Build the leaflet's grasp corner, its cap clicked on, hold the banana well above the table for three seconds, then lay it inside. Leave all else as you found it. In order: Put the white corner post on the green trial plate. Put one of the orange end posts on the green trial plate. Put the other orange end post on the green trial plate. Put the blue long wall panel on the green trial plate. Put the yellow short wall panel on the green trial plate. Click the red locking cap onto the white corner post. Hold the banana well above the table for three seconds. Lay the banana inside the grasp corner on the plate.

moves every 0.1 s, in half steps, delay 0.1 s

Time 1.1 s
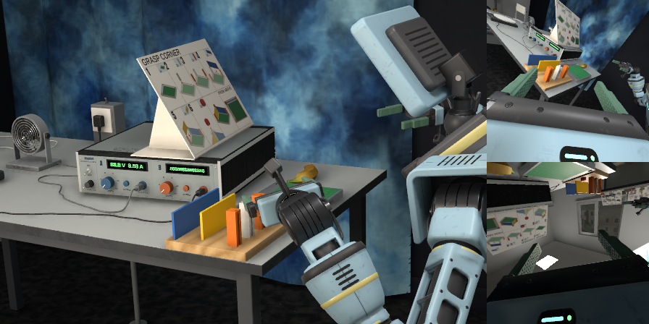C515 R592613777407507463537510408110e698658775 L511611625480506598596481521110e564666544

hold
B501502501
B502506504
B504511509
B507517513
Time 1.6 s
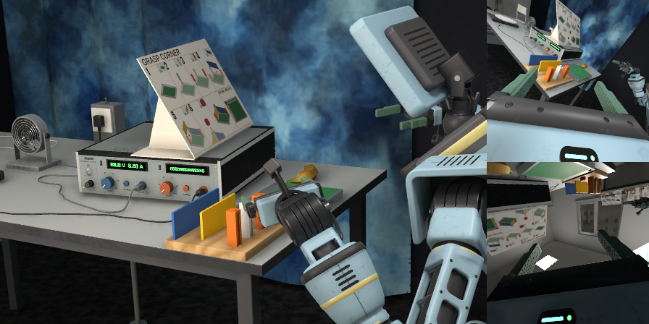C515 R589613775408507462539510408110e695658774 L510610622479506598596481522110e563666541

B509522517
B510527520
B511531523
B512533525
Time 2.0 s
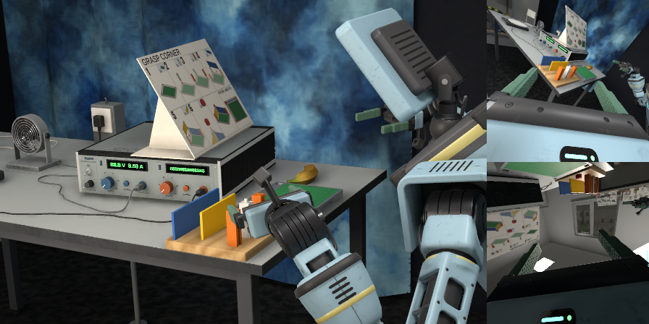C515 R572613763410507457544510411110e678658769 L502610606473506596594481527110e560666528

B513535527
B513537528
B513536528
B513535527
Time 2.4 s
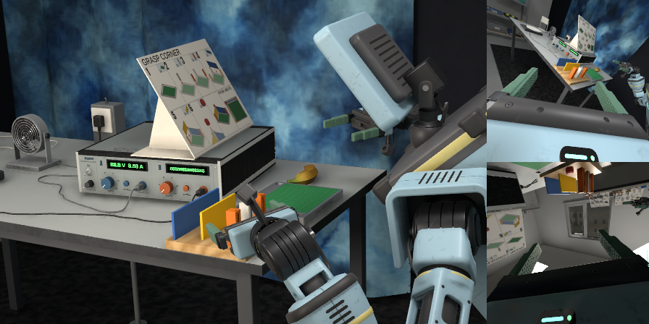C515 R550613745414507449551510415110e655658760 L493611582466506594592480535110e557666510

B513534526
B511531523
B510527521
B509523517
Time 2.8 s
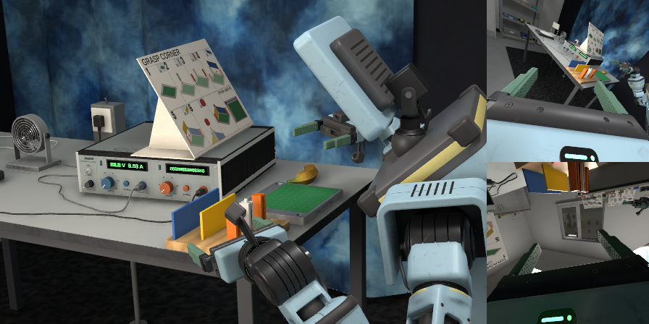C515 R532613728418507443557510419110e636658750 L487611562459506591589480541110e556666495

B507518514
B505513510
B502507505
hold
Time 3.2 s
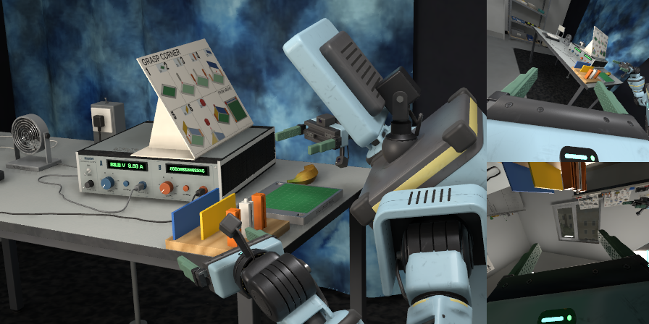C515 R524613720420507441560510420110e627658746 L484611552456506590588480544110e556666487

hold
hold
hold
hold
R496502495504494505460
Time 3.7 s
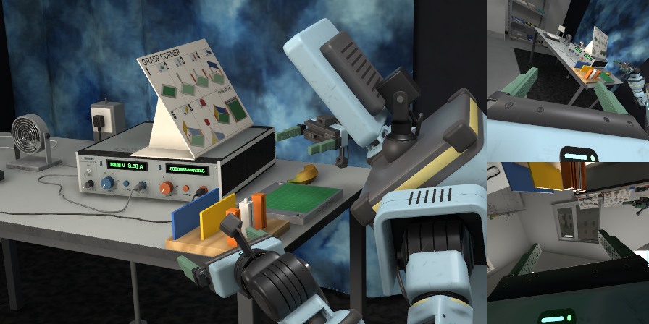C515 R525613721420507441560510420110e628658746 L485611553456506590588481544110e556666488

R492504490507488511460
R483506481516478521460
R475510471525468529460
R470512464536464530469
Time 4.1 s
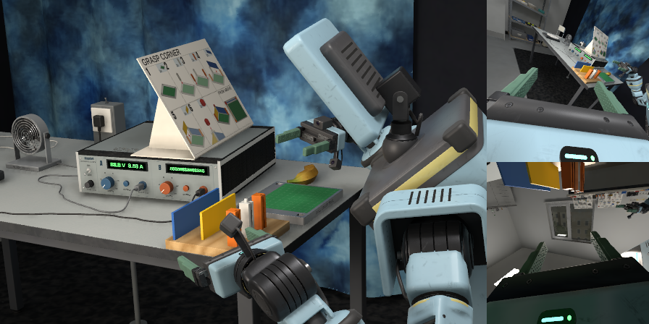C515 R522614718427504432567524430070e621659747 L485611553456506590588481544110e556666488

R469514458547462527500
R472512458551466521500
R475514460551470512500
R479514464548474505500e435450520
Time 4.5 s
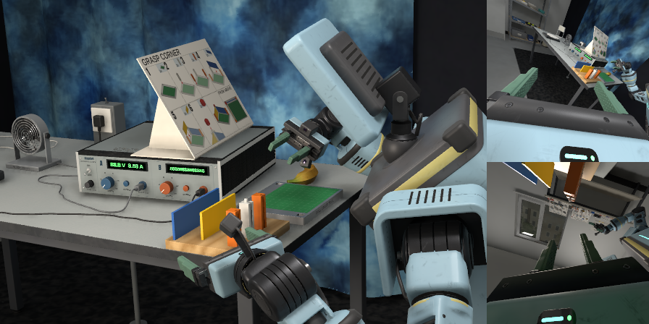C515 R515617709446518418575555463046e607648753 L485611553456506590588481544110e556666488

R483514469547474502500e415474506
R482514471547474500500e399488494
R481512470550472497500e395476489
R482512468554470495500e394460486
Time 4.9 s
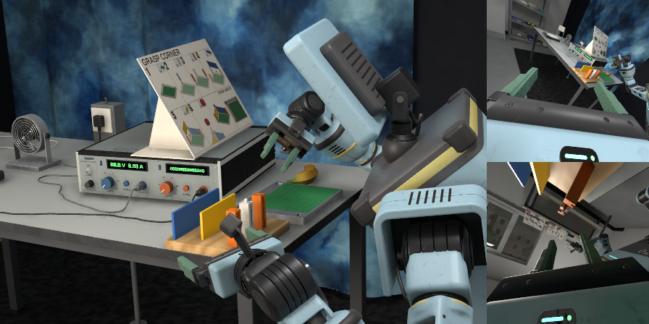C515 R512621702463547420578563500046e587643753 L485611553456506590588481544110e556666487

R482512468556470491500e397450481
R479514469557468490500e406432479
R478512471559466491500e422414479
R479514473559466491500e429408474
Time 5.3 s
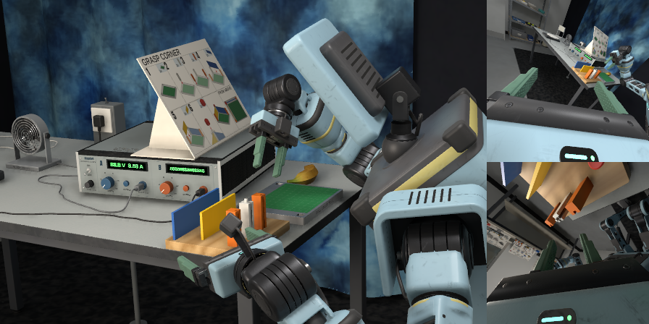C515 R507624695484578440576548544046e567629749 L485610553456506590588481544110e556666488

R475514476558466492500e433410468
R470516476558466492500e437410458
R467518478554468495500e446414454
R465518481548470501500e460422458
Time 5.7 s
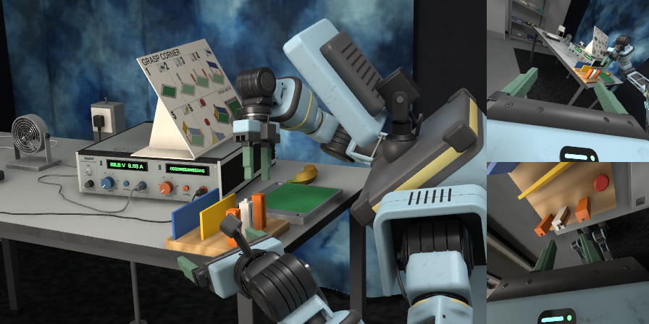C515 R501628689501597477561518577046e553610740 L485610553456506590588481544110e556666488

R470518487535476504500e474444469
R479512492521484503500e490462482
R490506497510494503500e496478491
R497502498e501492498
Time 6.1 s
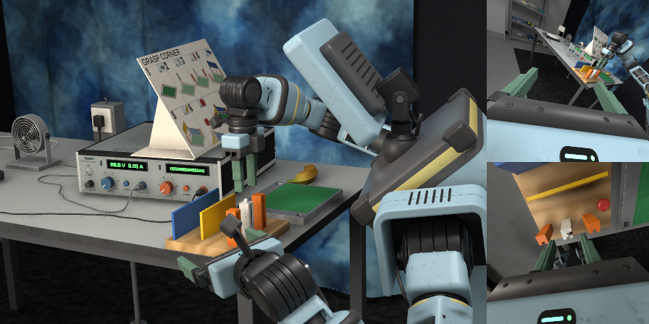C515 R496631687501600500548500588046e550601735 L485611553456506590588481544110e556666487

hold
hold
hold
hold
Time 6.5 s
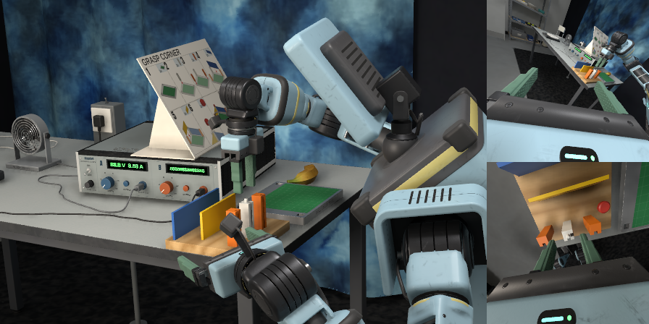C515 R496631686500600500548500588046e550601735 L485611553456506590588481544110e556666488

R502510501498498499500
R502524501e506500506
R500542500497496501500e513502513
R501554498e511514513
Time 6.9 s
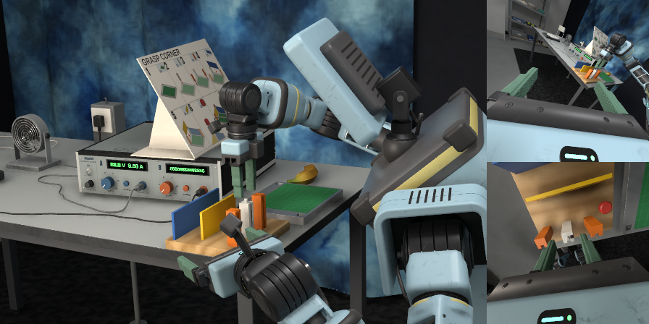C515 R496636686500600499547501588046e551601737 L485611553456506590588481544110e556666488

R502564501e506528513
R499562502e502528508
R499548502
R500530500
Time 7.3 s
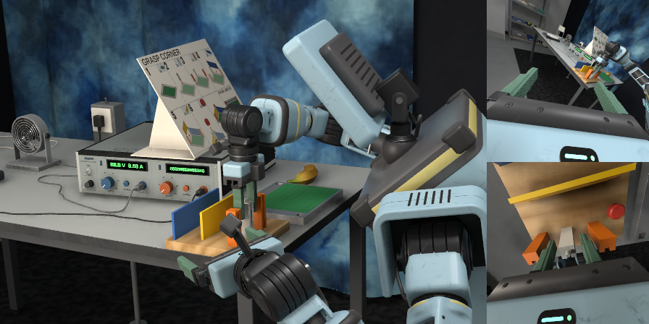C515 R496648686500600498546502589046e552606739 L485610553456506590588481544110e556666487

hold
R498504499
hold
hold
R500500500500500500460
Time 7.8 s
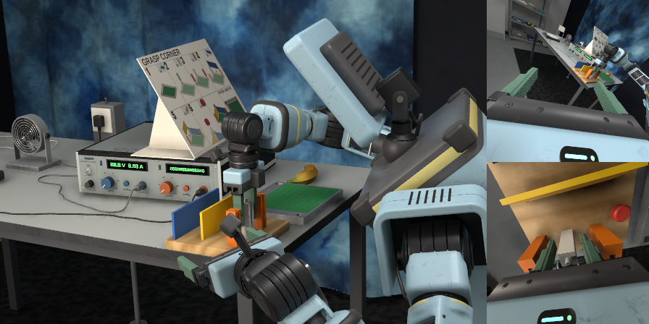C515 R496650686500600498546502589046e552607739 L485611553456506590588481544110e556666488

R500500500500500500460
R500500500500500500460
R500500500500500500469
hold
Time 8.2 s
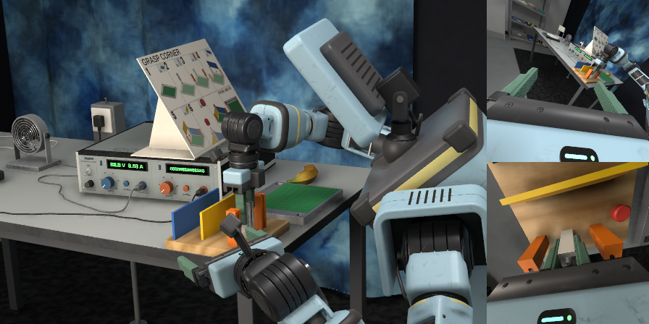C515 R496650686500600498546502589024e552607739 L485611553456506590588481544110e556666488

hold
R500498500
R500488500
R501474498
R501460498
R502446501
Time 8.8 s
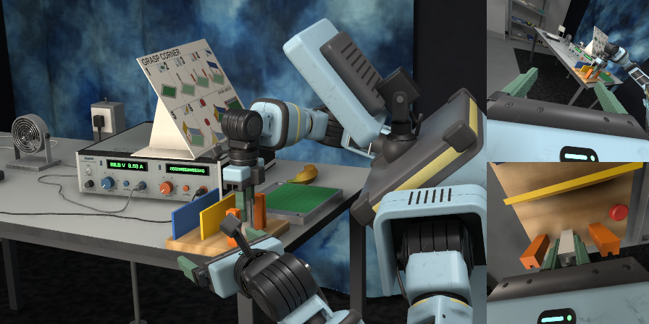C515 R496647686500600498546502589024e552605738 L485611553456506590588481544110e556666488

R501430503
R501418505
R500410516e504452489
R499408530
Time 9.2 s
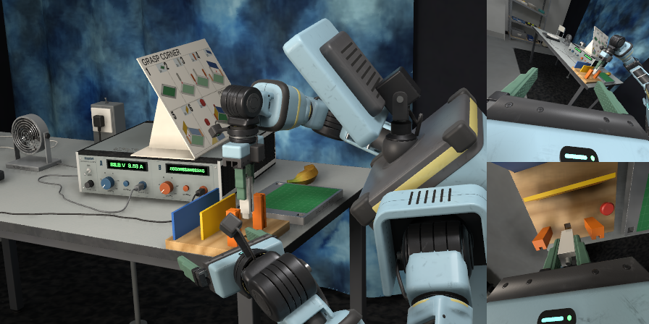C515 R496631687500600498546502589024e552597736 L485611553456506590588481544110e556666488

R498424555
R496446577498500499500
R495478592
R493498598
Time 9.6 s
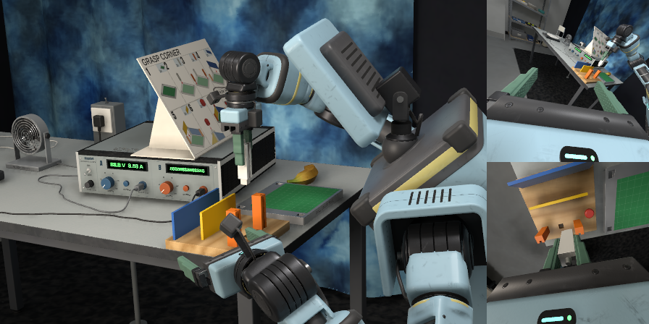C515 R495617701500600498546502589024e556594738 L485611553456506590588481544110e556666488

R492512600e526506522
R492516600
R493524598
R493538591
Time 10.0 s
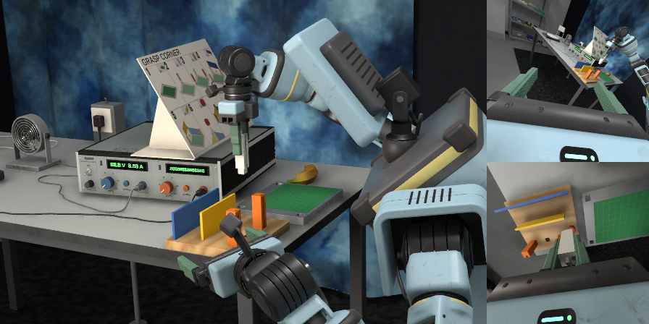C515 R493619722500600498546502589024e561596743 L485610553456506590588481544110e556666488

R494558578
R493574559
R495582539
R497578521e512530514
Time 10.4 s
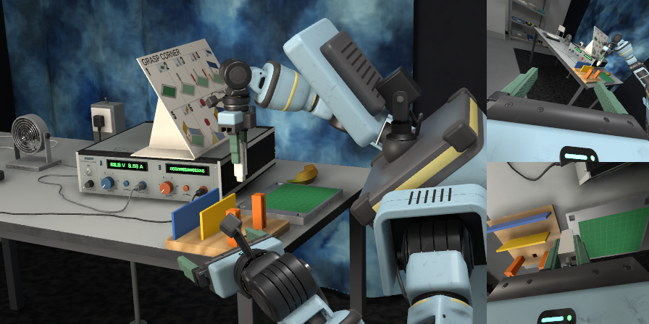C515 R491633737500600498546502589024e564604747 L485611553456506590588481544110e556666488

R499560509e510522511
R501536503e508514507
R500516500
hold
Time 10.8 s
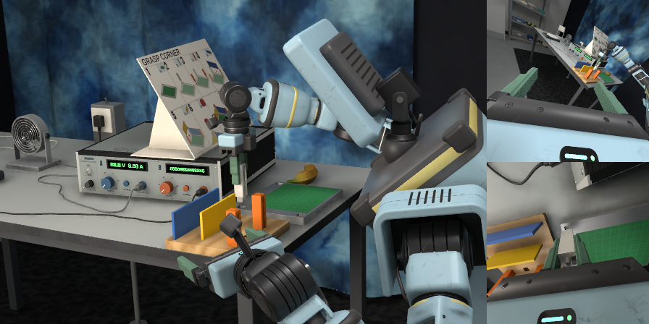C515 R491644739500600498546501589024e566607748 L485611553456506590588481544110e556666487

hold
R500504500498500496500
R498508499494498494500
R498510499496498495500
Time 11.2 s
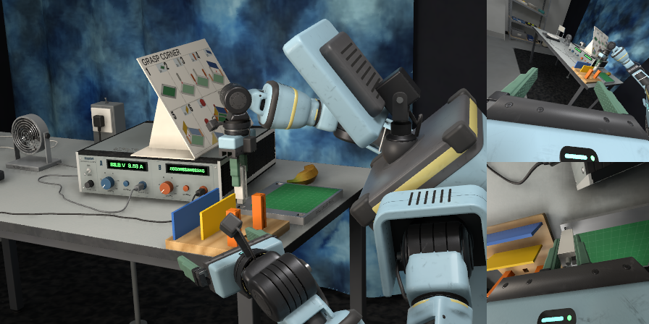C515 R491645739502600497546502589024e565608748 L485610553456506590588481544110e556666487

R500508500
R502512501
R500518500
R500520500
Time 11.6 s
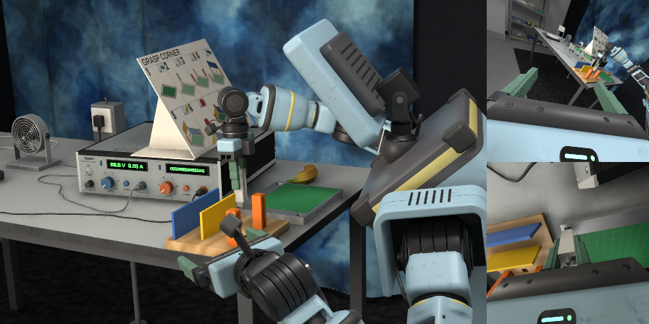C515 R491647739503600496546502589024e565609748 L485610553456506590588481544110e556666487

R500526500
R500532500
R500534500
hold
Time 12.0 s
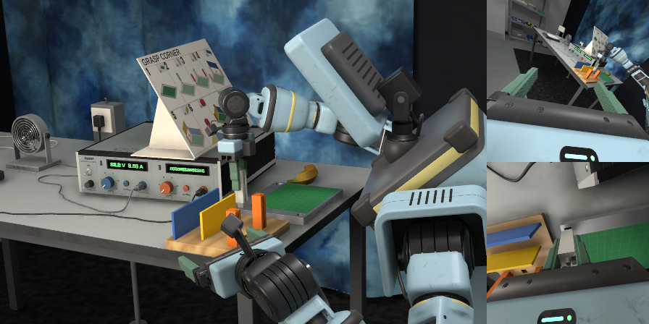C515 R491647739502600497546502589024e565609748 L485611552456506590588481544110e556666488

hold
R499528502
R500520500
R500508500
R500496500498500499500
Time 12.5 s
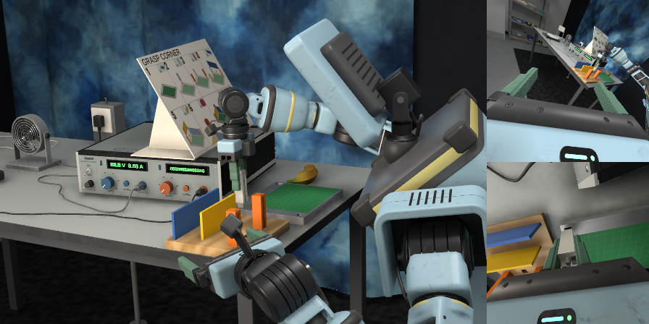C515 R491647739503600496546502589024e565609748 L485611553456506590588481544110e556666487

R500488500
R500482500
hold
R500496500
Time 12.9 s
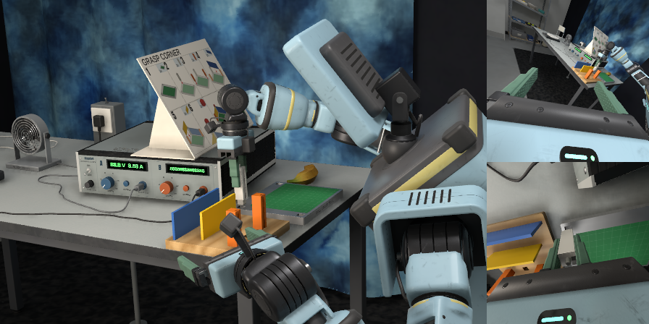C515 R491644739503600496546503589024e564608747 L485610553456506590588481544110e556666487

hold
hold
R500504500
R500508500
R500510500
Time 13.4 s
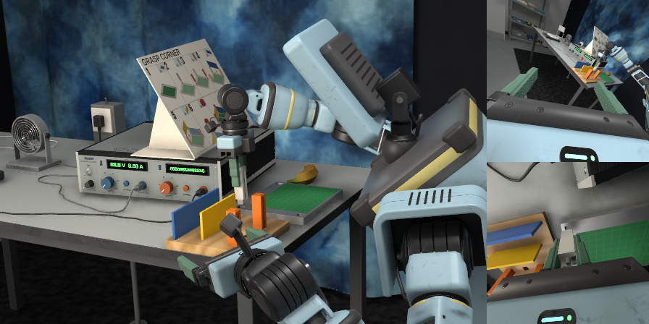C515 R491645739503600496546503589024e564608747 L485610553456506590588481544110e556666487

R500508500
R500512500
R500518500
R500520500
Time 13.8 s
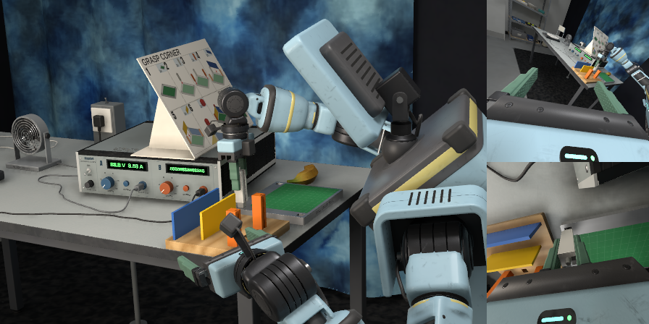C515 R491647739503600496546503589024e565609748 L485610553456506590588481544110e556666487

R500528500e505504503
R500532500
R500534500
R500536500
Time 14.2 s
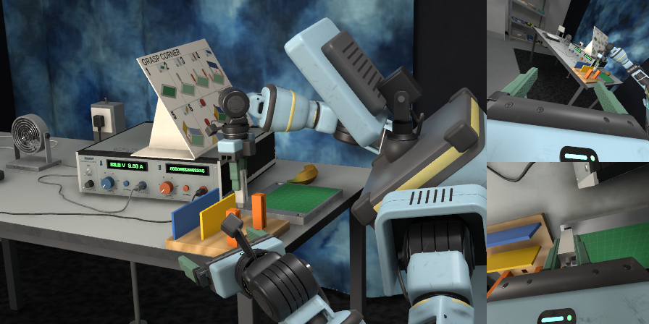C515 R491647739502600496546502589024e565608748 L485611553456506590588481544110e556666488

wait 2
R500528500
R500522500
R500508500
R500496500
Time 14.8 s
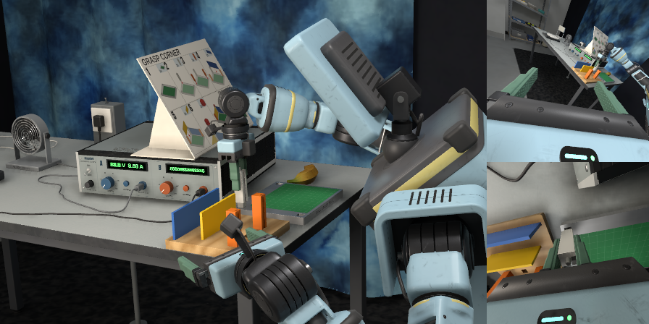C515 R491647739503600496546502589024e565608748 L485611553456506590588481544110e556666488

R500488500
R501482498
hold
hold
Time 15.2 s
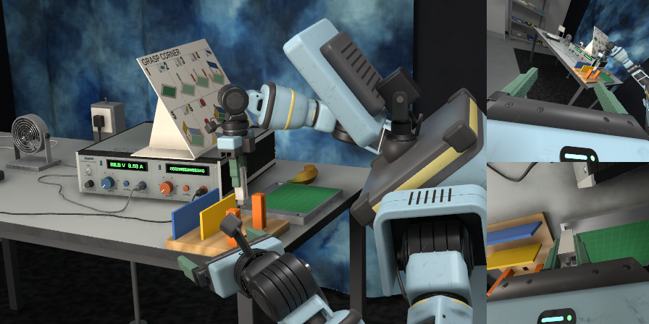C515 R491644739503600496546503589024e565607747 L485610553456506590588481544110e556666487

hold
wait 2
R499504502
R499506502
R500508500
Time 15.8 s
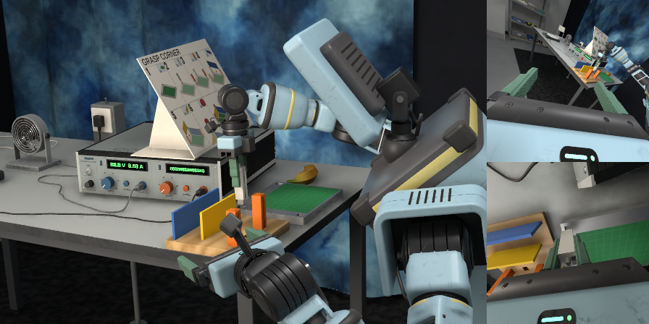C515 R491645739503600495546503589024e564608747 L485610553456506590588481544110e556666488

R500510500
R500514500
R500518500
R500520500
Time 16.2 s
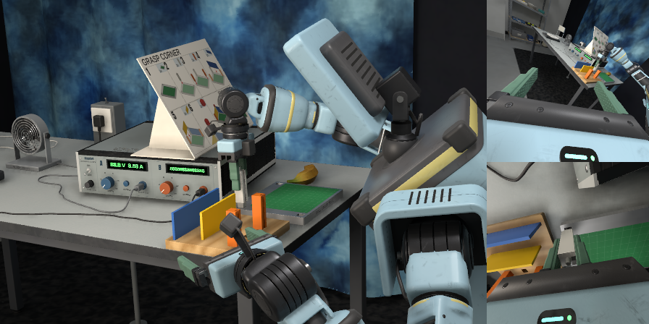C515 R491647739503600496546503589024e565609748 L485610553456506590588481544110e556666488

R499528502
R499532502
R499536502
R499536502499498497500
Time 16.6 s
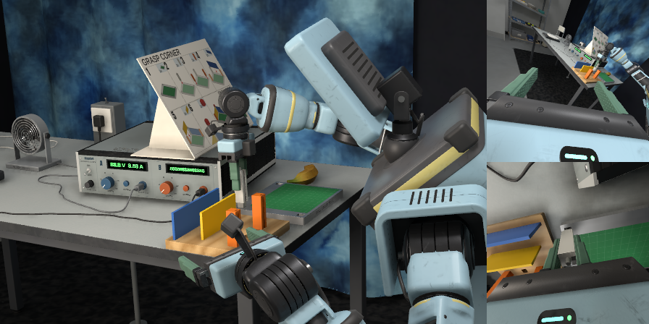C515 R491647739503600496546503589024e565609748 L485610552456506590588481544110e556666488

hold
hold
R500530500
R500522500
R500508500498500499500
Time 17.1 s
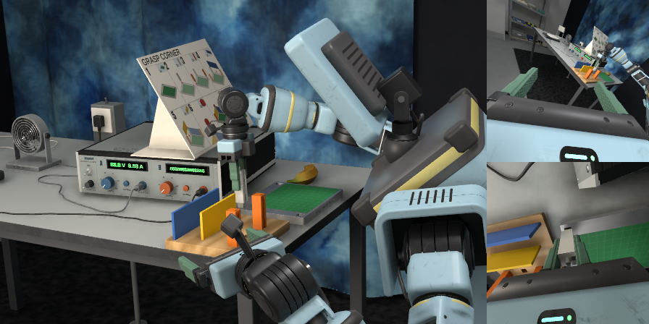C515 R491647739503600496545502589024e564609747 L485611553456506590588481544110e556666488

R500496500
R500488500
R502484501
R500488500
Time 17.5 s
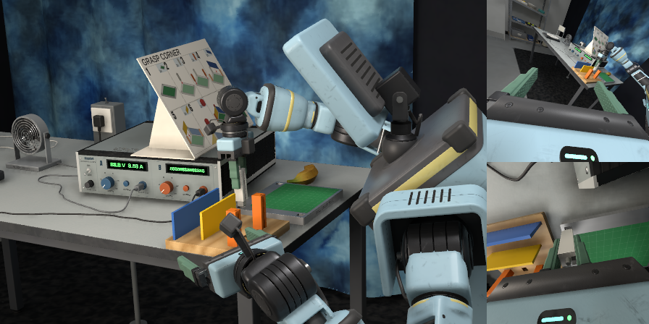C515 R491645739504600495545503589024e564608747 L485610553456506590588481544110e556666487

R500496500
hold
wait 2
R500504500
R500508500
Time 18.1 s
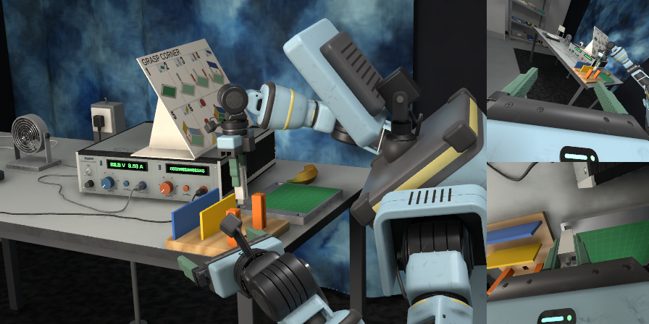C515 R491645739504600495545503589024e564608747 L485610553456506590588481544110e556666488

R500508500
R500510500
R500514500e503500502
R500518500e503498502
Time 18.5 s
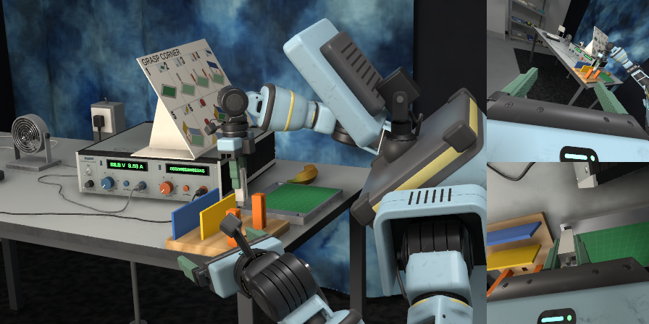C515 R491647739504600495545503589024e565609748 L485610553456506590588481544110e556666488

R500522500e505508503
R499528502e501514503
R499532502e501514503
R499536502e507512504
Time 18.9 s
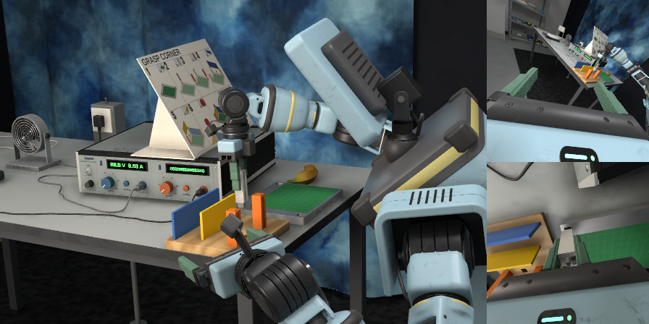C515 R491647739503600495545503589024e565609748 L485611552456506590588481544110e556666488

hold
hold
hold
hold
R499530502
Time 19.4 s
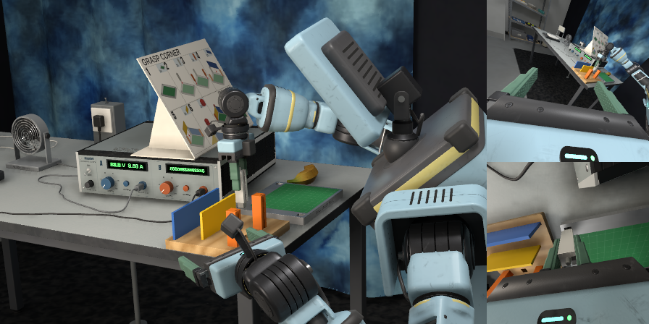C515 R491647739503600495545503589024e565608748 L485611552456506590588481544110e556666488

R499522502
R500510500
R500496500
R500488500
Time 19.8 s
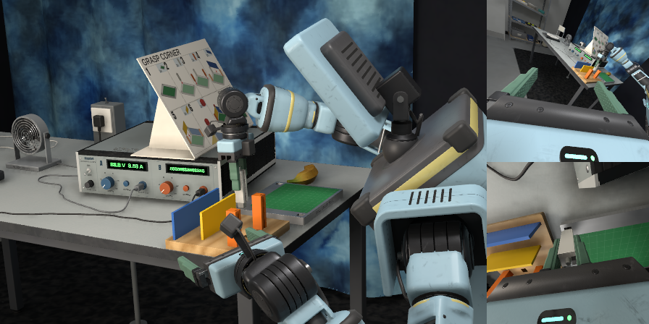C515 R491647739504600495545502589024e564608747 L485611553456506590588481544110e556666488

R500484500
R501488498
R500496500
hold
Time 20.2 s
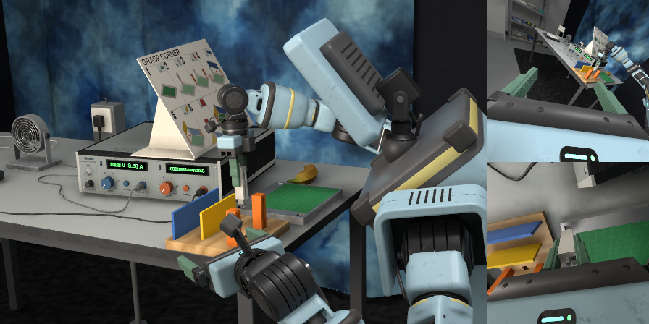C515 R491644739504600495545503589024e564607747 L485610553456506590588481544110e556666488

hold
R497502501504504505500
R496504502508506507500
R499506502
R500506500
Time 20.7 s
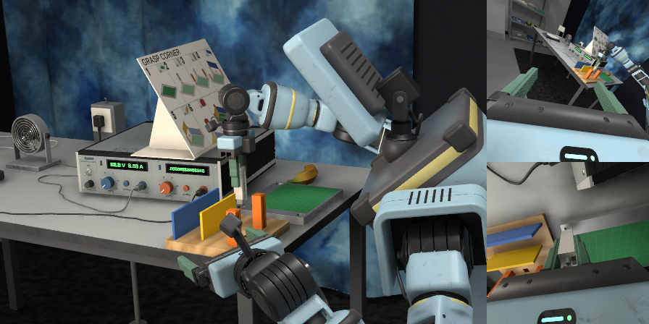C515 R491645740500600498547501588024e566608748 L485610553456506590588481544110e556666488

R500508500
R500508500
R500512500
R500518500502500501500
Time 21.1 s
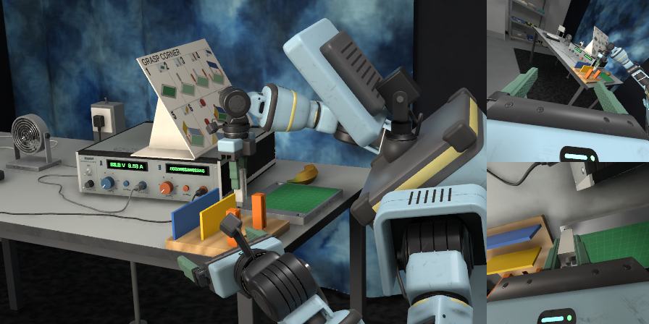C515 R491647740500600498547501588024e566609748 L485610553456506590588481544110e556666488

R500520500
R500518500
R500514500
R499510502
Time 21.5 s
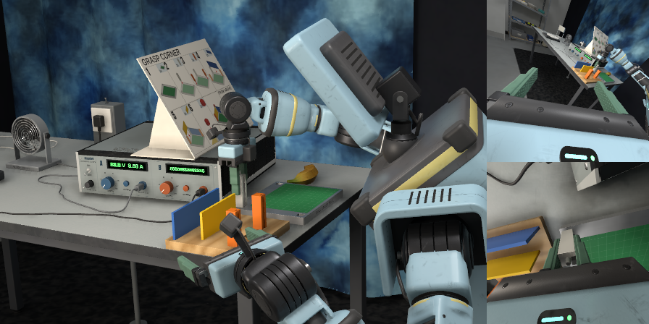C515 R491650740500600499547501588024e566610749 L485611553456506590588481544110e556666488

hold
hold
hold
R500508500500500500523
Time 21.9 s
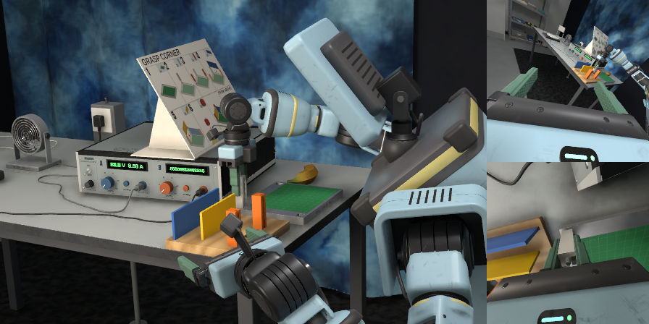C515 R491650740500600499547501588024e566610749 L485611553456506590588481544110e556666488

hold
R499506502
hold
R500492500
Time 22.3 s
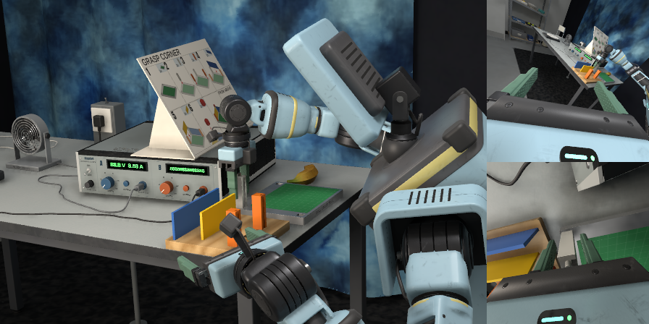C515 R491652740500600499547501588047e566611749 L485611553456506590588481544110e556666488

R501480498
R501456498
R500430500e492462490
R498414499503500511500
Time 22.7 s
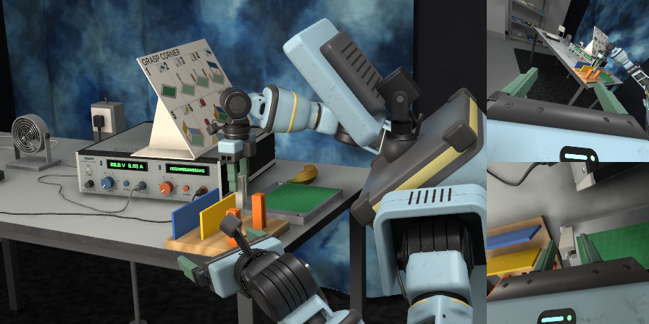C515 R491643740500600499547501588047e565606748 L485610553456506590588481544110e556666488

R492408498509500531500
R488412493514500548500
R485420482515500553500
R487440462513500545500
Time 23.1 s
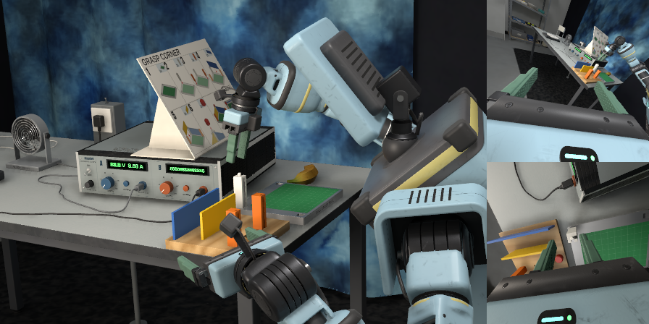C515 R489623738470595507546508588047e574602751 L485611553456506590588481544110e556666488

R492474439507500523500
R492498419e484490491
R492510403e468488483
R494514396500500500500e463490480
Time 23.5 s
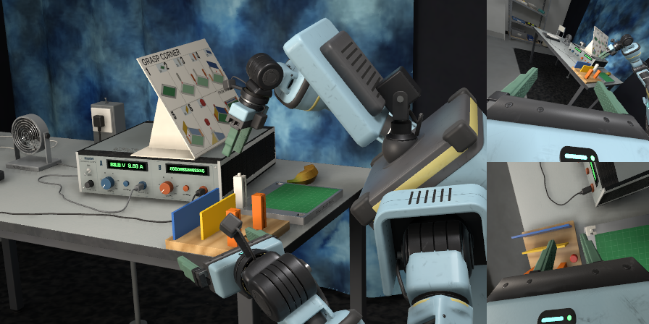C515 R487621721460591510545510589047e571600750 L485611553456506590588480544110e556666488

R495516395e456492476
R495518395e452492472
R496516393498500496500e443488462
R500518391494500483500e434482450
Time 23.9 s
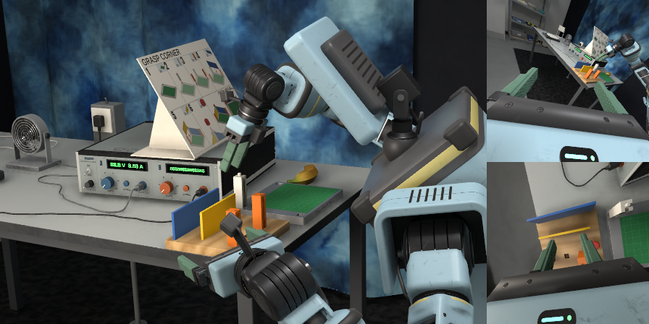C515 R487624698461592510545510589047e561598743 L485611553456506590588480544110e556666488

R504518391490500462500
R508526400486498450500
R508538416486498452500
R506542443490500466500
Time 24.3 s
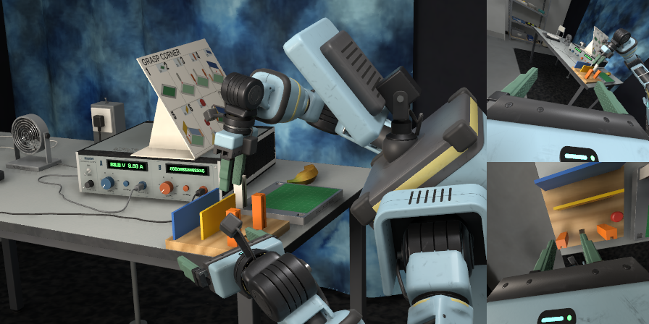C515 R488630677491600502547502588047e545597729 L485611553456506590588481544110e556666488

R503538472494500483500
R502526492
hold
R500502500500500500500
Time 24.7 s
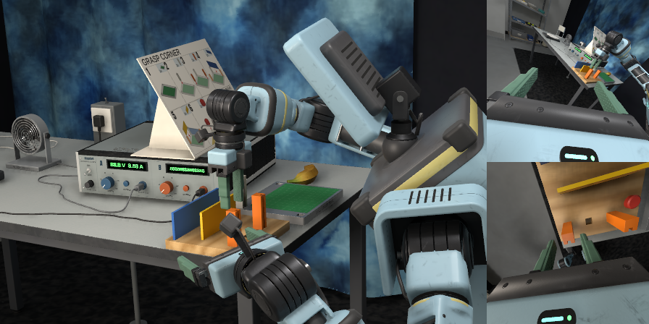C515 R489636673499600499547501588047e542600726 L485611553456506590588481544110e556666488

hold
hold
R499514502498500499500
R501530503
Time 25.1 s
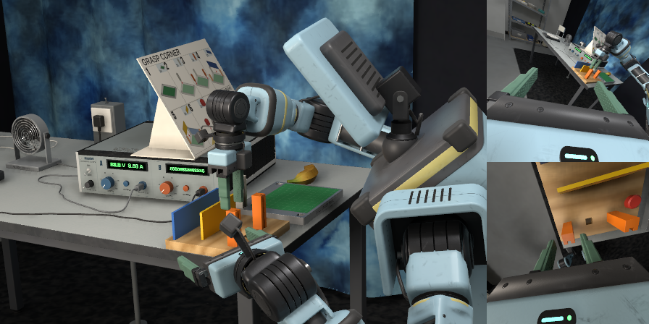C515 R489637673500600499547501588047e542601726 L485611553456506590588481544110e556666488

R501550503e505522512
R500560500e505524512
R500554500
R500538500
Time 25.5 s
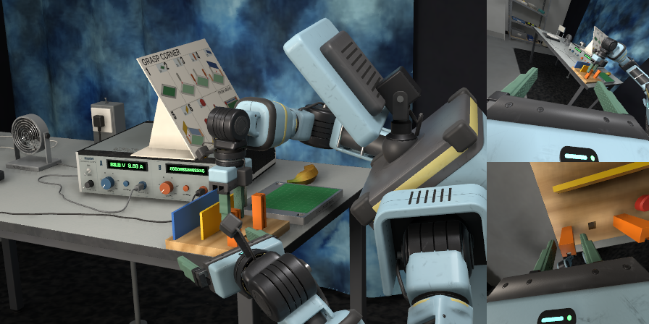C515 R489648673500600498547501588047e542606728 L485611553456506590588480544110e556666488

R500518500
R500506500
hold
hold
R500500500498500499460
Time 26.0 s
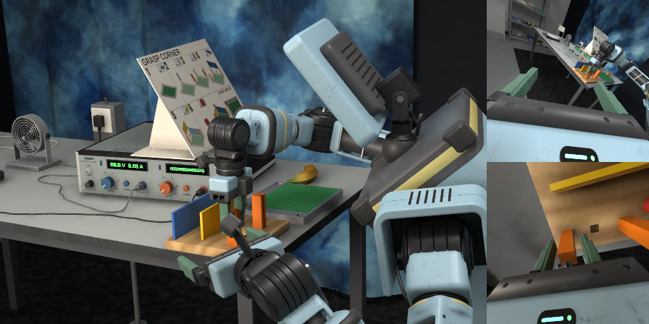C515 R489650673500600498547501588047e542607729 L485611553456506590588481544110e556666488

R500500500498500499460
R499500502500500500460
R500500500500500500472
R500500500
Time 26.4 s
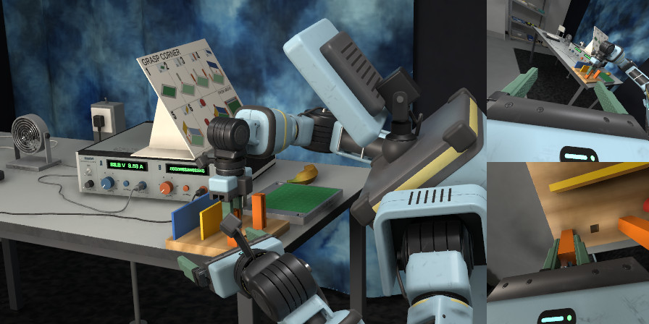C515 R489651673501600498547502588024e542607729 L485611553456506590588481544110e556666488

hold
R500498500
R500488500
R500474500
R501460498
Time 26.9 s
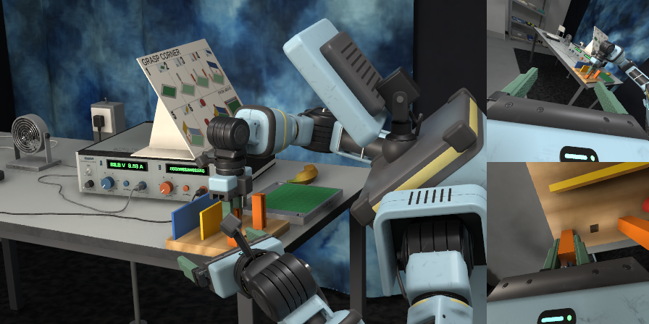C515 R489649673501600498547502588024e542606729 L485611553456506590588481544110e556666488

R503446499500496500500
R504430505500480500500
R510420511500464500500e512448495 Le500498500
R518428517500446500500e522448506
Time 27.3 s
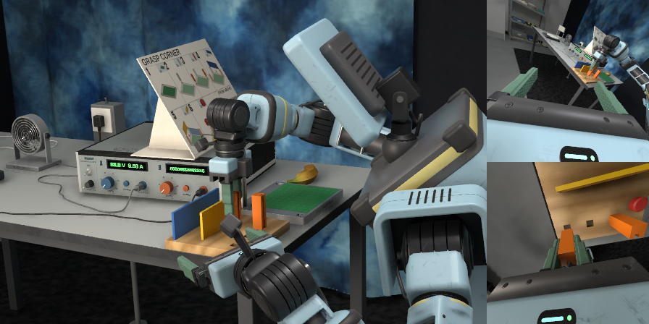C515 R490636674501600498538502593024e543599727 L485611553456506590588481544110e556666488

R522442525500434500500e526468515
R527458532500428500500e525488521
R530468536500426500500e524496523
R535472539500426500500e534490529
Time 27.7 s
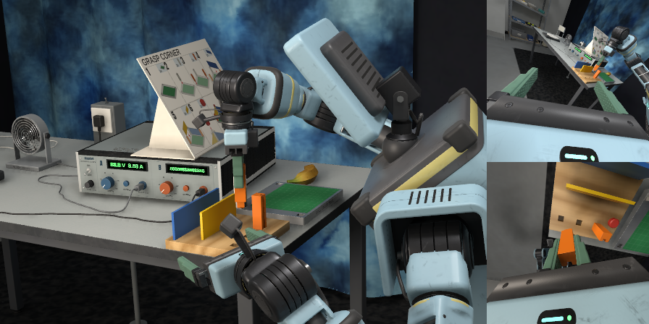C515 R495625680500600498489502599024e549594732 L485611553456506590588480544110e556666488

R537480540500428500500e541490533
R537486543500428500500e539496532
R536494545500426500500e535510532
R537496543500426500500e533516531
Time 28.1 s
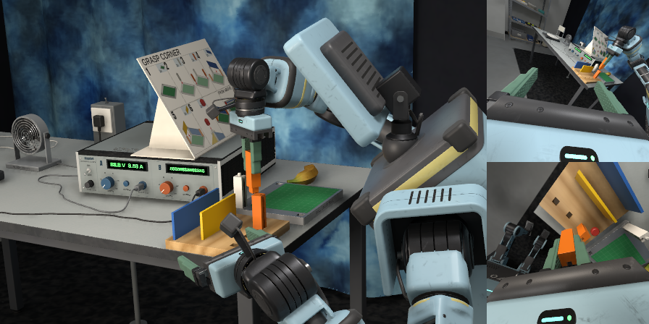C515 R502621689500600498439502579024e557594739 L485611553456506590588480544110e556666488

R539498544500426500500e536514530
R539502544500426500500e546506532
R538504546498428499500e549506531
R536506545500428500500e544512528
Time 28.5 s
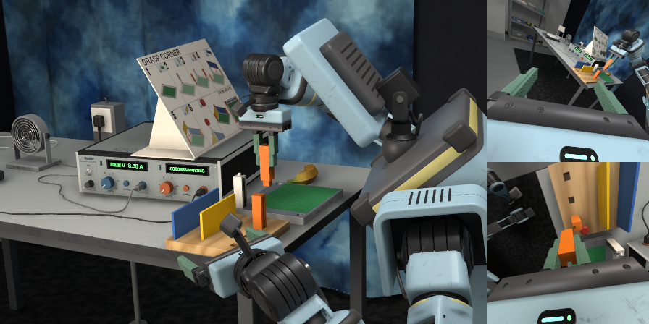C515 R511621699501600498407501536024e566596746 L485611553456506590588481544110e556666487

R537510543499426502500
R537516543500426500500
R535520544500426500500
R532524540500428500500e545522522
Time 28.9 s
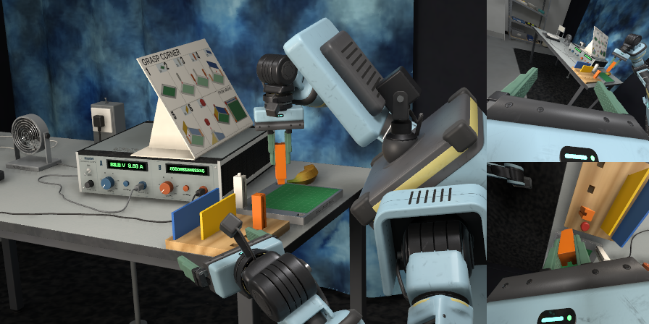C515 R518623708501600498402500481024e575602752 L485611553456506590588481544110e556666488

R531528537500428500500e552514522
R531536534499426502500e550516518
R527544530499426502500e548522517
R520560526500434500500e539528516
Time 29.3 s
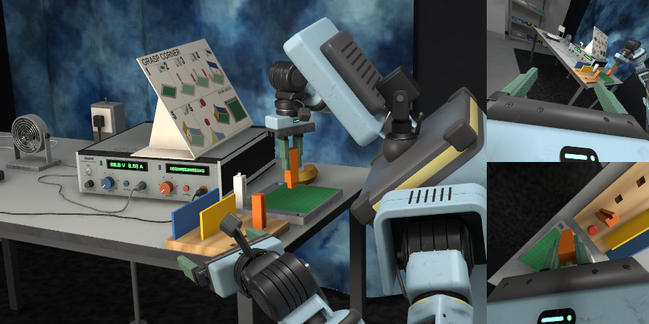C515 R525630716501600498426499433024e586606756 L485611553456506590588481544110e556666488

R514566520500444500500
R509556512500464500500
R504538505
R502518501500496500500
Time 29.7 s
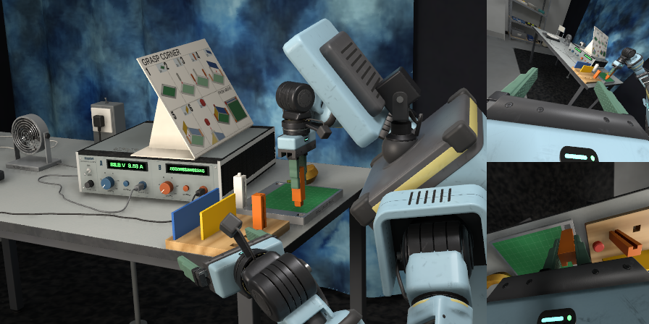C515 R528643720501600498453499412024e591611758 L485610553456506590588481544110e556666487

hold
R500500500499500502500
hold
hold
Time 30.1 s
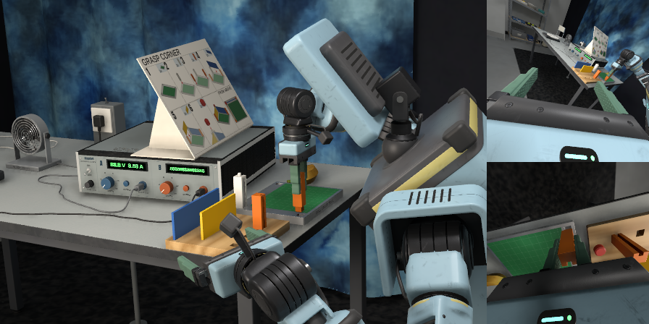C515 R528644720501600498453498412024e592611758 L485611553456506590588481544110e556666487

R502502497502500501500
R503504495504502500500
R502506497
R501508498
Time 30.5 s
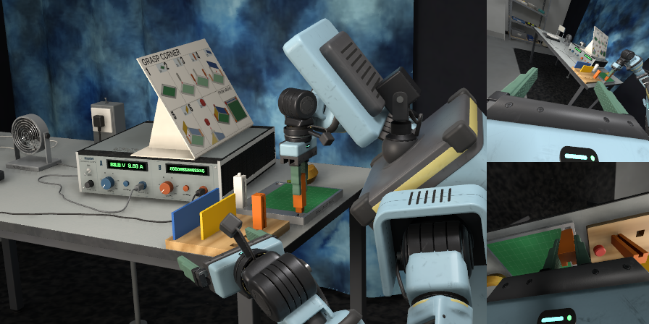C515 R529645719500600499453500412024e592611758 L485611553456506590588481544110e556666487

R501514498
R500518500
R500520500
R500518500
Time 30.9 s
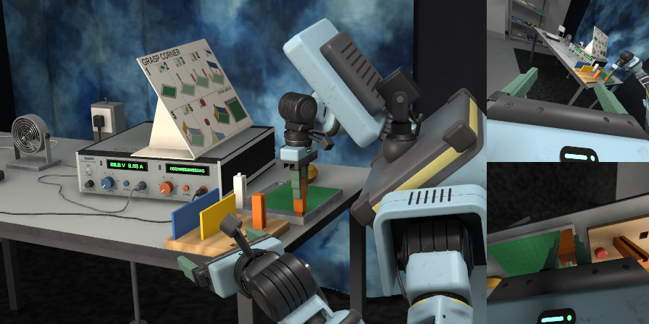C515 R529648719501600499453500412024e593613758 L485611553456506590588481544110e556666487

R500514500
R500508500
R500506500
hold
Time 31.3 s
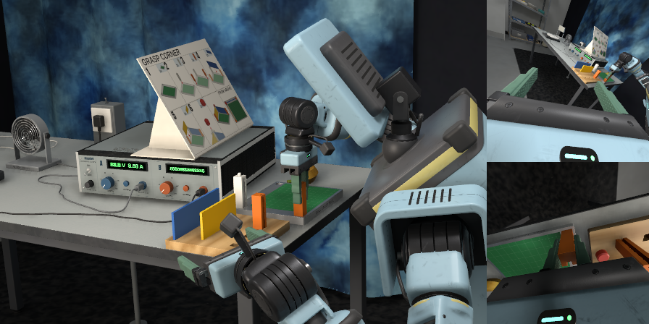C515 R529650719500600499453500412024e593613758 L485611553456506590588481544110e556666487

hold
R499508502500500500523
hold
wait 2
R501492498
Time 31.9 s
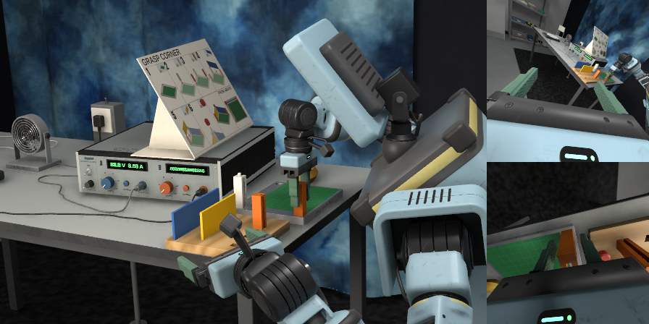C515 R529651719500600499453500412047e593614758 L485611553456506590588480544110e556666487

R501480498
R500460500
R500436500
R498424499502510508500e494472499
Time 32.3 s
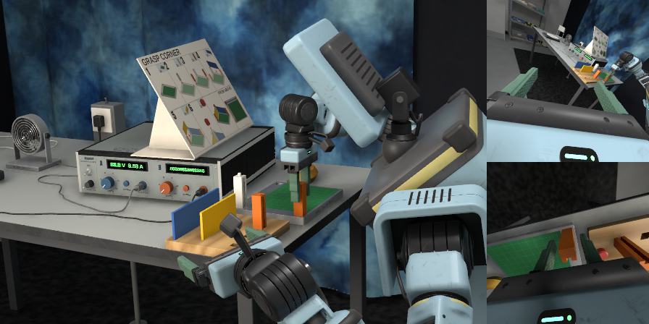C515 R529645719500600500453500412047e591611758 L485611553456506590588481544110e556666487

R494426499506530522500e506470497
R488438497507548532500
R480450495505554535500
R470466487501556533500
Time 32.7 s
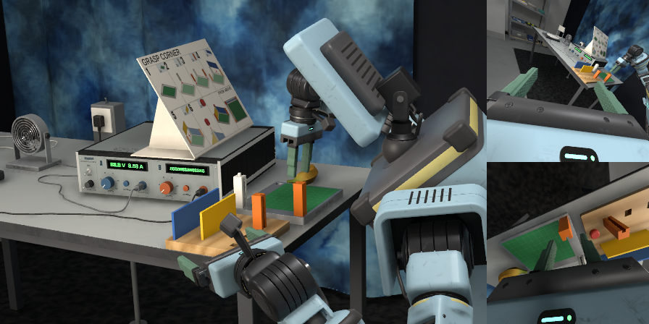C515 R526630719483598505433492427047e593606757 L485610553456506590588481544110e556666488

R464482479496560530500
R461498472488562521500
R460510469482562508500e454486487
R461518468478562494500
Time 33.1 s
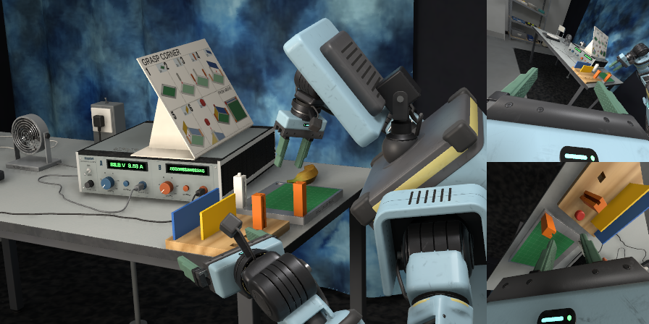C515 R519627714470595511410476463047e586604756 L485611553456506590588481544110e556666488

R465518468476562486500
R470518468478560482500
R470518468479560481500
R468518467484558479500e445490472
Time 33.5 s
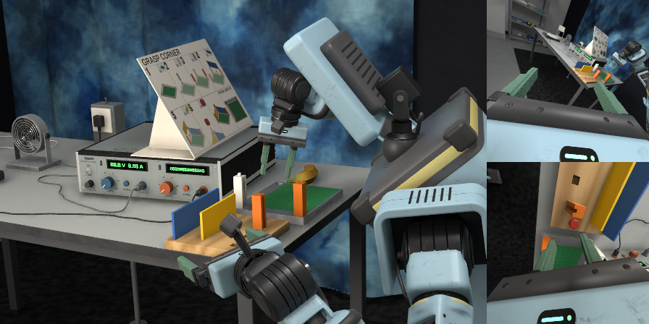C515 R512631707485599506402484511047e573603751 L485611553456506590588480544110e556666488

R466518466487554478500
R469514470490540485500
R475512479495522492500
R485508486
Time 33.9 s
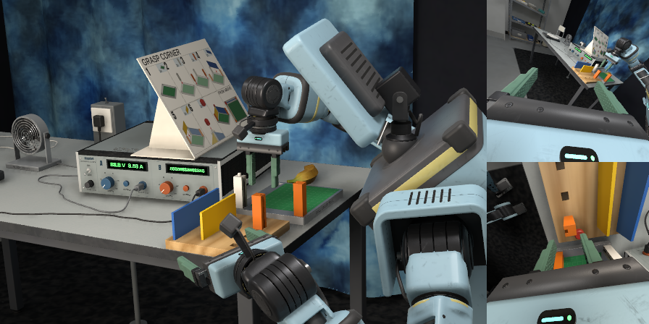C515 R505635700500600500411500545047e563602745 L485611553456506590588481544110e556666487

hold
R498500499
hold
hold
R497514501500502500500
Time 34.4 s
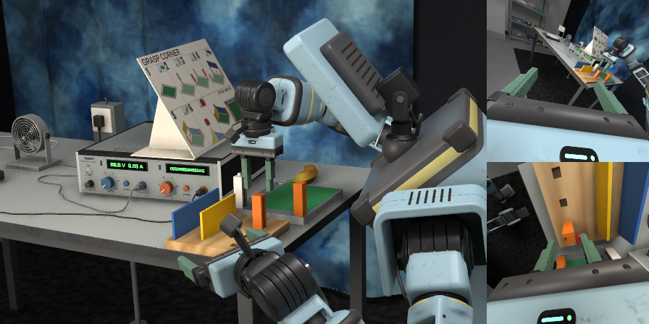C515 R504635699500600500411500546047e562602745 L485611553456506590588481544110e556666487

R496530502
R498552503
R498564503
R499556502
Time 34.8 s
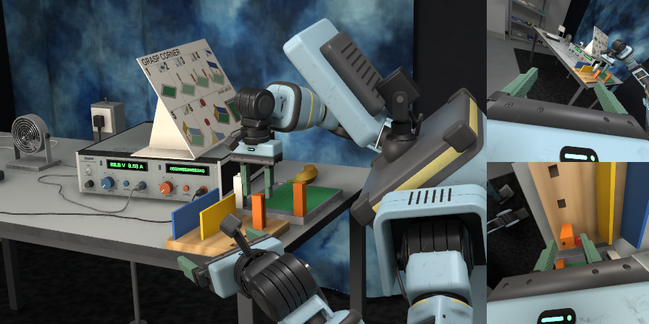C515 R503643699500600500412500547047e562607746 L485611553456506590588481544110e556666487

R500538500e508512507
R500520500
hold
hold
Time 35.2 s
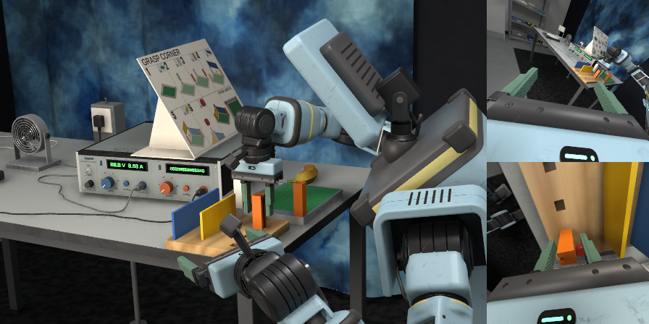C515 R503650699500600499412500547047e563608747 L485611553456506590588481544110e556666487

hold
R500500500498500499460
R500500500498500499460
R500500500500500500460
hold
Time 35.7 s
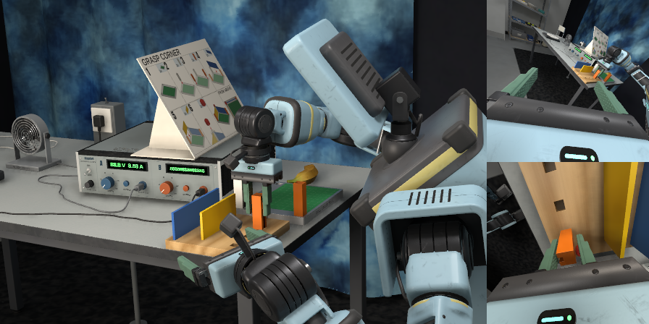C515 R503650699500600499412501547024e563608747 L485611553456506590588481544110e556666487

hold
hold
R500494500
R500482500
R500466500
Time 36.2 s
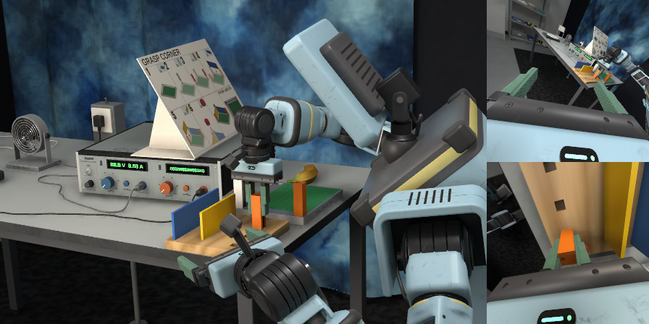C515 R503650699500600499412501547024e563608747 L485611553456506590588481544110e556666487

R500454500
R503448511500504500500
R506448529500508500500
R510460557500522500500e534484518
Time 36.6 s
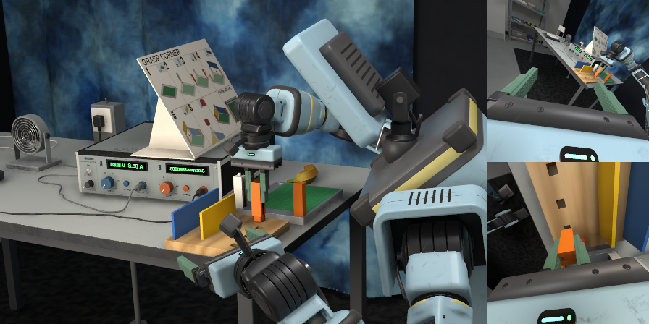C515 R503640701500600499413501548024e564604746 L485611553456506590588481544110e556666487

R516480584498540499500e549494524
R519498602498554499500e555506528
R519508606500560500500e554512527
R520512607501564498500e551512523
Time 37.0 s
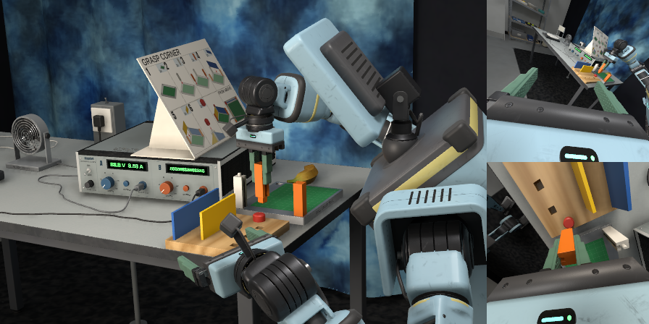C515 R506636720500600498432501573024e575604752 L485611553456506590588481544110e556666488

R520514604501564498500e545512517
R520512604501564498500e540510514
R518512603500562500500e535510511
R520512604500562500500e531508511
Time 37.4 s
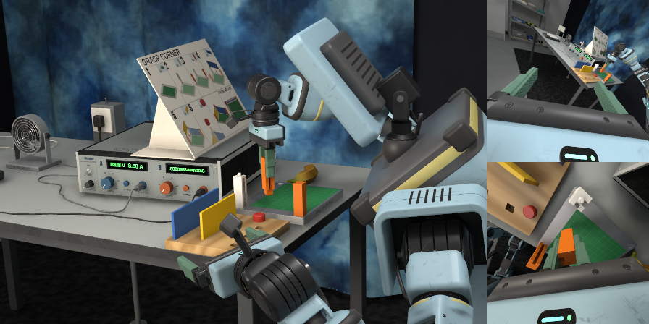C515 R510639743501600498474502596024e584607755 L485611553456506590588481544110e556666488

R519514606501564498500e522508506
R519512606501564498500e514504504
R519512602501562498500
R518510599501554498500
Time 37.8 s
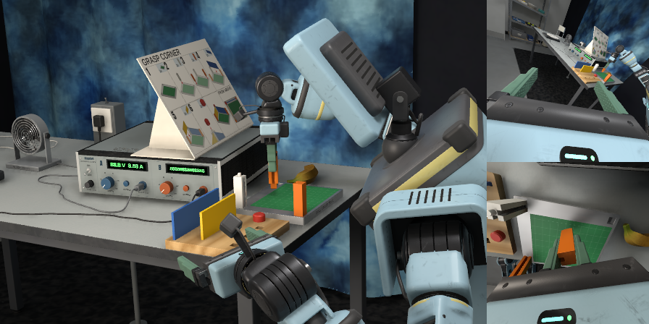C515 R514642766501600498521502598024e587608756 L485610553456506590588481544110e556666488

R517510594500542500500
R513510577502526501500
R509506552503512499500
R503502527
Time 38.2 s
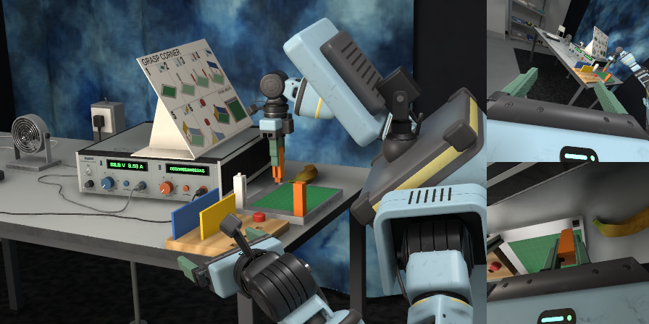C515 R517644784501600498547502588024e585608756 L485611553456506590588481544110e556666488

hold
hold
hold
hold
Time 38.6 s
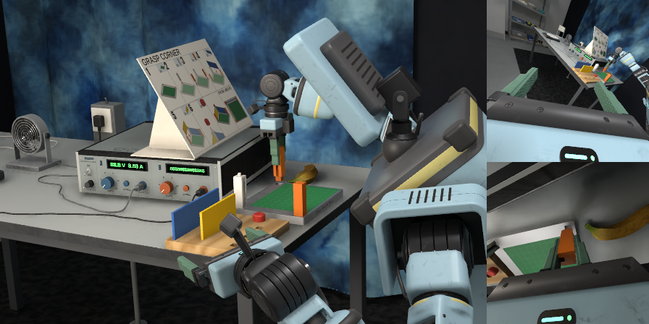C515 R517644787501600498547501588024e584608756 L485611553456506590588481544110e556666488

R499504502501498503500
R497506505502498504500
R498508503
R499508502
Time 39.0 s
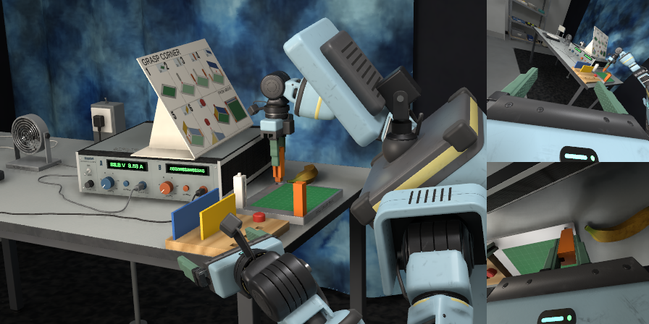C515 R517645787499600499546501589024e585609756 L485611553456506590588481544110e556666488

R500514500
R500518500
R500520500
R500518500
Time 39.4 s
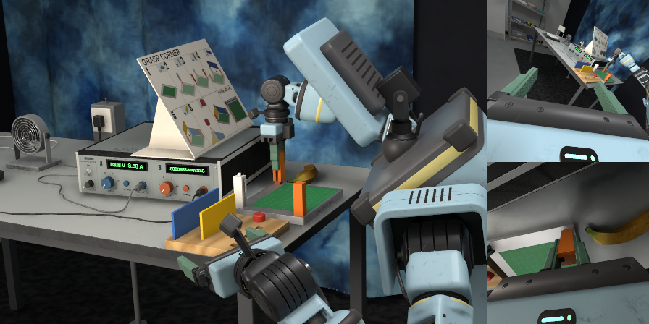C515 R517649787500600500547501588024e586610756 L485611553456506590588481544110e556666488

R500514500
R500508500
R500506500
hold
hold
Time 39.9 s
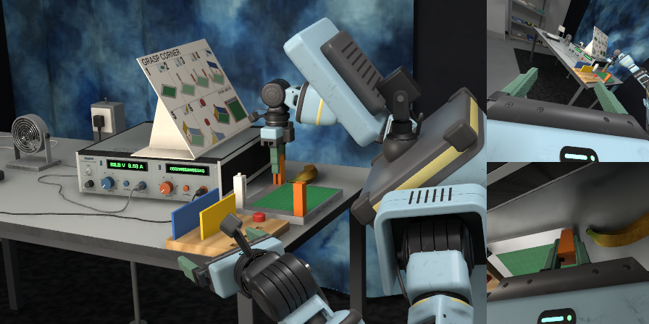C515 R517650787499600500547500589024e586611756 L485611553456506590588481544110e556666488

R500506500500500500518
hold
hold
hold
R500492500
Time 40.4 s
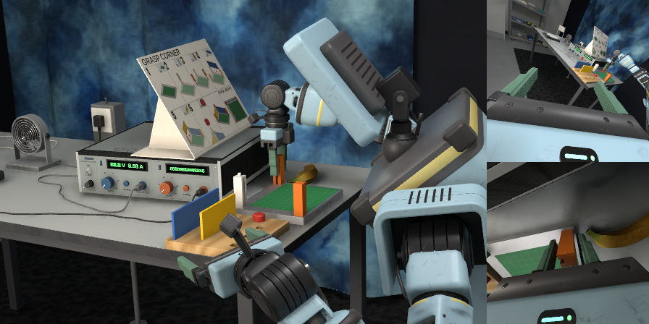C515 R517651787500600500547500589042e586611756 L485611553456506590588480544110e556666488

R500480500
R498456499e495476497
R500428500501500503500
R496412500508504514500
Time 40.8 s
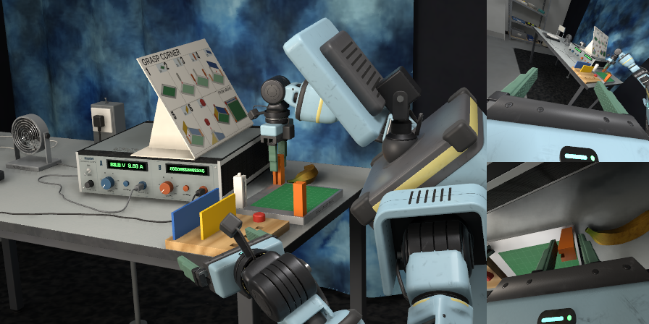C515 R517644787499600500546500589042e585607756 L485611553456506590588481544110e556666487

R487414499521510536500
R477420491529518550500
R471426478525528552500
R459442455512536542500
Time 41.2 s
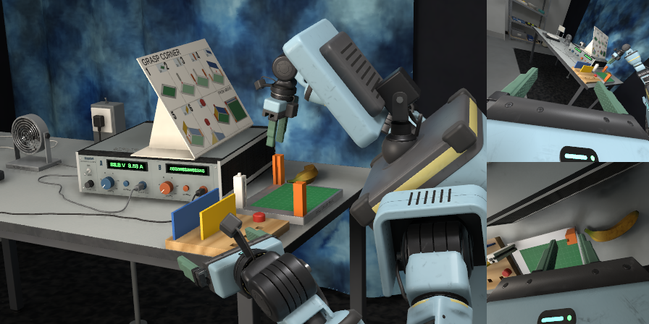C515 R513626786473595516555501584042e597606758 L485610553456506590588481544110e556666487

R448470430494540526500
R443496415484544516500e466486494
R441512412481546512500e458484492
R443518411481546512500
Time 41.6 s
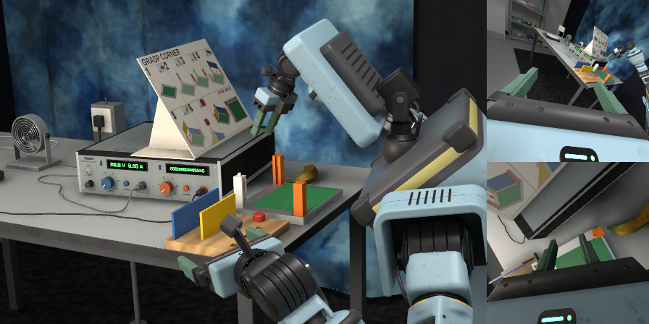C515 R502621770462589523577516562042e592604757 L485611553456506590588481544110e556666488

R442524410480546511500
R442522413481544512500
R442522410481546512500
R442520410481546512500e437492477
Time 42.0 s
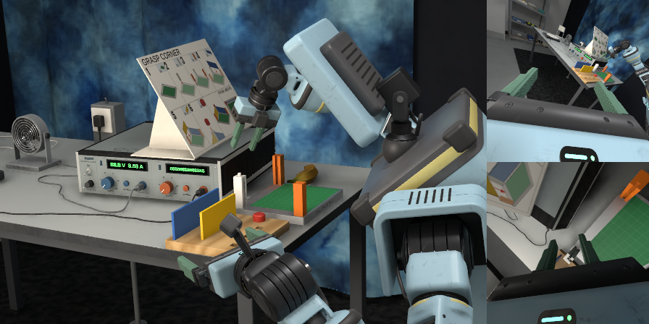C515 R490625751462590523590530530042e579604753 L485611553456506590588481544110e556666487

R442522413481544512500e435492473
R443520411480546511500e430494468
R443522408479546508500e426496461
R448522411474544496500e420492451
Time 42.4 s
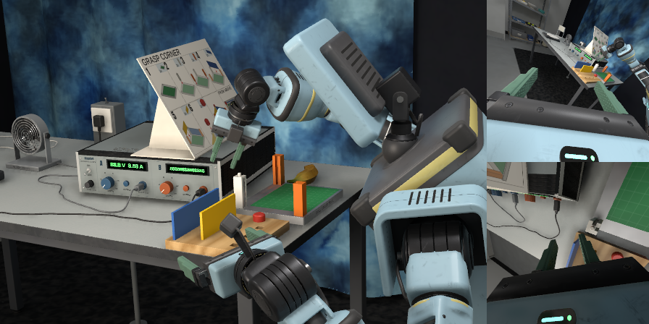C515 R478630731463590522592539493042e564602746 L485610553456506590588481544110e556666487

R456524414466542475500
R462522415464536463500
R465524417468526460500
R471524432475516467500
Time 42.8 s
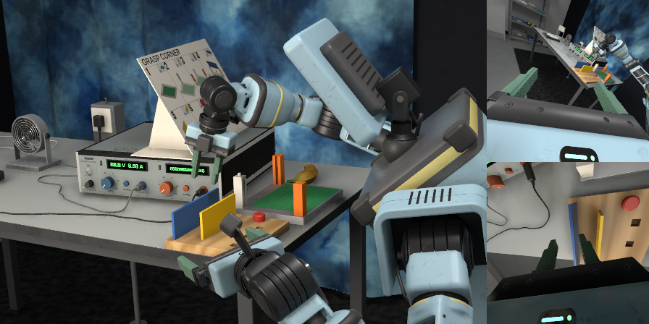C515 R469635712487599508590515460042e544601729 L485611553456506590588481544110e556666487

R480522456487508483500
R489516480496502495500
R497506494
R498502499
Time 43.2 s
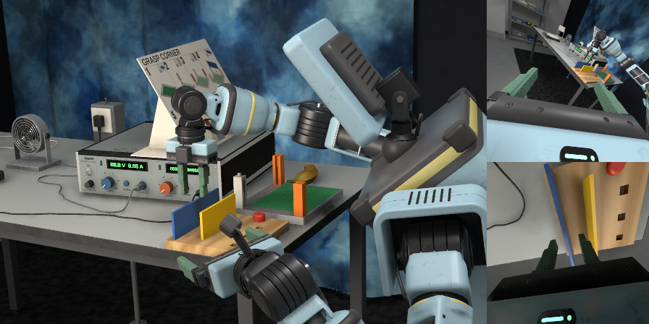C515 R465640704500600499589500454042e538603722 L485611553456506590588481544110e556666488

hold
hold
R498510503
R495522504
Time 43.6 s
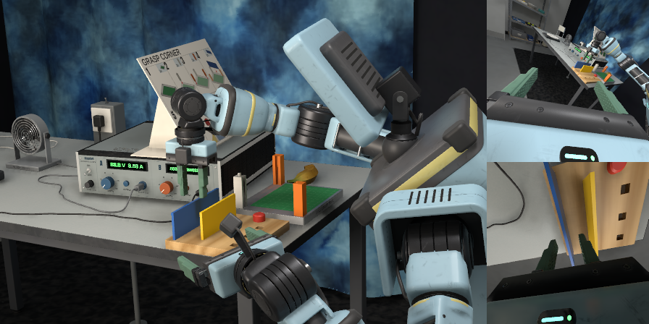C515 R465640704499600500589500454042e538603722 L485611553456506590588481544110e556666488

R495542504500502500500
R495552504e504522509
R498546503e504518509
R499532502e503514506
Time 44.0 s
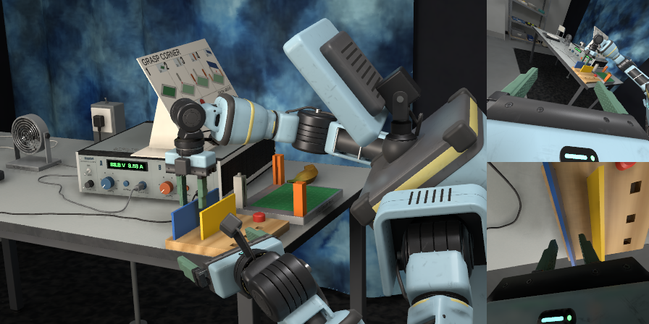C515 R464649704499600500589500454042e538608724 L485611553456506590588481544110e556666487

R500516500
hold
hold
R500500500
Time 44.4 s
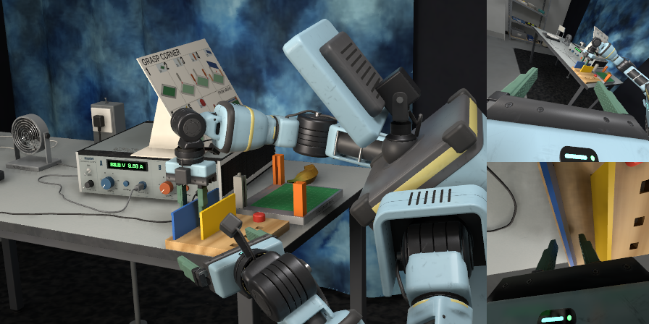C515 R464652704499600500589500454042e538609724 L485611553456506590588481544110e556666487

hold
R500500500500500500460
hold
hold
hold
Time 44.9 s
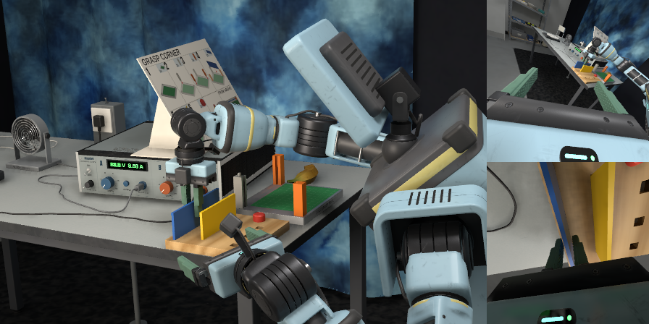C515 R464652704499600499589500454006e538609724 L485611553456506590588481544110e556666487

hold
hold
R500494500
R500482500
R500466500
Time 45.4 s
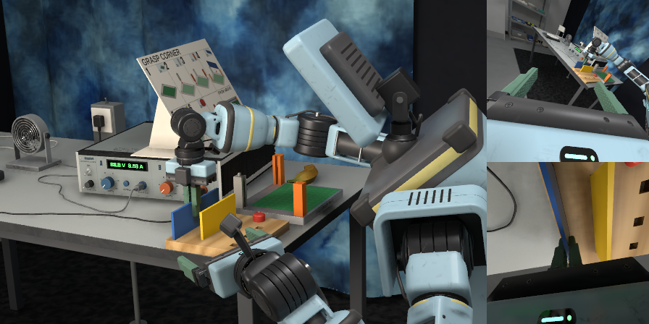C515 R464651705500600499589500454006e538608724 L485611553456506590588481544110e556666487

R501452498
R501438498
R503422502
R508410510
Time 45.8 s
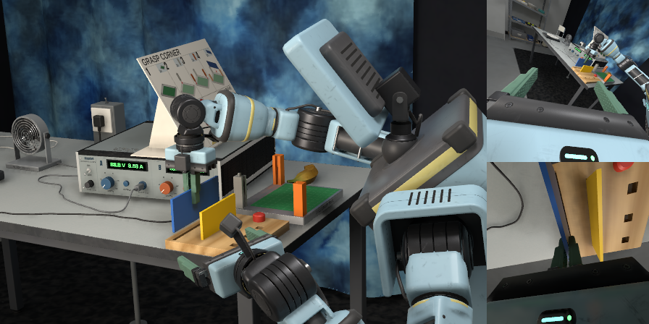C515 R464640705499600500589500454006e538602721 L485611553456506590588481544110e556666487

R515402518498500499500e506446485 Le502500501
R526410534e517450498
R538426553e528462519
R549454571e542484543
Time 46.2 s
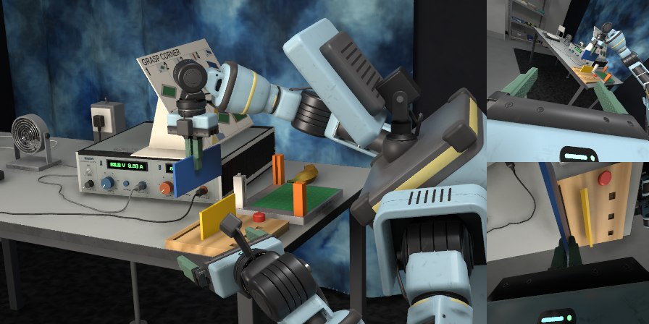C515 R468621710500600499589500454006e541592721 L485611553456506590588481544110e556666488

R555478579e553498559
R560498584
R560502584
R559504586
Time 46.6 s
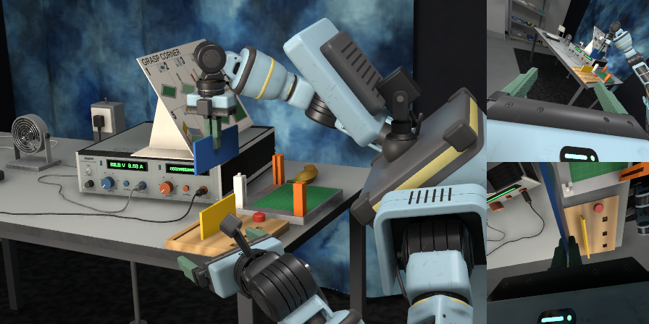C515 R480616728499600499589500454006e552593735 L485611553456506590588481544110e556666488

R559504586498500499500
R559506586
R561506585
R557514580
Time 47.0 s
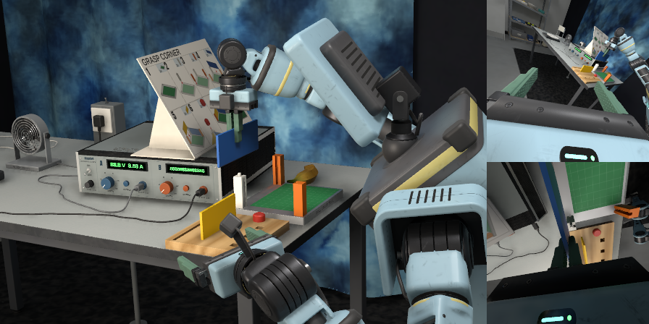C515 R493617747500600499589500454006e564595744 L485611553456506590588480544110e556666488

R549528571
R534536553
R519532527
R507520509
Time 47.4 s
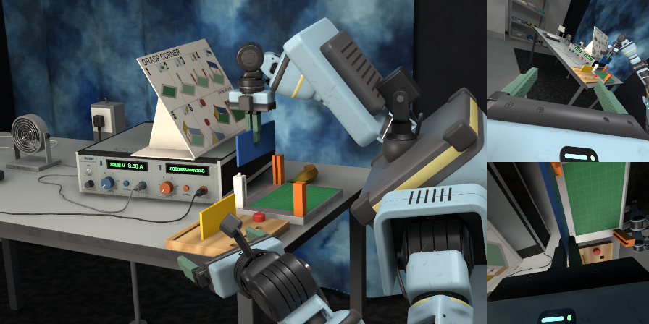C515 R502623760500600499589500454006e572600750 L485611553456506590588481544110e556666488

R502510501500502500500
hold
hold
hold
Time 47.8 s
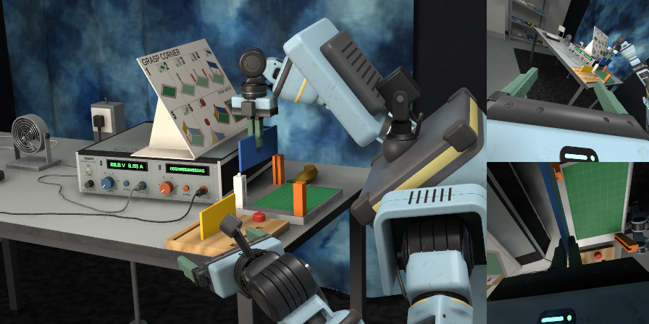C515 R502625760500600499588500453006e573600750 L485611553456506590588481544110e556666488

R498500499503500499500
R498504499
R499506497503500499500e504494500
R500508500
R500510500
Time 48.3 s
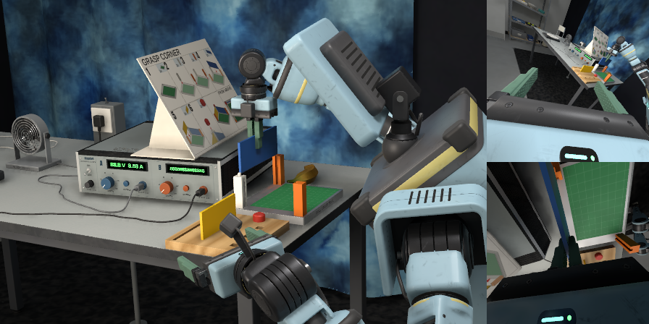C515 R502626760500600501588500453006e573600750 L485611553456506590588481544110e556666488

R500514500
R500516500
R500514500
R500508500
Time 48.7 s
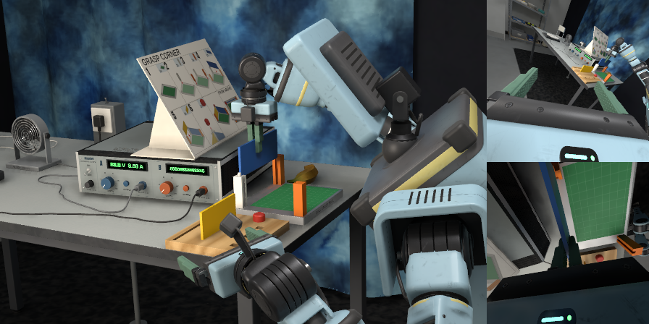C515 R502630760500600501588500453006e574601751 L485611553456506590588481544110e556666488

hold
hold
R500516500
R500534500
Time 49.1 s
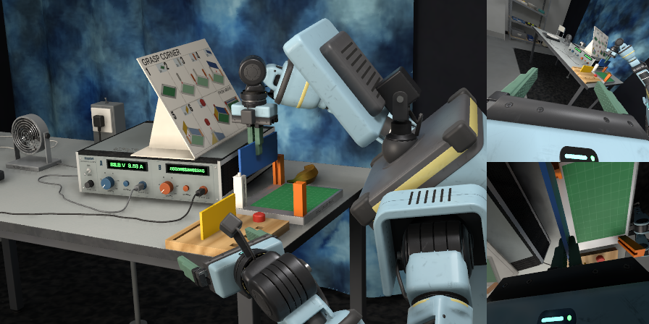C515 R502630760500600501588500453006e574602751 L485611553456506590588481544110e556666488

R499548502
R499554502
R500554500
R500546500
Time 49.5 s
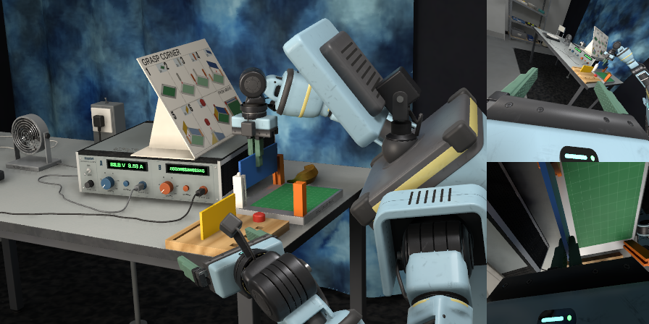C515 R502641760500600500588500453006e576607753 L485611553456506590588481544110e556666488

R499536502
R499526502
R500514500
hold
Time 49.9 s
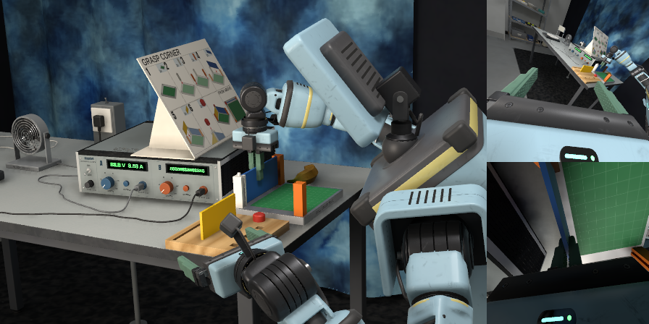C515 R502647760500600500588500453006e578609754 L485610553456506590588481544110e556666488

hold
R497508501501500498531
hold
hold
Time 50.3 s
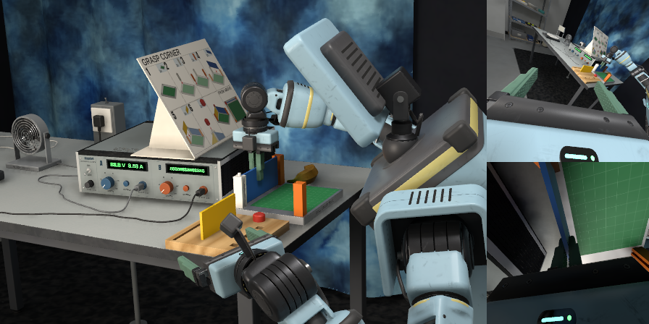C515 R502648760500600500588500453018e577610754 L485611553456506590588481544110e556666488

hold
hold
R500486500
R500470500
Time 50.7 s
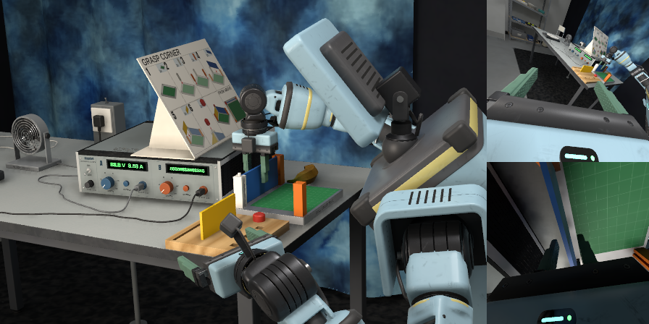C515 R502648760500600501588500453037e577609753 L485611553456506590588481544110e556666488

R499444497501500505500e504476498
R493428491507500516500e511472502
R481428477516500535500e534482509
R467444457524500549500e547494514
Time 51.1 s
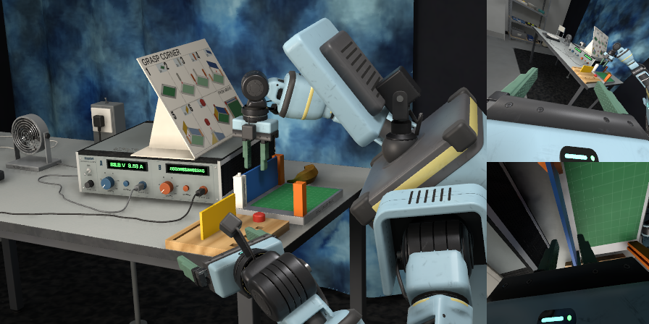C515 R501636759492600505588510453037e580605754 L485611553456506590588481544110e556666488

R461460435524500546500
R458476417516498535500
R455494406508498518500
R457506403
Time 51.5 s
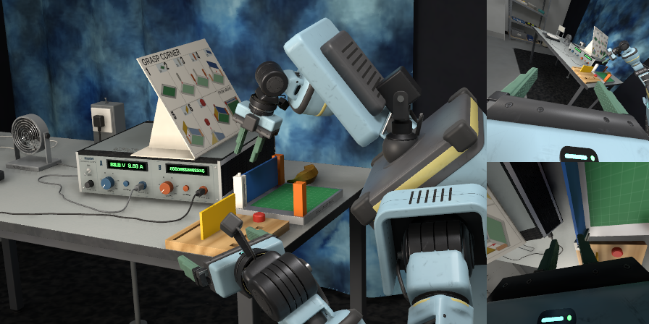C515 R493628744462591518580542458037e581605754 L485611553456506590588481544110e556666488

R460512402501500498500e436488474
R464516400498500492500e430486468
R467520399487500474500e413484455
R474526399477500456500e401484439
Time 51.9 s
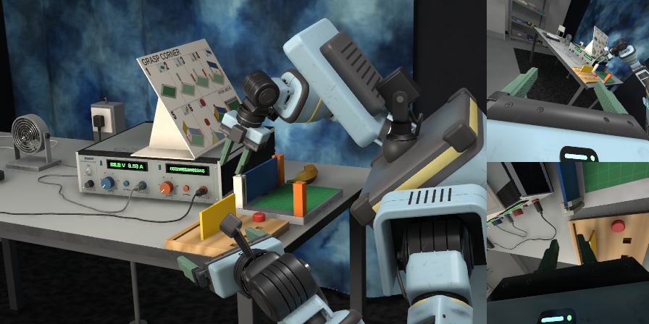C515 R485631722466593517582538457037e565602747 L485610553456506590588481544110e556666488

R477530405476500454500e403490431 Le500500500
R480530416479498457500e414502433
R485528442486498473500e444506453
R492522470494500490500
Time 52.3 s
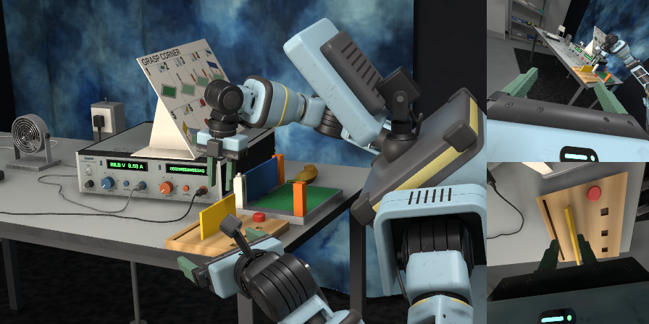C515 R480638703498600501589502454037e548602734 L485611553456506590587480544110e556667487

R499510490
R499508497
hold
hold
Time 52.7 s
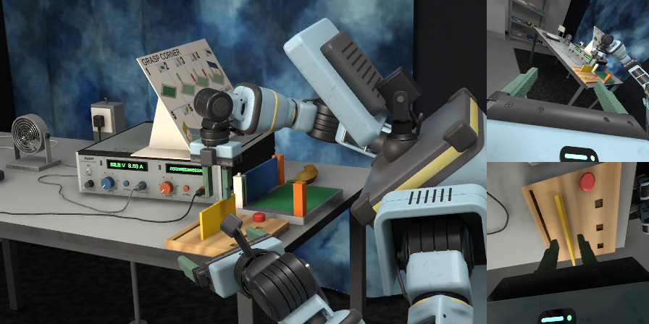C515 R479640700500600500589500454037e547602733 L485611553456506590588480544110e556666488

hold
hold
hold
R502500501
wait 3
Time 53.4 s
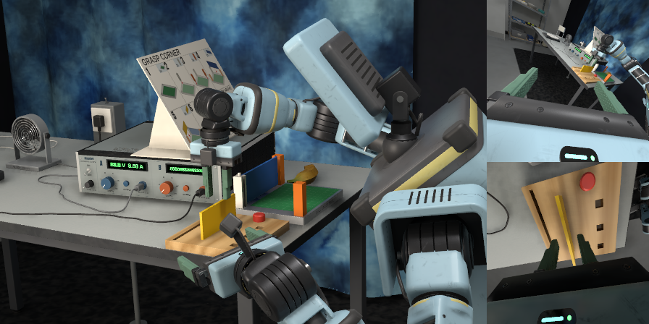C515 R480640700500600500589500454037e548602733 L485611553456506590588481544110e556666488

R499510502
R497522501498500499500
R497540501
R497552501
R500546500
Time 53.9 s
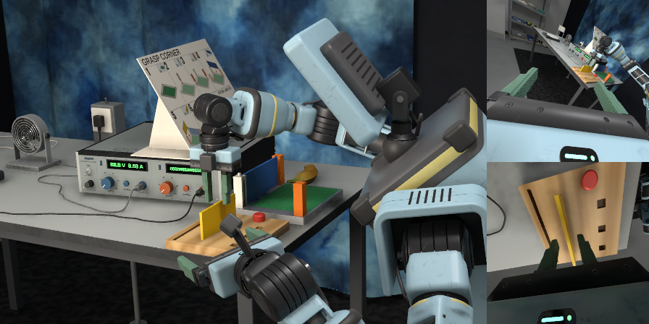C515 R479646701500600499589499454037e547606734 L485611553456506590588481544110e556666488

R500530500
R500514500
hold
hold
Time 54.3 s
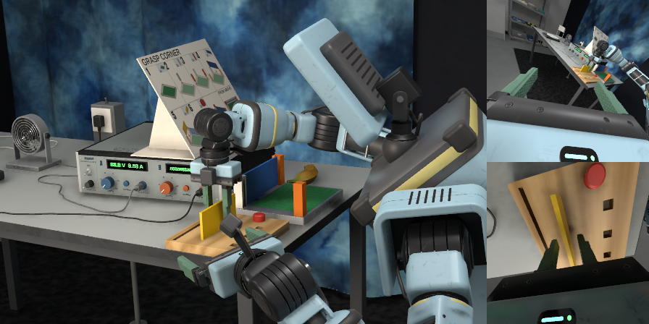C515 R479652700500600499589499454037e548608735 L485611553456506590588481544110e556666488

hold
R500498500500500500464
hold
R500500500
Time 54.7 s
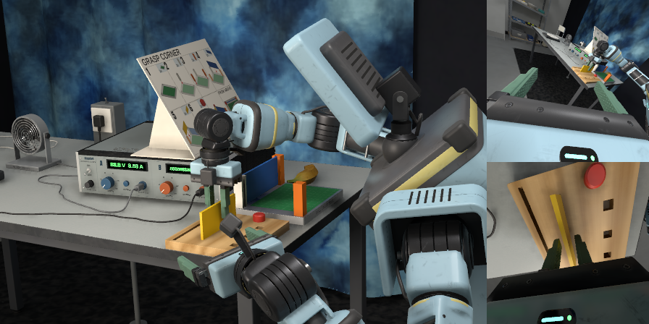C515 R479652701500600499589499454013e548608735 L485611553456506590588481544110e556666488

hold
hold
hold
R500494500
R500484500
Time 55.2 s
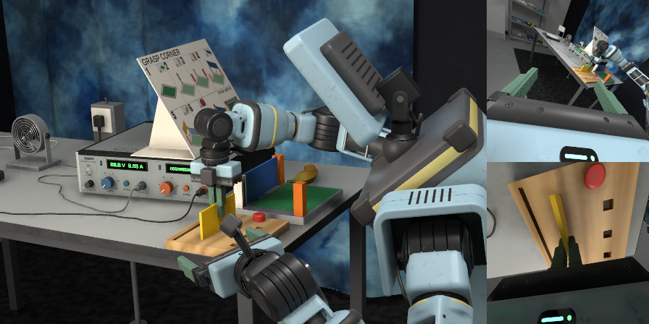C515 R479651701500600499589499454006e548608735 L485611553456506590588481544110e556666488

R500468500
R500454500
R502440501499492502500
R506428501499476502500e501464494
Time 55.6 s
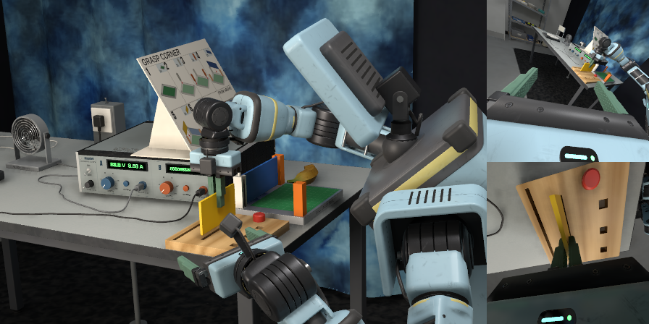C515 R479642701500600499590500456006e547604734 L485611553456506590588481544110e556666488

R510426506500458500500e506460494
R517434515500444500500
R527448525500438500500
R539472537500436500500e538478527
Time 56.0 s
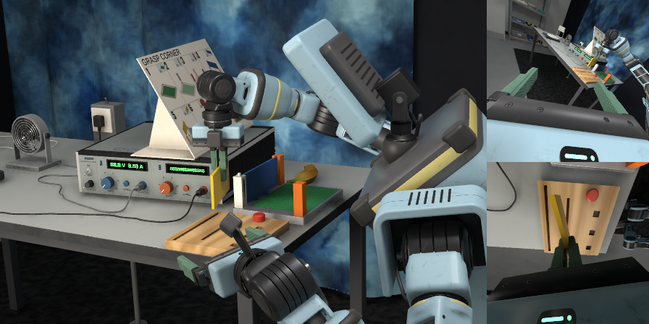C515 R483628704499600499600501493006e550598734 L485611553456506590588481544110e556666487

R546484544500434500500e550482537
R550488546500434500500
R550492546500436500500
R549494547500434500500
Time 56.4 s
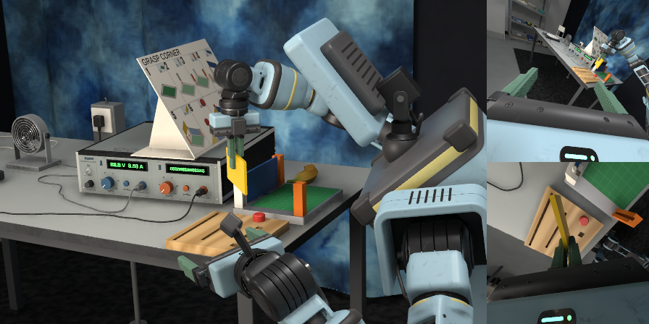C515 R493625714499600499591502540006e561597742 L485611553456506590588481544110e556666488

R550492546500434500500
R548492545501434498500
R548492545501440498500
R550494546500446500500e550506525
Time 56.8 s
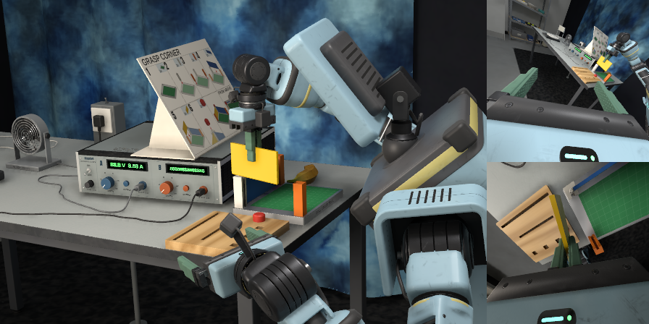C515 R503624724499600499562502578006e570600749 L485611553456506590588480544110e556666488

R542502539500462500500
R527508525500480500500
R512510512
hold
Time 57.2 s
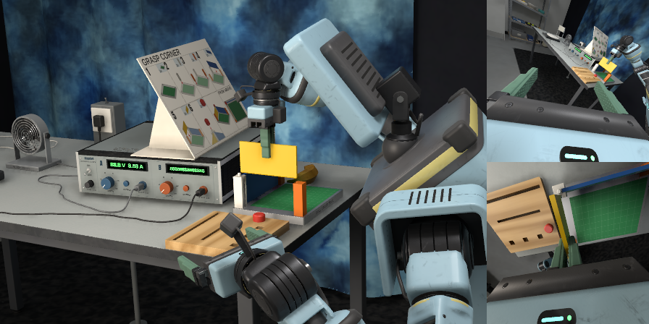C515 R510625730499600499547502588006e577601752 L485611553456506590588481544110e556666488

hold
R500500500
hold
R500502500
R497504501501500498500
R497506501
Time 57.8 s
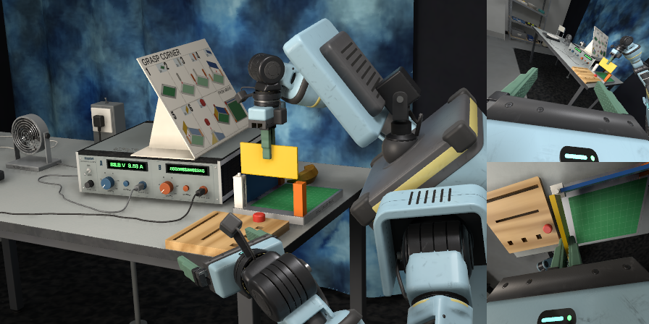C515 R510625730499600499547502588006e577602752 L485611553456506590588481544110e556666487

R498508499
R498510499
R500512500
R500514500
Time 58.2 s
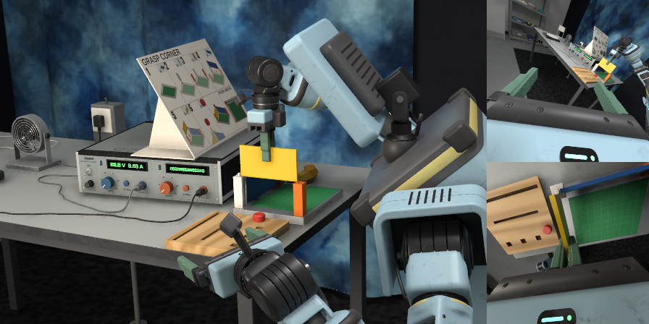C515 R509627730500600499547501588006e577603752 L485611553456506590588481544110e556666487

R500516500
R500512500
hold
R500500500
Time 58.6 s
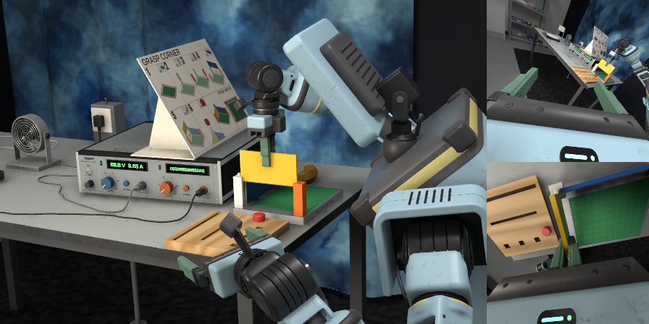C515 R509630730500600499547501588006e578604753 L485611553456506590588481544110e556666487

hold
hold
R500516500
R500534500
R499550502
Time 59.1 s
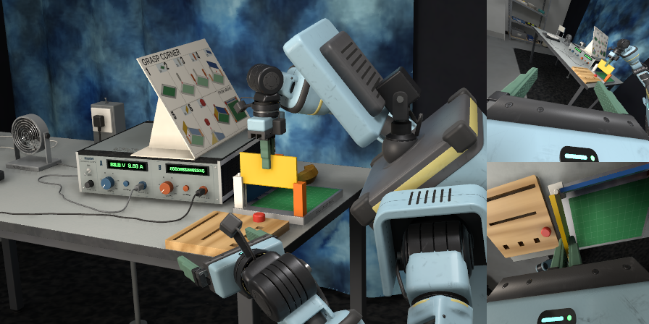C515 R510634730500600499547501588006e578605753 L485611553456506590588481544110e556666487

R499554502
R500554500
R500546500e513508505
R499536502e510504503
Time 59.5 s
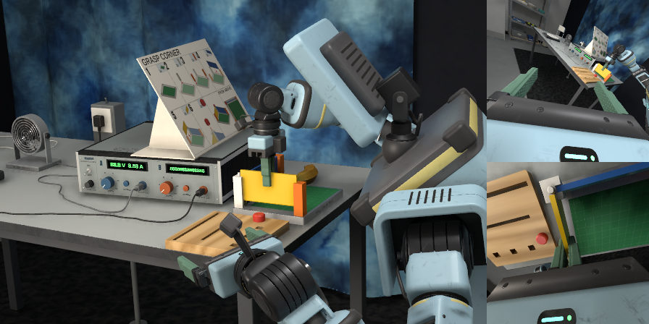C515 R510645730500600499547501588006e580609755 L485611553456506590588481544110e556666487

R499526502e503508502
R499514502
R499510502
hold
hold
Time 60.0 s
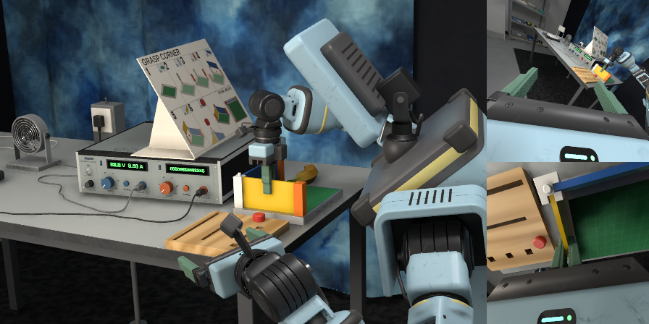C515 R510647730499600499547501588006e581610755 L485611553456506590588481544110e556666487

R497510501501500498540
R497510501501500498540
R500504500500500500535
hold
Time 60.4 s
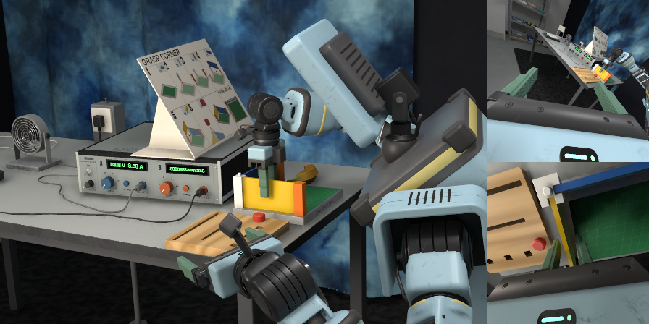C515 R509649730500600500547500588043e581610755 L485611553456506590588481544110e556666487

hold
hold
R500494500
R500482500
R498460499501498503500
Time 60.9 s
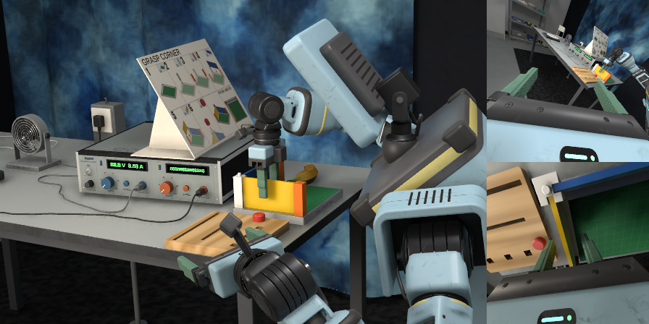C515 R510647730500600500547501588049e581610755 L485611553456506590588481544110e556666487

R498436499503496506500
R495424497509484517500
R486430492518466529500
R480450479526454534500
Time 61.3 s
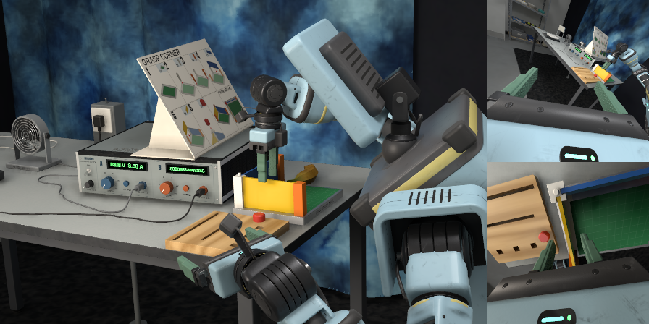C515 R508634729490599504539500592049e581606754 L485611553456506590588481544110e556666487

R473472463530450532500e505486499
R471500450523446516500
R476528446512442491500
R485552454505442473500
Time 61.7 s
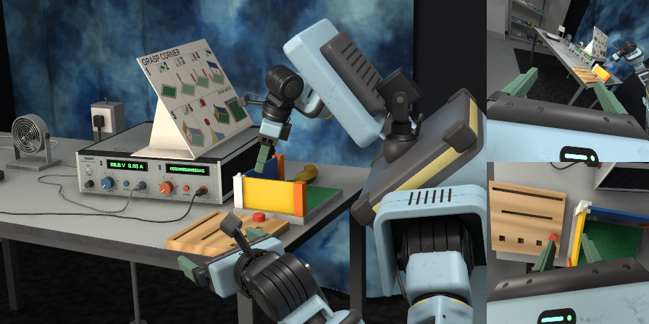C515 R503630721470595513501487599049e579604753 L485610553456506590588481544110e556666487

R493564465498444464500
R500566477494448464500
R503566483490452466500
R503556490491464476500
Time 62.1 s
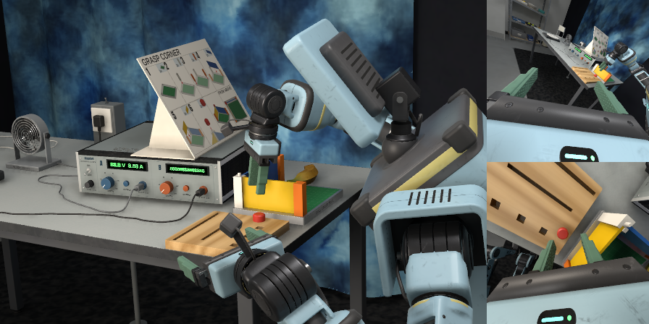C515 R502644714492600503459494591049e570609751 L485611553456506590588481544110e556666487

R502544497495480488500e490512497
R500526500e500502500
hold
R500502500500500500500
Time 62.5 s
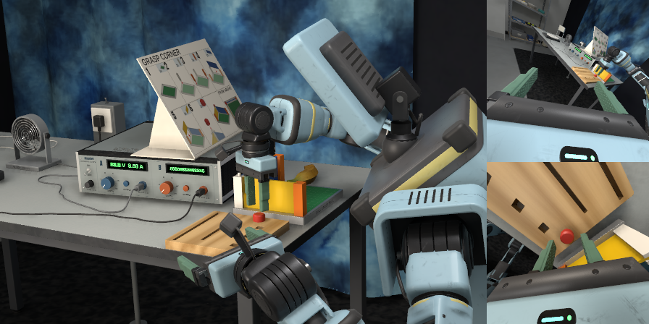C515 R503652713500600499447501585049e569610750 L485610553456506590588481544110e556666488

hold
hold
R500512500
R503526499
R503532499
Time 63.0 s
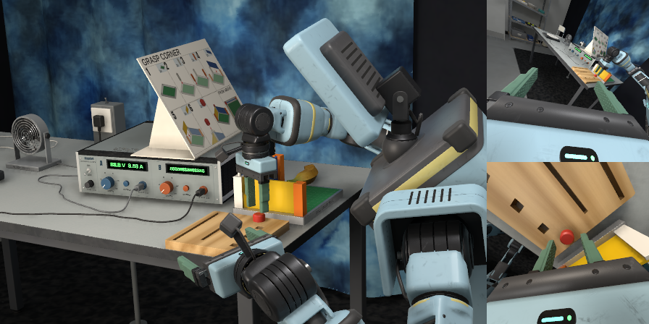C515 R503653713500600499447501585049e569612750 L485611553456506590588481544110e556666488

R503530499
R501518498
R500506500498500499500
hold
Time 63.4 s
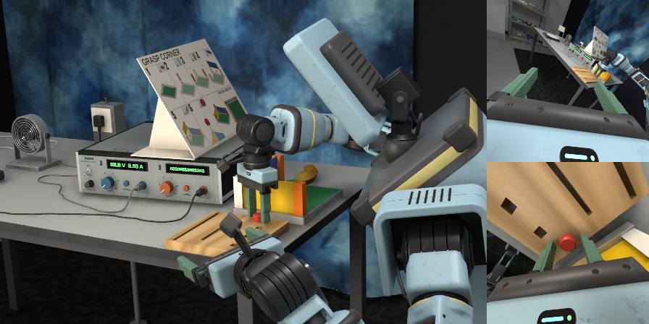C515 R503658713500600499447501585049e570613751 L485611553456506590588481544110e556666488

hold
R500500500500500500460
R500500500500500500460
R500500500500500500460
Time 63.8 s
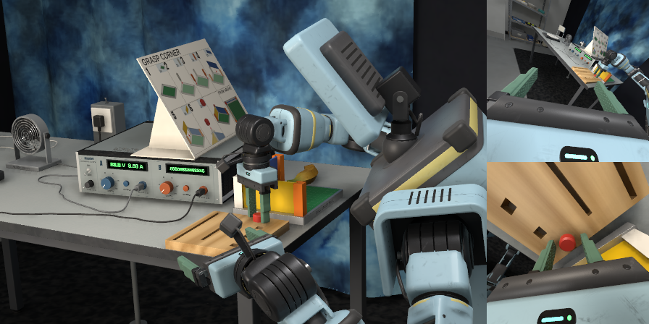C515 R503658713500600498447502585039e570613751 L485611553456506590588481544110e556666488

R500500500500500500468
R500498500
R500490500
R500480500
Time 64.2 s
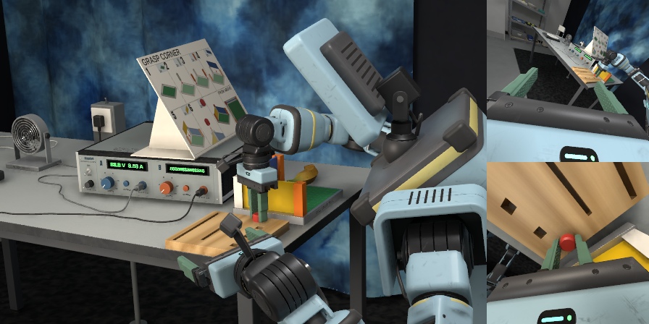C515 R503658713500600498447502585029e570613751 L485611553456506590588481544110e556666488

R501466498
R500454500
R500436504
R497422510e497462494
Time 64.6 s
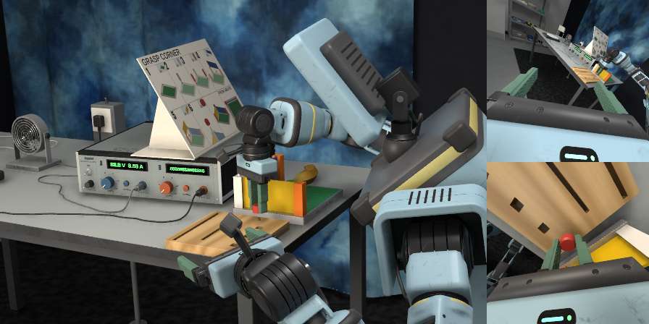C515 R503650713500600498447502585029e569610750 L485611553456506590588481544110e556666488

R489414526e492462490
R483420545e492468490
R472444567e490480489
R466464582e487486490
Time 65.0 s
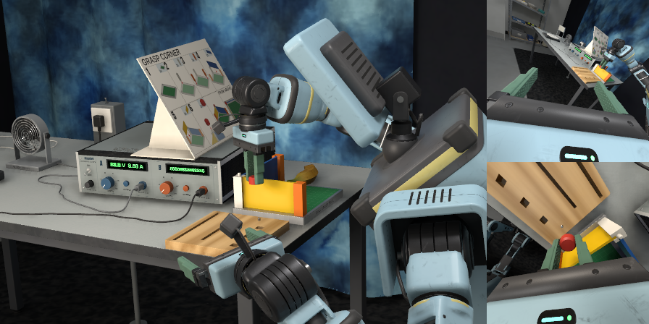C515 R500633720500600498447502585029e567603748 L485611553456506590588480544110e556666488

R467488583500500500500e489490491
R470502575
R478516552
R487522525
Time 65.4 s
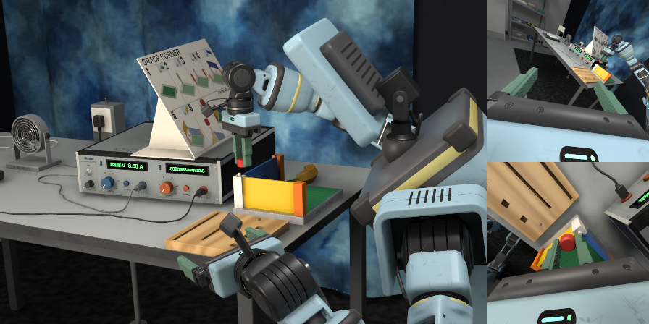C515 R493630737501600497447502585029e564602746 L485610553456506590588481544110e556666488

R495516509
hold
hold
hold
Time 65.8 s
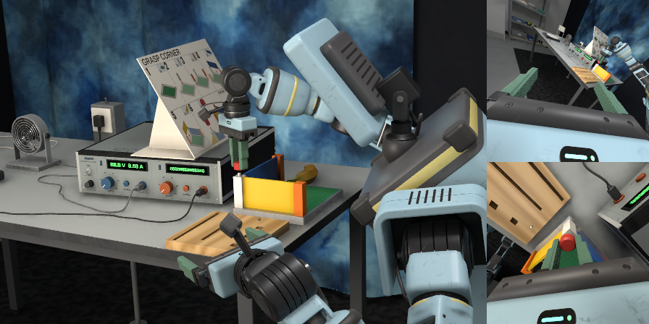C515 R492633739500600498447502585029e564603746 L485611553456506590588481544110e556666488

R498506503
R496510507
R497510505499500497500
R497510501
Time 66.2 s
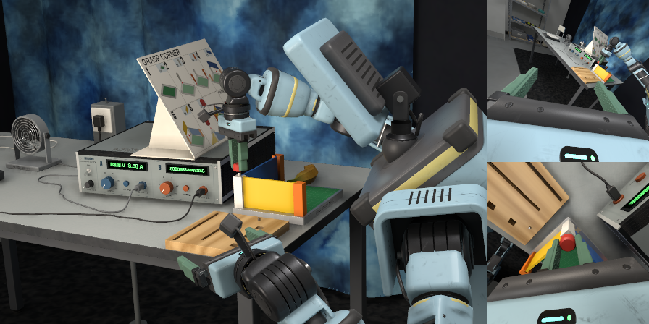C515 R491635740501600498447502585029e564603746 L485611553456506590588481544110e556666488

R498512499
R500514500
R502516501
R500516500
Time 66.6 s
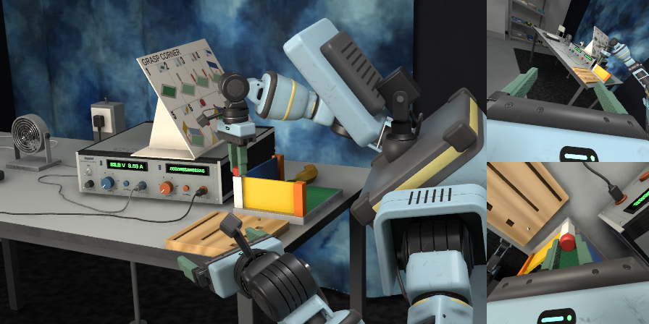C515 R491638740501600498447502585029e564605747 L485611553456506590588481544110e556666488

R500514500
R499520502
R499524502
R499526502
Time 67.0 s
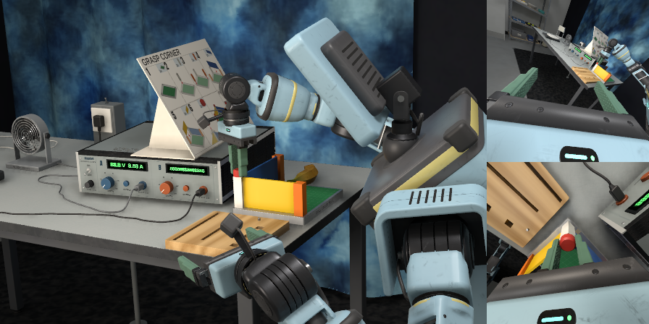C515 R491638739500600498447501585029e564605747 L485610553456506590588481544110e556666488

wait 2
R499516502
R499504502
R499496502
R500490500
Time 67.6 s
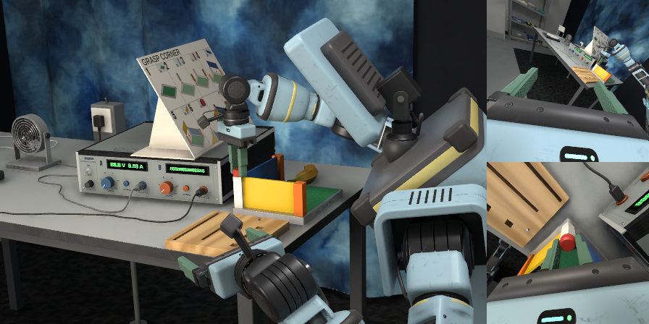C515 R491638740501600498447502585029e564605747 L485611553456506590588480544110e556666488

R500488500
hold
hold
hold
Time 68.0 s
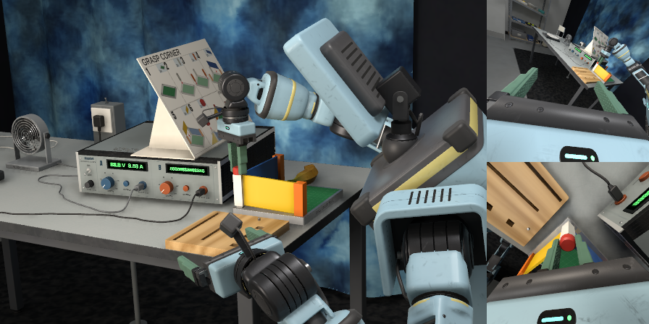C515 R491636740501600498447503585029e564604746 L485610553456506590588481544110e556666488

R500504500
R500510500
R500512500
R500508500
R500508500
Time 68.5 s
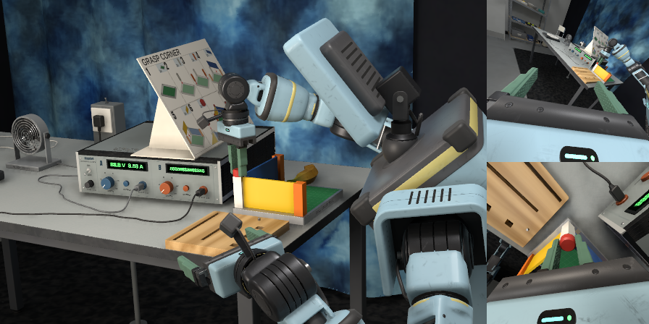C515 R491638740501600498447502585029e564605747 L485610553456506590588481544110e556666488

hold
hold
R499508502500500500534
hold
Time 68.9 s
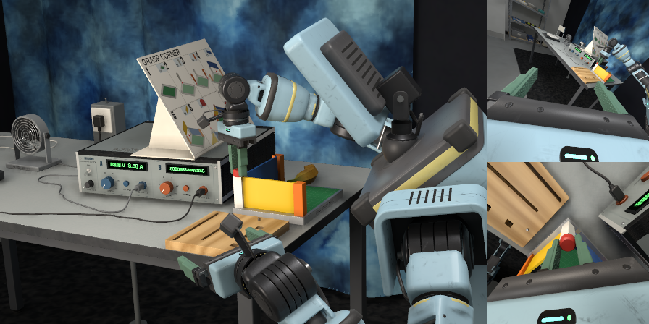C515 R491638740501600498447502585029e564605747 L485611553456506590588481544110e556666488

hold
hold
hold
hold
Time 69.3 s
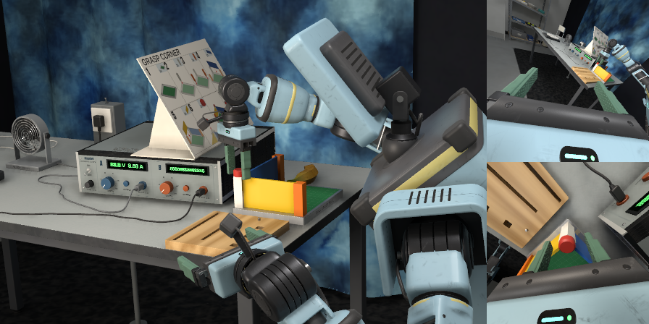C515 R491639740501600498447502585063e564606747 L485611553456506590588481544110e556666488

R500492500
R501480498
R507474509504500500500
R515474525515498502500
R526478546531494507500e538486515
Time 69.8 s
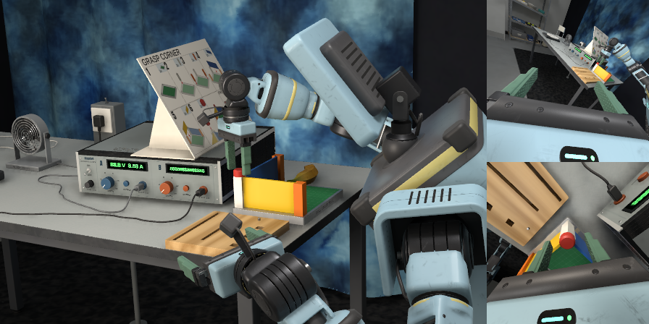C515 R492635741501600501447500585063e565604747 L485611553456506590588481544110e556666488

R539484565548488510500e555488525
R547492579552482507500e566500530
R554498585541476501500e569508529
R560500587526474495500e573512527
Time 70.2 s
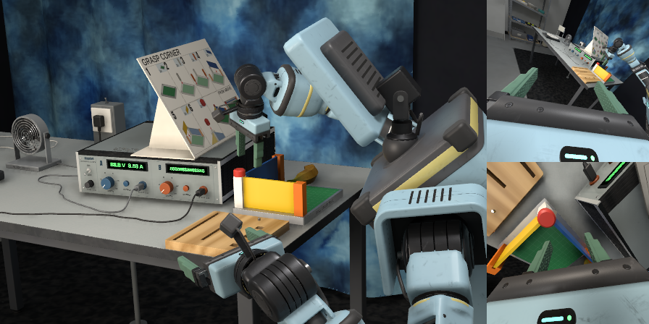C515 R500632756493594533439470573063e579603753 L485611553456506590588480544110e556666488

R563504586512472491500e575516523
R564506584504472489500e570514518
R564508584501472487500
R564510584501472487500
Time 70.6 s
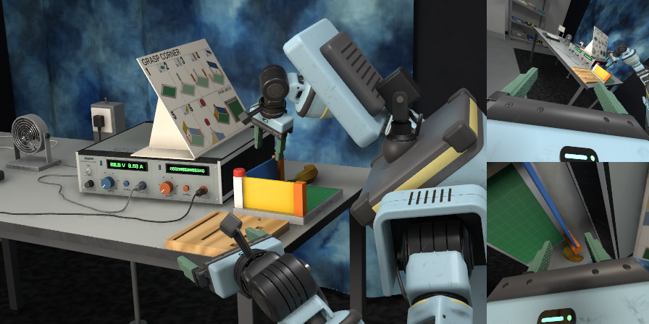C515 R514632774491591539423468556063e594606757 L485610553456506590588481544110e556666488

R566514585504472486500
R565518583503472483500
R567522584503472476500
R564532577502476473500
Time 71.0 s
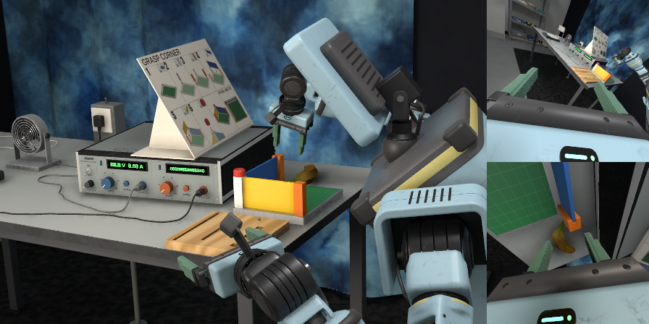C515 R528635793494592540410478537063e604610759 L485611553456506590588481544110e556666488

R554542566504484474500
R539544548501490482500
R520538526501496491500
R508524510
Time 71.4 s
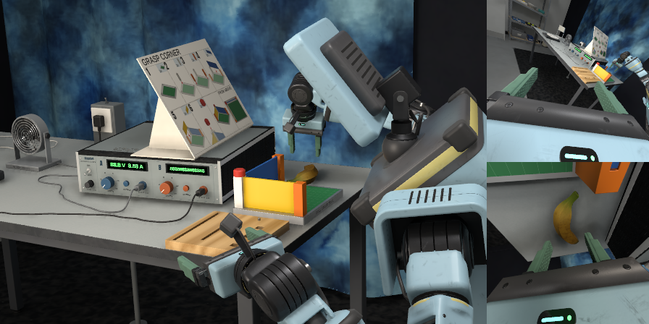C515 R538644806504591540404492527063e607613759 L485611553456506590588481544110e556666488

hold
R500502500
hold
hold
hold
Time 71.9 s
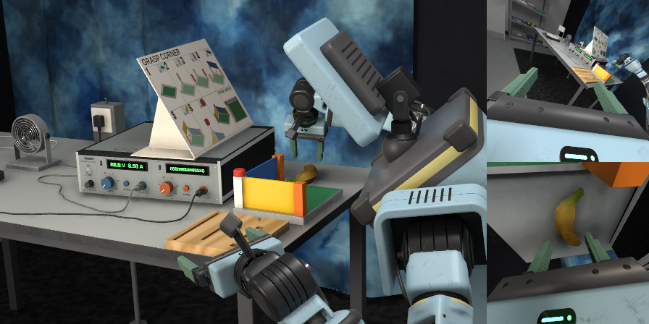C515 R538646806504591541404492527063e607613759 L485611553456506590588481544110e556666488

hold
R499500497
hold
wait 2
R502510504500498500500
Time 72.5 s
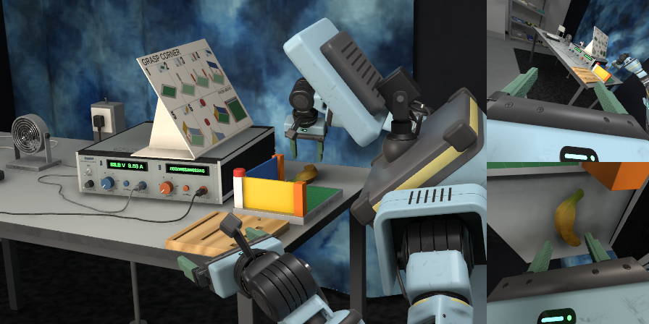C515 R538646806504591541404492527063e607613759 L485611553456506590588481544110e556666488

R506520506500496500500
R507536511500492500500
R507546516500492500500
R505550519
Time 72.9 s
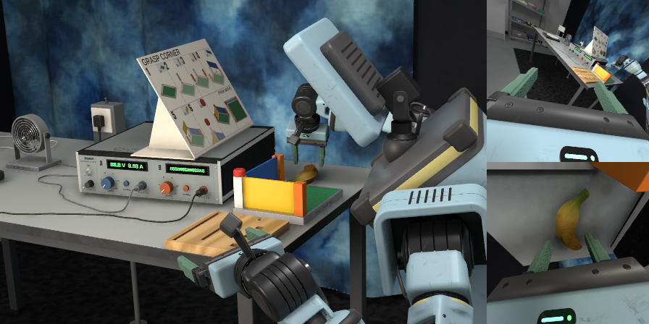C515 R540653808502591541403492523063e610615759 L485611553456506590588481544110e556666488

R504548521500498500500
R502538517
R500526512
R499512506
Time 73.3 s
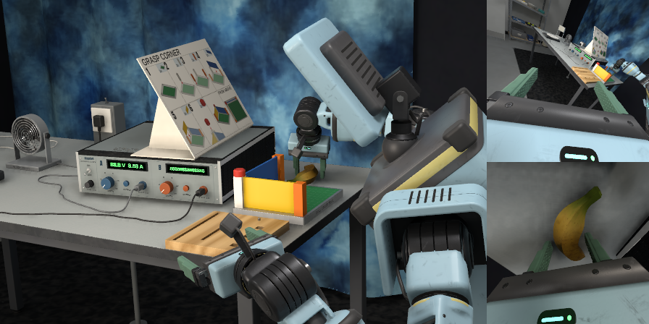C515 R540661812502591541403493522063e610616759 L485611553456506590588481544110e556666488

hold
R500500500
hold
R500500500500500500497
hold
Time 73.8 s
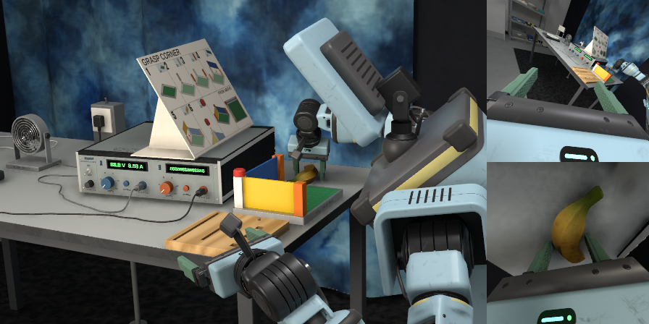C515 R540662812502591541403492522059e610616759 L485611553456506590588481544110e556666488

R500500500500500500497
hold
R500500500500500500497
hold
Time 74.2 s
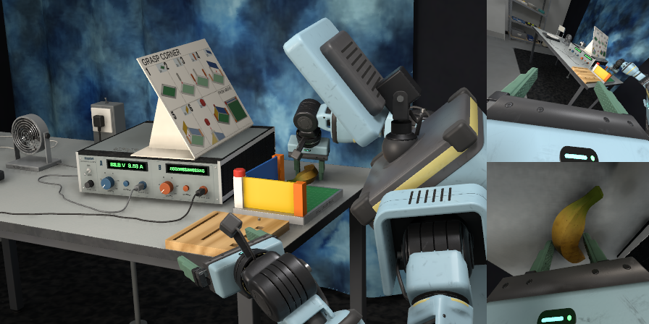C515 R540662812502591541403492522053e610616759 L485611553456506590588481544110e556666488

R500500500500500500497
hold
R500500500500500500497
hold
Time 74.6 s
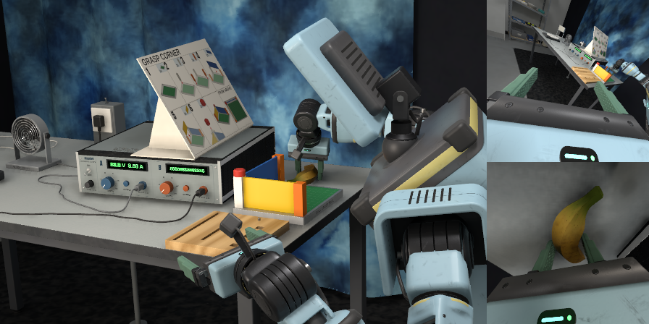C515 R540662812502591541403492522047e610616759 L485611553456506590588481544110e556666488

R500500500500500500497
hold
R500500500500500500497
hold
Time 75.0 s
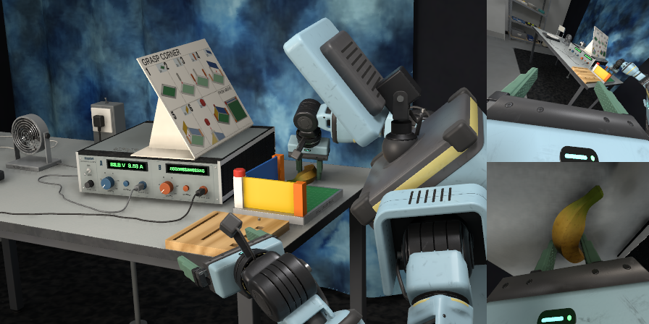C515 R540662812502591541403493522041e610616759 L485611553456506590588481544110e556666488

R500500500500500500497
hold
R500500500500500500497
hold
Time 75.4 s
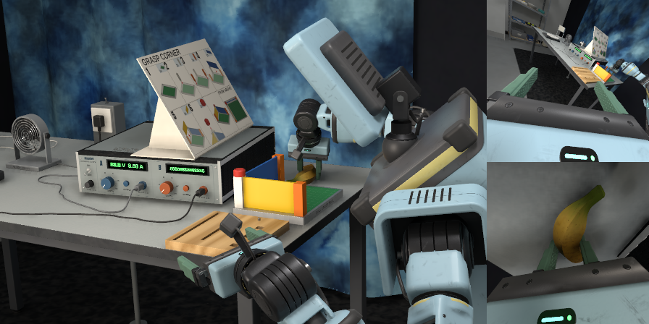C515 R540662812502591541403493522037e610616759 L485611553456506590588481544110e556666488

R500500500500500500497
hold
R500498500500500500497
R500492500
R500482500500500500497
R498462499
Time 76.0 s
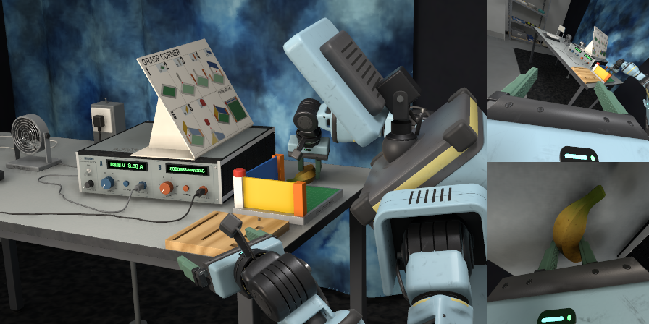C515 R540661812502591541403493522035e609616759 L485611553456506590588481544110e556666488

R499444497500500500497
R499426495e496480500
R500412488501500503500
R496406479500498504497
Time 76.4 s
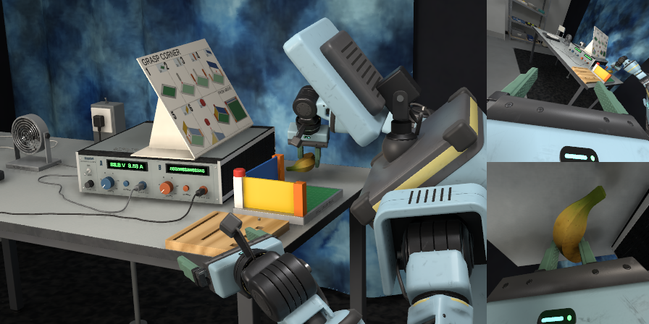C515 R540647811502591541403492522035e608612759 L485610553456506590588481544110e557666488

R493408468499496506500
R489408459499496509500
R489414452498496511500
R489420447498494511500
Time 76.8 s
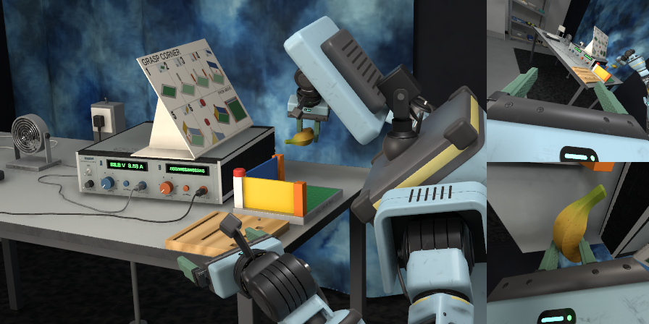C515 R538627804496591541403487519035e607609759 L485611553456506590588480544110e557666488

R489426445498494511500
R488438449498496511500
R490452457499496509497
R494468471499498506500
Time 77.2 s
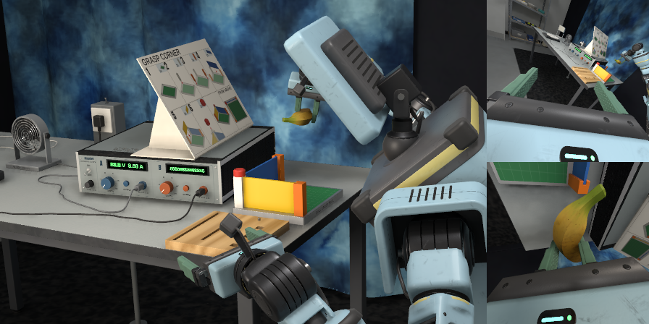C515 R536613793487591540404479516035e605606758 L485611553456506590588481544110e557666488

R496480484500498504500
R498492492
hold
R500500500
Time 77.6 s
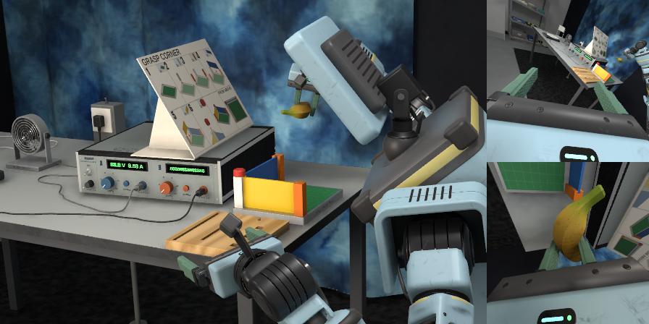C515 R535609789484591539404476515034e605606758 L485611553456506590588481544110e557666488

hold
hold
hold
hold
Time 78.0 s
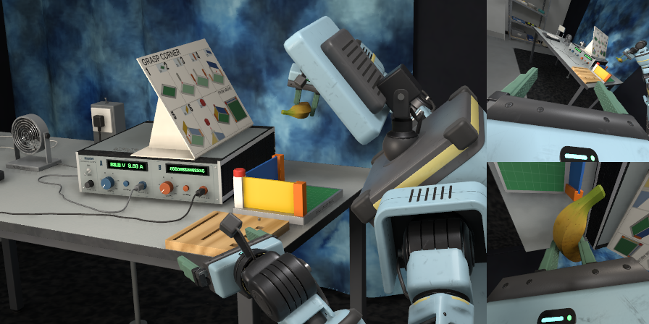C515 R535609790484591539404477515034e605606758 L485611553456506590588481544110e557666488

hold
hold
hold
hold
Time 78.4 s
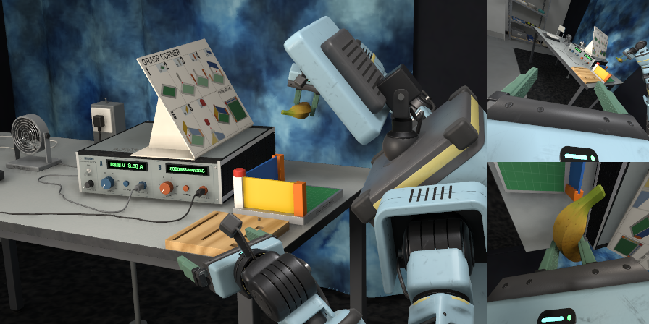C515 R535609790484591539404477515034e605606758 L485611553456506590588481544110e557666488

hold
hold
hold
hold
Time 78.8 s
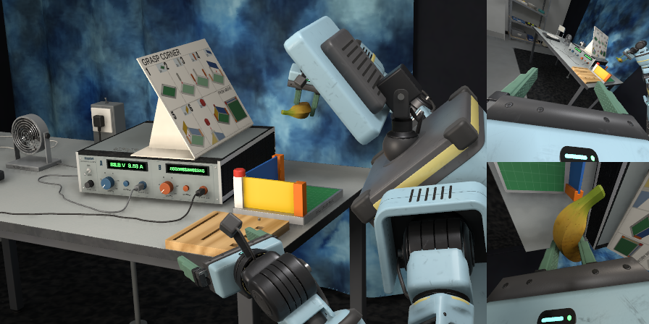C515 R535609790484591539404477515034e605606758 L485611553456506590588481544110e557666488

hold
hold
hold
hold
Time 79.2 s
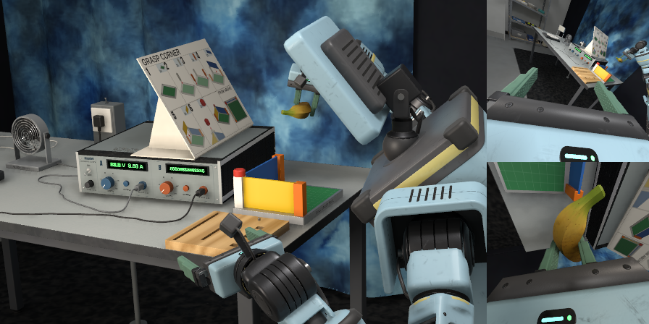C515 R535609790484591539404477515034e605606758 L485611553456506590588481544110e557666488

hold
hold
hold
hold
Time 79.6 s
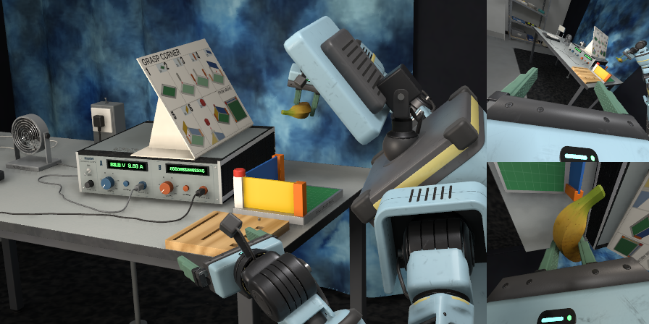C515 R535609790484591539404477515034e605606758 L485611553456506590588481544110e557666488

hold
hold
hold
hold
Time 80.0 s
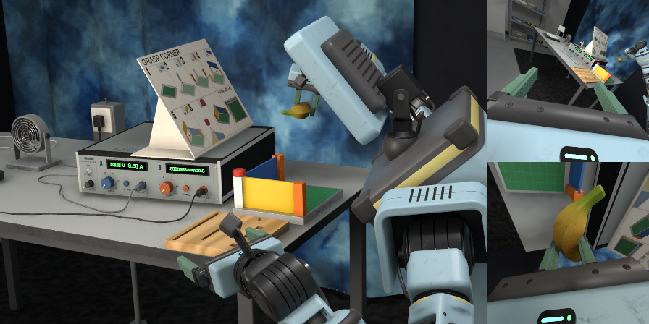C515 R535609790484591539404477515034e605606758 L485611553456506590588481544110e557666488

hold
hold
hold
hold
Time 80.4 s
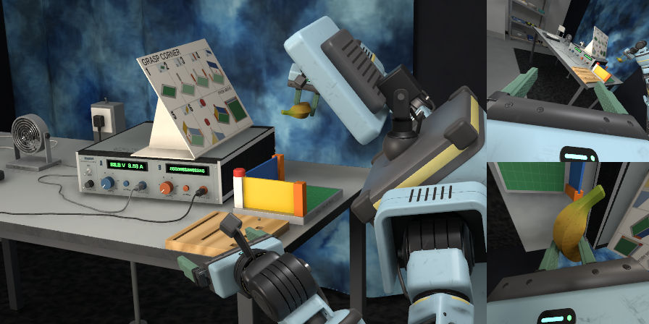C515 R535609790484591539404477515034e605606758 L485611553456506590588481544110e557666488

hold
hold
hold
hold
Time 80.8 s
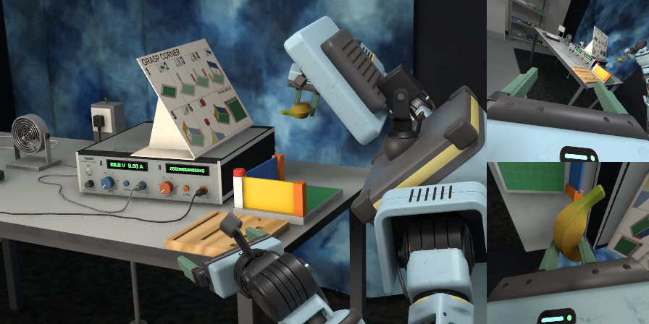C515 R535609790484591539404477515034e605606758 L485611553456506590588481544110e557666488

R498506492
R498518480
R494534464500500496500
R491550448501500494500
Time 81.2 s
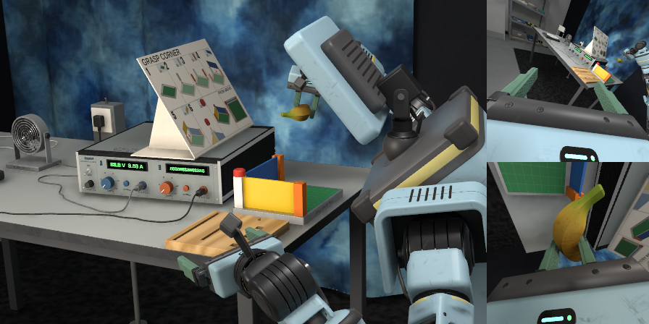C515 R535612787484591539404477515034e606607758 L485611553456506590588481544110e557666488

R489562436502498492500
R491566432502498489500
R491568429502498489500
R489570428502498489500
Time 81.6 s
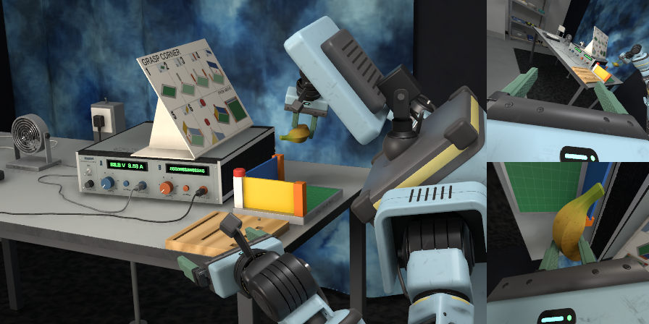C515 R533626773490591540402483513034e607610759 L485611553456506590588481544110e557666488

R489570428502498489500
R490572434502500489500
R492572454501500491500
R497568477
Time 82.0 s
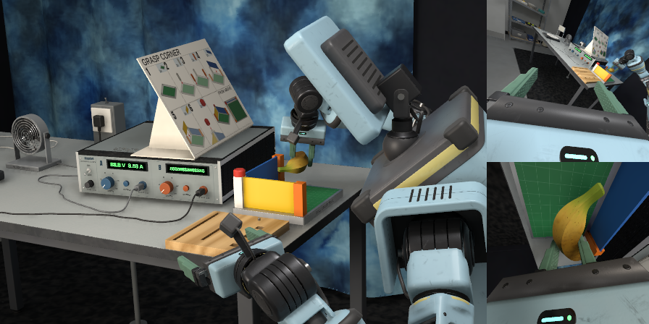C515 R531642758497591542401491512034e603613759 L485611553456506590588481544110e557666488

R500560493
R500548500500500500497
R500536500
R500528500
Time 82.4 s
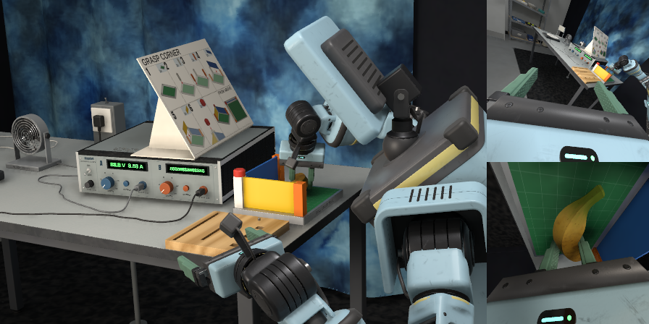C515 R531654756498591541401492512034e604616759 L485611553456506590588481544110e557666488

R500514500
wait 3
R500502500
hold
hold
R500502500498500499522
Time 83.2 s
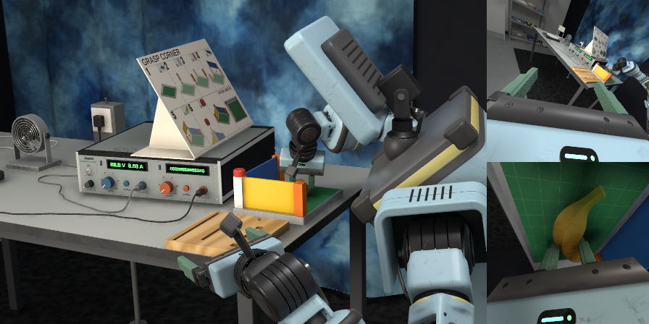C515 R531656756498591541401492512034e605616759 L485611553456506590588481544110e557666488

hold
hold
hold
R500494500
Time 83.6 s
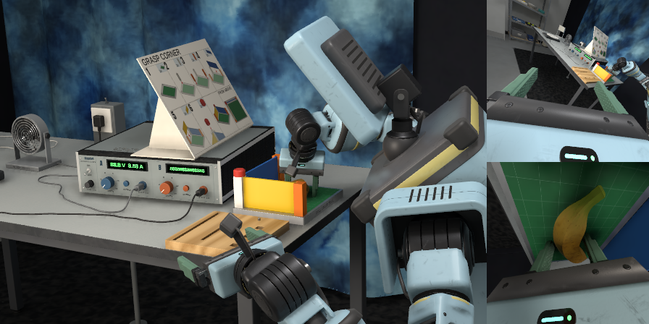C515 R531657756498591541401492512056e605616759 L485611553456506590588481544110e557666488

R500482500
R500460500
R500436500
R501428498e487478499 Le498500499
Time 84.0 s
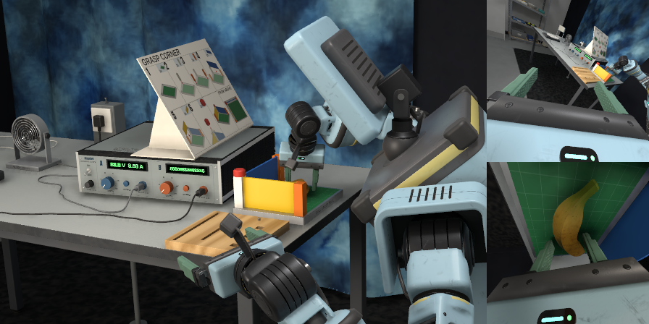C515 R531649756498591541401492512056e603614759 L485611553456506590588481544110e557666488

R501432498e486478501
R500438500e487480499
R500440500e490466497 Le498500499
R500436500e500448493
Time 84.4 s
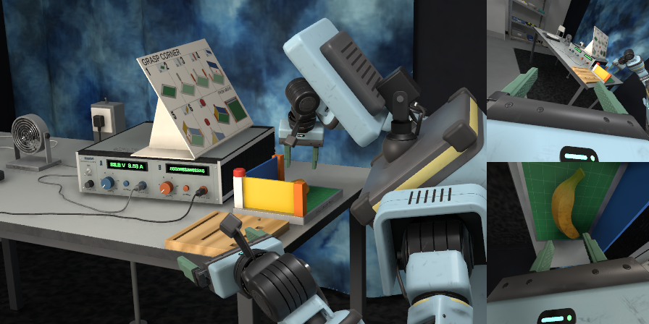C515 R531635756498591541401492512056e601609758 L485610553456506590588481544110e556666488

R501434498e501444491
R500446500e501452491
R499468502
R499486502
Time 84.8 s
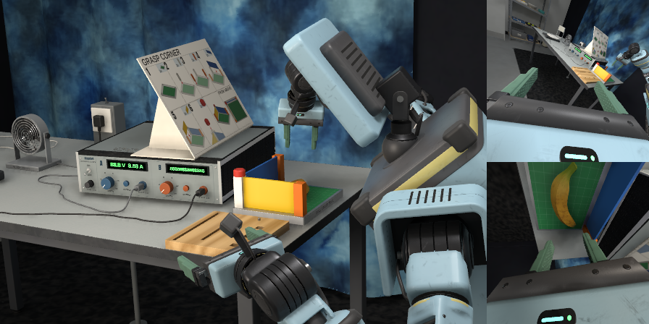C515 R531624756498591541401492512056e601599757 L485610553456506590588481544110e556666488

hold
hold
hold
hold
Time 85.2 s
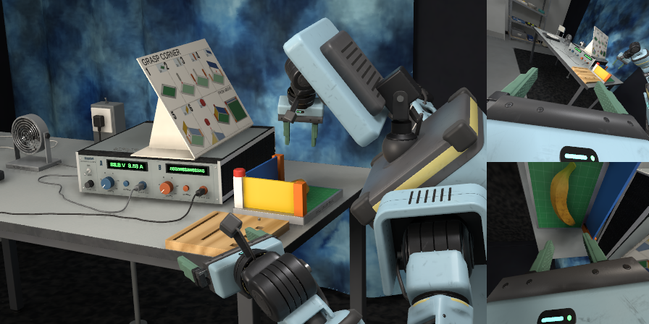C515 R531623756498591541401493512056e601599757 L485611553456506590588481544110e556666488

hold
hold
hold
hold
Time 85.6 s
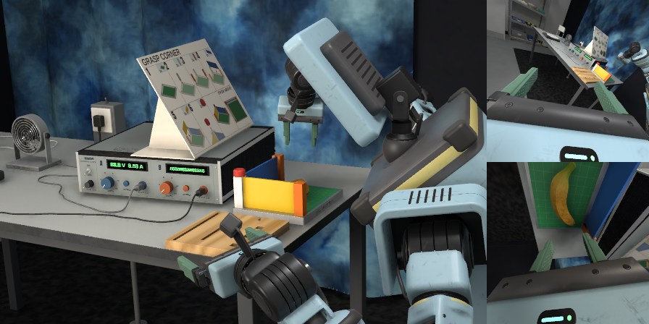C515 R531623756498591541401492512056e601599757 L485611553456506590588481544110e556666488

hold
hold
hold
hold
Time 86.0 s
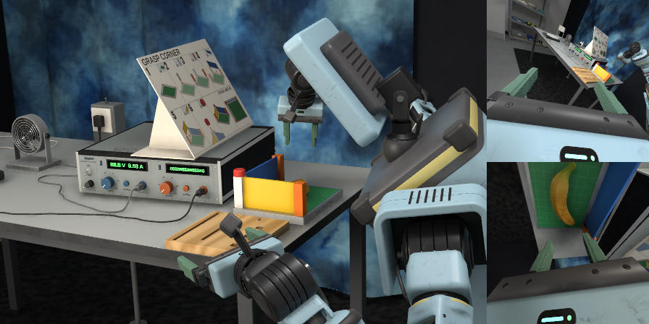C515 R531623756498591541401492512056e601599757 L485611553456506590588481544110e556666488

hold
hold
hold
hold
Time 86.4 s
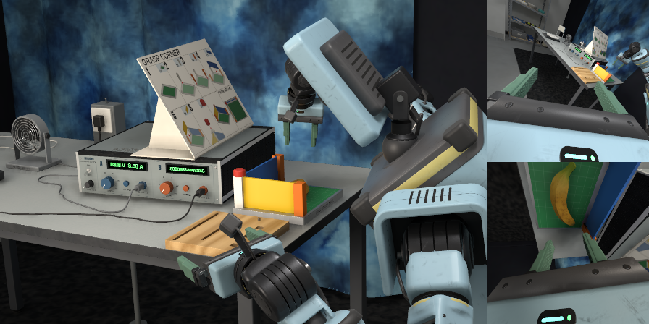C515 R531623756498591541401492512056e601599757 L485611553456506590588481544110e556666488

done
